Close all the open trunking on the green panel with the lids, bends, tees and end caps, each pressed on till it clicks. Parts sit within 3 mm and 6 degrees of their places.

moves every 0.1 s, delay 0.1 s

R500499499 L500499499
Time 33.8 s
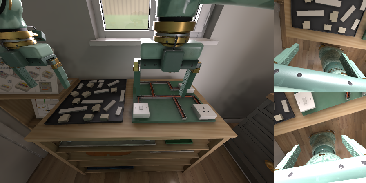C538 R519540298499600501600501497110e589497279 L430545314501600500600499496110e383511262 E502538

R505502498500502500500
R514505496500505500500
R524509494500509500500
R531512492500512500500
R536514491500514500500
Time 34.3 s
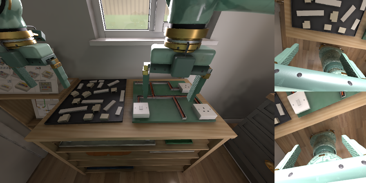C538 R525542297499600501599501490110e594499278 L430545314501600500600499496110e383511262 E502538

R540515490500516500500
R542516489500516499500
R542517489500516499500
R541516489500516500500
R541516489499516500500
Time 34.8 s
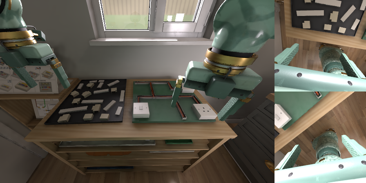C538 R548551292499600501591501460110e614506269 L430545314501600500600499496110e383511262 E502538

R542516490499516499500
R542517490500517499500
R541516490500517499500
R541516489500516499500
R541516490500516500500
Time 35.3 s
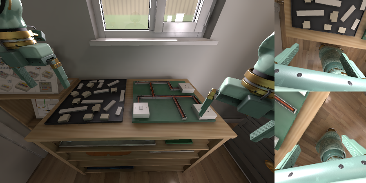C538 R567559288499600501577501436110e631517254 L430545314501600500600499496110e383511262 E502538

R542516490500516500500
R540515490500516499500
R537514491500515499500
R532512492500512499500
R526510494500510499500
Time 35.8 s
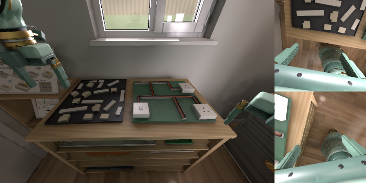C538 R590569283499600501554501416110e641530235 L430545314501600500600499496110e383511262 E502538

R517506496500506499500
hold
hold
R500499500
hold
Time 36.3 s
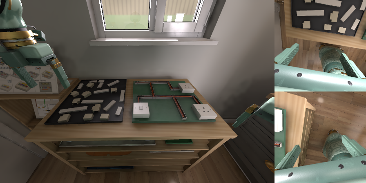C538 R596571281500600501547501412110e643535228 L430545314501600500600499496110e383511262 E502538

R500496499 L500496499
R500488499e500494500 L500488498501500500500e501484494
R500480499e499488500 L500480498e503473491
R500478498e499484500 L500476497e504470492
R500482499e498487501 L500482499e504475495
R500490502 L500491502499500500500e504483498
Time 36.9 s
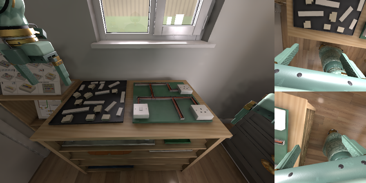C538 R596570284500600501547501412110e642536231 L430544317501600501600499496110e384507262 E502538

L500498502e503492500
Le501499500
L500499500
hold
hold
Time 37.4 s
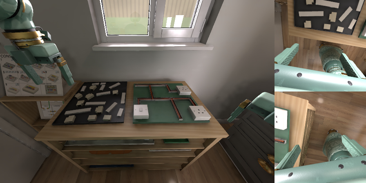C538 R597571287500600501547501412110e642539234 L430546320501600500600499496110e386508264 E502538

B501501499
B503503496
B506506490
B510509485
B514513479
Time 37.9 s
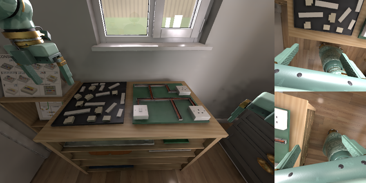C538 R596571287500600501547501412110e642539235 L430545320501600501600499496110e386508264 E502538

B518516475
B521518471
B523520468
B524521465
B525522464
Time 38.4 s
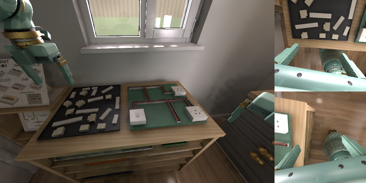C538 R597571287500600501547501412110e642539234 L430545320501600501600499496110e386508264 E502538

B526523463
B526523463
B525522464
B524521466
B522520469
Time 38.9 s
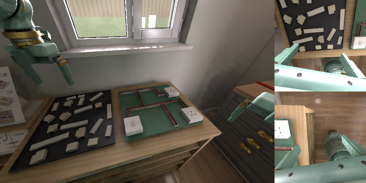C538 R597571287500600501547501412110e642539234 L430545320501600500600499496110e386508264 E502538

B520517472
B517515476
B513512481
B509509487
B505505492
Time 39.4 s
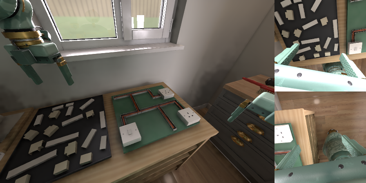C538 R596571287500600501547501412110e642539234 L430545320501600500600499496110e386508264 E502538

hold
hold
hold
hold
hold
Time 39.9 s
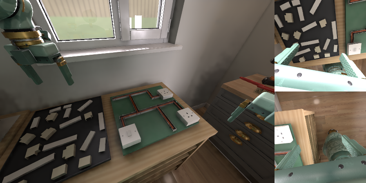C538 R596571287500600501548501412110e642539234 L430545320501600501600499496110e386508264 E502538

E512508
E537525
E566545
E584556
E579553
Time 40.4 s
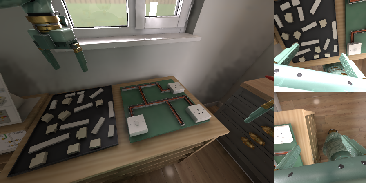C542 R603569277500600501537501407110e642537219 L441544329501600500599499484110e391506278 E509542

E554536
hold
hold
hold
hold
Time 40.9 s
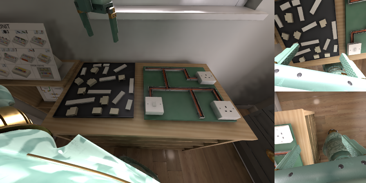C553 R612566250500600501510501400110e634533184 L472540345501600500590499457110e409502310 E525553

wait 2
L491506503500498500500
L482514507500496500460
L473522511500493500460
L467526514500492500460
L462530515500491500460
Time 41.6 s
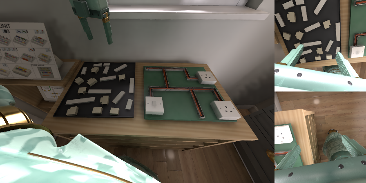C553 R612565250500600501509501400110e634533184 L466545348501600500593499462072e405506310 E525553

L459532517500490500500
L458533517500490501500
L458533517500490501500
L459533517500490501500
L459533517500490500500
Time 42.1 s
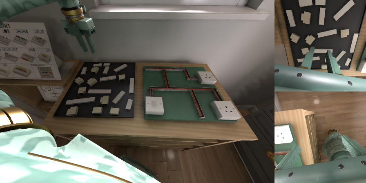C553 R612565250500600501509501400110e634533183 L445562357501600500598499479032e394520306 E525553

L458533517500490500500
L458533517500490501500
L459533517501490501500
L460533517501490500500
L462531516501490500500
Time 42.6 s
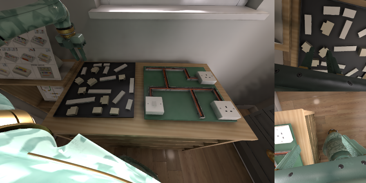C553 R612565250500600501509501400110e634533184 L425578365500600499600500495032e389529302 E525553

L465529515500491500500
L472524512500493501500
L480519509501495501500
L490510505501497500500
L497503502
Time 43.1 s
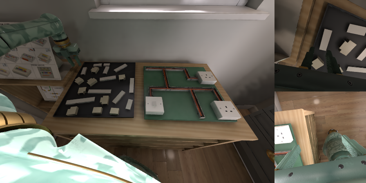C553 R612565250500600501509501400110e634533183 L407593373500600499599500511032e389532303 E525553

hold
hold
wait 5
L500499499
hold
hold
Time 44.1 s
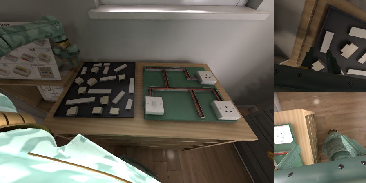C553 R612565250500600501509501400110e634533184 L405595374500600500599500513032e389532303 E525553

hold
L505509503
L509518507500501500500e509499509
L511523508500502500500e512500513
L510521508
L506518504501501500500
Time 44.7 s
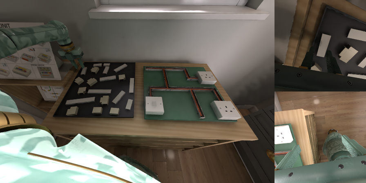C553 R612565250500600501509501400110e634533184 L408600376500600500599500512032e392532306 E525553

L502514502
L500510500
L500507499500500500500
hold
L500501500
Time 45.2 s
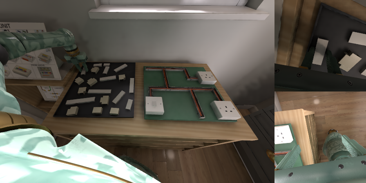C553 R612566250500600501509501400110e634533184 L410609377500600500599500511032e395534309 E525553

L500500500500500500469
hold
hold
hold
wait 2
L500488500
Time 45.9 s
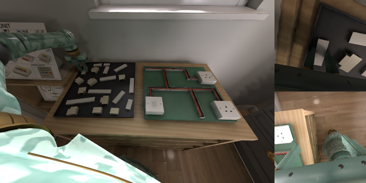C553 R612566250500600501509501400110e634533184 L410609378500600500599500511025e395534309 E525553

L501476499500501500500
L509467497500507500500
L519466493500513500500
L533474489500517500500
L544485485499518500500
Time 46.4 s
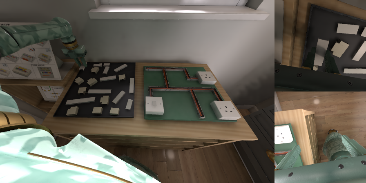C553 R612566250500600501509501400110e634533184 L416596376500600501600500498025e393531307 E525553

L550493483499519500500e506492505
L552497483500519500500
L552499483500519499500
L552500483499519499500
L551500483499519499500
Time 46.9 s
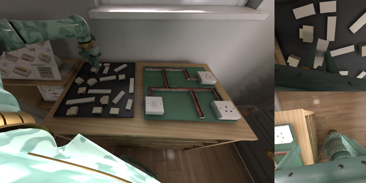C553 R612565250500600501509501400110e634533184 L442593367500600501593501464025e396528310 E525553

L552500482500519500500
L552500482500519500500
L552499483500519499500e527491516
L551499483500519499500
L551499483500519500500
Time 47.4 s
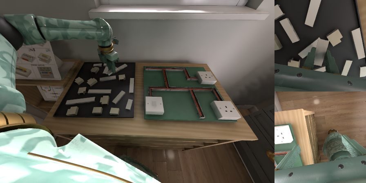C553 R612566250501600501509501400110e634533184 L467593359499600500578501437025e408525318 E525553

L551500483500519500500
L552500483499519499500
L552499483499519499500
L551499483500519499500
L551499483500519499500
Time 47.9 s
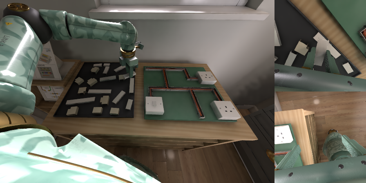C553 R613566250501600501509501400110e634533184 L497594349499600500548500412025e427524326 E525553

L551499483500519500500
L551500483500519500500
L551500483500519499500
L548502484500518499500
L543504485501516499500
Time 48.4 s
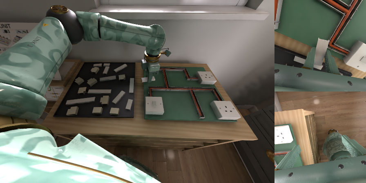C553 R612566250501600501509501400110e634533184 L524594340499600500515500401025e451525329 E525553

L532510489501513499500
L520513493500510500500
L509510497
L503504499500502499500
hold
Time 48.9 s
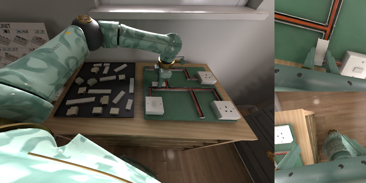C553 R612566250500600501509501400110e634533184 L536599336499600500497500400025e465530328 E525553

L499499500
hold
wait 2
L502504495e504498499
L504510491
L503510493
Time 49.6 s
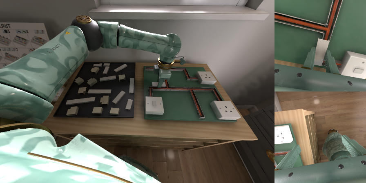C553 R613566250500600501509501400110e634533184 L537599336500600500497500400025e465530328 E525553

L501507497500501500500
L500505499
L500504499
hold
L500501500
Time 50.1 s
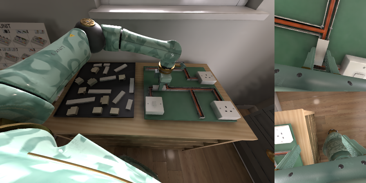C553 R613566250500600501509501400110e634533184 L538604333500600500496500400025e467532328 E525553

hold
hold
L499503500
L499507500
L499510500
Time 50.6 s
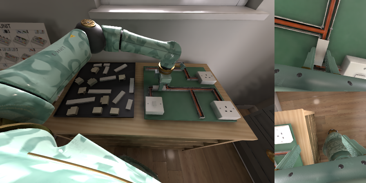C553 R613566250500600501509501400110e634533184 L538604333500600500496500400025e467533328 E525553

L499512500
L499513500
hold
hold
L499508500
L499503500
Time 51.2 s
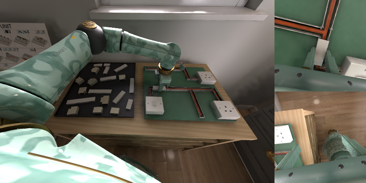C553 R613566250500600501509501400110e634533184 L538605334500600501496501400025e467534328 E525553

L499500500
L499498500
hold
hold
L499497500500500500510
L499497500500500500508
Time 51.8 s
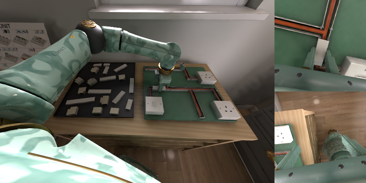C553 R612566250500600501509501400110e634533184 L538605333500600501496501400025e467533328 E525553

hold
hold
L500494499
L500484499
L492477504500499500500
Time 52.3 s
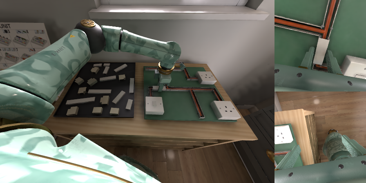C553 R612566250500600501509501400110e634533184 L538604333500600501496501400033e466532328 E525553

L478479512
L465486519499498500500
L456493523499498500500
L453497525500498500500
L452499525500498501500
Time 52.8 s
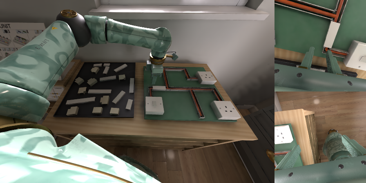C553 R613566250500600501509501400110e634533184 L525595341501600500499500400033e454528329 E525553

L452500526500498501500
L452500526500497501500
L453500526
L453499525500498500500
L453499525500498500500
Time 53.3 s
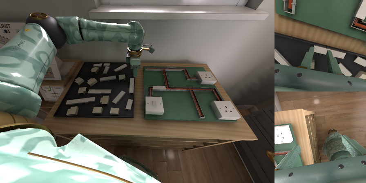C553 R613566250500600501509501400110e634533184 L502595353500600500503500400033e433529328 E525553

L452499526500497500500e472500492
L453500526
L453499526500498501500
L453500525500498501500
L453500525500497500500
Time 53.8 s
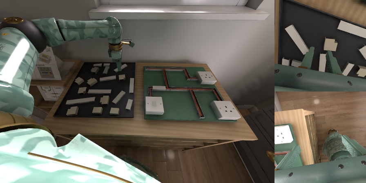C553 R612566250500600501509501400110e634533184 L475595368500600500507500400033e418531324 E525553

L453499525500497500500
L453499525
L452500525503498501500
L452500526507497500500
L454502525510497500500
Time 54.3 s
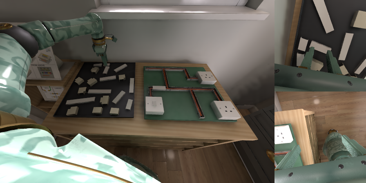C553 R612566250500600501509501400110e634533184 L450595382500600501511501401033e411533320 E525553

L457507523511498500500e483503489
L466512519510498500500
L477517513508499500500
L489515507
L496508502
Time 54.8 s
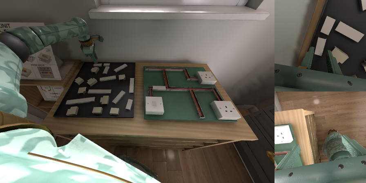C553 R612565250500600501509501400110e634533184 L430599393500599517514517402033e404536316 E525553

L500501500501499500500
hold
hold
hold
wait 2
L501503500498501500500
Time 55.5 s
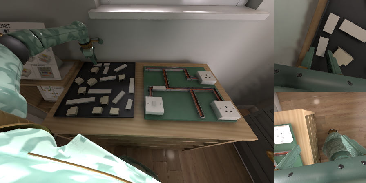C553 R612566250500600501509501400110e634533184 L429602394500598519515518403033e403537316 E525553

L502506499496501500500
L502507499493501500500
L501507499490500500500
L501509499489500500500
L501511499491500500500
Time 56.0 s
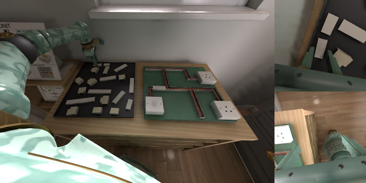C553 R612565250500600501509501400110e634533184 L430604393500600509514509401033e409538320 E525553

L500510500495500500500
L499508500
hold
L500501499
hold
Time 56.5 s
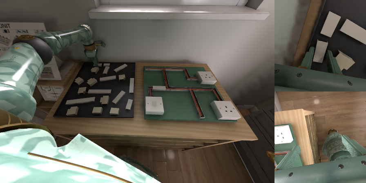C553 R612565250500600501509501400110e634533184 L430609393500600500514500401033e416541323 E525553

hold
hold
L500500500500500500468
hold
hold
hold
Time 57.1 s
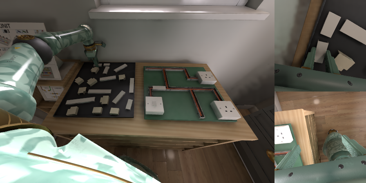C553 R612566250500600501509501400110e634533184 L430609393500600500514500401025e416541323 E525553

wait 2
L500492500503500500500
L500485500507500500500
L499484499511500500500
L500485498512499500500
L507479494506494499500
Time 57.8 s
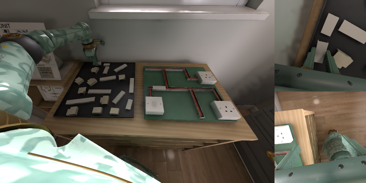C553 R612566250500600501509501400110e634533184 L430605393500600509514509401025e409539319 E525553

L517472488498489498500
L526476482492487499500
L532485477489486500500e513486507
L536494473490485499500
L539497471493484499500
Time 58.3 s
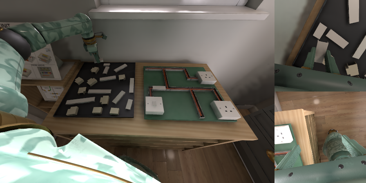C553 R612566250500600501509501400110e634533184 L440595386500600506532506405025e407533318 E525553

L542499469497483500500
L544499468499483500500
L545500468499483500500
L545500467499483500500
L545500468500482500500
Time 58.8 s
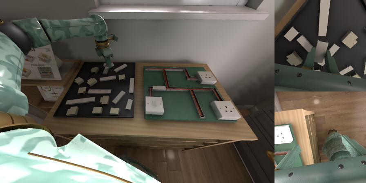C553 R612566250500600501509501400110e634533184 L462594371499600501559501419025e410530320 E525553

L545499468500482499500e519489508
L544500468500483499500
L544499468500483500500
L544499468500482500500
L544499468500482499500
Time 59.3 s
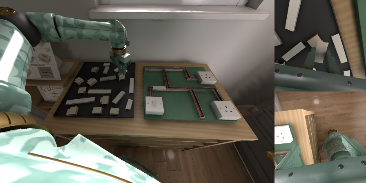C553 R612565250500600501509501400110e634533184 L485594354499600500581501442025e420525324 E525553

L544500468500483499500
L544500468500483500500
L544499468500482500500
L544499468500482499500
L541500470500484499500
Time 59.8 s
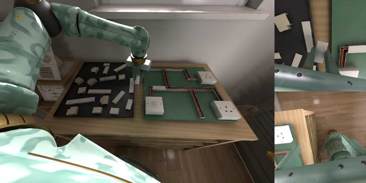C553 R612565250501600501509501400110e634533184 L508594337499600500596501470025e439519328 E525553

L536502474500485499500
L524510482500487499500
L512518491500490499500
L504514497
L501505499
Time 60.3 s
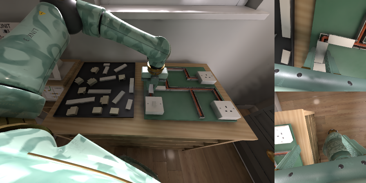C553 R612565250500600501509501400110e634533184 L524598326500600500600500495025e455518327 E525553

L500499499500500500500
L499499500
hold
L499500500
hold
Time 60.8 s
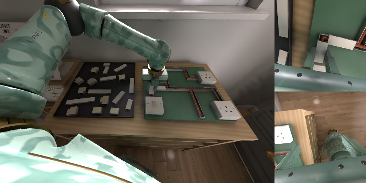C553 R612565250500600501509501400110e634533184 L524600325500600500600500497025e456519328 E525553

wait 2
L500502494
L500505489
L499506491
L499505497
L499505500
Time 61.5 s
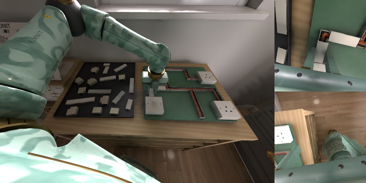C553 R612565250500600501509501400110e634533184 L524601322500600500600500497025e457519328 E525553

L500505500
L500503499
hold
hold
hold
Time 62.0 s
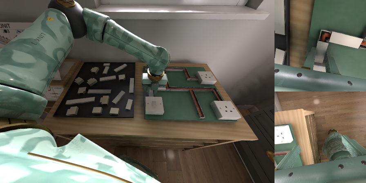C553 R612565250500600501509501400110e634533184 L524604322500600499600500497025e457521328 E525553

L500503500
L500507500
L499510500
L499512499
L499512499
hold
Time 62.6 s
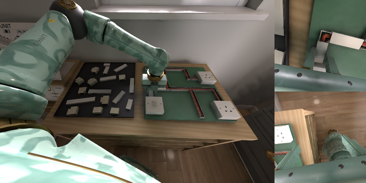C553 R613565250501600501509501400110e634533184 L525605323501600500600499497025e457522329 E525553

hold
hold
L500508499
L500503499
L500500499
L500498499
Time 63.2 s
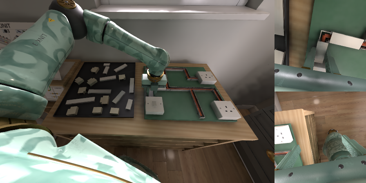C553 R612565250500600501509501400110e634533184 L524604323501600500600499497025e457521328 E525553

hold
hold
L500497499500500501510
L500497499500500501508
hold
hold
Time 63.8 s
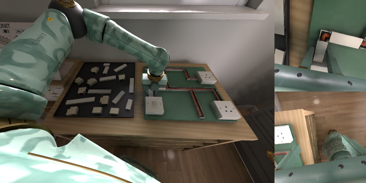C553 R612565250500600501509501400110e634533184 L524604322500600500600500497033e457521328 E525553

L499495500
L500484500
L495477504500502500496
L486479511500507500500
L478486520500513500500
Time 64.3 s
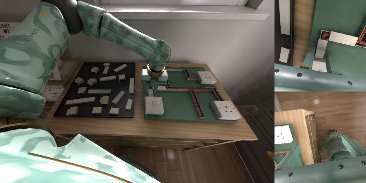C553 R612565250500600501509501400110e634533184 L524598323500600500600500495029e455518327 E525553

L471493527500516500500
L468498529499518500500
L466499530499519500500
L466500530500518500500
L466500530500518501500
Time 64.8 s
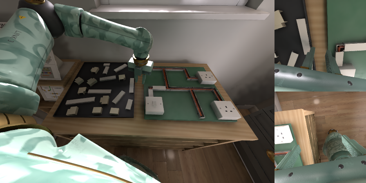C553 R612565250500600501509501400110e634533183 L507594338500600499593499464029e439520328 E525553

L467500530500519501500
L467500530500519500500
L467500530500518500500
L466499530500518500500e481506495
L467499530500519500500e483506495
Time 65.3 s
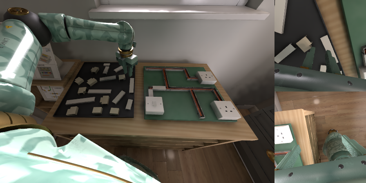C553 R612565250500600501509501400110e634533184 L490595354500600499576499435029e425526326 E525553

L467500530501519500500e486506496
L467500530501518500500
L467499531500518500500
L467499530500519500500
L467500530500519501500
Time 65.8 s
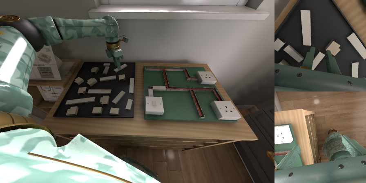C553 R612565250500600501509501400110e634533184 L472594371501600499551499414029e418529324 E525553

L467500530501518501500
L468500528503517500500
L471500526506516500500
L473502525510515501500
L476505523512514502500
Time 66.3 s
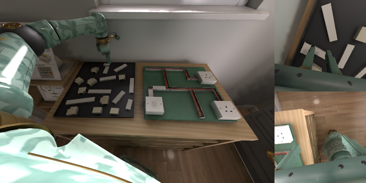C553 R612565250500600501509501400110e634533184 L456595386500600505521505402029e416533323 E525553

L478509520511513502500
L484513515509512502500
L489516510506510501500
L495513505504507501500
L498506502
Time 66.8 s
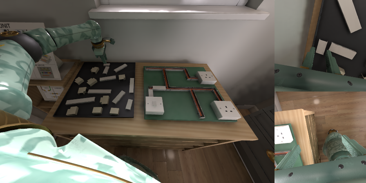C553 R612565250500600501509501400110e634533184 L447601394500598520500520402029e411538320 E525553

L500501500501501500500
hold
hold
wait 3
L500502502500500500480
L501505505501500500500
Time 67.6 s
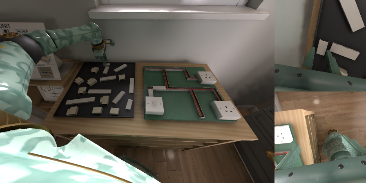C553 R612565250500600501509501400110e634533184 L447602395500598522498522402029e410539320 E525553

L501508504500500500500
L500510501
L500510500
L500508500
hold
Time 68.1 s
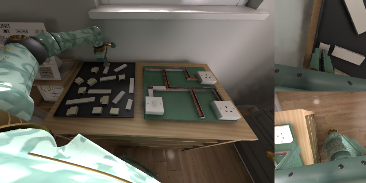C553 R612565250500600501509501400110e634533184 L447607396500598522498522402007e412541321 E525553

hold
hold
L499502499e500497500
L497501498
L497500498
L495501497
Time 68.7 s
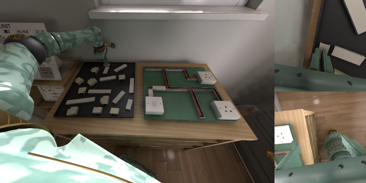C553 R613566250500600501509501400110e634533184 L447607396500598522498522402007e412540321 E525553

L494501497
L493501497
L493501497
L493501497
L492501496
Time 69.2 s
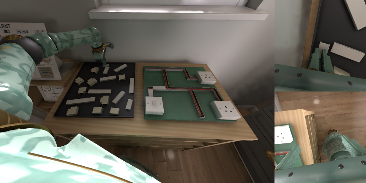C553 R612566250500600501509501400110e634533184 L445607395501598522498522402007e410540320 E525553

L493501497
L495501498
hold
hold
hold
L499496499
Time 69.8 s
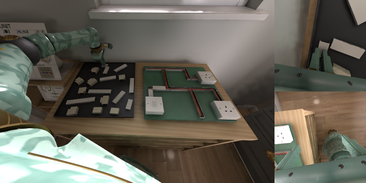C553 R612566250500600501509501400110e634533184 L443607394500598522498522402007e408540319 E525553

L500491499499500500527
L501488497498500500500
L501488495496500500500
L500493496
hold
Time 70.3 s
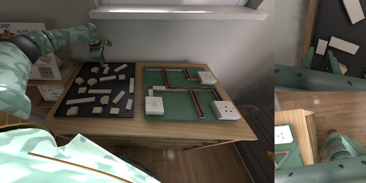C553 R613566250500600501509501400110e634533184 L443602393500598518498518402034e408538319 E525553

L500499499
hold
hold
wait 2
L501502500498500500500
L502505501496500500500
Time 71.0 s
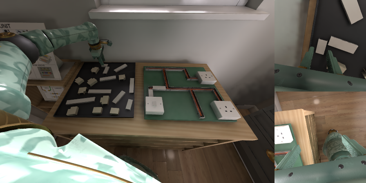C553 R613566250500600501509501400110e634533184 L443602393500599517498517402034e408538319 E525553

L502506501493500500500
L501506501491500501500
L501509500490500501500
L501511499491500500500
L500510499
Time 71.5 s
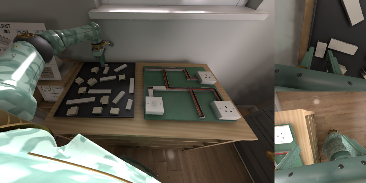C553 R613566250500600501509501400110e634533184 L444607393500600503498503400034e417540324 E525553

L499507500498500500500
L500504500
hold
hold
hold
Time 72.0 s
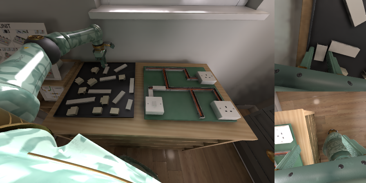C553 R613566250500600501509501400110e634533184 L444610393500600499498499400034e422542325 E525553

L499499499500500500466
hold
hold
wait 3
L500493500504500500500
L500486500507500500500
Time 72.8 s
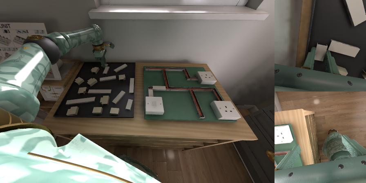C553 R613566250500600501509501400110e634533184 L444609393500600499498499400025e422542325 E525553

L499484500511500500500
L500486499512500500500
L505479496
L511471492500500499500e495485498
L522472484493500499500
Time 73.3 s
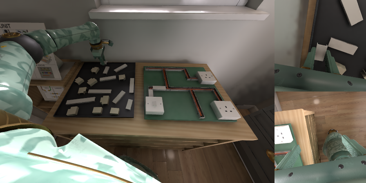C553 R613566250500600501509501400110e634533184 L444601393500599515498515401025e411538320 E525553

L532479476488500500500
L539488471489500501500
L540495470492500500500
L538498471
L534499474
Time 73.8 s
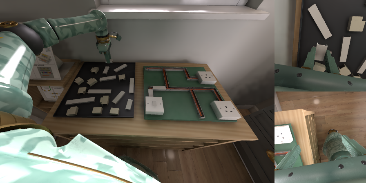C553 R612565250500600501509501400110e634533184 L460592381500600501498501400025e415532323 E525553

L529500478
L522500483
L512500491e505496502
hold
hold
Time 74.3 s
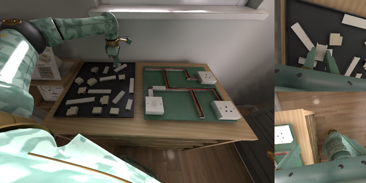C553 R612565250500600501509501400110e634533184 L474592371500600500499500400025e418531324 E525553

hold
hold
L500499499 B502494498
B506485495
L502499499500500501500 B511474492
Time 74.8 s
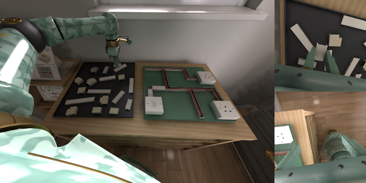C553 R613565250501600501509501400110e634533184 L474592371501600499499499400025e418531324 E525553

B515465490
B519457488
B521452486
B521449485
B521449485
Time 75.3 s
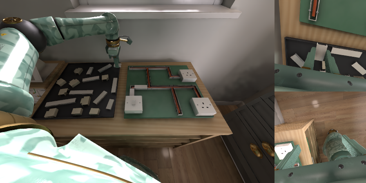C553 R612565250501600501509501400110e631533184 L474592371500600499499499400025e415531323 E525553

B520452486
B518457487
B515464489
B511473492
B507484495
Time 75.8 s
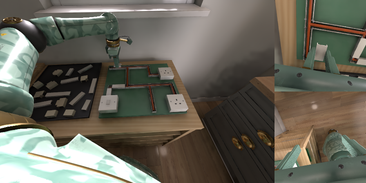C553 R612566250500600501509501400110e632533184 L474592371499600499499499400025e416531324 E525553

hold
hold
hold
hold
hold
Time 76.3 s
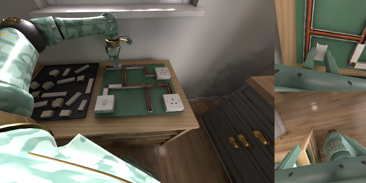C553 R613565250500600501509501400110e634533184 L474592371500600499499499400025e419531324 E525553

hold
hold
L511500498
L524500496500499500500
L536500494500498500500
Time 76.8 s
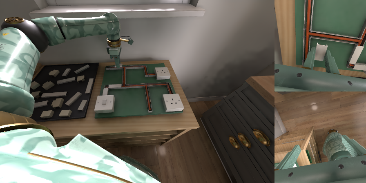C553 R613565250501600501509501400110e634533184 L477592370500600499499499400025e420531324 E525553

L543501493501498500500
L549501492501498500500
L553501491501498499500
L555501491500498499500
L554501491500498500500
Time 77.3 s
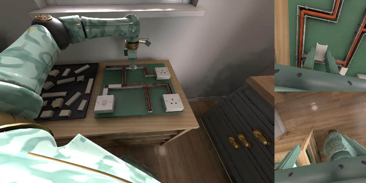C553 R612566250501600501509501400110e634533184 L502593366500600500503500400025e437530329 E525553

L551501492501497500500
L545503493
L532510495501498499500e530504497
L517516497
L506513499
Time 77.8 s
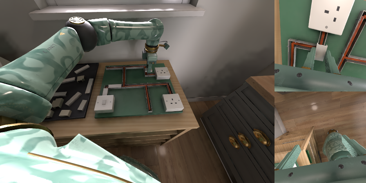C553 R612566250500600501509501400110e634533184 L524596363500600500507500400025e459532329 E525553

hold
hold
hold
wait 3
L504502499
L509504500
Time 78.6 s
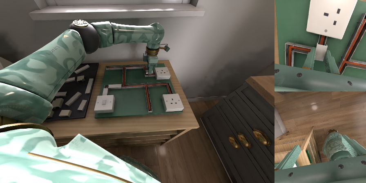C553 R612566250500600501509501400110e634533184 L525599363500600500507500400025e461533329 E525553

L512506500
L511506500
L507505500500500500500
L502504501
L500505500
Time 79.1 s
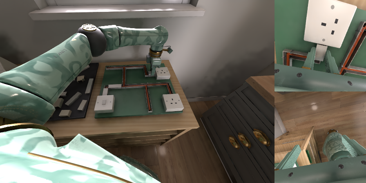C553 R612566250500600501509501400110e634533184 L530602363500600500507500400025e467536328 E525553

L500505499
hold
hold
hold
L499503500
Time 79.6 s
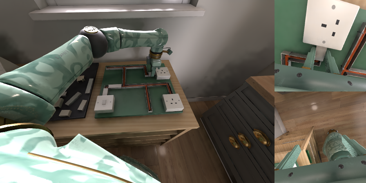C553 R612566250500600501509501400110e634533184 L530604363500600500507500400025e467537327 E525553

L499507500
L500510499
L500513499
L499513499
hold
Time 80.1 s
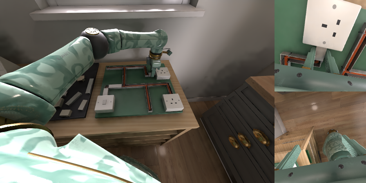C553 R613566250501600501509501400110e634533184 L530605364500600500507500400025e468538328 E525553

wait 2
L499508499
L499503499
L499500499
L499498499
L500497499
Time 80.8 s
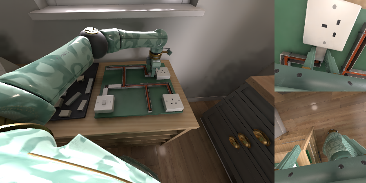C553 R612566250500600501509501400110e634533184 L530604363500600500507500400025e467538327 E525553

hold
hold
L499497499500500500510
L499497499500500500508
hold
hold
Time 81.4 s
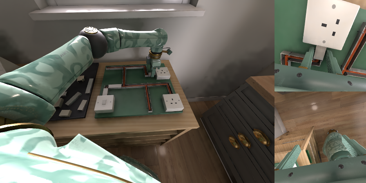C553 R612565250500600501509501400110e634533184 L530604363500600500507500400033e467538328 E525553

L500494500
L500483500
L493477497500498500500
L479480491500495500500
L465486486500491500500e457481506
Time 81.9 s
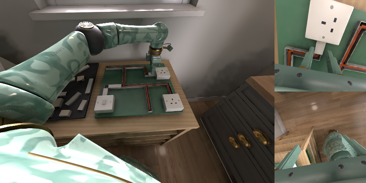C553 R612566250500600501509501400110e634533184 L528597362500600500509500400033e465534328 E525553

L455493483500488500500
L451498480500487500500
L449500479500487501500
L449500479499487501500
L449500479499487500500
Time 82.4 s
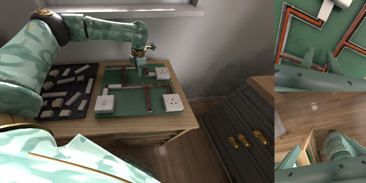C553 R612566250500600501509501400110e634533183 L504595353500600501529501404033e439527329 E525553

L449500479499487500500
L448500478499487501500
L449500479499486501500
L449500479500486501500
L449500479500487500500
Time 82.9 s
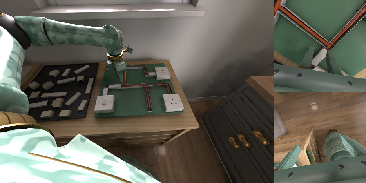C553 R612566250500600501509501400110e634533184 L478595342500600500552500414033e412526321 E525553

L448500479499487500500
L448500479499487501500
L449501479499487501500
L449501479499487501500
L449500479500486501500
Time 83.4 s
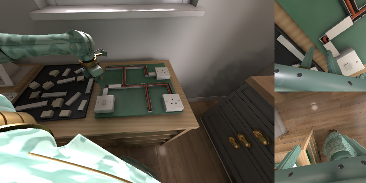C553 R612566250500600501509501400110e634533184 L452595332501600500570500429033e388532302 E525553

L449500479500487501500
L449501479499487501500e475527444
L450503479499487501500e481526445
L454506481499488500500e487522448
L462511484500489501500e492517456
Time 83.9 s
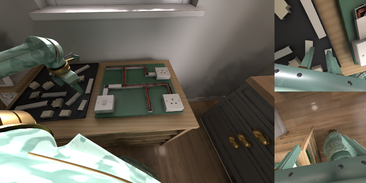C553 R613566250500600501509501400110e634533184 L428595322501600500584500445033e373545274 E525553

L474516489500491501500
L485515494499494501500
L493508497
hold
hold
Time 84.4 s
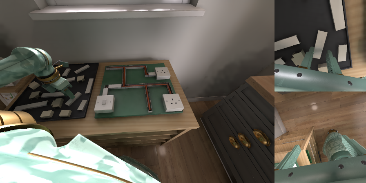C553 R612565250500600501509501400110e634533184 L416601317500600500590500457033e371550260 E525553

hold
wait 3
L499508502
L499515504501501500500
L499517503
L500513501e501506499
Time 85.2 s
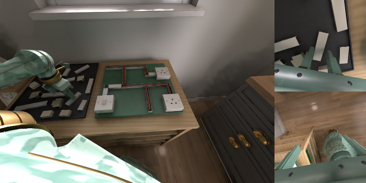C553 R612565250500600501509501400110e634533184 L416604318500600500590500456033e371550260 E525553

L500510499e502506500
L500508500
hold
L499501500
L500500499
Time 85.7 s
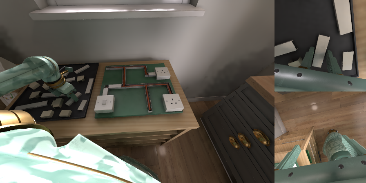C553 R612566250500600501509501400110e634533184 L416609319500600500590500456033e372552260 E525553

L500500499500500500468
hold
hold
hold
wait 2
L500488500
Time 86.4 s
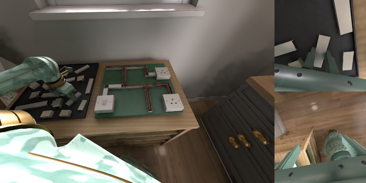C553 R612566250500600501509501400110e634533184 L416609318500600500590500456025e372552260 E525553

L501475501500501500500
L506467509500507500500e500489515
L514467518499513500500e503486531
L524476531499518500500e508481547
L531487540500519500500e514478555
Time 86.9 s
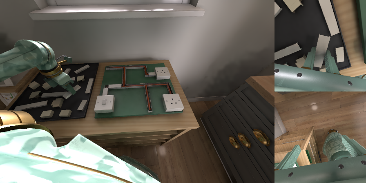C553 R612565250500600501509501400110e634533184 L420596324500600500583500445025e372548266 E525553

L535494544501520500500
L535498544501520500500
L535500544500520499500
L535500545500520499500
L535500545501520499500
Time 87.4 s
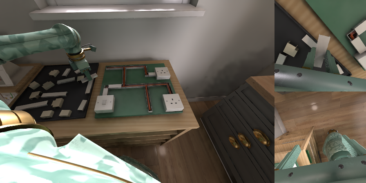C553 R612566250501600501509501400110e634533184 L436594344500600499561500421025e383534295 E525553

L535500545501520499500
L535499545501520499500e543488537
L535500545501520500500e547490534
L533502543501519500500
L529505538501517500500
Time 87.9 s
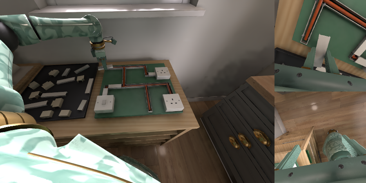C553 R612565250501600501509501400110e634533183 L455594367500600499529499404025e405526316 E525553

L520512528502514499500
L513516518502511499500
L505512509501506500500
hold
hold
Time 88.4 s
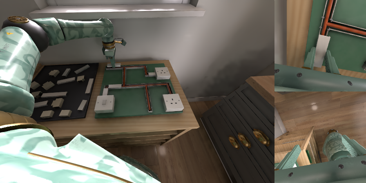C553 R612566250500600501509501400110e634533184 L465600381500600500506500400025e420530325 E525553

hold
hold
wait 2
L504504501
L508507502
L507508501
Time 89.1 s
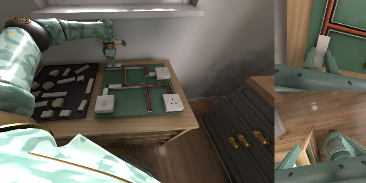C553 R613566250500600501509501400110e634533184 L466601381500600500506500400025e421531325 E525553

L503506500
L500505499
L499504499
hold
L500500500
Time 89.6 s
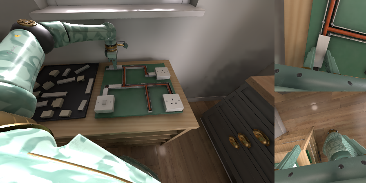C553 R613566250500600501509501400110e634533184 L467604381500600500506500400025e423532326 E525553

L500500500
hold
hold
hold
L500503499
L500507499
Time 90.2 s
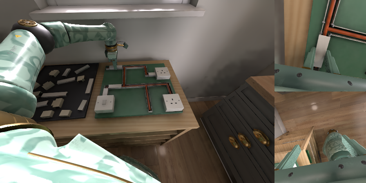C553 R613566250500600501509501400110e634533184 L467604381500600500506500400025e423532326 E525553

L500510500
L499513499
L499513499
hold
hold
hold
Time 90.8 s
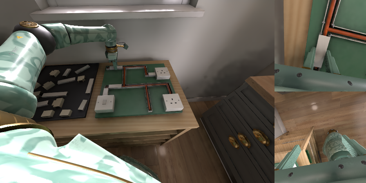C553 R613566250500600501509501400110e634533184 L467605382500600501506501400025e423533327 E525553

L499508500
L499503500
L499500500
L499498500
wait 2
L500497500499501500510
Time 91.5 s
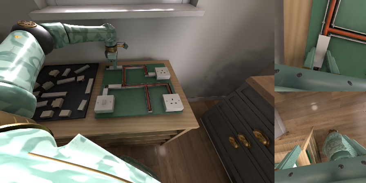C553 R612566250500600501509501400110e634533184 L467605381500600501506501400025e422533326 E525553

L500497500499501500508
hold
hold
L500494499
L499484499
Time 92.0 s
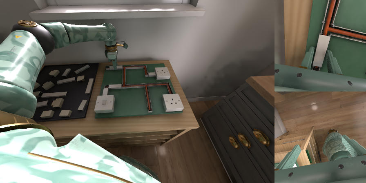C553 R612566250500600501509501400110e634533184 L467604381500600500506500400033e423533326 E525553

L491478499500496500500
L476479499500491500500
L462486499500486500500e475491489
L452492500500484500500e472494487
L448497499500483500500e472499487
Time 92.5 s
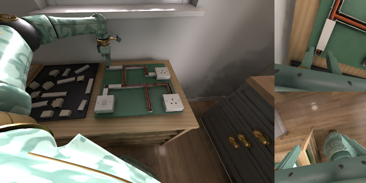C553 R612566250500600501509501400110e634533184 L456595381500600501520501402033e416529323 E525553

L447499499500482500500e473502486
L447500499500482500500e475503485
L447500499500483500500e478502486
L447500499500483501500e481503487
L447501499501483501500
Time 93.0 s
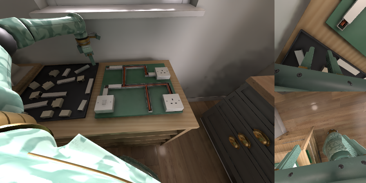C553 R612565250500600501509501400110e634533184 L428595381501600501550500413033e402529315 E525553

L450504499502483500500
L454508499502484500500
L463513499502486500500
L476518499501489500500
L488516500501493501500
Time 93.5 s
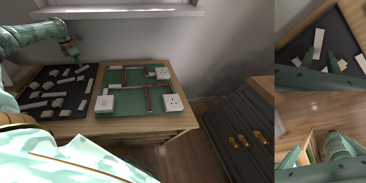C553 R612565250500600501509501400110e634533184 L405599381500600503572502431033e394532308 E525553

L496508500
hold
hold
hold
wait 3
L503504503499499499500
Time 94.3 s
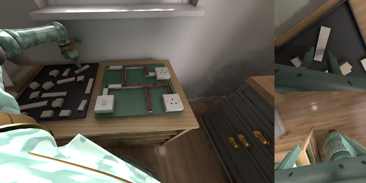C553 R612566250500600501509501400110e634533184 L403602381499600504575503434033e394534308 E525553

L506509505
L504511504498500500500
L501511501497500500500
L500510500
L500508500
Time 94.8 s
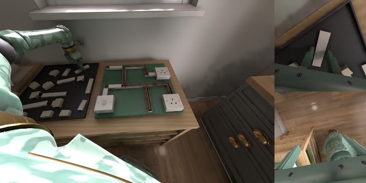C553 R612565250500600501509501400110e634533184 L405608382500600500576500435033e398535312 E525553

hold
L500501499
hold
L500500500500500500468
hold
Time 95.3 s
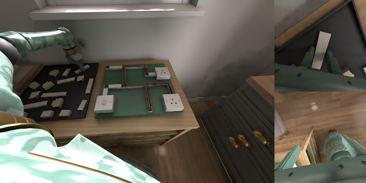C553 R612566250500600501509501400110e634533184 L405609382500600500576500435028e398536312 E525553

hold
L500499499
hold
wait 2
L500490500503500500500
L501479499505501500500
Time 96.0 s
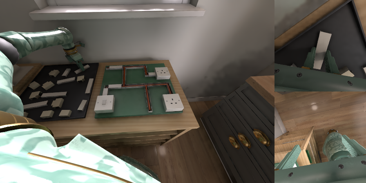C553 R612566250500600501509501400110e634533184 L405609382500600500576500435025e398536312 E525553

L507469497503503500500
L517467494499505500500e496488495
L533474490497507500500e501487500
L545484485496508500500
L551492483497509500500
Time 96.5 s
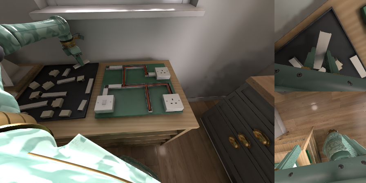C553 R612566250500600501509501400110e634533184 L410597381500600504572502431025e394531308 E525553

L554497482498509500500
L554499482499509500500
L554500482500509500500
L554500483500509499500e515492511
L554500482500509499500
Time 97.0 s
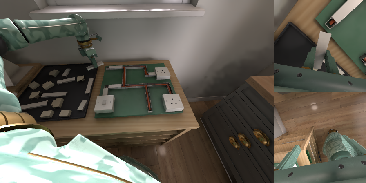C553 R612565250500600501509501400110e634533184 L440594371499600500559501419025e398528312 E525553

L553499482499509499500
L553499482500509500500
L553499483500509500500
L554499483500509499500
L554499483500509499500
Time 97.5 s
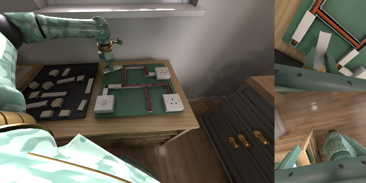C553 R612565250501600501509501400110e634533184 L468593362499600500545501411025e410524319 E525553

L553499482500509499500e538492514
L553499482500509500500
L553499483500509500500
L553500483500509499500
L553499483500508499500
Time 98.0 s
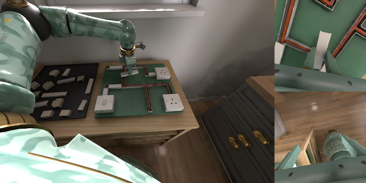C553 R613566250501600501509501400110e634533184 L494594354500600500531500405025e431522327 E525553

L553499482500508499500
L553499482500509500500
L550499484500509499500
L544502485500508499500
L530510490501506499500
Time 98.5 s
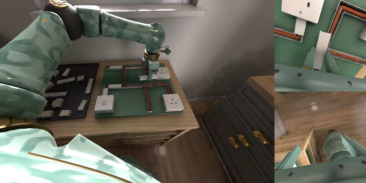C553 R612566250501600501509501400110e634533184 L524594344500600499514500401025e455522328 E525553

L515517495501504500500
L505514498500503500500
hold
L500499500500500499500
L499499500
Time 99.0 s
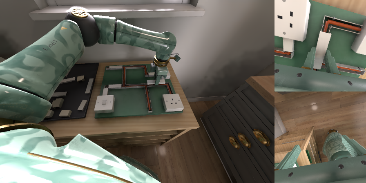C553 R612566250500600501509501400110e634533184 L533599341500600500507500400025e463527328 E525553

hold
hold
hold
L504503500e506499499
L508507500
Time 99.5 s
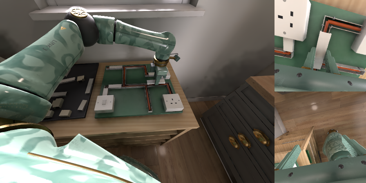C553 R612566250500600501509501400110e634533184 L533599341501600500507500400025e463527328 E525553

L506508499
L502506499
L500505499
L500505500
hold
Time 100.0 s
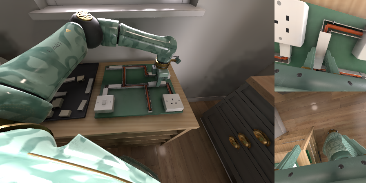C553 R612565250500600501509501400110e634533184 L535603341501600500507500400025e466528327 E525553

hold
hold
L499503499
L499507499
L499510500
L500513500
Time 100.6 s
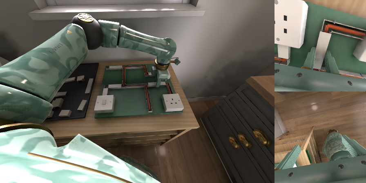C553 R612565250500600501509501400110e634533184 L535604341501600500507500400025e466529328 E525553

hold
hold
hold
hold
L499507500
L499503500
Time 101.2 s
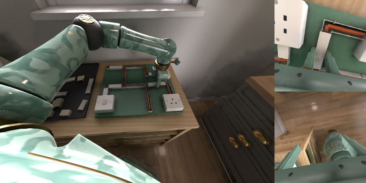C553 R613565250500600501509501400110e634533184 L535605341501600500507500400025e466530328 E525553

L500499500
L500497500
hold
hold
L500497500500500500510
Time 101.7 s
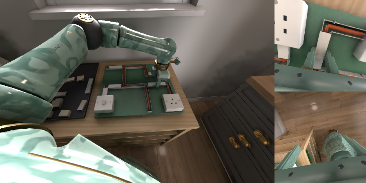C553 R612565250500600501509501400110e634533183 L535604340500600500507500400025e466529327 E525553

L500497500500500500508
hold
hold
L499494499
L499483499
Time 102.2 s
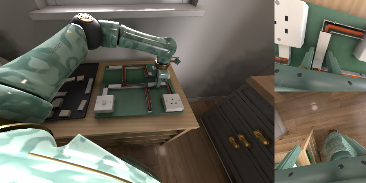C553 R612565250500600501509501400110e634533183 L535604341500600500507500400033e466529327 E525553

L491477500
L475480502500499500500
L459486503500498500500
L449493504500497500500
L445498504500497500500e449494500
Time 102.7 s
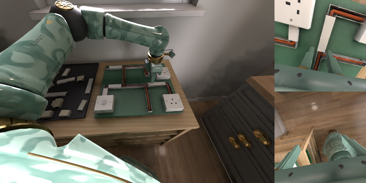C553 R612565250500600501509501400110e634533183 L523595342501600500509500400033e455523328 E525553

L444499504500497501500e448494496
L444500504
L444500503499498501500
L444501504499497501500
L444500504500497500500
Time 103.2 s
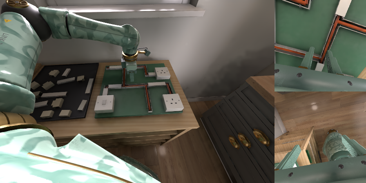C553 R613566250500600501509501400110e634533183 L494594344501600500514500401033e428522326 E525553

L444500504500497500500
L444500504500497501500
L445501504499497501500
L445501503499498501500
L444500503500498501500
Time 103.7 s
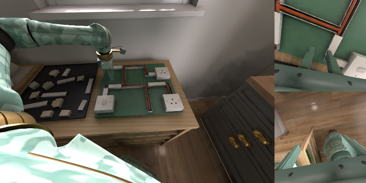C553 R612566250500600501509501400110e634533184 L468594346501600500518500402033e403526315 E525553

L445500504500497501500
L445500504500497500500
L445500504500497500500
L445500504500497501500
L445500504500497501500
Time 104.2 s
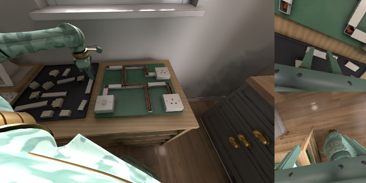C553 R613566250500600501509501400110e634533184 L437595349501600500524500403033e386533299 E525553

L445500504500498501500
L445499504500498501500
L445500504500497501500
L445501504500497500500e493510483
L448503504500497500500e495510486
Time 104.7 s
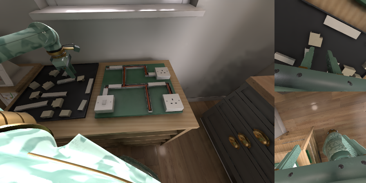C553 R612566250500600501509501400110e634533184 L408595351500600500528500404033e377538286 E525553

L452507504500498501500e497508491
L461512503500498501500
L474518501500498501500
L487517501
hold
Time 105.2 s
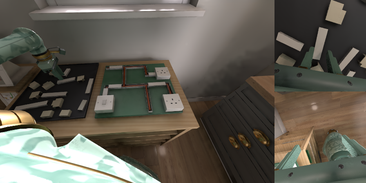C553 R613565250500600501509501400110e634533184 L388601353500600500532500405033e376542281 E525553

L499501501
hold
hold
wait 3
L504505501
L506510502500500499500
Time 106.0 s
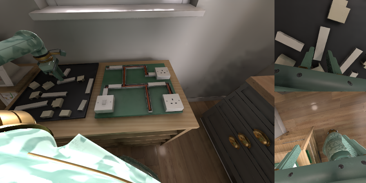C553 R612565250500600501509501400110e634533184 L387602353500600500532500405033e376542281 E525553

L505513501
L501512500
L500510500
L500507500
L500504500
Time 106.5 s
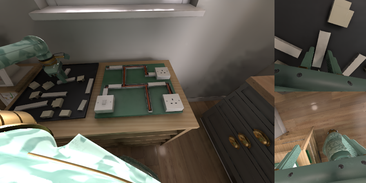C553 R612565250500600501509501400110e634533184 L389608354500600500532500405033e376541283 E525553

hold
L500500499
L500500499500500500468
hold
hold
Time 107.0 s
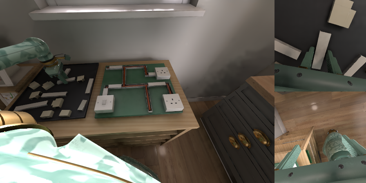C553 R612565250500600501509501400110e634533184 L389609354500600500532500405025e376541283 E525553

hold
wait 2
L500488500
L502476500
L511468498500501500500
L522467497500502500500
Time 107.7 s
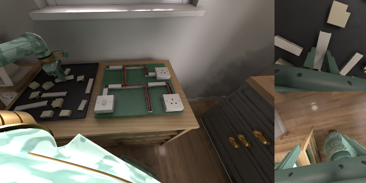C553 R612565250500600501509501400110e634533184 L390603354500600500532500405025e376541282 E525553

L537475495500503500500
L549486494500504500500
L554494493499504500500
L556498493499503500500
L557500492500503500500
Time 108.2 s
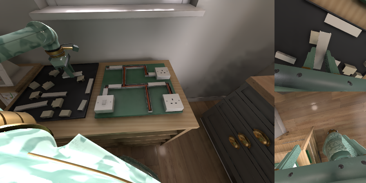C553 R612566250500600501509501400110e634533184 L412594351500600500526500403025e377538285 E525553

L557500492500503499500
L556499492500504499500
L556499493500504499500e520486529
L556500493500503499500e524483531
L556499493500503499500e528482531
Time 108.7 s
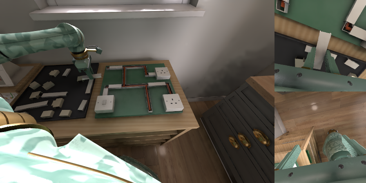C553 R613566250501600501509501400110e634533184 L439594347500600500520500402025e385534298 E525553

L556500493500503500500
L556499492500504500500
L556499492500504499500
L556499493500503499500
L556499493501503499500
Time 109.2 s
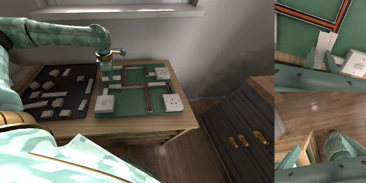C553 R613566250501600501509501400110e634533184 L471594343500600500514500401025e403526315 E525553

L556500493501504499500e548490522
L553502493500504499500
L547504494500503499500
L535510496
L522515498500501499500
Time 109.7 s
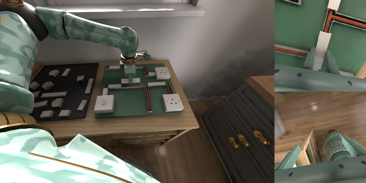C553 R612565250501600501509501400110e634533184 L498595339500600500508500400025e427522325 E525553

L510512499
L503505500501501500500
hold
L499499500500500500500
hold
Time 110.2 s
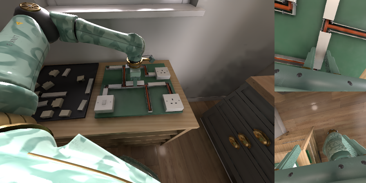C553 R612565250500600501509501400110e634533184 L502599338500600500507500400025e433524328 E525553

hold
hold
L499503500
L499507500
L499508499
L500506499
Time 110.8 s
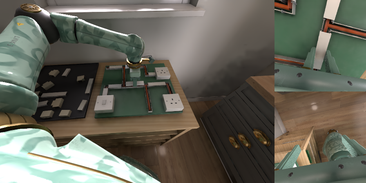C553 R612565250500600501509501400110e634533184 L502601339500600500507500400025e433525328 E525553

L500504499
L500504500
hold
hold
hold
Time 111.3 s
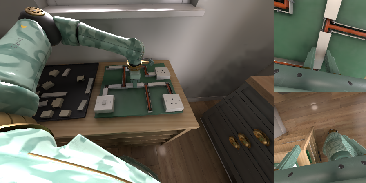C553 R612565250500600501509501400110e634533184 L502603339500600500507500400025e433526328 E525553

L500504500
L500508500
L499510500
L499512500
L499512500
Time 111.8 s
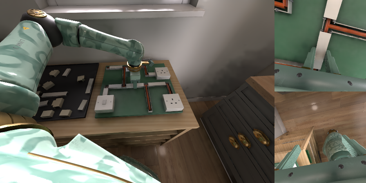C553 R613565250501600501509501400110e634533184 L502605339501600500507500400025e433527329 E525553

hold
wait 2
L500507500
L500503500
L500500500
L500498500
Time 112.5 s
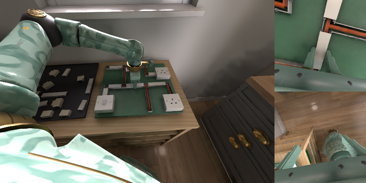C553 R612566250500600501509501400110e634533184 L502605339501600500507500400025e433527328 E525553

L500497500
hold
hold
L500497500500501500510
L500497500500501500508
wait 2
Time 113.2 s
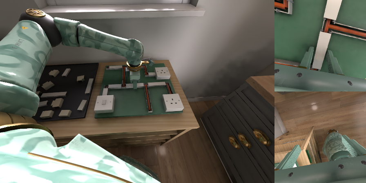C553 R612565250500600501509501400110e634533184 L502604339501600500506500400033e433527328 E525553

L499494499
L500484499
L491478498
L475480497
L460486495500499500500
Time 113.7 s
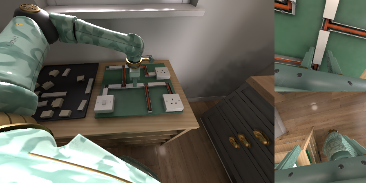C553 R612565250500600501509501400110e634533184 L501598338501600500506500400033e431524327 E525553

L450493494
L447497494
L445500493e450505474
L445500493
L445500493
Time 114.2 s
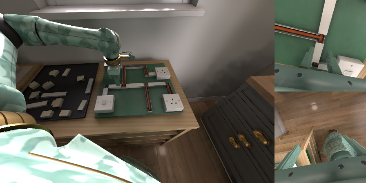C553 R612565250500600501509501400110e634533183 L476595336501600500507500400033e406524317 E525553

L446501493
L446501493
L445500493
L445500494
L445500494500499501500
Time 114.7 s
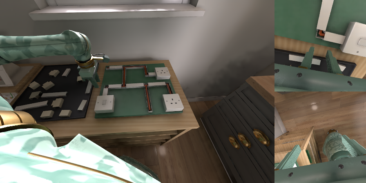C553 R613566250500600501509501400110e634533184 L448595333501600500507500400033e384534296 E525553

L445501493
L445501493e484524456
L445501493499500501500e489524460
L445500494e492521462
L444500494e495516466
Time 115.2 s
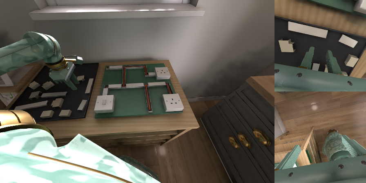C553 R612565250500600501509501400110e634533184 L419595329501600500508500400033e373546273 E525553

L444500493e497514469
L445501493500499501500e499513473
L447504494e500511477
L451508494e502513483
L460513495
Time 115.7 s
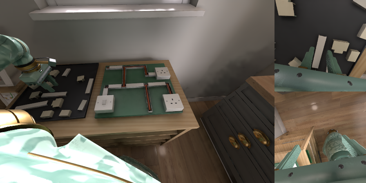C553 R613566250500600501509501400110e634533184 L391595326501600500509500400033e372554257 E525553

L474518497
L486517498
L494509500
L498502500
L500499500500500500500
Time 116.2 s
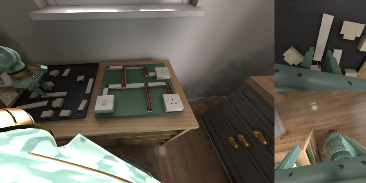C553 R613566250500600501509501400110e634533184 L379603325500600500509500400033e373559253 E525553

hold
hold
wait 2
L507502500
L514504501
L517506501e501503503
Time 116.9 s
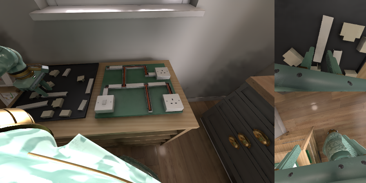C553 R613566250500600501509501400110e634533184 L381603325500600501509500400033e373559253 E525553

L516506501e501503504
L510508501e501503502
L504511500e502505501
L500510499500500500500e502506500
L500508499
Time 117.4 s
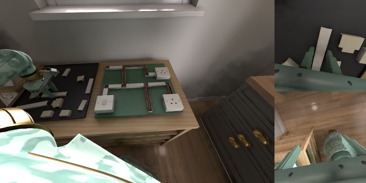C553 R613566250500600501509501400110e634533184 L386608326500600500509500400033e374560254 E525553

hold
L500501500
hold
L500500500500500500468
hold
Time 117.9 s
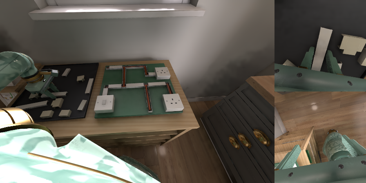C553 R612565250500600501509501400110e634533184 L386609326500600500509500400028e374561254 E525553

hold
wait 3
L500488500
L501476500500501500500
L510469501500506500500e496485507
L521468504500512500500e497486513
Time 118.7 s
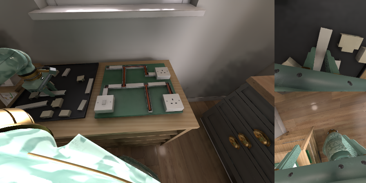C553 R612565250500600501509501400110e634533184 L387604326500600500508500400025e373558254 E525553

L536475506500516500500e498484520
L548486507499517500500e499485525
L554494507499517500500e502488531
L555498507500518499500
L555500505500518499500
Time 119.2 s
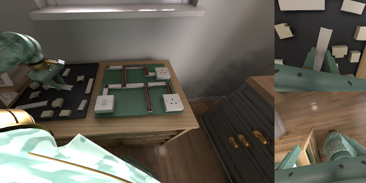C553 R612566250500600501509501400110e634533184 L406594329499600500482500402025e372551266 E525553

L556500504500518499500
L556500503500518499500
L556499502500518499500
L556499501500518499500
L556500500500518499500
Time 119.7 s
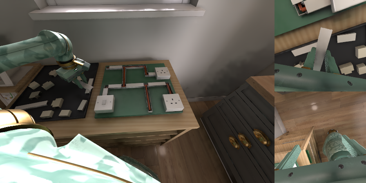C553 R612565250501600501509501400110e634533184 L435594330499600500451499413025e378539286 E525553

L556500499500518499500
L556499498500517499500
L556499497500518499500
L556499496501518498500e545480535
L556500495501518498500e549485532
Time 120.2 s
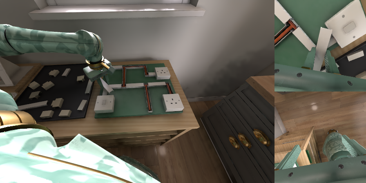C553 R612565250501600501509501400110e634533184 L465594329499600499425498433025e396526310 E525553

L555499494500518499500e550488528
L555500493500518499500
L556499492500518499500
L556500490500518499500
L555499490500517499500
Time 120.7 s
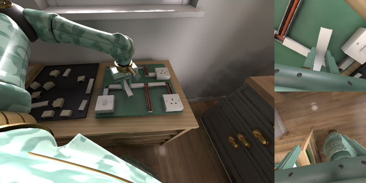C553 R613566250501600501509501400110e634533184 L494595326499600500408499461025e424522325 E525553

L552500489501516499500
L546501490501515499500
L532509493500513499500
L517517497500510499500
L507514500
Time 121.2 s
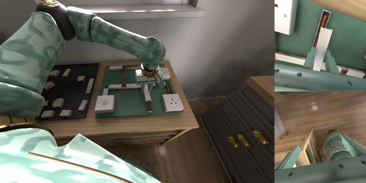C553 R613566250500600501509501400110e634533184 L518597320499600500401499488025e448523329 E525553

L502505500501502499500
hold
hold
hold
hold
hold
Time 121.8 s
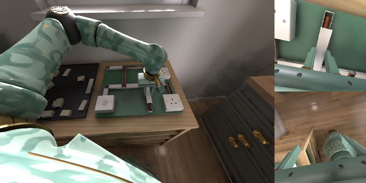C553 R613566250500600501509501400110e634533184 L520600320500600500400500493025e450526329 E525553

L500502495
L501506491
L500507492
L500506497
L500505500e501500501
L500504500
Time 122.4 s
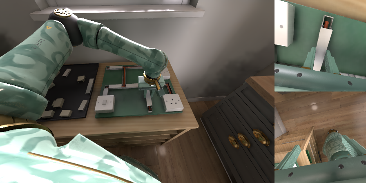C553 R613566250500600501509501400110e634533184 L520603318500600500400500493025e451527329 E525553

L500502500
hold
hold
hold
L500504499
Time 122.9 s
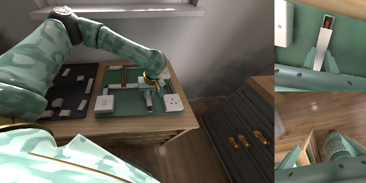C553 R612565250500600501509501400110e634533184 L520603318500600500400500493025e451527329 E525553

L499507499
L499510500
L499511500
L499512500
hold
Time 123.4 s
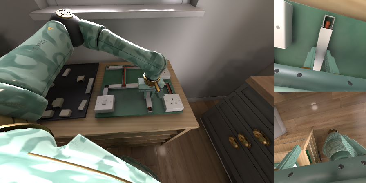C553 R613565250500600501509501400110e634533184 L520605318500600501400500494025e451528330 E525553

hold
L499507500
L499503500
L499500500
L499498500
L500497500
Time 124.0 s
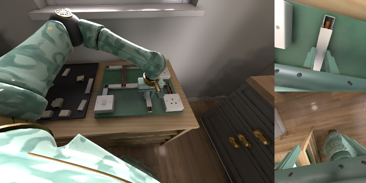C553 R612565250500600501509501400110e634533184 L520605317500600500400500493025e451527329 E525553

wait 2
L500497500500500500510
L499497500500500500508
L499498500
hold
L500494499
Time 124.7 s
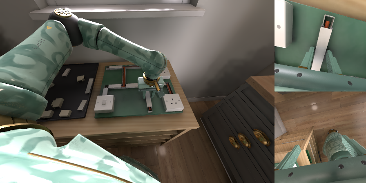C553 R612565250500600501509501400110e634533184 L520604318500600500400500493033e451527329 E525553

L500483499
L491477503
L475479509
L461486515499501500500
L452492519
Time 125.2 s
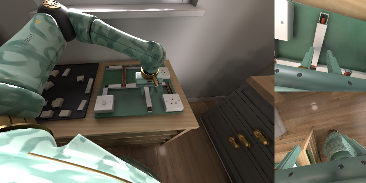C553 R612565250500600501509501400110e634533184 L517597319500600501400500494033e445523329 E525553

L449497520
L447499520
L447500520
L447501520500501501500e454506481
L447501520e456506478
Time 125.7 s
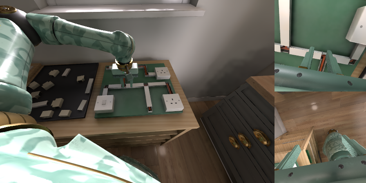C553 R612565250500600501509501400110e634533183 L489594330501600500400501494033e417525323 E525553

L447500520
L447500520
L448500521500501501500
L448500521
L448500520
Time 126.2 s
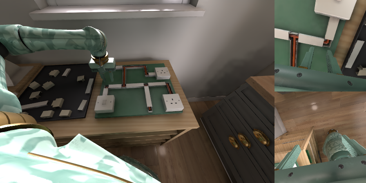C553 R613566250500600501509501400110e634533184 L462595341500600500400500496033e396530310 E525553

L448500520500500500500
L448500520
L448500520
L448500520500501501500
L448500520
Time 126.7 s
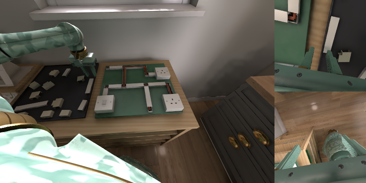C553 R613566250500600501509501400110e634533184 L435595352501600500400501496033e385534298 E525553

L448500521
L448500521500500500500
L449500521500501500500
L449500520
L449500521
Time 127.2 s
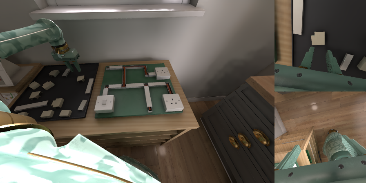C553 R613566250500600501509501400110e634533184 L407595363501600499400501498033e382536294 E525553

L451502520
L455506519e511497516
L463512515500501501500e512497516
L476517511
L487516507
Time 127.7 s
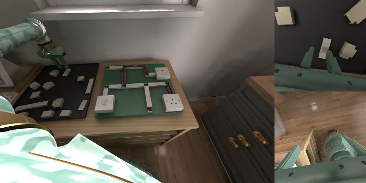C553 R613566250500600501509501400110e634533184 L383598372501600499400501499033e387535300 E525553

hold
L499501500
hold
hold
hold
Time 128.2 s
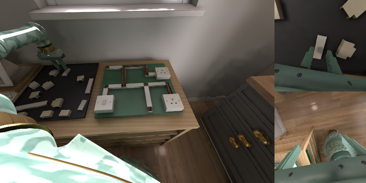C553 R612565250500600501509501400110e634533184 L379602374500600499400500499033e388535303 E525553

hold
hold
L501505500
L502511501501500499500
L502513501
L501512500
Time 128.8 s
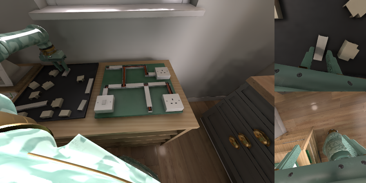C553 R612565250500600501509501400110e634533184 L380605374500600500400500499033e389536303 E525553

L500510499
L499508499
L500504500
hold
hold
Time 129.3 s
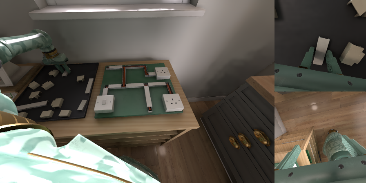C553 R612565250500600501509501400110e634533183 L380609374500600500400500499033e389537304 E525553

L500500500500500500468
hold
hold
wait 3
L499489499
L501477499
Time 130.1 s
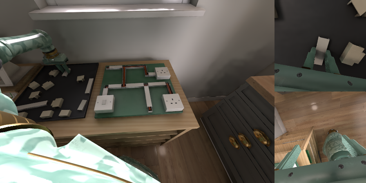C553 R612565250500600501509501400110e634533184 L380609374500600500400500499025e390537304 E525553

L509468497
L520466495
L534474491
L545484489
L551493488500499500500
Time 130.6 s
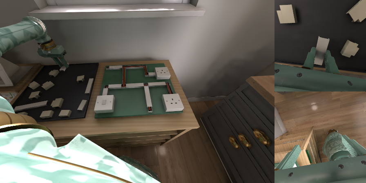C553 R612565250500600501509501400110e634533184 L388595372500600501400500499025e386535299 E525553

L554498487
L554500486
L554500486e505495508
L554500487499499500500
L554500487
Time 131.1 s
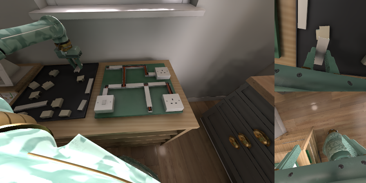C553 R612565250501600501509501400110e634533184 L415594365500600501400500498025e385534298 E525553

L554501486
L554500487
L554499487500500499500e519490519
L554499487e521491520
L553499487e525490521
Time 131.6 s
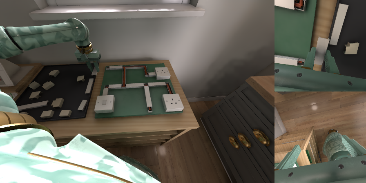C553 R613566250501600501509501400110e634533184 L444594359500600500400500497025e393531307 E525553

L553500487500499500500e527492521
L553498487
L552500487
L553499488
L553499487500499499500
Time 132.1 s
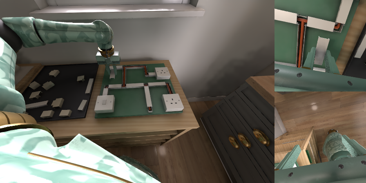C553 R612566250501600501509501400110e634533184 L472594352500600500400500496025e408527318 E525553

L553499486
L553499487e544491514
L553499488
L553499488
L553500487
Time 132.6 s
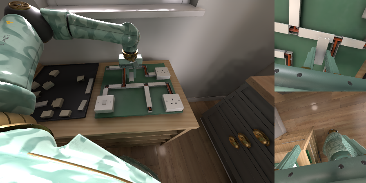C553 R612566250501600501509501400110e634533184 L500594345500600500400500495025e431523327 E525553

L553499487501499500500
L553499487
L553499487
L552499487500500499500e550500493
L552499487
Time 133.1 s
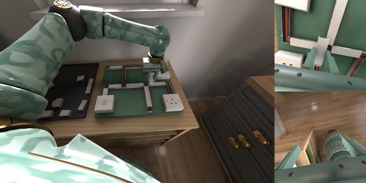C553 R612566250501600501509501400110e634533184 L528594339499600500400499494025e458523328 E525553

L549500488500499499500
L544502489
L529511494
L514518497
L503514500
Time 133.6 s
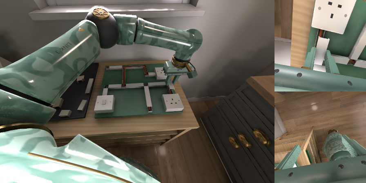C553 R612565250500600501509501400110e634533184 L551595333500600500400500493025e480526322 E525553

hold
L499500500
hold
hold
hold
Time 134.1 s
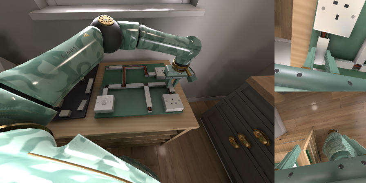C553 R612565250500600501509501400110e634533184 L552599332500600500400500493025e482529322 E525553

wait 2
L500503495
L500507490
L500508491
L500506497
L500505499
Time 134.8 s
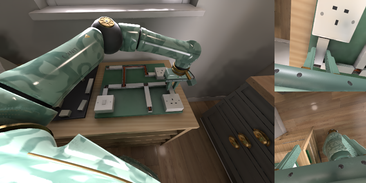C553 R612565250500600501509501400110e634533184 L552602330500600500400500493025e482530322 E525553

L499504500
L499502500
hold
L500500500
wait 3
L499503500
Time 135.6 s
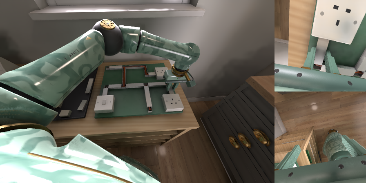C553 R612565250500600501509501400110e634533184 L553604330500600500400500493025e482531322 E525553

L499507500e501501499
L500510500
L500512500
L499513500
hold
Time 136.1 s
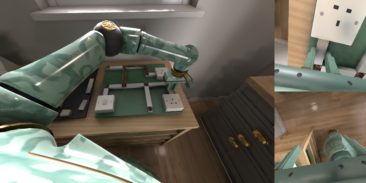C553 R613566250501600501509501400110e634533184 L553605330501600500400501493025e483532322 E525553

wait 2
L500507501
L500503501
L500500501
L500497501
hold
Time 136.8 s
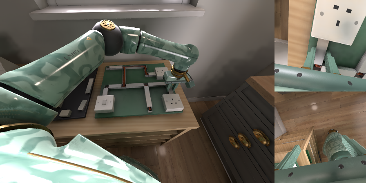C553 R612566250500600501509501400110e634533184 L553605330501600499400501493025e482531322 E525553

hold
L500497501501500501510
L500497501501500501508
hold
hold
L499498499
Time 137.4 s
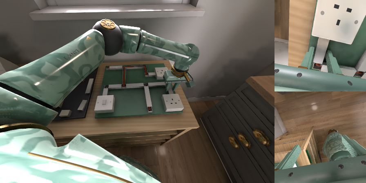C553 R613566250500600501509501400110e634533184 L553604330500600500400500493033e482531322 E525553

L499488499
L497478499500499500506
L484477500500496500500
L468482502500492500500
L454490503500488500500e456479512
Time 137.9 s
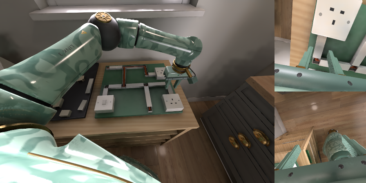C553 R612566250500600501509501400110e634533184 L550597330500600501400500491039e479526323 E525553

L446496502500486500500
L443499502499485500500
L442500502499485500500
L442500501499485501500
L442501501500485501500
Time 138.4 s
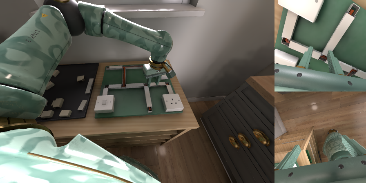C553 R613566250500600501509501400110e634533184 L523595331501600500405501467039e453518328 E525553

L442501501500484501500e446495494
L442500501500484501500e445496490
L442500500499485501500e444498486
L442500499499485501500e444501482
L442501499499485501500e446508479
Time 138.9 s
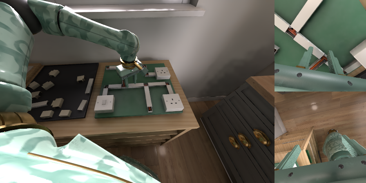C553 R612565250500600501509501400110e634533183 L493594332501600501418501443039e424516324 E525553

L442501499500485501500e443518474
L441501499500485501500e443524469
L441501499500485501500e448527464
L442501499500485501500e452527460
L442500499500485501500
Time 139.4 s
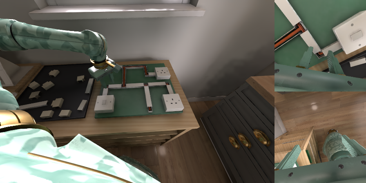C553 R612565250500600501509501400110e634533183 L464595332501600500436501423039e395526308 E525553

L442501498500485501500
L442501497500485501500
L442500497499485501500
L441500497499485501500e481527455
L441501497500484501500e487527458
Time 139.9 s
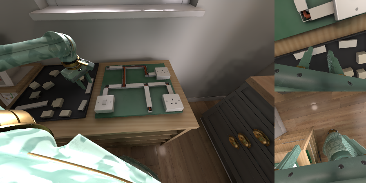C553 R613566250500600501509501400110e634533184 L434595331501600500459501409039e377540285 E525553

L442501497500484501500e490524460
L442500496500485501500e493516464
L442500495500485501500e496513469
L441501495500485501500e498512473
L441501495499485501500e499510478
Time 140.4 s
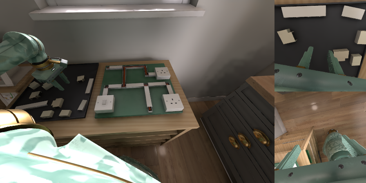C553 R612566250500600501509501400110e634533184 L404595330501600501486501401039e372551264 E525553

L441501495499485501500e500508483
L443501495500485501500
L446505495500485501500
L452511494500487501500e502509494
L465516496500489501500
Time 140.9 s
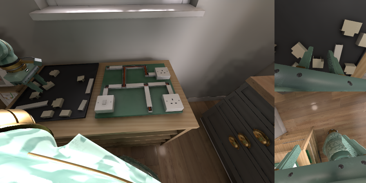C553 R613566250500600501509501400110e634533184 L375596328501600500512500401039e372555256 E525553

L479519497500492501500
L490514498500495501500
L496505499500498501500
hold
hold
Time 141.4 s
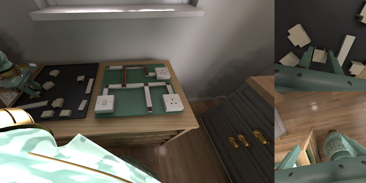C553 R613566250500600501509501400110e634533184 L364603326500600500525500403039e373559254 E525553

hold
L500500500
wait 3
L500501500
L500504500
L500508500
L500512500
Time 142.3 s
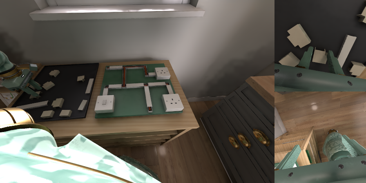C553 R613566250500600501509501400110e634533184 L364604327500600500525500403039e373559255 E525553

L500512499
L500509499e502507500
hold
L500501500
hold
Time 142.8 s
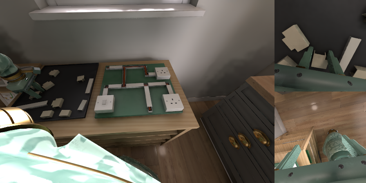C553 R612566250500600501509501400110e634533184 L364608326500600500525500403039e374561254 E525553

L500500500500500500462
L500500500
hold
hold
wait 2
L500488500
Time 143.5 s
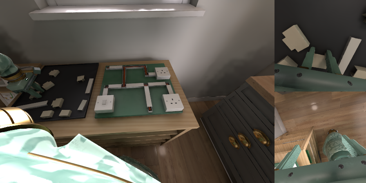C553 R612566250500600501509501400110e634533184 L364608326500600500525500403030e374561254 E525553

L501475500
L511467501500501500500e495483503
L524467502500502500500e496485503
L539475504500503500500e497486507
L550486505e497485508
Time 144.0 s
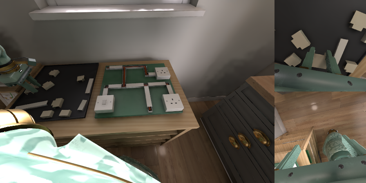C553 R612565250500600501509501400110e634533184 L371595327500600501523501403030e372555255 E525553

L556495505499502500500e498488512
L558499505499503499500e500491518
L559499506500503499500e501490522
L558499505500503499500e502487526
L558500505500503499500e504485531
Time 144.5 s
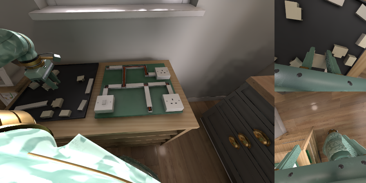C553 R612565250501600501509501400110e634533184 L398593330499600500519500402030e371549262 E525553

L559500506500503499500e506485534
L559500506500503499500e510484539
L558499506
L558500506501502499500
L559500506501503499500
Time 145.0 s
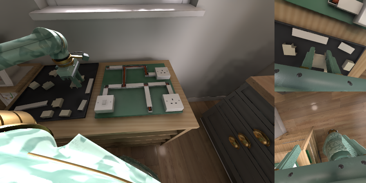C553 R612565250501600501509501400110e634533184 L431593333500600500514500401030e376540282 E525553

L559499505500503499500
L558499506500503500500
L555502506e538480543
L549505505501502499500
L535511504501502499500
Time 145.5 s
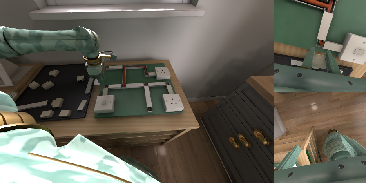C553 R612565250501600501509501400110e634533183 L460593335499600499509500400030e392529306 E525553

L522516502
L510512502500501499500
L504505501
hold
hold
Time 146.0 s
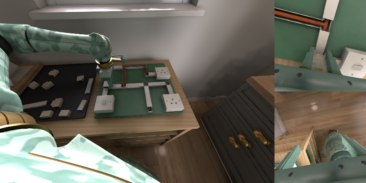C553 R612565250500600501509501400110e634533183 L469598336500600499506499400030e401528314 E525553

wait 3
L494502500
L490505499
L492506499
L497504500
L500503500
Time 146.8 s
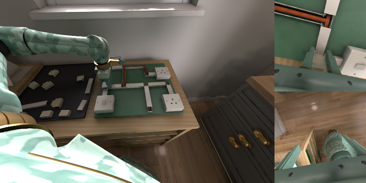C553 R612565250500600501509501400110e634533184 L466600336500600500507499400030e399529312 E525553

L500502500
L500501500
hold
L500500499
hold
hold
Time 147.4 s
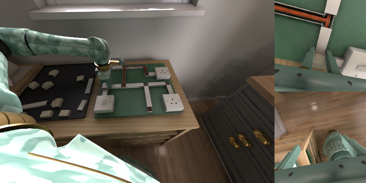C553 R612565250500600501509501400110e634533183 L466601336500600500506500400030e399530312 E525553

L500503500
L500506500
L500507500
L500505500500500500510
L499503500501500500507
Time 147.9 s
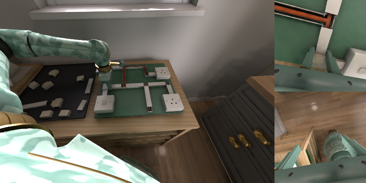C553 R612565249500600501509501400110e634533183 L466604336500600499506499400030e399531313 E525553

L499499500
L500491499
L498484499
L489487497
L480494494500500500473
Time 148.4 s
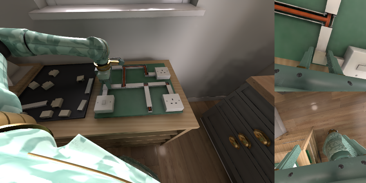C553 R612565250500600501509501400110e634533183 L465600336500600500507500400037e399530312 E525553

L484500495
L493503498
L499507500
L500509500
L500510500
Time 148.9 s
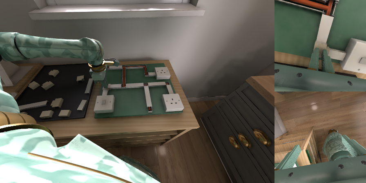C553 R612565250500600501509501400110e634533184 L460601335500600501507501400009e394531308 E525553

L500513499
L500514499
hold
L499514499
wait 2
L500506499
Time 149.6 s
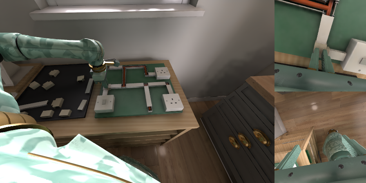C553 R612565250500600501509501400110e634533184 L460602336500600501507501400009e394532309 E525553

L500498499
L500487499
L496477499500499500529
L480480499500495500500
L462490500500491500500
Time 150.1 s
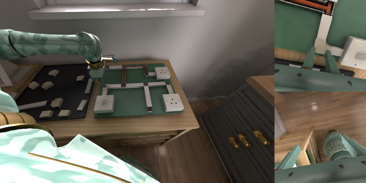C553 R612565249500600501509501400110e634533184 L459596335500600500508500400038e393531307 E525553

L449497501500488500500
L445499501500487500500
L444499500500486500500
L443500500500486500500
L443501500500486501500
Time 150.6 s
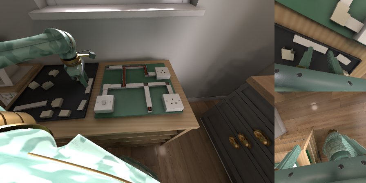C553 R612565249500600501509501400110e634533183 L432594335501600500530500405038e379537288 E525553

L443500501500486501500e489515466
L443500501500486501500e491516469
L443500501500486501500e494514474
L443501501500486501500
L443500501500486501500
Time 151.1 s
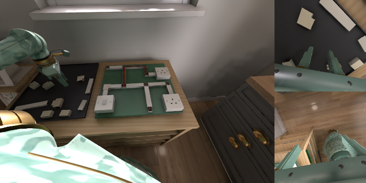C553 R613565250500600501509501400110e634533184 L402595336501600500553500415038e373546270 E525553

L443500500500486501500e498505486
L443500501500486500500e499505491
L443500501500486500500e500505496
L443500501500486501500e500502500
L443500501500486501500e501500504
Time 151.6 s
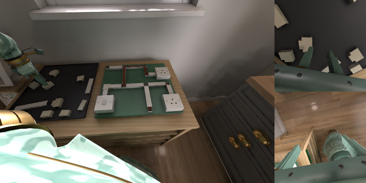C553 R612565250500600501509501400110e634533183 L373595336501600500573499431038e372548264 E525553

L444501501500486501500e502500508
L448504502500487501500
L454510501500488501500
L467515502500490502500
L479518501500492502500
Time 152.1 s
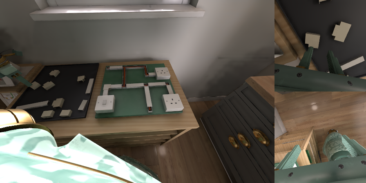C553 R613566250500600501509501400110e634533184 L346598337501600500587499450038e373548269 E525553

L490512501501496501500
hold
hold
hold
L500500500
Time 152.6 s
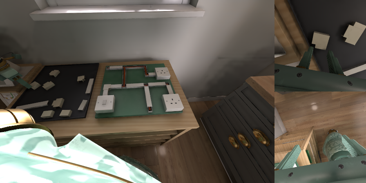C553 R613566250500600501509501400110e634533184 L343603337500600501589500455038e373548271 E525553

hold
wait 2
L500501500
L499504500499500500500
L499507500
L500508500
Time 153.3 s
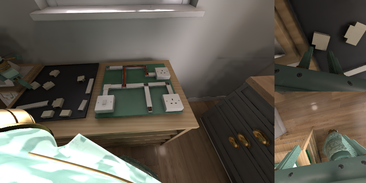C553 R613566250500600501509501400110e634533184 L342604337500600500589500455038e373548271 E525553

L500508499
L500506499
hold
L500501500
hold
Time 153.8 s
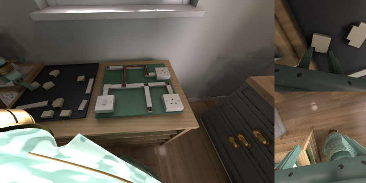C553 R613566250500600501509501400110e634533184 L342607337500600500589500455038e373548272 E525553

L500500500500501500462
L500499500
L500499500500500500500
hold
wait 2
L500488499e500502498
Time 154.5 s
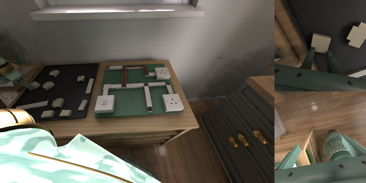C553 R613566250500600501509501400110e634533184 L342607338500600500589500454030e373548272 E525553

L502476499e499500498
L511469500500499500500e498497496
L522468501500497501500e497495493
L537476500500496501500e497499488
L549487500500496500500e497500489
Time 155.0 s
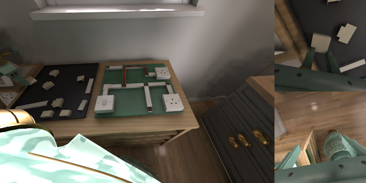C553 R613566250501600501509501400110e634533184 L347595338499600500590501456030e373547269 E525553

L554495500500496499500e497497491
L556499500499496499500e499497496
L557500501499496499500e499495500
L557500501500496499500e500494504
L556500500500496499500e501494508
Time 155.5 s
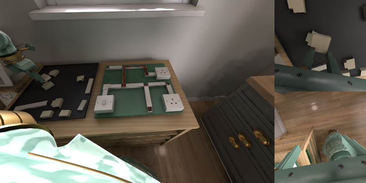C553 R612565250501600501509501400110e634533184 L374592338499600500593501462030e371546265 E525553

L557500501500496499500e502494513
L557500501500496499500e503492517
L557500501500496499500e505492522
L557500500500496499500
L557500500500495499500
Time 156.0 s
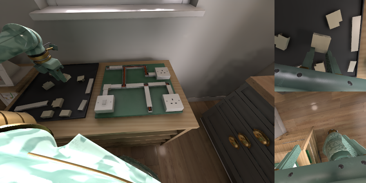C553 R613566250501600501509501400110e634533184 L404592338499600500595501469030e373542272 E525553

L557500501500495499500
L557500501500496499500
L557500501500496499500
L556500501500496499500
L556500500500496500500
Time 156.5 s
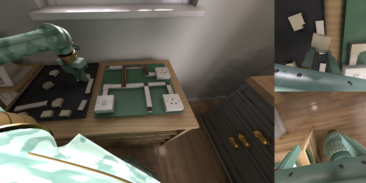C553 R612565250501600501509501400110e634533184 L433592339500600500597500477030e379536289 E525553

L557500500500496500500e530486540
L557500501500496499500e534486538
L556499502501496499500
L556500500500496499500
L556499500500496499500
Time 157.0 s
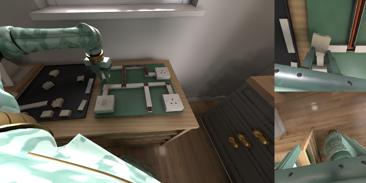C553 R612566250501600501509501400110e634533184 L460592339499600499599501483030e396530310 E525553

L556499501500496499500
L556499501501496499500
L556500501501495499500
L557500501501495499500
L557499501500496500500
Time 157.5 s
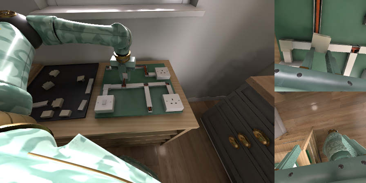C553 R613566250501600501509501400110e634533184 L489592339500600500600500491030e421527325 E525553

L556499501500496500500
L556499501501496499500
L556499501501496499500
L556499501501496499500
L556500501501496499500
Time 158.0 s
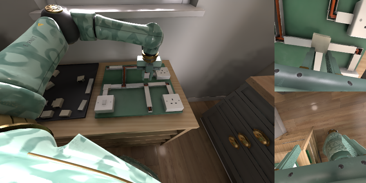C553 R613566250501600501509501400110e634533184 L521592340499600499600501499030e451525329 E525553

L553501501501496499500
L547503501500496499500
L531511501
L515518501501498499500
L504514501
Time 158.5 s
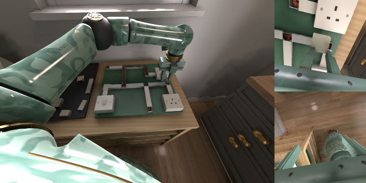C553 R612566250500600501509501400110e634533184 L546594340499600499600501506030e476529325 E525553

hold
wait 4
L500500500
hold
hold
hold
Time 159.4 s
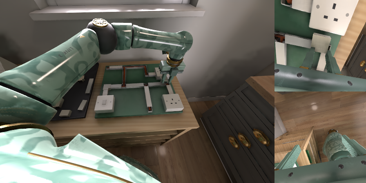C553 R613566250500600501509501400110e634533184 L547598340500600500600500507030e477531324 E525553

L504500495
L509501490499500499500
L512502487
L511503488
L507503492500500499500
L502503497
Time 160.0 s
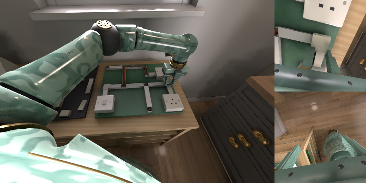C553 R612566250500600501509501400110e634533184 L551599336501600499600499507030e480532323 E525553

L500502499
L499502500
L500501499
hold
hold
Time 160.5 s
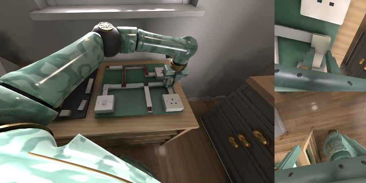C553 R612566250500600501509501400110e634533184 L552601335502600499600499507030e480533323 E525553

hold
L500503500
L500507500
L499507500
L499505500500500500510
L499503500500500500507
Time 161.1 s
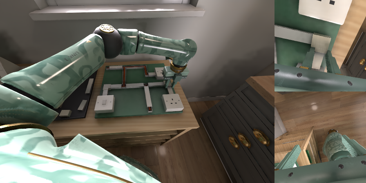C553 R612566250500600501509501400110e634533184 L552603335502600499600499507030e481534323 E525553

hold
hold
L500498499
L500493499501500501500
L499488502
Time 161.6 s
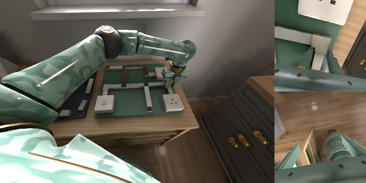C553 R613566250500600501509501400110e634533184 L552604335501600499600499507037e481535323 E525553

L497490511501500501500
L495495519500500501473
L496500515
L498503506
L499506500
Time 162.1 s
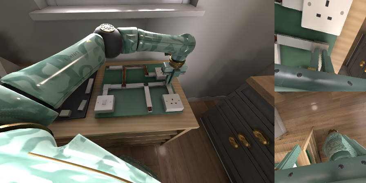C553 R612566250500600501509501400110e634533183 L551601341500600499600500507009e481534322 E525553

L500510499
L500511499
L500514499
L500514499
hold
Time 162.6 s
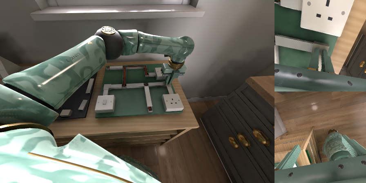C553 R613566250501600501509501400110e634533184 L551603342500600500600500507009e482536323 E525553

hold
hold
L500516499
hold
R501501502 L501501501500500500500
R501501502
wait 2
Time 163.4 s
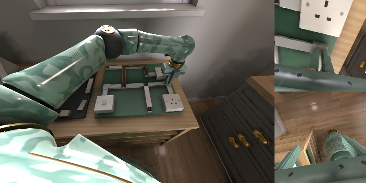C553 R612566250500600501509501400110e634533184 L551602341500600500600500507009e481535322 E525553

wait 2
L499501499
L498499498499500500500
L498489498
L495479498500500500522
L479481499
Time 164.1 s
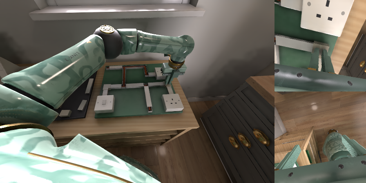C553 R612566250500600501509501400110e634533183 L551601341500600500600500507009e481534323 E525553

L461490499
L448497499
L443498499499499500500
L442499498
L442500498
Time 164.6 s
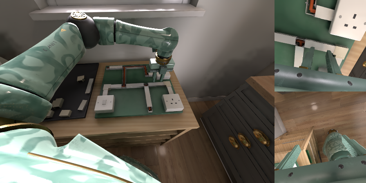C553 R613566250500600501509501400110e634533183 L531595340501600500600499507031e459528329 E525553

L441501498
L441500498
L441500498
L441500498
L441500498
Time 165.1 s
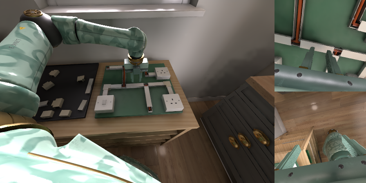C553 R613566250500600501509501400110e634533184 L501595340501600500600499507031e429528327 E525553

L441500498
L441500498500499501500
L441500498
L441500498
L441501498499500501500
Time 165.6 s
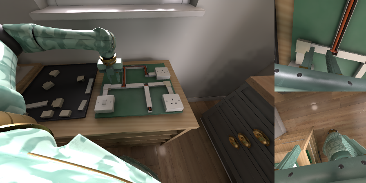C553 R613566250500600501509501400110e634533184 L471595339501600500600499508031e402530315 E525553

L442501498
L443501498
L446505498
L451510498
L464517499
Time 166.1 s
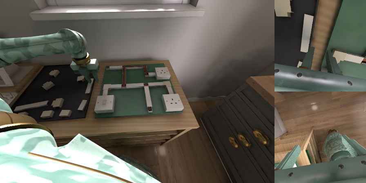C553 R613566250500600501509501400110e634533184 L441596338501600500600499508031e383536295 E525553

L479519499
L491513499
L497505500
hold
hold
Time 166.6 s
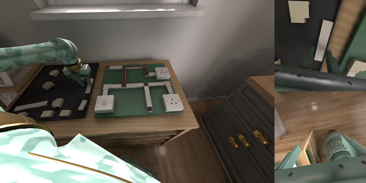C553 R613566250500600501509501400110e634533184 L431603338500600500600500508031e379538288 E525553

hold
L500499499
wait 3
L501502508500499500477
L502504514
L502507511
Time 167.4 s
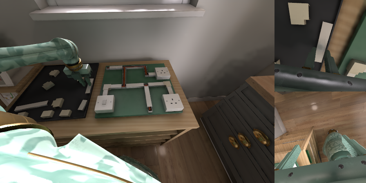C553 R613566250500600501509501400110e634533184 L431604340500600500600500509008e379537289 E525553

L500509504
L499509500
L499508500
L500505500
hold
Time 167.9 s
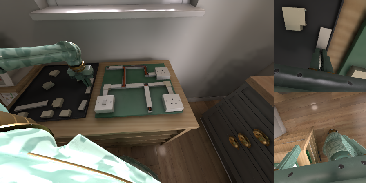C553 R613566250500600501509501400110e634533184 L431608342500600500600500509006e381537292 E525553

hold
L499502500
L498501500
L496501500
L495501500
L494501499
L493501499
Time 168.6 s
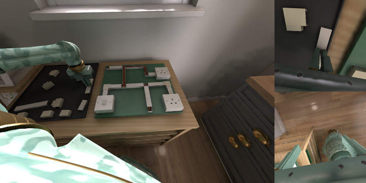C553 R613566250500600501509501400110e634533184 L430608342500600500600500509007e380538291 E525553

L492501499
L492501499
L492502499
L493502499
hold
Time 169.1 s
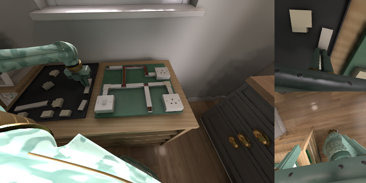C553 R613566250500600501509501400110e634533184 L427608342501600500600499509007e379538289 E525553

L496501500
hold
hold
L500497500
L500492499499500500527
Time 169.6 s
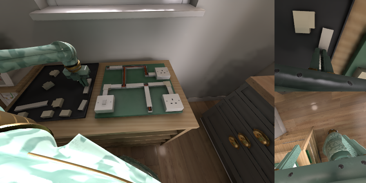C553 R613566250500600501509501400110e634533184 L426608342500600500600500509007e379538288 E525553

L501487493
L501486487
L500491489
hold
L500500499500500501500
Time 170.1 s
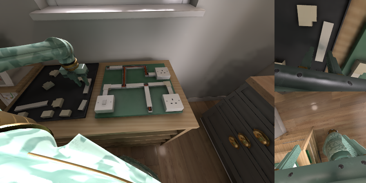C553 R613566250500600501509501400110e634533184 L426603339501600500600500509034e377538286 E525553

hold
hold
hold
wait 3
L499499500
hold
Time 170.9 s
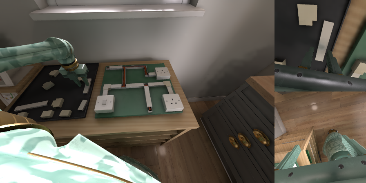C553 R613566250500600501509501400110e634533184 L427603338500600500600500509034e377538286 E525553

hold
L500500499
hold
L500501501
L501505507
L502510512500499499500
L502512510
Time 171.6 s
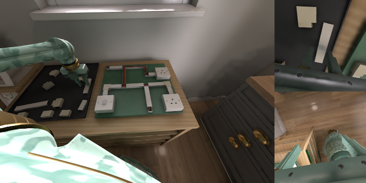C553 R613566250500600501509501400110e634533184 L427604340500600499600500509034e378538287 E525553

L501512504
L500510500
L500507499
L500504499
hold
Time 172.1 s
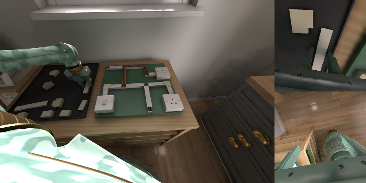C553 R613566250500600501509501400110e634533184 L427610342501600499599499510034e379538289 E525553

hold
L499499500500500500467
hold
L500500500
hold
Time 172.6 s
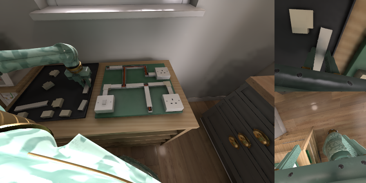C553 R613566250500600501509501400110e634533184 L427610342501600500600500510025e379538289 E525553

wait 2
L500488500
L500477500500501500500
L504471502500507500500
L510472505500513500500
L519477511500517500500
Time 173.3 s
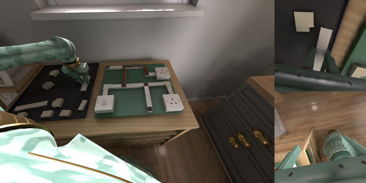C553 R613566250500600501509501400110e634533184 L428602342501600500600499506025e379537289 E525553

L526483516500519500500
L531490518500520500500e520490531
L532495519500519500500
L532497519501519500500
L532500518500519500500
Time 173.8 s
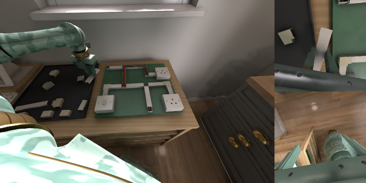C553 R613566250501600501509501400110e634533184 L441594350500600500596500473025e387533301 E525553

L532499519500519500500
L533499519500519499500
L533500518500520499500
L532499519501520499500
L532499519501519500500
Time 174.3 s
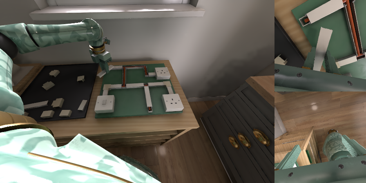C553 R613566250501600501509501400110e634533184 L457594359500600499583500444025e402532315 E525553

L532499519501519500500
L532500518500519500500
L532500519500520499500
L532499519500520499500
L532499519501519500500
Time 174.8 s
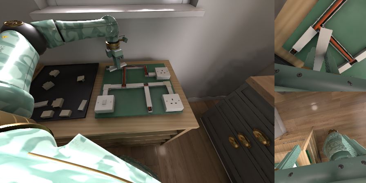C553 R613566250501600501509501400110e634533184 L475594370500600499555499416025e419533324 E525553

L532500518501519500500
L532500518501519500500
L529504517500518499500
L526507516501517499500
L518512511501514500500
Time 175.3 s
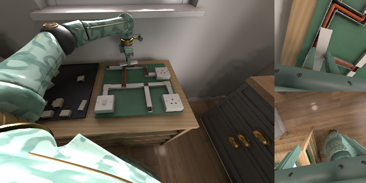C553 R613566250501600501509501400110e634533184 L492595380500600499522499403025e440536330 E525553

L510513506501510500500e517505500
L503509503501505500500e507502500
hold
L499499500500500500500
hold
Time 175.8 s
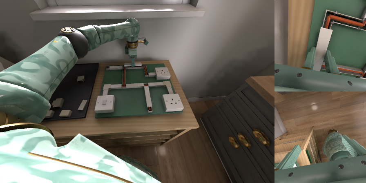C553 R613566250500600501509501400110e634533184 L498600384500600500507500400025e449539330 E525553

hold
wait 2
L505503499
L510507499
L509507499
L504506500
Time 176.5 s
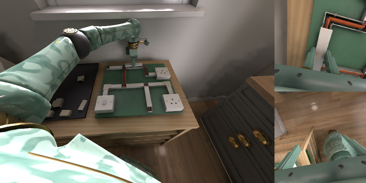C553 R613566250500600501509501400110e634533184 L499601384500600500507500400025e451539330 E525553

L500505500
L499504499500501500500
L500502499
hold
hold
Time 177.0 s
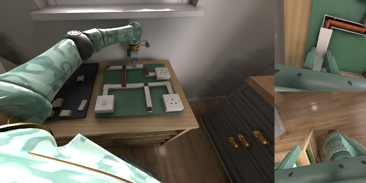C553 R613566250500600501509501400110e634533184 L501604383500600500506500400025e452541330 E525553

hold
L499503500
L499507500
L500510499
L500513499
L499514499
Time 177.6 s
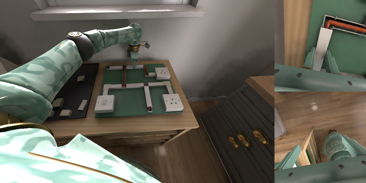C553 R613566250500600501509501400110e634533184 L501605384500600501506501400025e452542330 E525553

hold
hold
hold
L499508499
L499503499
L500500500
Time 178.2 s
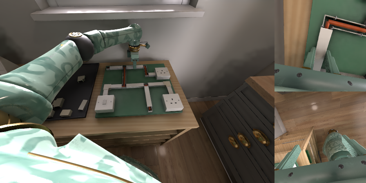C553 R613566250500600501509501400110e634533184 L501605384500600501506501400025e452542330 E525553

L500498500
L500497500
hold
hold
L500497500499500500510
L500497500499500500508
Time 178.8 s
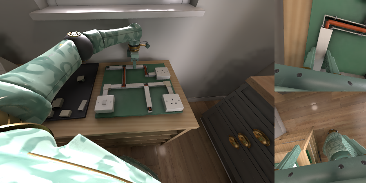C553 R613566250500600501509501400110e634533184 L501605383500600501506501400025e452542330 E525553

hold
hold
L499494499
L499483499
L490477498500496500506
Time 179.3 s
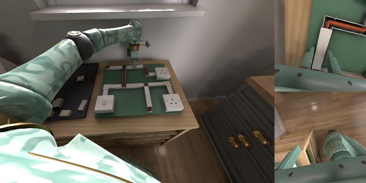C553 R613566250500600501509501400110e634533184 L501603384500600500506500400033e452541330 E525553

L473479495500491500500
L456486494500488500500
L447493492500486500500
L444498491500485500500e447493491
L443500491500484500500
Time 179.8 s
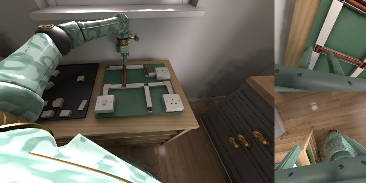C553 R613566250500600501509501400110e634533184 L482595381500600500525500403039e435536329 E525553

L443500491499484500500
L443500491499484500500
L443500491500484500500
L443500491500485500500
L444499491499485500500
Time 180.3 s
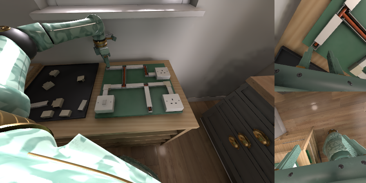C553 R613566250500600501509501400110e634533184 L456595377501600500549500413039e410534320 E525553

L444499492499485501500
L444500492500484501500
L444500491500484500500
L444500491500485500500
L444500491500485501500
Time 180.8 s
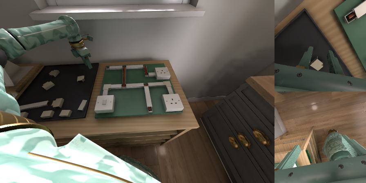C553 R613566250500600501509501400110e634533184 L423595372501600500573500432039e393535307 E525553

L444500491500485501500
L444499492500485500500
L444499492500485500500
L444500491500484500500
L445500491500484501500
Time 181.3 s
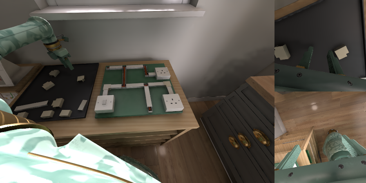C553 R613566250500600501509501400110e634533184 L396595369501600500588500452039e384536297 E525553

L445500491500485501500
L447502492500485500500
L450507493500486500500
L460512494500488501500
L474518496500491501500
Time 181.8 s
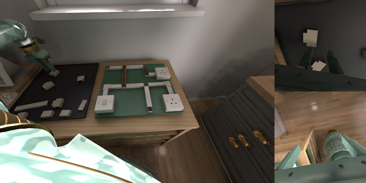C553 R613566250500600501509501400110e634533184 L365597364501600500598499481039e382537293 E525553

L487516498500494501500
L494508500
hold
hold
hold
hold
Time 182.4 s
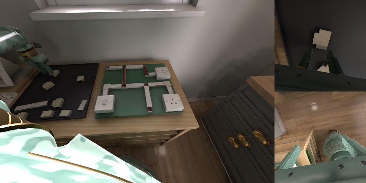C553 R613566250500600501509501400110e634533184 L360602363500600500599500488039e383538295 E525553

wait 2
L501503499500499500500
L502506499
L502510499
L501512499
L500511500
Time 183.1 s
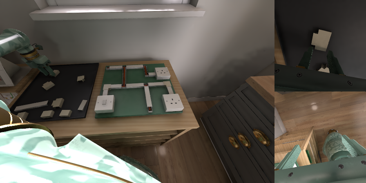C553 R613566250500600501509501400110e634533184 L361606363500600500599500489039e383538295 E525553

L500508500
L500505499
hold
hold
L500499500500500500462
hold
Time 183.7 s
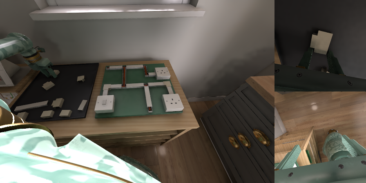C553 R613566250500600501509501400110e634533184 L361609363500600500599500489039e383539296 E525553

hold
hold
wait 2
L500488499
L500477499501501500500
L502474499501507500500
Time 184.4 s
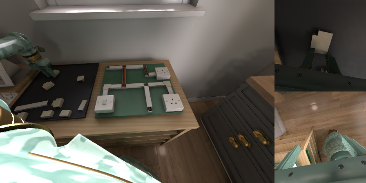C553 R613566250500600501509501400110e634533184 L361609363500600500599500488030e383539295 E525553

L506477499500513500500
L512481499499517499500
L518484498499519499500
L523489496500520500500
L525492496500520500500
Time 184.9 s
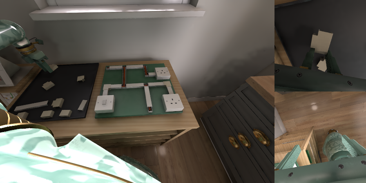C553 R613566250500600501509501400110e634533184 L366596363500600500594500466030e381537291 E525553

L526495496500520500500
L526497496500520499500
L526499496500520499500
L526500496499520499500
L526500496499519500500
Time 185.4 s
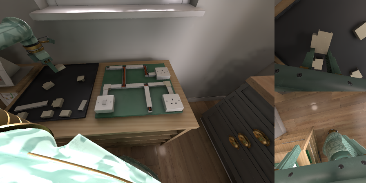C553 R613566250500600501509501400110e634533184 L379594361500600501575500434030e378536287 E525553

L526499496500519500500
L526499496500520499500
L526500496500520499500
L527500497500519500500
L526499496500519500500
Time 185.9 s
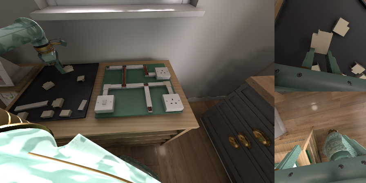C553 R613566250500600501509501400110e634533184 L393594359500600500547500412030e378536287 E525553

L526499496500520499500
L526500496500520499500
L526500497500520500500
L526499497499520500500
L526499496499519500500
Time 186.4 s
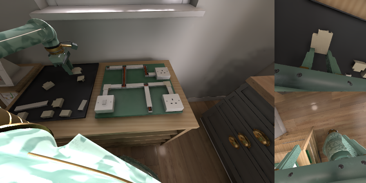C553 R613566250500600501509501400110e634533184 L407594357500600501513501401030e379536289 E525553

L526500496500519500500
L527500496500520499500
L527499496500520499500
L526499496500519500500
L526500497500519500500
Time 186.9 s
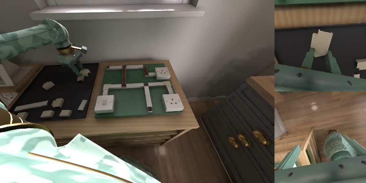C553 R613566250500600501509501400110e634533184 L421594355500600500477500403030e382536293 E525553

L526500497500520499500
L526499496500520499500e508499512
L526499496500519500500e509497512
L526499496500519500500
L526500496500520500500
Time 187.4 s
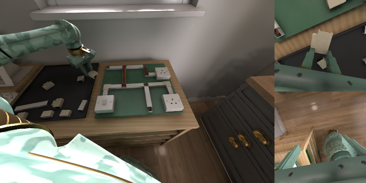C553 R613566250501600501509501400110e634533184 L435594353500600500444500417030e386536299 E525553

L526500496500520499500
L527499497500520499500
L526499497500519500500
L526499496500519500500
L526500496500520500500
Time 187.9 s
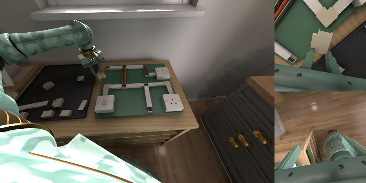C553 R613566250500600501509501400110e634533184 L449594352500600500418500443030e392537306 E525553

L526500496500520500500
L526499496500519500500
L526499496500519499500
L526499496500520499500e517498513
L526499497500520500500
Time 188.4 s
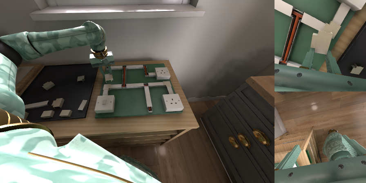C553 R613566250500600501509501400110e634533184 L463594349500600500403500475030e399538313 E525553

L527499497500520500500
L527500496500519500500
L526500496500519500500
L526499496500520500500
L524499496500519499500
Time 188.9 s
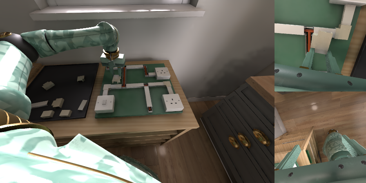C553 R613566250501600501509501400110e634533184 L477594348500600500401500511030e409538320 E525553

L515499498500511499500
hold
hold
L499500499500500500500
hold
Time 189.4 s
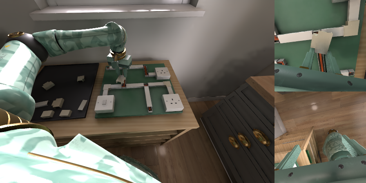C553 R613566250500600501509501400110e634533184 L484593347501600500404501528030e414539322 E525553

hold
L510499498500509501500
L521500496500517501500
L527500496500520500500
L527500496500519500500
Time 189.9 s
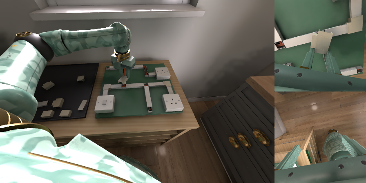C553 R613566250501600501509501400110e634533184 L488594346500600500408500540030e418540324 E525553

L526499496500519500500
L526499496500520500500
L527499496500520499500
L526500496500520499500
L526500496500520500500
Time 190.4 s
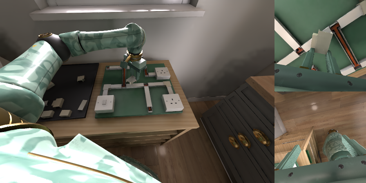C553 R613566250500600501509501400110e634533184 L503594344500600500431500572030e431542328 E525553

L526500496500519500500
L527499496500519500500
L526499496500520499500
L526499496500520499500
L525501496500519500500
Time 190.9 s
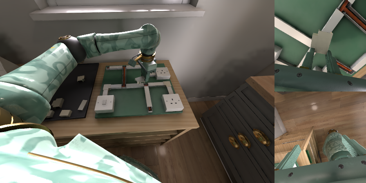C553 R613566250500600501509501400110e634533184 L517594342500600500461500592030e444544329 E525553

L521506497500518500500
L515511497500517500500
L508513498500514500500
L503512499500511500500
L501507500
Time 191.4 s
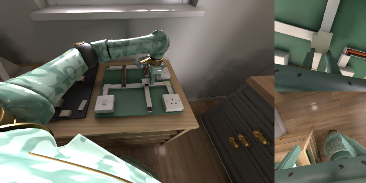C553 R613566250500600501509501400110e634533184 L526598340499600500490500600030e454549329 E525553

hold
hold
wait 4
L499502498500501499500
L499505497500501498500
L499505498
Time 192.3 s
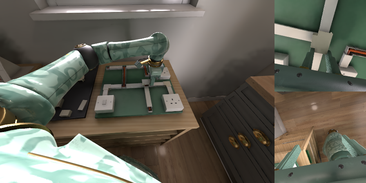C553 R613566250500600501509501400110e634533184 L526600341500600500493500600030e454551328 E525553

L499504499
L499503499
L500502499
L500501500
hold
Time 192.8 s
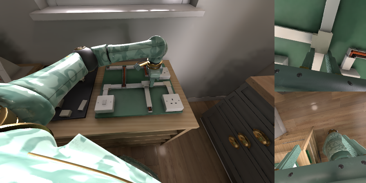C553 R613566250500600501509501400110e634533184 L526602340501600500494500600030e453553328 E525553

hold
hold
L500503499
L500506499
L500507499
L500505500500500500510
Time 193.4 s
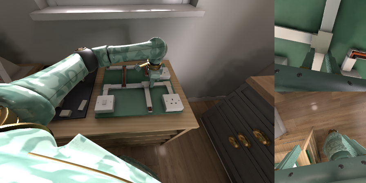C553 R613566250500600501509501400110e634533184 L526603340501600500494500600030e453554328 E525553

L500503500500500500507
L499499500
L499491499
L497484499501500501500
L487486497
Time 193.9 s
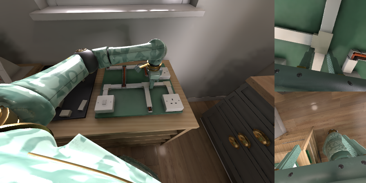C553 R613566250500600501509501400110e634533184 L526604340501600500494500600037e453554328 E525553

L477494495500500501473
L481500496
L492503498
L499506499
L500509499
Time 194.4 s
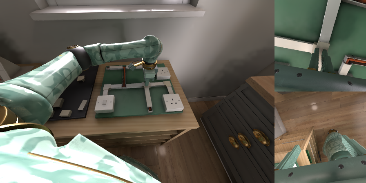C553 R613566250500600501509501400110e634533184 L519601339500600500494500600009e447552328 E525553

L500511500
L500515500
L499515500
hold
hold
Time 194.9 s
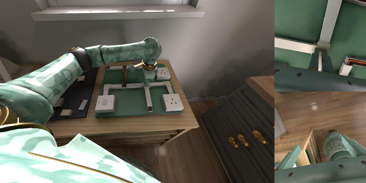C553 R613566250501600501509501400110e634533184 L519603339501600501494499600009e447554329 E525553

hold
L500516500
L500517500
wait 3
L500508500
L500499500
L500491500
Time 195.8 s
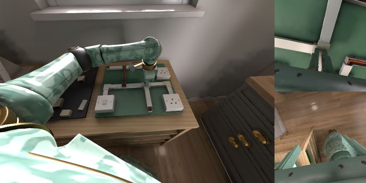C553 R613566250500600501509501400110e634533184 L519602339500600500494500600009e447553328 E525553

L499482500
L492477498
L484479497
L475487495
L470494494
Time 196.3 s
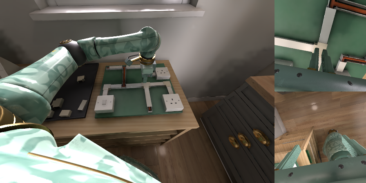C553 R613566250500600501509501400110e634533184 L514594338500600500494500600009e443547329 E525553

L472498495
L479500496
L488501497
hold
hold
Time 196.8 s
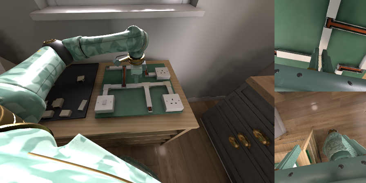C553 R613566250500600501509501400110e634533184 L504593336500600500494500600009e432546327 E525553

hold
B501498503
B505490512
B511480525
B516471537
B520465545
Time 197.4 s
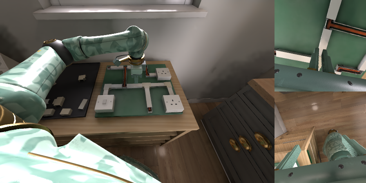C553 R613566250501600501509501400110e635533184 L504593336500600500494500600009e432546328 E525553

B522461549
B522461550
B521464547
B517469539
B512478528
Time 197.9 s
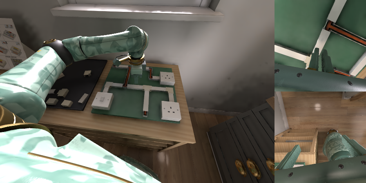C553 R612566250500600501509501400110e636533186 L504593336500600500494500600009e431546327 E525553

L499499499 B506488515
hold
hold
hold
hold
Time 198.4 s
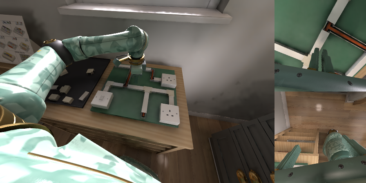C553 R613566250500600501509501400110e634533184 L504593336500600500494500600009e432546327 E525553

L499500500500499500500
L493499500500496500500
L486499500500492500524
L478500500500488500500
L473500500500485500500
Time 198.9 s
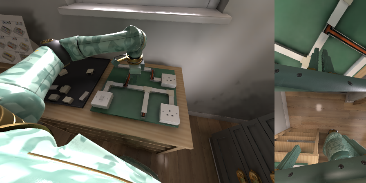C553 R613566250500600501509501400110e634533184 L502593336500600500490500600010e429546327 E525553

L470500500500483500500
L468500500500481500500
L467500500500481500500
L466500500500481500500
L466500500500481500500
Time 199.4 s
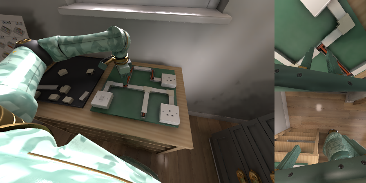C553 R613566250500600501509501400110e634533184 L485593336500600500458500591033e414544322 E525553

L467500500500481500500
L467500500500481501500
L467500500500481501500
L467500501500481500500
L466500501500481500500
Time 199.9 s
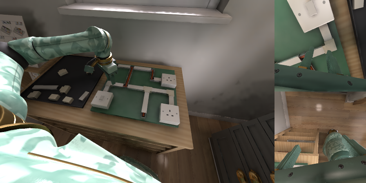C553 R613566250500600501509501400110e634533184 L468594337500600500430500571033e399541312 E525553

L467500500500481500500
L467500500500481501500
L467500500500480501500
L467500500500480500500
L466499500501481500500
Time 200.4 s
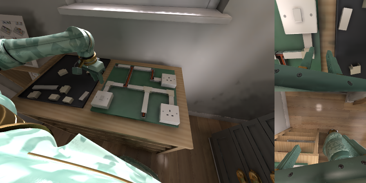C553 R613566250500600501509501400110e634533184 L451594337500600500409500542033e387539301 E525553

L466499500500481500500
L467500500500481500500
L467501500500481500500
L467500500500481501500
L467500500500481501500
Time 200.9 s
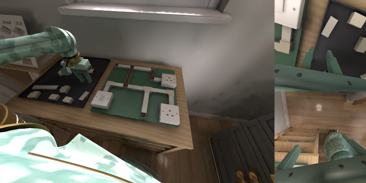C553 R613566250500600501509501400110e634533184 L433594337501600500400501508033e379535288 E525553

L467500500500481500500
L467500500500481500500
L467500501500481500500e492498481
L468500500500481501500
L468500500500481501500
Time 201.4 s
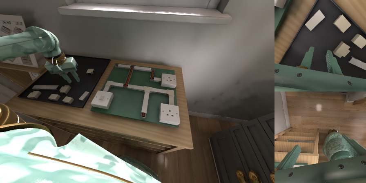C553 R613566250500600501509501400110e634533184 L415594338500600500404500473033e374533278 E525553

L467500500500481500500
L467499501501481500500
L467500500501481501500
L467500500500481501500
L467500500500481500500
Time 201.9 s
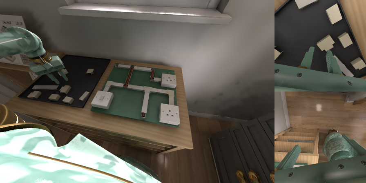C553 R613566250500600501509501400110e634533184 L398595339500600500419500441033e372531271 E525553

L467499500500480500500
L467500500500481500500e499500495
L467500501500481501500e499502496
L467500501501481501500
L468500500501481500500
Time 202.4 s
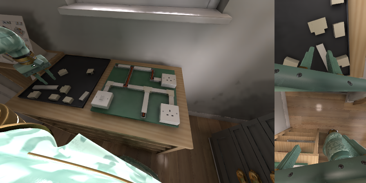C553 R613566250500600501509501400110e634533184 L382595339500600500442500419033e371530267 E525553

L468500500500481500500
L468502501500481501500
L468504501500481501500
L470507500500482500500
L474509500500483500500
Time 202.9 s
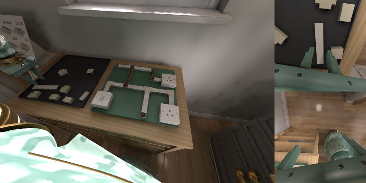C553 R613566250500600501509501400110e634533184 L363596340500600500477500403033e372530268 E525553

L482512500500486501500
L490513500501490501500
L496508500501495501500
L499502500500498500500
hold
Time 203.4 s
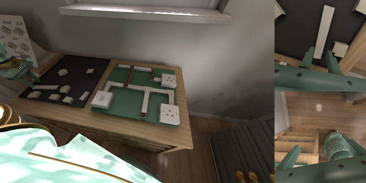C553 R613566250500600501509501400110e634533184 L355602340500600500499500400033e372531270 E525553

hold
L511504499
L522508500
L528510500e499503497
L526510500
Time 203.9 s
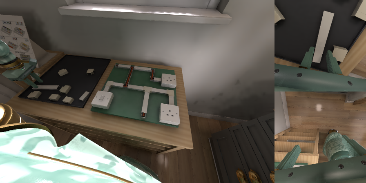C553 R613566250500600501509501400110e634533184 L360604340500600500499500400033e372530270 E525553

L516510500
L506511500
L501510500500500500500
L499508500
L499504500
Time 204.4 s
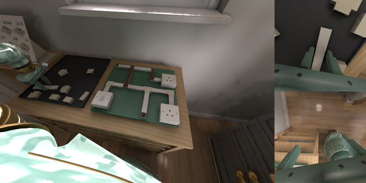C553 R613567250500600501509501400110e634533184 L367609340500600500499500400033e372532271 E525553

L500502500
hold
hold
L500499499500500500467
hold
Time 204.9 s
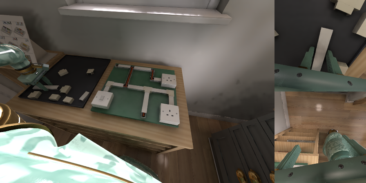C553 R613567250500600501509501400110e634533184 L367611340500600500499500400033e372532271 E525553

hold
hold
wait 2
L500489500
L501477500
L509468501500495500500
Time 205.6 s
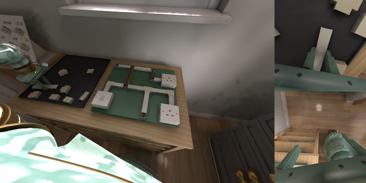C553 R613567250500600501509501400110e634533184 L367608340500600500499500400025e372532271 E525553

L520467503500490500500
L535475506500487501500
L546485508500485501500
L552494509500484500500
L553498509500484499500e505506518
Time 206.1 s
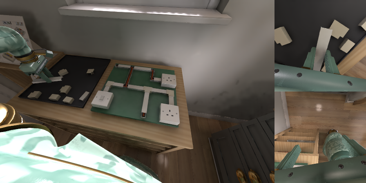C553 R613567250501600501509501400110e634533184 L380596342499600500517500401025e372529271 E525553

L553500509500485499500e506509521
L553500510501485500500e508510524
L553500509501484500500
L554500509500484500500
L554500509500484500500
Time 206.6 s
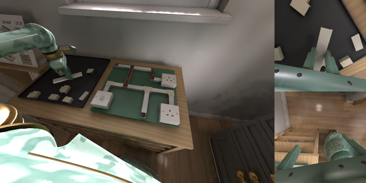C553 R613566250501600501509501400110e634533184 L411595347499600500546501411025e376532282 E525553

L553500509501484500500
L553500509501484500500
L553499509501484499500
L553500509500484499500e528512534
L553500509500484500500
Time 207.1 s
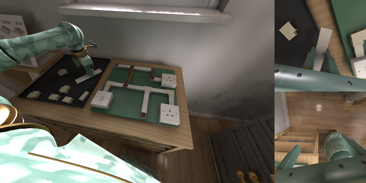C553 R613566250501600501509501400110e634533184 L437595351500600500567501426025e386540299 E525553

L554500509501485500500
L554500508501485500500
L553499509501484499500
L553500509501484499500
L553500509501484500500
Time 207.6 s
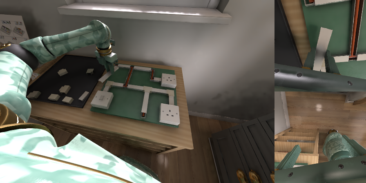C553 R613566250501600501509501400110e634533184 L468595357500600500587500451025e404545316 E525553

L553500508501485500500
L550501508501486499500
L544505507500487499500
L533510505500489499500
L521515503501491499500
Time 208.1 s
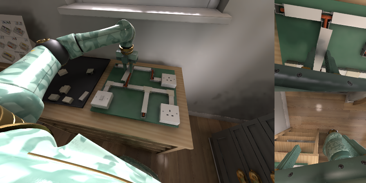C553 R613566250501600501509501400110e634533184 L493596361499600499597500474025e427545327 E525553

L509511501
L502504501
L500500500500500500500
hold
hold
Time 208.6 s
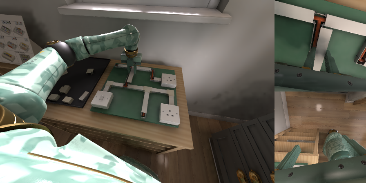C553 R613566250500600501509501400110e634533184 L498600362500600500598500480025e433547328 E525553

hold
hold
L495500501
L490502502
L488503502499499499500
L489503502
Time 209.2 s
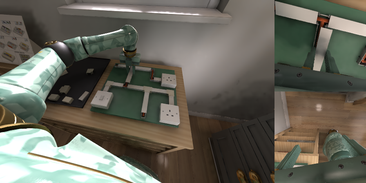C553 R613566250500600501509501400110e634533184 L495601362500600500598500480025e431548327 E525553

L494504502
L498505500
L500505499
L500504499
hold
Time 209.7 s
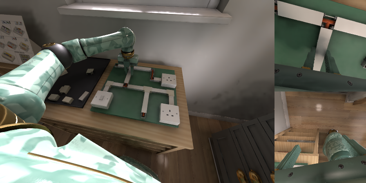C553 R613566250500600501509501400110e634533184 L493603363501600499598499481025e429549326 E525553

L499501500
hold
hold
L499503499
L499507499
L499510500
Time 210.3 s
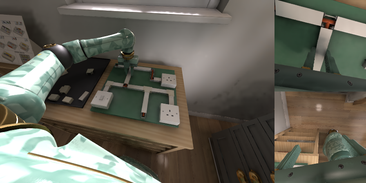C553 R613566250500600501509501400110e634533184 L493605363501600499598499481025e429550326 E525553

L499512500
L499513500
hold
hold
L499507499
L499502499
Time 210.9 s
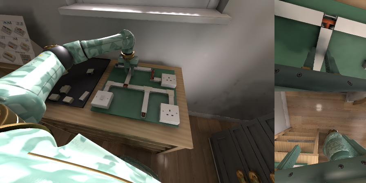C553 R613566250500600501509501400110e634533184 L493605364502600499598498481025e429550327 E525553

L499499499
L499497499
hold
hold
L499497499500500501510
L499497499500500501508
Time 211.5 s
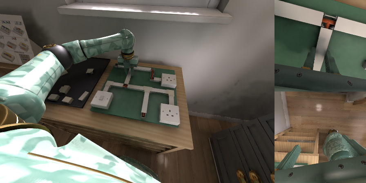C553 R612566250500600501509501400110e634533183 L493605363502600500598498481025e429550326 E525553

hold
hold
L500494500
L500483500
L491477501500502500506
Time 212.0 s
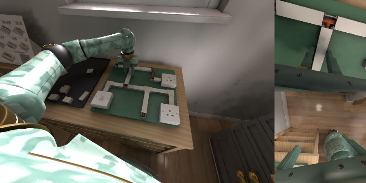C553 R613566250500600501509501400110e634533183 L493603363501600499598499481033e429549326 E525553

L474480503500505500500
L458487505500507500500
L449493505500508500500
L446497506499508500500
L445499506499509500500
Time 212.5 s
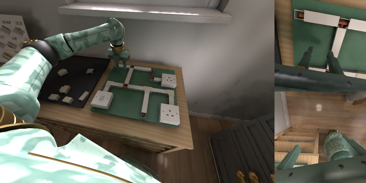C553 R613566250500600501509501400110e634533184 L478595365501600500596499472039e417545323 E525553

L445500506500509500500
L445500506500508501500
L445499506500508501500
L445499506500509501500
L445499506500509500500
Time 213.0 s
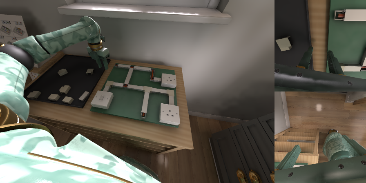C553 R613566250500600501509501400110e634533184 L449595368501600500591499458039e400544313 E525553

L445500506500508500500
L445500506500508500500
L445500506500509501500
L446499506500509501500
L446499506500508500500
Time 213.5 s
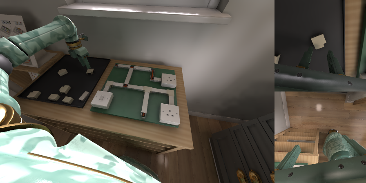C553 R613566250500600501509501400110e634533184 L420595372501600500583499444039e391542305 E525553

L446499507500508500500
L445500506500509500500
L448503506500509501500
L452508506500508501500
L463513505501507500500
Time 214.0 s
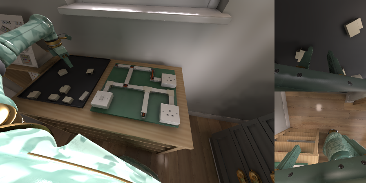C553 R613566250500600501509501400110e634533184 L391596375501600499573499432039e389542303 E525553

L476518503501505500500
L487516501500503501500
L495509501500502501500
hold
hold
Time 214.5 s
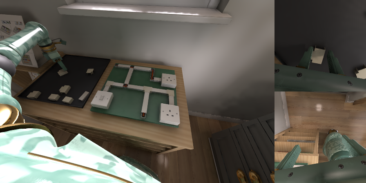C553 R613566250500600501509501400110e634533183 L379603377501600499567499426039e392544305 E525553

hold
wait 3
L501502500
L501505500
L501510500
L500512500
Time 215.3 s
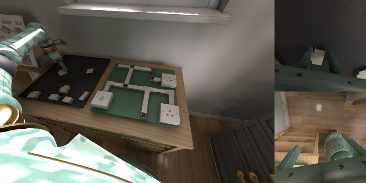C553 R613566250500600501509501400110e634533184 L380604377500600500567500426039e392545306 E525553

L500511500
L500508499
L500504499
L500501500
L500500500
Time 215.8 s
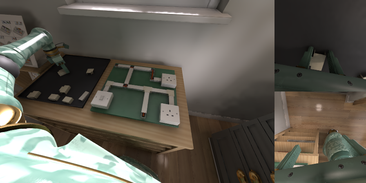C553 R613566250500600501509501400110e634533184 L380609377500600500567500426039e392546306 E525553

hold
L500500499500500500462
hold
hold
L500499500
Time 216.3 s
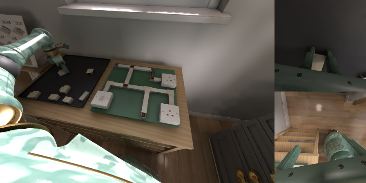C553 R613566250500600501509501400110e634533184 L380609377500600500567500426030e393547306 E525553

hold
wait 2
L500488499
L501476499
L509467496501503500500
L519466493500507500500
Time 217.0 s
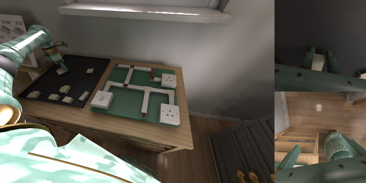C553 R613566250500600501509501400110e634533183 L380606377500600500567500426030e392545305 E525553

L534474488500510500500
L545485484500511500500
L551494480499512500500
L553498480499512499500
L553501481499512499500
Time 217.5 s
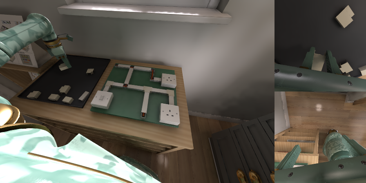C553 R613566250500600501509501400110e634533184 L398593371499600501553501415030e385540298 E525553

L553501481499511499500
L554501481499511500500
L554500481499512500500e507500509
L554500481500512499500e509502511
L553500481500511499500e512504514
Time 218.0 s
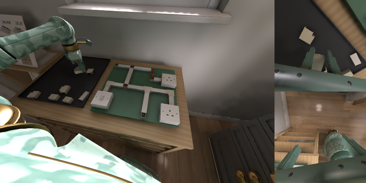C553 R613566250501600501509501400110e634533184 L426593361499600500534501406030e386541300 E525553

L553502481499511500500e516508517
L553500482500512500500
L553500481500512499500
L553500481500511499500
L553500482500511500500
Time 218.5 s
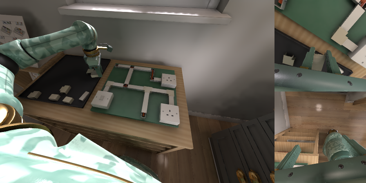C553 R613566250500600501509501400110e634533184 L451594352499600501516501401030e395544308 E525553

L552500482500511500500
L552499482499511499500
L552500481499511499500
L549501482500511500500
L543503484500510500500
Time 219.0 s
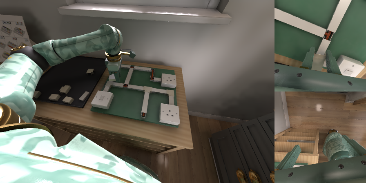C553 R613566250501600501509501400110e634533184 L482594341500600500494500400030e412548320 E525553

L529511490500508499500
L514518495500506499500
L504514498
L501505499
hold
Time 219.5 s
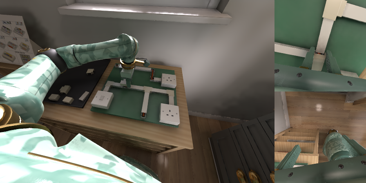C553 R613566250500600501509501400110e634533184 L495600336500600500481500402030e423553324 E525553

hold
L499500500
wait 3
L499501499500501500500
L499504498
L499504498
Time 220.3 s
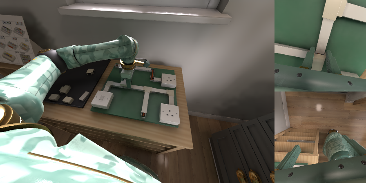C553 R613566250500600501509501400110e634533184 L495600336500600500480500402030e423553324 E525553

L500503500
L500503500
L500503499
hold
hold
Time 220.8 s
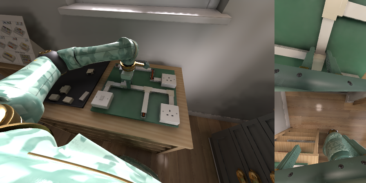C553 R613566250500600501509501400110e634533184 L495602336500600500480500402030e423554324 E525553

L500498500
L500494500
hold
hold
L500501500
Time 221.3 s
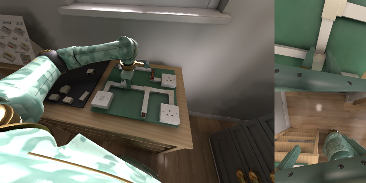C553 R613566250500600501509501400110e634533184 L495601336500600500480500402030e423554324 E525553

L500502500
L500502500
L499502499
L499502499
hold
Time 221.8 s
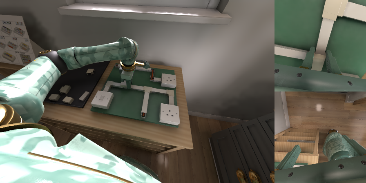C553 R613566250500600501509501400110e634533184 L495602336500600500480500402030e423554324 E525553

L500500500
hold
hold
L500503500
L499506500
L499507499
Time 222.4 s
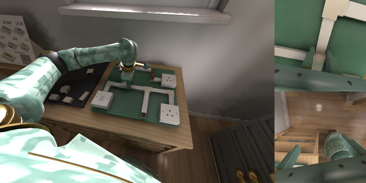C553 R613566250500600501509501400110e634533184 L495603336500600500480500402030e423555323 E525553

L500505499501500500510
L500503500501500500507
hold
hold
L500498499
L500490499
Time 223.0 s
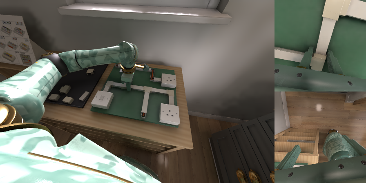C553 R613566250500600501509501400110e634533184 L495606336500600501480501402037e423556323 E525553

L498484500
L487486504
L477494507499500500473
L482500505
L493503502
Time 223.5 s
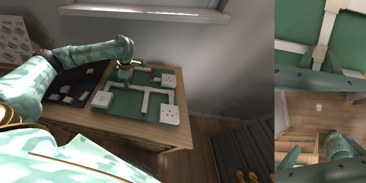C553 R613566250500600501509501400110e634533184 L490601338500600500480500402032e419553322 E525553

L499506500
L500509500
L500511500
L499513500
L499514500
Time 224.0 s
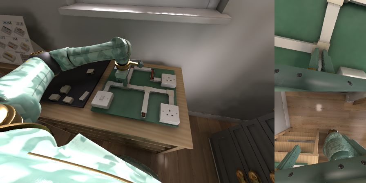C553 R613566250500600501509501400110e634533184 L488603339501600500480501402009e417554322 E525553

hold
hold
L500505499
L500497499
L500486499
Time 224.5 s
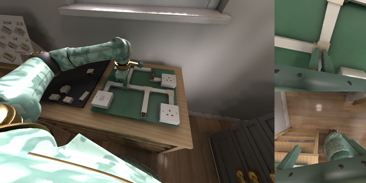C553 R613566250500600501509501400110e634533184 L488603339500600500480500402009e417554321 E525553

L497477499501501500529
L484481498501507500500e486493495
L469491497500514500500
L460497495499518500500
L457498494499519501500
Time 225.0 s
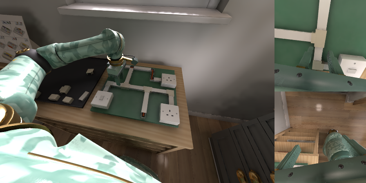C553 R613566250500600501509501400110e634533183 L479595337500600501467501406038e411550319 E525553

L456499494499520501500
L455499494499520500500
L455499494500520500500
L455499494500520501500
L456500495499520501500
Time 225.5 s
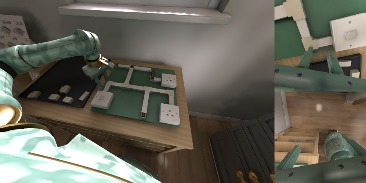C553 R613566250500600501509501400110e634533184 L456595335500600501436501423038e392546305 E525553

L456500495499520500500
L455499494499520500500
L455499494500520500500
L456499494500520500500
L456499494499520501500
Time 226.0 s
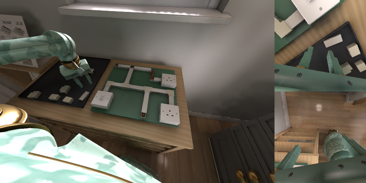C553 R613566250500600501509501400110e634533184 L435595332500600500415501448038e378533287 E525553

L456499494499520501500
L456500494499520500500
L456501494499520500500e493489471
L457503494500520500500
L460507495500519500500
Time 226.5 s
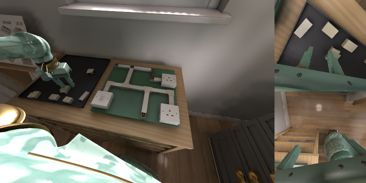C553 R613566250500600501509501400110e634533184 L410596329500600500401500485038e373522271 E525553

L465512496499518500500
L476516497499515500500
L487518498500511500500
L495511499500506500500
hold
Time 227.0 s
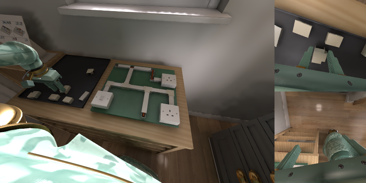C553 R613566250500600501509501400110e634533184 L396603328500600500401500511038e372522264 E525553

hold
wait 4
L501503499501500500500
L502506499
L501510499
L501512499
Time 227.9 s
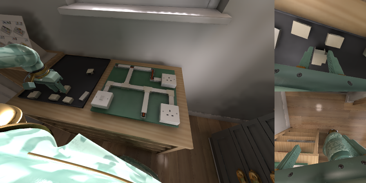C553 R613566250500600501509501400110e634533184 L397604328500600501401500512038e372522264 E525553

L500511499
L500508500
L499505500
hold
L500500500
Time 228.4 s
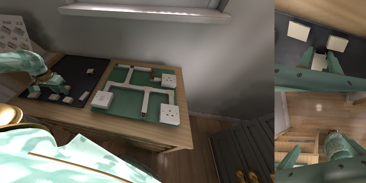C553 R613566250500600501509501400110e634533184 L397610328500600500401500512038e372524266 E525553

L500499500500500500462
hold
L500500499
hold
hold
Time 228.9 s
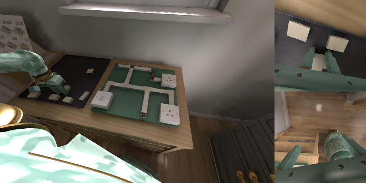C553 R613566250500600501509501400110e634533184 L397610328500600501401500512030e372524266 E525553

hold
L500489500
L501477500500499500500
L508468503500494500500e500497496
L517467508500488500500
L530474516500484500500
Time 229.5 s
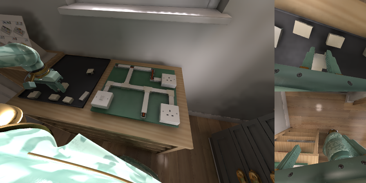C553 R613566250500600501509501400110e634533184 L397603328500600501401500510030e372522264 E525553

L541484521500483500500
L547493523500482500500
L548498524501482500500
L548500524501482500500
L548500524501482500500
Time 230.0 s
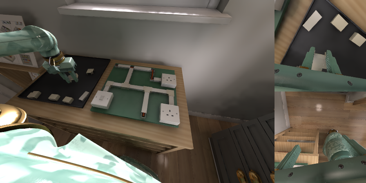C553 R613566250501600501509501400110e634533184 L416594337500600500402500481030e376528280 E525553

L548500524501481500500
L548500525501481500500e530530542
L548500524501481500500
L548500524501482500500
L548500523501482500500
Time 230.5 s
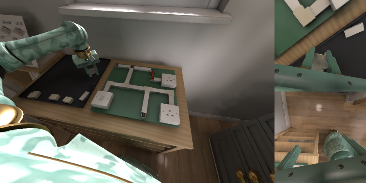C553 R613566250501600501509501400110e634533184 L444594351500600500415500447030e390544303 E525553

L548500524501482500500
L548499524501481499500
L548500523501481499500
L547500523501482500500
L547500523501482500500
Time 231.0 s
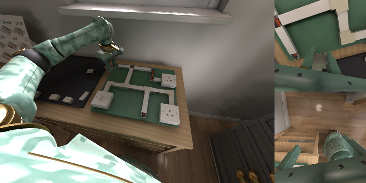C553 R613566250501600501509501400110e634533184 L470594364500600500438500422030e412550320 E525553

L548500524501481499500
L547500524501481499500
L544502522501483500500
L539506519502484500500
L528513514502487500500
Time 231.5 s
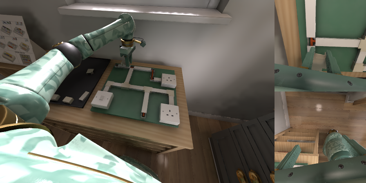C553 R613566250501600501509501400110e634533184 L494594376500600499466499406030e440549328 E525553

L516517509501490499500
L506513505501494499500
L501505502
hold
hold
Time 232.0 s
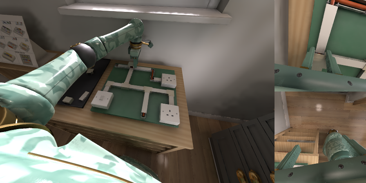C553 R613566250500600501509501400110e634533184 L503600380500600501480501402030e452550329 E525553

hold
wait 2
L500503499
L500505499499501500500
L500505499
L500503500500500500500
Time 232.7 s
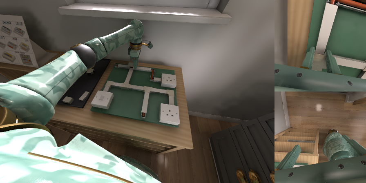C553 R613566250500600501509501400110e634533184 L503601380500600500480500402030e452551328 E525553

L499503500
L499503500
hold
hold
L500499499
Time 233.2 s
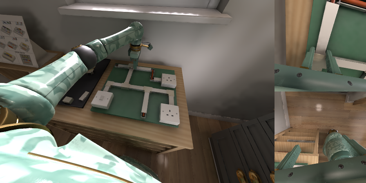C553 R613566250500600501509501400110e634533184 L503603380500600500480500402030e452552328 E525553

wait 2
L500503500
L500506500
L500507500
L500505499500500500510
L500503499500500500507
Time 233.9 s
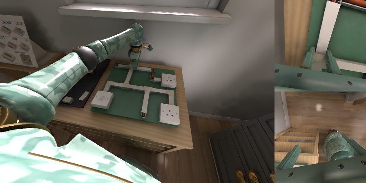C553 R613566250500600501509501400110e634533184 L503605381500600500480500402030e452552328 E525553

hold
hold
L499497500
L499490500
L498483500
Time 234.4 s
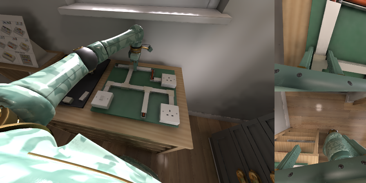C553 R613566250500600501509501400110e634533184 L503606380500600500480500402037e452553328 E525553

L487486500
L477494500500500500473
L481500500
L493503500
L500506499
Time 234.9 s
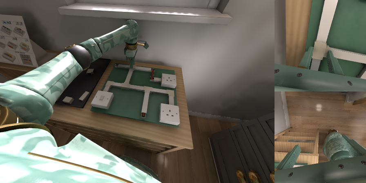C553 R613566250500600501509501400110e634533184 L497601381500600500480500402037e446551328 E525553

L500510499
L499511499
L499515499499500500500
L499515499
hold
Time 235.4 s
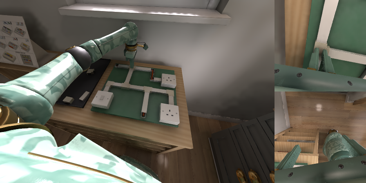C553 R613566250500600501509501400110e634533184 L497603382501600501480501402009e446553329 E525553

hold
hold
L498516499
L499517499
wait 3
L499508499
L498499499
L498488499
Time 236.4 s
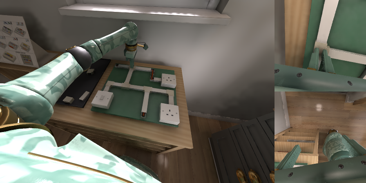C553 R613566250500600501509501400110e634533184 L497603381501600500480500402009e446553329 E525553

L496478497500500500529
L483479487
L468489476
L457497469500501500500
L454499466
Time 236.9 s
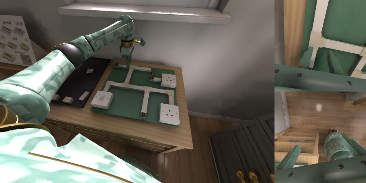C553 R613566250500600501509501400110e634533184 L490596376500600500480500402038e435550328 E525553

L453499464
L453500464499501501500
L453500464
L453500464
L453499464499501500500
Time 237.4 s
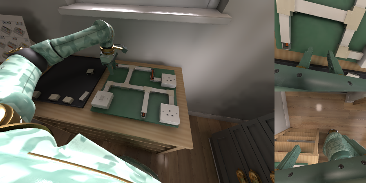C553 R613566250500600501509501400110e634533184 L466595358500600501478501402038e406548316 E525553

L453500464
L453500464
L453499465
L453499464498501500500
L453500464
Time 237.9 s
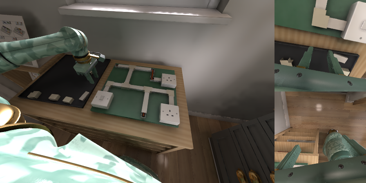C553 R613566250500600501509501400110e634533184 L442595340500600501478501403038e383539295 E525553

L452500464e477470445
L453501465e482472443
L457505467499501500500e488478448
L463510471e493484456
L474517479
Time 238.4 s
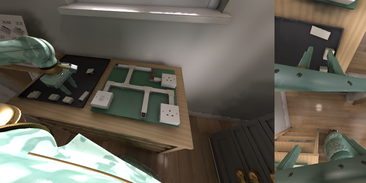C553 R613566250500600501509501400110e634533184 L418596322500600500476500403038e372524267 E525553

L484520488
L492513495
hold
L500500499
hold
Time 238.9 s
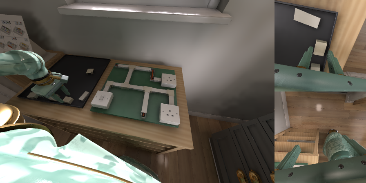C553 R613566250500600501509501400110e634533184 L410603315500600500476500403038e371522259 E525553

hold
hold
hold
L500502501
L500505501501501500500
L500508501
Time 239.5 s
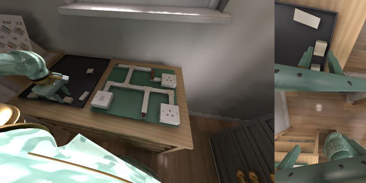C553 R613566250500600501509501400110e634533184 L410603316500600500475500403038e371522260 E525553

L500509500
L500508500
L500506500
L500503499
hold
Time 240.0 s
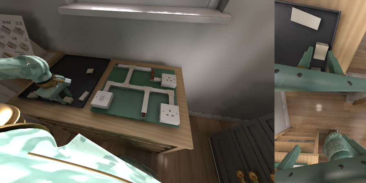C553 R613566250500600501509501400110e634533184 L410607316500600500475500403038e371523261 E525553

hold
L500500500500500500462
hold
hold
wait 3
L500488500
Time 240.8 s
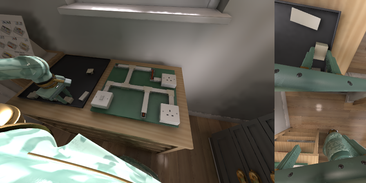C553 R613566250500600501509501400110e634533184 L410608316500600500475500403030e371523261 E525553

L501476500500501500500
L509468503500506500500e500498497
L519467508500512500500e500503508
L534475515499516500500e502509529
L545485518499518500500e507516546
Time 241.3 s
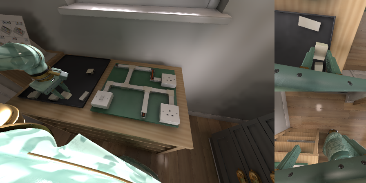C553 R613566250501600501509501400110e634533184 L414596318500600501467501406030e371522261 E525553

L552494518500519500500e511522552
L554498515500519499500
L555500511500519499500
L556500508501518500500
L556500503501518500500
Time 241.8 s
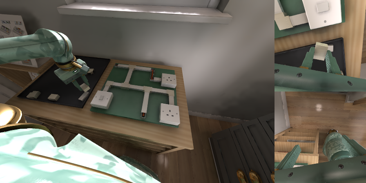C553 R612566250501600501509501400110e634533184 L440591325500600500437500422030e378533287 E525553

L556500500500518499500e537524546
L556500494500519499500
L555499490500519500500
L554500484500518500500
L552500480500518499500
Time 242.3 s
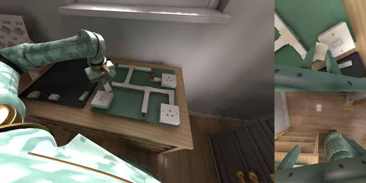C553 R613566250501600501509501400110e634533184 L469592324499600500415500447030e398546311 E525553

L550500475500518499500
L548499471500518499500
L546499467500519499500
L543500464500519499500
L540500461499518499500e555505510
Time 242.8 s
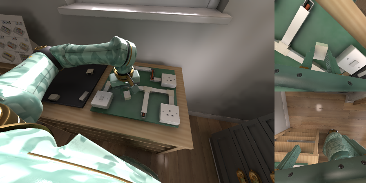C553 R613566250501600501509501400110e634533184 L493592312500600501403500475030e425550325 E525553

L538500459499518500500e556505506
L534500460500517500500e554504501
L529502463500516499500e547505497
L518511474499513499500e529514495
L509519486499510500500e512522494
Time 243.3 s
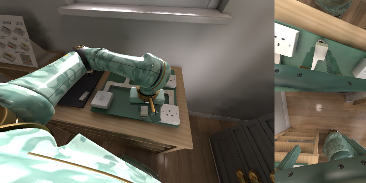C553 R613566250501600501509501400110e634533184 L514593290500600501401499510030e454552328 E525553

L502514495
L500505498500502499500
hold
L499500500500500500500
hold
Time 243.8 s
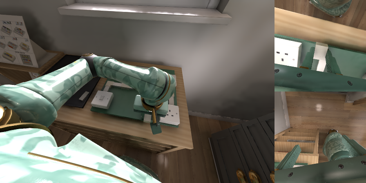C553 R613566250500600501509501400110e634533184 L517598286500600500402500520030e457559326 E525553

L500499500
L500499500
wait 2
L496501505
L492503511
L490504513
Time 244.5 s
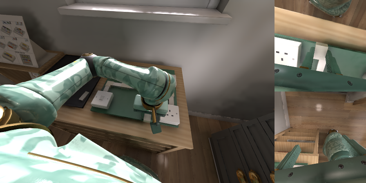C553 R613566250500600501509501400110e634533184 L516598287500600500402500520030e456558326 E525553

L491504512
L495503507
L498503503
L499503500
L499504499
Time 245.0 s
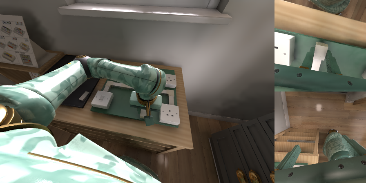C553 R613566250500600501509501400110e634533184 L513600292500600500402500520030e450561326 E525553

hold
hold
hold
L500503500
L500507500
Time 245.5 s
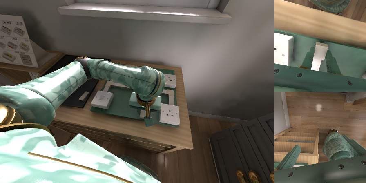C553 R613566250500600501509501400110e634533184 L513601292500600500402500520030e450562326 E525553

L500510500
L499510499
L499510499
L499514499
L499514500
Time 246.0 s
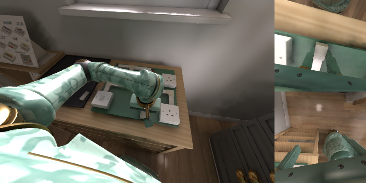C553 R613566250500600501509501400110e634533184 L513604293501600501402501520030e449564325 E525553

hold
hold
L499508499e499510497
L499504499
L499501499
L499498499
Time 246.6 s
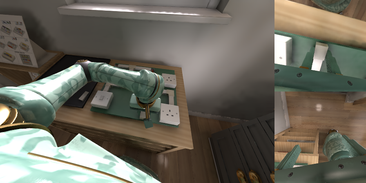C553 R613566250500600501509501400110e634533184 L513604292501600501402501520030e449565325 E525553

hold
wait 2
L499498499499500501510
L499498499499500501508
hold
hold
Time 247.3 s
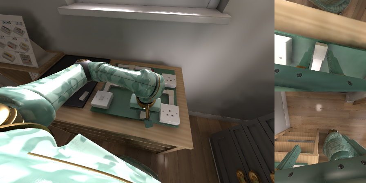C553 R613566250500600501509501400110e634533184 L513604292500600500402500520038e449564325 E525553

L500494500
L500483500
L495479507500501500493
L486482520
L476489532500502500500e463496500
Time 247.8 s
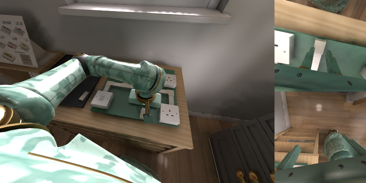C553 R613566250500600501509501400110e634533184 L512598293500600500402500520031e449559327 E525553

L470494538500502500500e455502495
L465498539500503500500e452503491
L462500537500503501500e452502489
L460500534500503501500e454501486
L457500531e455499483
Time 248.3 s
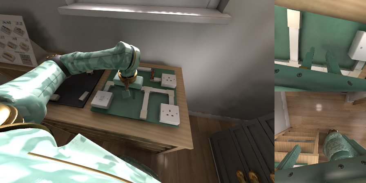C553 R613566250500600501509501400110e634533184 L494595313500600500403500525031e426558323 E525553

L454500526501502500500e454497479
L452500522500503501500e455495477
L451499518500503501500
L450499513500503501500
L448499508
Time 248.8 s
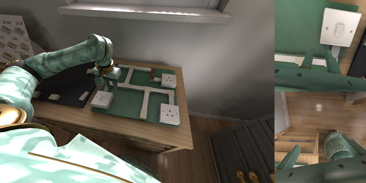C553 R613566250500600501509501400110e634533184 L470595326500600500404501529031e402556312 E525553

L447499503500502501500
L447500498500503500500
L448501494500503500500
L450503492500503501500
L454507491500503501500
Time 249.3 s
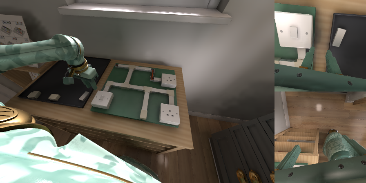C553 R613566250500600501509501400110e634533184 L443596326500600500406500533031e381538292 E525553

L464513491499502500500
L478518493
L489516496500501500500
L496508498
hold
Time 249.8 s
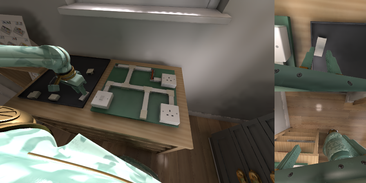C553 R613566250500600501509501400110e634533184 L429603323500600500407500536031e377521280 E525553

hold
L500500500
hold
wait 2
L501502500500500500477
L502506499
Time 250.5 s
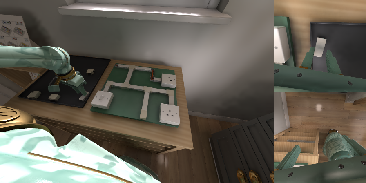C553 R613566250500600501509501400110e634533184 L429603323500600500407500536031e377521280 E525553

L501509499
L500511499
L500510500
L500508500
hold
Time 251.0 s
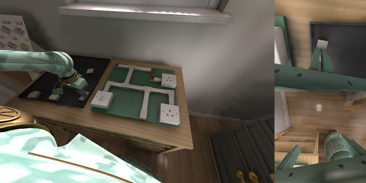C553 R613566250500600501509501400110e634533184 L430608323500600500407500536006e377524282 E525553

hold
hold
L498502500
L497501500
L496501499
L495501499500500500500
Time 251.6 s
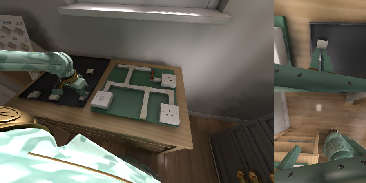C553 R613566250500600501509501400110e634533184 L429608323500600500407500536006e377523282 E525553

L494501499
L493501500
L494501500
L494501499
hold
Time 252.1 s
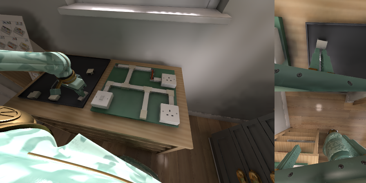C553 R613566250500600501509501400110e634533184 L427608323501600501407500537006e377522281 E525553

hold
hold
hold
L499497500
L500492500500500500528
L500487500500500500500
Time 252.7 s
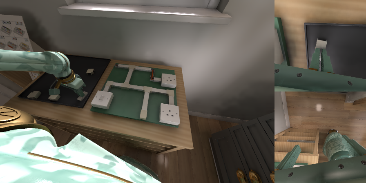C553 R613566250500600501509501400110e634533184 L426608323500600500407500536006e377521280 E525553

L500486500
L500491500
hold
hold
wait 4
L501505499
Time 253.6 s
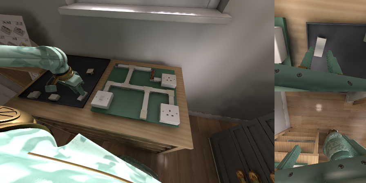C553 R613566250500600501509501400110e634533184 L426603323500600500407500536034e377519279 E525553

L501510498500499500500
L501513499
L500512500
L500510500
L500508499
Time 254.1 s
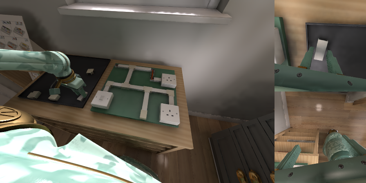C553 R613566250500600501509501400110e634533184 L427608323500600500407500536034e377521281 E525553

hold
L500502500
L500500500
L500500500500500500466
hold
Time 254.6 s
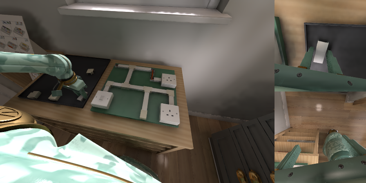C553 R613566250500600501509501400110e634533184 L427611323500600500407500536034e377522281 E525553

hold
hold
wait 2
L500488499
L502476500
L509467503500499500500
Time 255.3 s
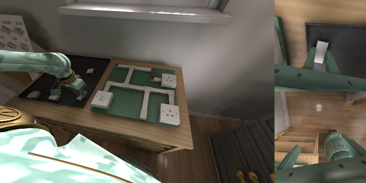C553 R613566250500600501509501400110e634533184 L427607323500600500407500536025e377521281 E525553

L520466508e501510507
L534475514500498500500
L545486519500498500500
L551495521500498500500
L553499521500497500500e539574548
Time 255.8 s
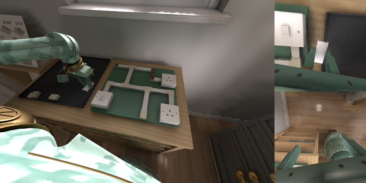C553 R613566250501600501509501400110e634533184 L443595329500600500406500533025e379532289 E525553

L554500522501497500500
L555499522501498500500
L555500521501498500500
L554500520501498499500
L553500520501498499500
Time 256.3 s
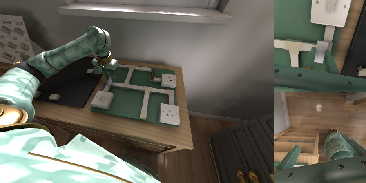C553 R613566250501600501509501400110e634533184 L468595339500600499404500529025e403558312 E525553

L553500520501498499500
L553501520501498500500
L553501520500497499500
L553500520500497499500
L552500520501498499500
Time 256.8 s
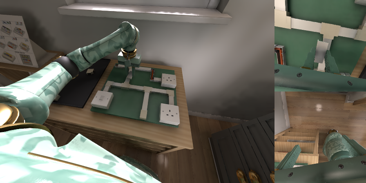C553 R613566250501600501509501400110e634533184 L498594351500600499403500525025e431560324 E525553

L552501521501498500500e560503502
L552501520501497499500
L550502519
L544503516501498499500
L529512510
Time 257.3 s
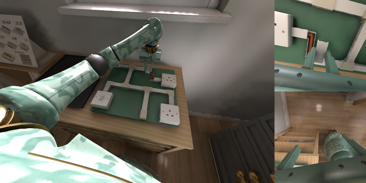C553 R613566250501600501509501400110e634533184 L525594362500600499402500521025e462559325 E525553

L514520505501499500500
L504517502
hold
L500501500
hold
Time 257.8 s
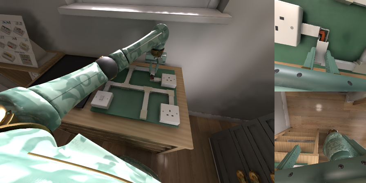C553 R613566250500600501509501400110e634533184 L531600364500600500402500520025e473559322 E525553

hold
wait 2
L499503499500499499500
L499505498
L499506499
L500505499
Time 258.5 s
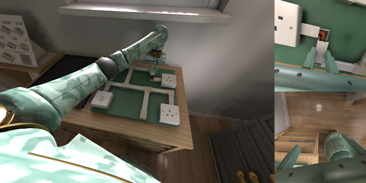C553 R613566250500600501509501400110e634533184 L531601364501600500402501519025e472560322 E525553

L500505499
L500504500
L499503500
hold
hold
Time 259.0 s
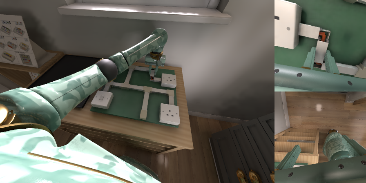C553 R613566250500600501509501400110e634533184 L531604364501600500402501519025e472561321 E525553

hold
L500503500
L500507500
L500510499
L499513499
L499513499
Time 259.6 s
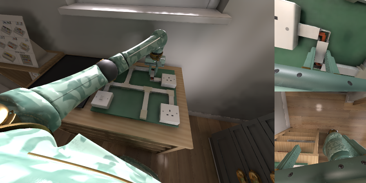C553 R613566250500600501509501400110e634533184 L531605364501600500402501519025e473562322 E525553

hold
hold
hold
L499508499
L499503500
L500500499
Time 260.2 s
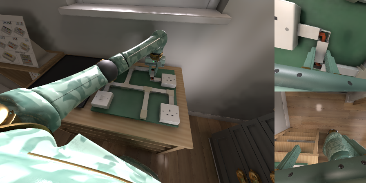C553 R613566250500600501509501400110e634533184 L531605364501600500402501519025e473562322 E525553

L500498500
hold
hold
L500498500500500499510
L500498499500500499508
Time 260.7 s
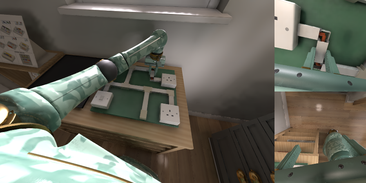C553 R613566250500600501509501400110e634533184 L531605364501600500402501519025e472562321 E525553

hold
L499499500
L499494500
L499483500
L491477500500499500506
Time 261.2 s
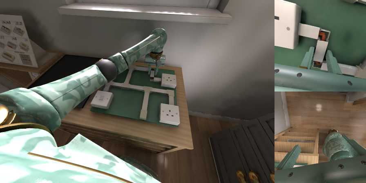C553 R613566250500600501509501400110e634533184 L531603363501600500402501519033e472562321 E525553

L476479501
L461486502500498500500
L452493502500497500500
L447497502500497501500
L446499502499497501500
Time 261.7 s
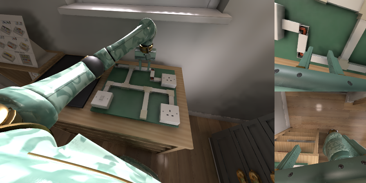C553 R613566250500600501509501400110e634533184 L514595364502600501401501515039e457561325 E525553

L446500502499497501500
L446501501499497500500
L446500501499497500500
L445500502e458501490
L446500502500497501500e461501488
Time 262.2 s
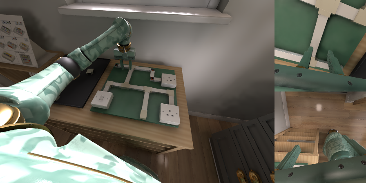C553 R613566250500600501509501400110e634533184 L486595366501600500401501510039e432561324 E525553

L447500502500497501500
L447500502499497501500
L446500502499497500500
L446500502500497500500
L447499501500497501500
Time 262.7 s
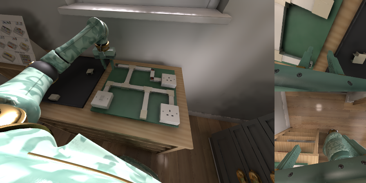C553 R613566250500600501509501400110e634533184 L458596367501600500400501505039e412561316 E525553

L447499501
L447500502500497500500e475495483
L449504502500497500500
L454509501
L464514501500498501500
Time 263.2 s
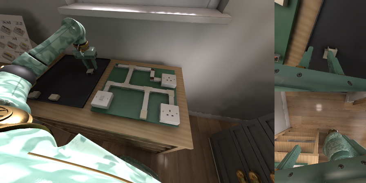C553 R613566250500600501509501400110e634533184 L431597368501600500400501500039e397558307 E525553

L477518501
L489516500
L496509500500499500500
hold
hold
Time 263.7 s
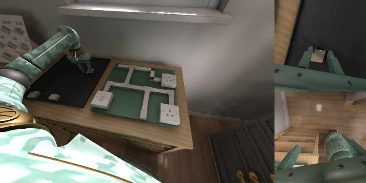C553 R613566250500600501509501400110e634533184 L422604369501600500400501498039e393559302 E525553

hold
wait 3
L500501499
L500504499500501501500
L499508499
L500511499500500500500
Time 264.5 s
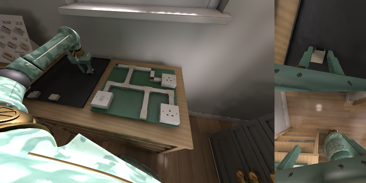C553 R613566250500600501509501400110e634533184 L422605369500600500400500499039e393559302 E525553

L500511500
L500509500
hold
L500501500
hold
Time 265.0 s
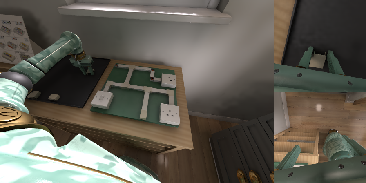C553 R613566250500600501509501400110e634533184 L422609369500600500400500498039e393561302 E525553

L500500499500500500462
hold
hold
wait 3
L499488500
L501476500500499500500
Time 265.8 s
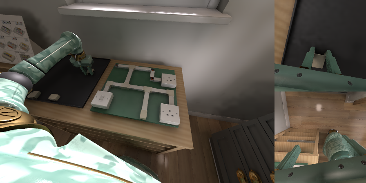C553 R613566250500600501509501400110e634533184 L422610368500600500400500498030e393561302 E525553

L510466498500494500500
L522465496500488500500
L538474494500484500500
L550485492500482500500
L556494491500482500500
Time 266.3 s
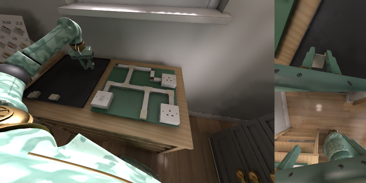C553 R613566250501600501509501400110e634533184 L431595367500600500401500483030e395555306 E525553

L557498492501482499500
L557500491501481499500
L557500491500481499500
L557500491500482500500
L558500491500482500500e537503518
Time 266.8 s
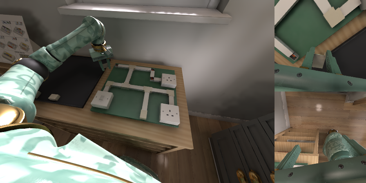C553 R613566250501600501509501400110e634533184 L460593363500600500412500452030e408556316 E525553

L557500491501482499500e539503517
L557500491501481499500e540500515
L557500491501481499500e542498514
L557499491500482499500
L557499491500482499500
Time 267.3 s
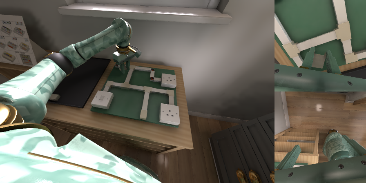C553 R613566250501600501509501400110e634533184 L491594358500600500433500426030e429556325 E525553

L557499491501482500500
L557499491501482500500
L557500491501482499500
L553500491501483499500
L547503492501485499500e545499493
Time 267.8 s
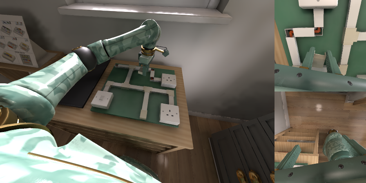C553 R613566250501600501509501400110e634533184 L521594353499600500460499408030e454552328 E525553

L532511495500487499500e530507492
L515520497500490499500
L504516499500494499500
hold
hold
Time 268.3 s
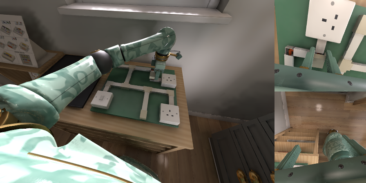C553 R613566250500600501509501400110e634533184 L535599351500600500480500402030e468555325 E525553

hold
hold
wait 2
L499502500
L499504501500501500500
L499504501
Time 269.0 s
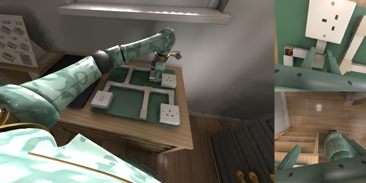C553 R613566250500600501509501400110e634533184 L535600351500600500480500402030e468555325 E525553

L500503500
L500503499
L500503499
hold
hold
L500499499
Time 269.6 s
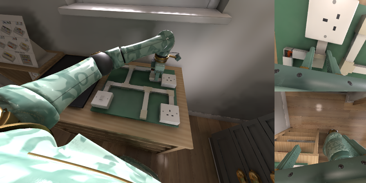C553 R613566250500600501509501400110e634533184 L535602351500600500480500402030e468556325 E525553

L499497499
hold
L499498499500500499500
L500500499
L500501500
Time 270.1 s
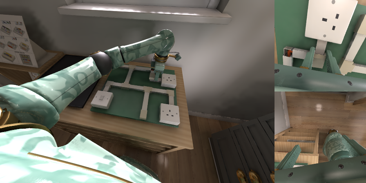C553 R613566250500600501509501400110e634533184 L535601351501600500480500402030e467556325 E525553

L500502500
L500503499
hold
hold
hold
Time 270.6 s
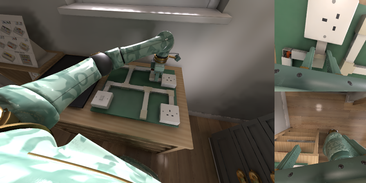C553 R613566250500600501509501400110e634533184 L535602351501600500480500402030e467556325 E525553

L500503500
L500506500
L499507500
L499505500500500500510
L499503500500500500507
L500501499
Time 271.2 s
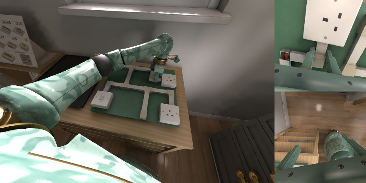C553 R613566250500600501509501400110e634533184 L535605351501600499480500402031e467558324 E525553

hold
L500497499
L500490500501500501500
L498484501
L489486504
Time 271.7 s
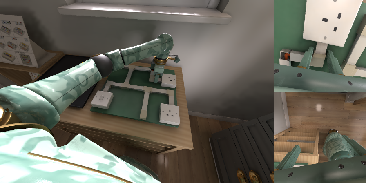C553 R613566250500600501509501400110e634533184 L535604351500600500480500402037e468557324 E525553

L480494506500500500472
L484500505
L493503502
L499506500
L500510500
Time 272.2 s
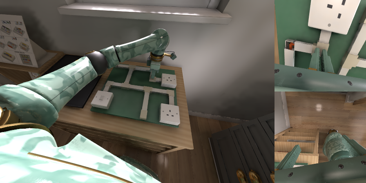C553 R613566250500600501509501400110e634533184 L530601353500600500479500402007e462556326 E525553

L500511499
L500513499
L500514499
L500514499499500501500
hold
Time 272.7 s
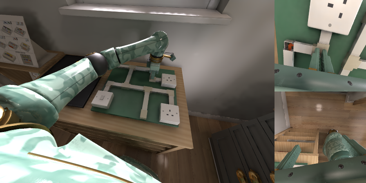C553 R613566250501600501509501400110e634533184 L530603354501600501479501402007e463557326 E525553

hold
L500506499
L500497499
L500486499
L497476499500500500531
L481480496
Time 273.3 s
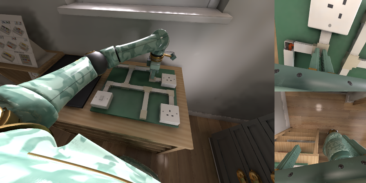C553 R612566250500600501509501400110e634533183 L529600353500600500479500402007e462555326 E525553

L463490494500499500500
L450498492
L444499491500498500500
L442500490
L442500490e444501490
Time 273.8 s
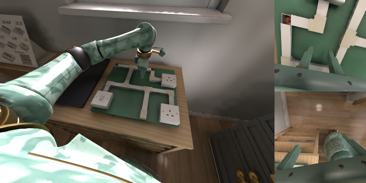C553 R613566250500600501509501400110e634533184 L511595350500600501481501402038e442553328 E525553

L441500490499498501500e445501486
L441499490
L441500489499498501500
L441500489
L441499490499498500500
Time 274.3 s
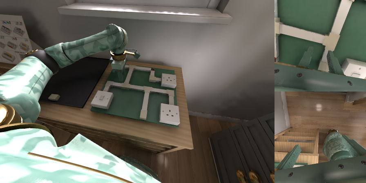C553 R613566250500600501509501400110e634533184 L481595345500600501484501401038e413552320 E525553

L441499490
L441499490499498501500
L442499489
L442499489500498501500
L442499490
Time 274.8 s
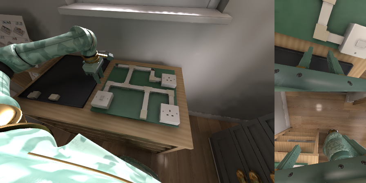C553 R613566250500600501509501400110e634533184 L450595340500600500487500401038e388544302 E525553

L443499490499498500500
L443499490
L443499490
L442499490500498500500
L443499490
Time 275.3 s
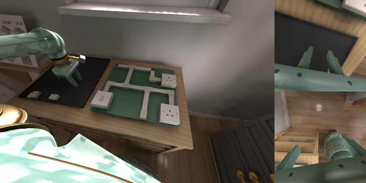C553 R613566250500600501509501400110e634533184 L423595336500600500489500401038e375527279 E525553

L443499490500498500500
L443500490e496489472
L443500490500499500500e496496474
L444499490500498500500
L444499490
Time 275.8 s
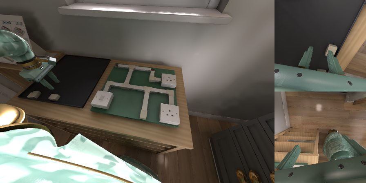C553 R613566250500600501509501400110e634533184 L390595331500600501492501400038e372519262 E525553

L444499490499498500500
L444501490
L447505491500499501500
L454510492501499501500
L467516495500499501500
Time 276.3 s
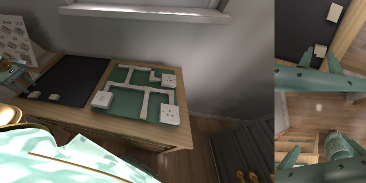C553 R613566250500600501509501400110e634533184 L360596326500600500495500400038e372519257 E525553

L481520497500499500500
L492514499
L498505500
L501500500500500501500
Le499503499
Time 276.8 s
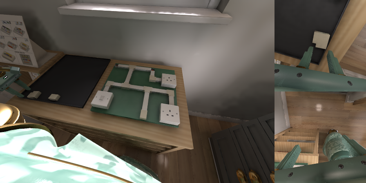C553 R613566250500600501509501400110e634533184 L350603324500600500497500400038e371522258 E525553

hold
L500500500
hold
hold
hold
L500503500
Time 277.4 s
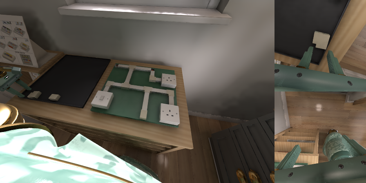C553 R613566250500600501509501400110e634533184 L351603324500600500497500400038e371523258 E525553

L500507499500501499500
L500510499
L500510500
L500508500
L500505500
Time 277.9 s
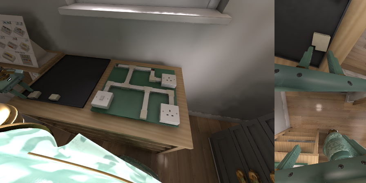C553 R613566250500600501509501400110e634533184 L351607324501600500496500400038e371525259 E525553

L500503499
hold
hold
L500500500500500500462
hold
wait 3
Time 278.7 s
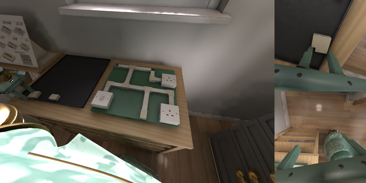C553 R613566250500600501509501400110e634533184 L351608324500600500496500400038e371525260 E525553

hold
hold
hold
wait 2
L500488500
L501475500500499500500
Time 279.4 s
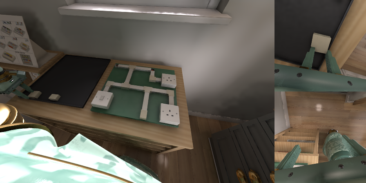C553 R613566250500600501509501400110e634533184 L351608324500600500496500400030e371525260 E525553

L510466501500496500500
L522465505500492500500
L536474509500489501500
L548485512500489500500e503491503
L554494513500489500500e502496508
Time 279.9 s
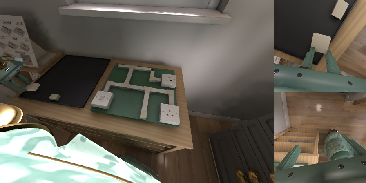C553 R613566250501600501509501400110e634533184 L362593327499600500508500400030e372518257 E525553

L555498513500488500500
L556500513500488500500
L556501513500488499500
L556501514501488499500
L555500514501488500500
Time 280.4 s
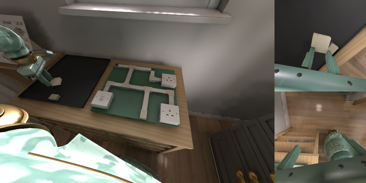C553 R613566250501600501509501400110e634533184 L391592334500600500529500404030e373516265 E525553

L555500514500488500500e504517530
L555500514500488499500e505524532
L555500514501488500500
L556500513501488500500
L556500513501488500500
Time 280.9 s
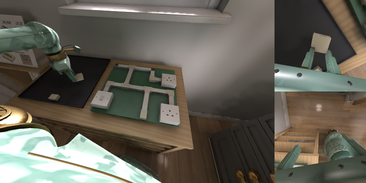C553 R613566250501600501509501400110e634533184 L421592341499600500549500413030e376526281 E525553

L555500514501488499500
L555500514501487499500
L556500514500487500500e537536541
L556500513500488500500
L556499514501488500500
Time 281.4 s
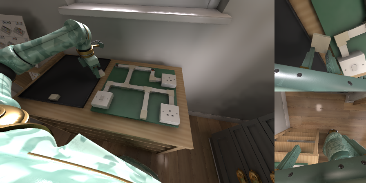C553 R613566250501600501509501400110e634533184 L450592348500600499567500426030e390548303 E525553

L556500513501488500500
L556500513501488499500
L555500513501488499500
L555500513501487499500
L555500513501487499500
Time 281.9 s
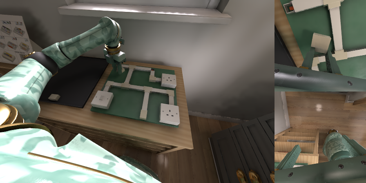C553 R613566250501600501509501400110e634533184 L479592355500600500581500442030e414554320 E525553

L556500513500488499500e553502515
L555500513500488499500e556501511
L555500513501488500500e556499507
L555500513501488499500
L555501512501488499500
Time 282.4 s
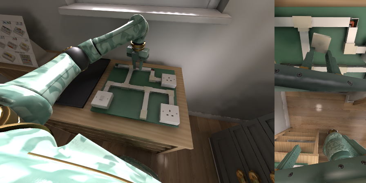C553 R613566250501600501509501400110e634533184 L506592361499600499591500459030e443553328 E525553

L552501512501488499500
L545503511501489499500
L530512507501491499500
L515520504501494499500
L503517502500496499500
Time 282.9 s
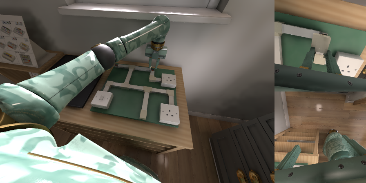C553 R612566250500600501509501400110e634533184 L531594367499600500598501479030e472549325 E525553

L499507501
hold
L499500500
hold
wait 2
L500503499
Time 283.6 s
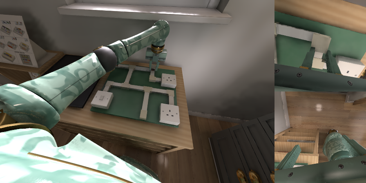C553 R613566250500600501509501400110e634533184 L532598367500600500598500481030e473551324 E525553

L500506500501500499500
L499506500
L499503500
L500502499
L500502499
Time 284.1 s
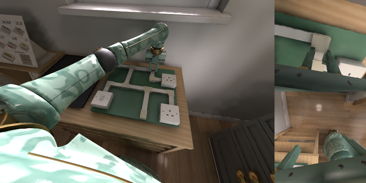C553 R613566250500600501509501400110e634533184 L532600367501600501598499481030e472552324 E525553

hold
L500500500
hold
hold
L500503500
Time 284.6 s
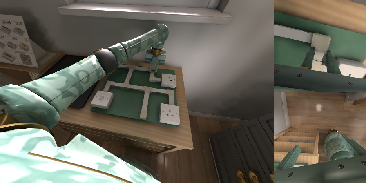C553 R613566250500600501509501400110e634533184 L532601367501600501598499481030e472553324 E525553

L499506500
L499507499
L499505500500500500510
L500503500500500500507
hold
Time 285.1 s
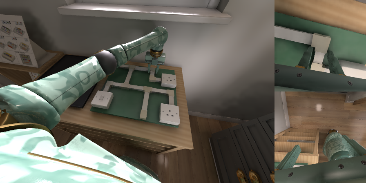C553 R613566250500600501509501400110e634533184 L532604368501600501598499481040e473554324 E525553

hold
L499498499
L499493499500500501500
L500489501
L501490511
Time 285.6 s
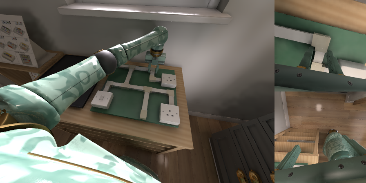C553 R613566250500600501509501400110e634533184 L532602367500600501598500481037e473553324 E525553

L501495519499500500473
L501500514
L500502505
L499506501
L499510500
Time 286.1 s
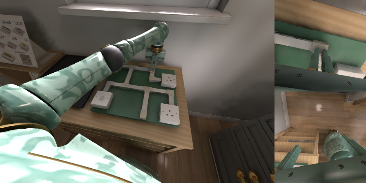C553 R613566250500600501509501400110e634533184 L532601373500600500598500481009e480548322 E525553

L500511499
L500514499
L500515499
hold
hold
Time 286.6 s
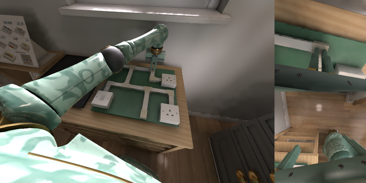C553 R613566250500600501509501400110e634533184 L532603374501600501598500481009e481549322 E525553

L500507500
L500498500
L499487499
L496478498501499500530
L482480494501494500500
L468489489500489500500
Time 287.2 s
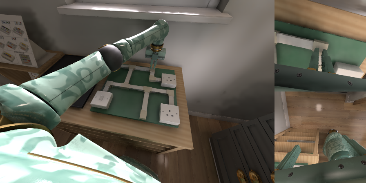C553 R612566250500600501509501400110e634533184 L531598373500600500598500481009e478548323 E525553

L455497485500486500500
L449499482500484500500
L446499479500484500500
L445500479499483500500
L445501479499483500500
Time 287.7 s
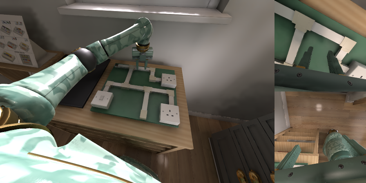C553 R613566250500600501509501400110e634533184 L509595365500600502600500506039e447554328 E525553

L446500480499483501500
L446500479499483501500
L446500479499483500500
L446500480499483500500
L446499480499483500500
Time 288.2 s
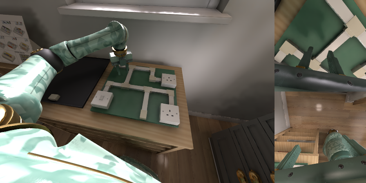C553 R613566250500600501509501400110e634533184 L481595355500600502593499535039e417552322 E525553

L446500480499483500500
L446500480499483500500
L446499480499483500500
L446499479499483500500
L446499479499483500500
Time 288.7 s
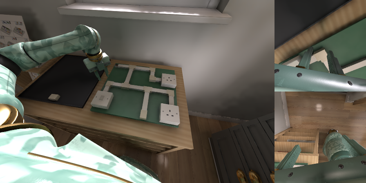C553 R613566250500600501509501400110e634533184 L454595345500600501579499562039e392544305 E525553

L446499480499483501500
L446499480500483501500
L447500480500483500500
L447499480500483500500
L447499480499483500500
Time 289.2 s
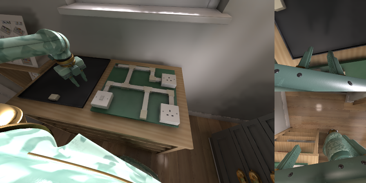C553 R613566250500600501509501400110e634533184 L425595334500600501556499583039e376530281 E525553

L447500480499483500500
L448501480500483500500
L451504481500484500500e497488465
L456509483500486500500e498495473
L467516488500488500500e499499485
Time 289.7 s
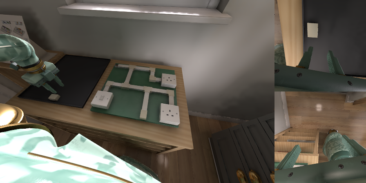C553 R613566250500600501509501400110e634533184 L400596325500600500531500595039e372519259 E525553

L480520493500490501500e499502495
L491515496500494501500
L497506499
hold
hold
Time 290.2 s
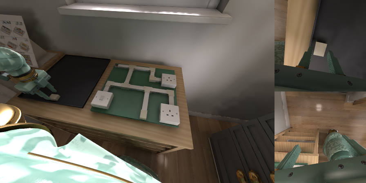C553 R613566250500600501509501400110e634533184 L388603321500600500514500599039e372519255 E525553

hold
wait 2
L501502499
L501505499
L500508499
L500509499
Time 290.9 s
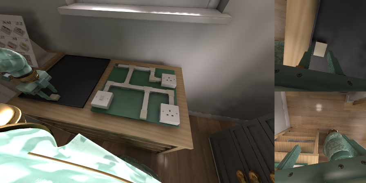C553 R613566250500600501509501400110e634533184 L388605321500600500514500599039e372519256 E525553

L500508499
L500506499
L500503500
hold
L500500500
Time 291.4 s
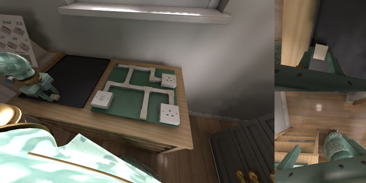C553 R613566250500600501509501400110e634533184 L388608321500600500514500599039e371520257 E525553

L500500500499500500461
hold
hold
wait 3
L500488499
L500477500501501499500
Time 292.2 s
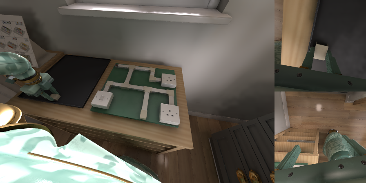C553 R613566250500600501509501400110e634533184 L388608321500600499514501599030e371520258 E525553

L501474500500507500500
L503478502500513500500e500500496
L508482507500517500500e499504501
L512484510500519499500e500504507
L516488512499520500500e500505513
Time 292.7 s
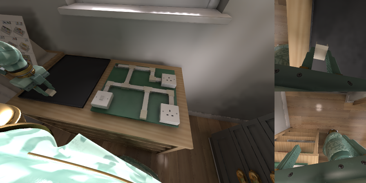C553 R613566250500600501509501400110e634533184 L390597322500600500530500595030e372519255 E525553

L517491514499520500500
L518494515500520500500
L518497515500519500500
L519498515500519500500
L519499515500520499500
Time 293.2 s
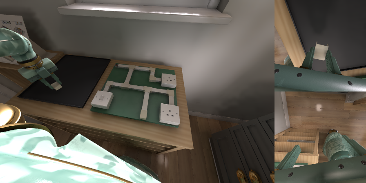C553 R613566250501600501509501400110e634533184 L399592329500600500562500579030e372522263 E525553

L519500515500520499500
L519500515500519500500
L518500515500519500500
L518500514500519500500
L519500514501520500500
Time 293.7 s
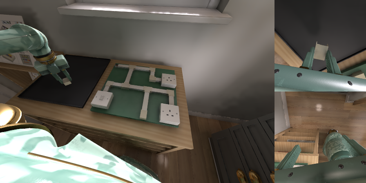C553 R613566250500600501509501400110e634533184 L409592337500600499585500552030e374527274 E525553

L519500515501520500500
L519499515500519499500
L518499515500519500500
L518500515500519500500
L519500515500520500500
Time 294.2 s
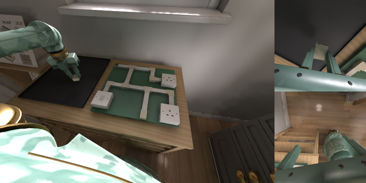C553 R613566250500600501509501400110e634533184 L419592345500600500598500519030e377533285 E525553

L519500515500520500500
L519499515500519500500
L519499515500519500500
L519500515500519500500
L519500515500519500500e514506518
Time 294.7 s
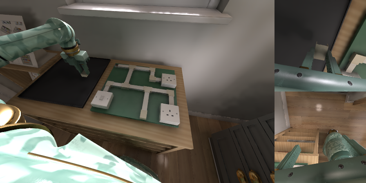C553 R613566250500600501509501400110e634533184 L429592353500600499598500483030e384539296 E525553

L519499515500520500500
L519499515501520500500
L518500514500519500500
L519500514500519499500
L519499515500520499500
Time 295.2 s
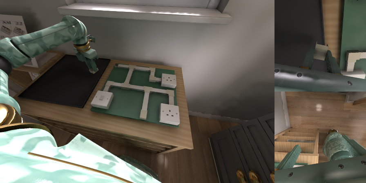C553 R613566250500600501509501400110e634533184 L439592361500600500586500449030e392543306 E525553

L519499515501520500500
L519499515501519500500
L519500514500519500500
L518500514500519500500
L518500515500519500500
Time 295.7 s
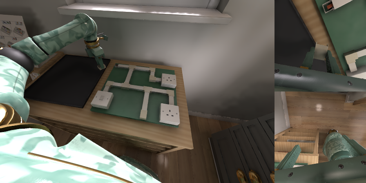C553 R613566250500600501509501400110e634533184 L449592369500600500562500422030e402546314 E525553

L519499515500519500500
L519499515500520500500
L519500514501520500500
L519500514501519500500
L519500514500519500500
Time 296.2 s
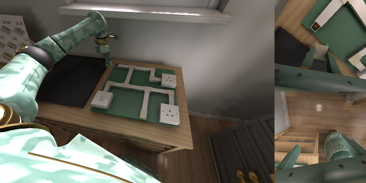C553 R613566250500600501509501400110e634533184 L459592377500600500531500405030e414549321 E525553

L518502515500519500500
L518504514500519500500
L516506512501519500500
L513509510501517500500
L508511507500514500500
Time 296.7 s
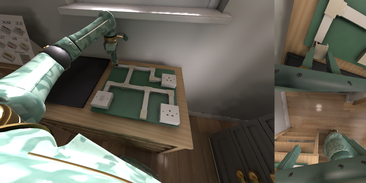C553 R613566250500600501509501400110e634533184 L469594384500600500496500400030e427551326 E525553

L505510503500510499500
L502506501500506499500
L500502500
hold
hold
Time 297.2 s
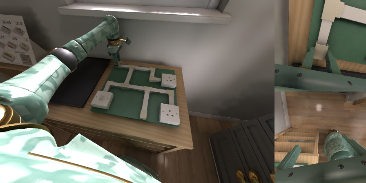C553 R613566250500600501509501400110e634533184 L471598387500600500480500402030e432553326 E525553

L494501500501500500500
L490503501502499499500
L492504501
L497504500
L500504500
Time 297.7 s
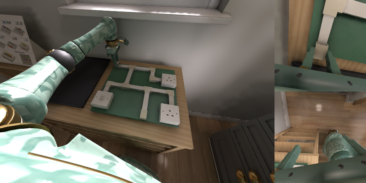C553 R613566250500600501509501400110e634533184 L469600387502600501481502402030e429554325 E525553

L500503499
L500502499
hold
hold
hold
L500502500
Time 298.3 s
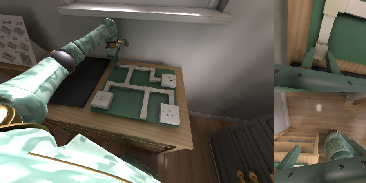C553 R613566250500600501509501400110e634533184 L469601387501600501481502402030e429555325 E525553

L500506500
L500509499
L499510499
L499510500
L500512500
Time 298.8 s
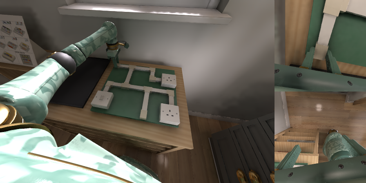C553 R613566250500600501509501400110e634533184 L469604387502600502481502402030e429557325 E525553

L500513500
hold
hold
L500508499
L500503499
L500500499
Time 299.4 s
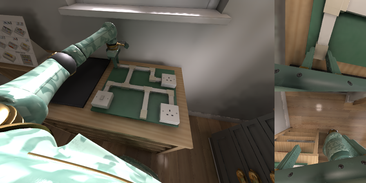C553 R613566250500600501509501400110e634533184 L469605388502600502481502402030e429557325 E525553

L500498499
hold
hold
L501498499499500501510
L501498499499500501508
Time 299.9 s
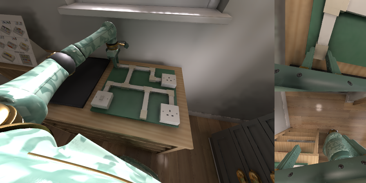C553 R613566250500600501509501400110e634533184 L469604387502600502481502402030e429557325 E525553

hold
L499499500
L499498500
L499489500
L500478498500500500507
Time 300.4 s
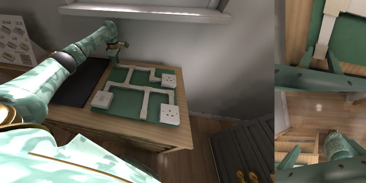C553 R613566250500600501509501400110e634533184 L469603387501600501481501402038e430556325 E525553

L500468491
L500464482
L499466473500500501500
L500471467
L500477469
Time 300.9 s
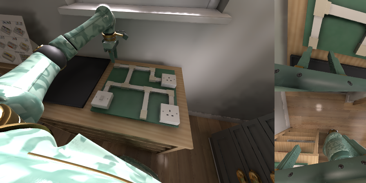C553 R613566250500600501509501400110e634533184 L469587379500600502481502402045e423550325 E525553

L500483475
L500491486498500500500
L500497494
hold
hold
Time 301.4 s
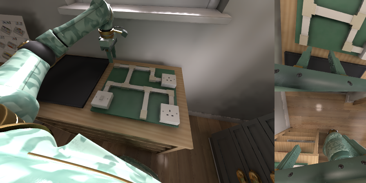C553 R613566250500600501509501400110e634533184 L469581370500600500481500402045e416545323 E525553

hold
hold
hold
hold
hold
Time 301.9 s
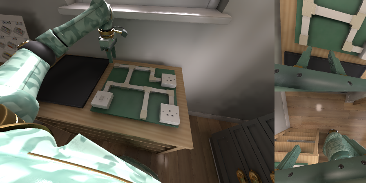C553 R613566250500600501509501400110e634533184 L469581370500600500481500402045e416545323 E525553

hold
hold
hold
hold
hold
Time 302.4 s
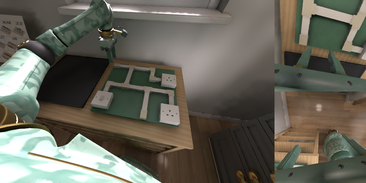C553 R613566250500600501509501400110e634533184 L469581370500600500481500402045e416545323 E525553

done
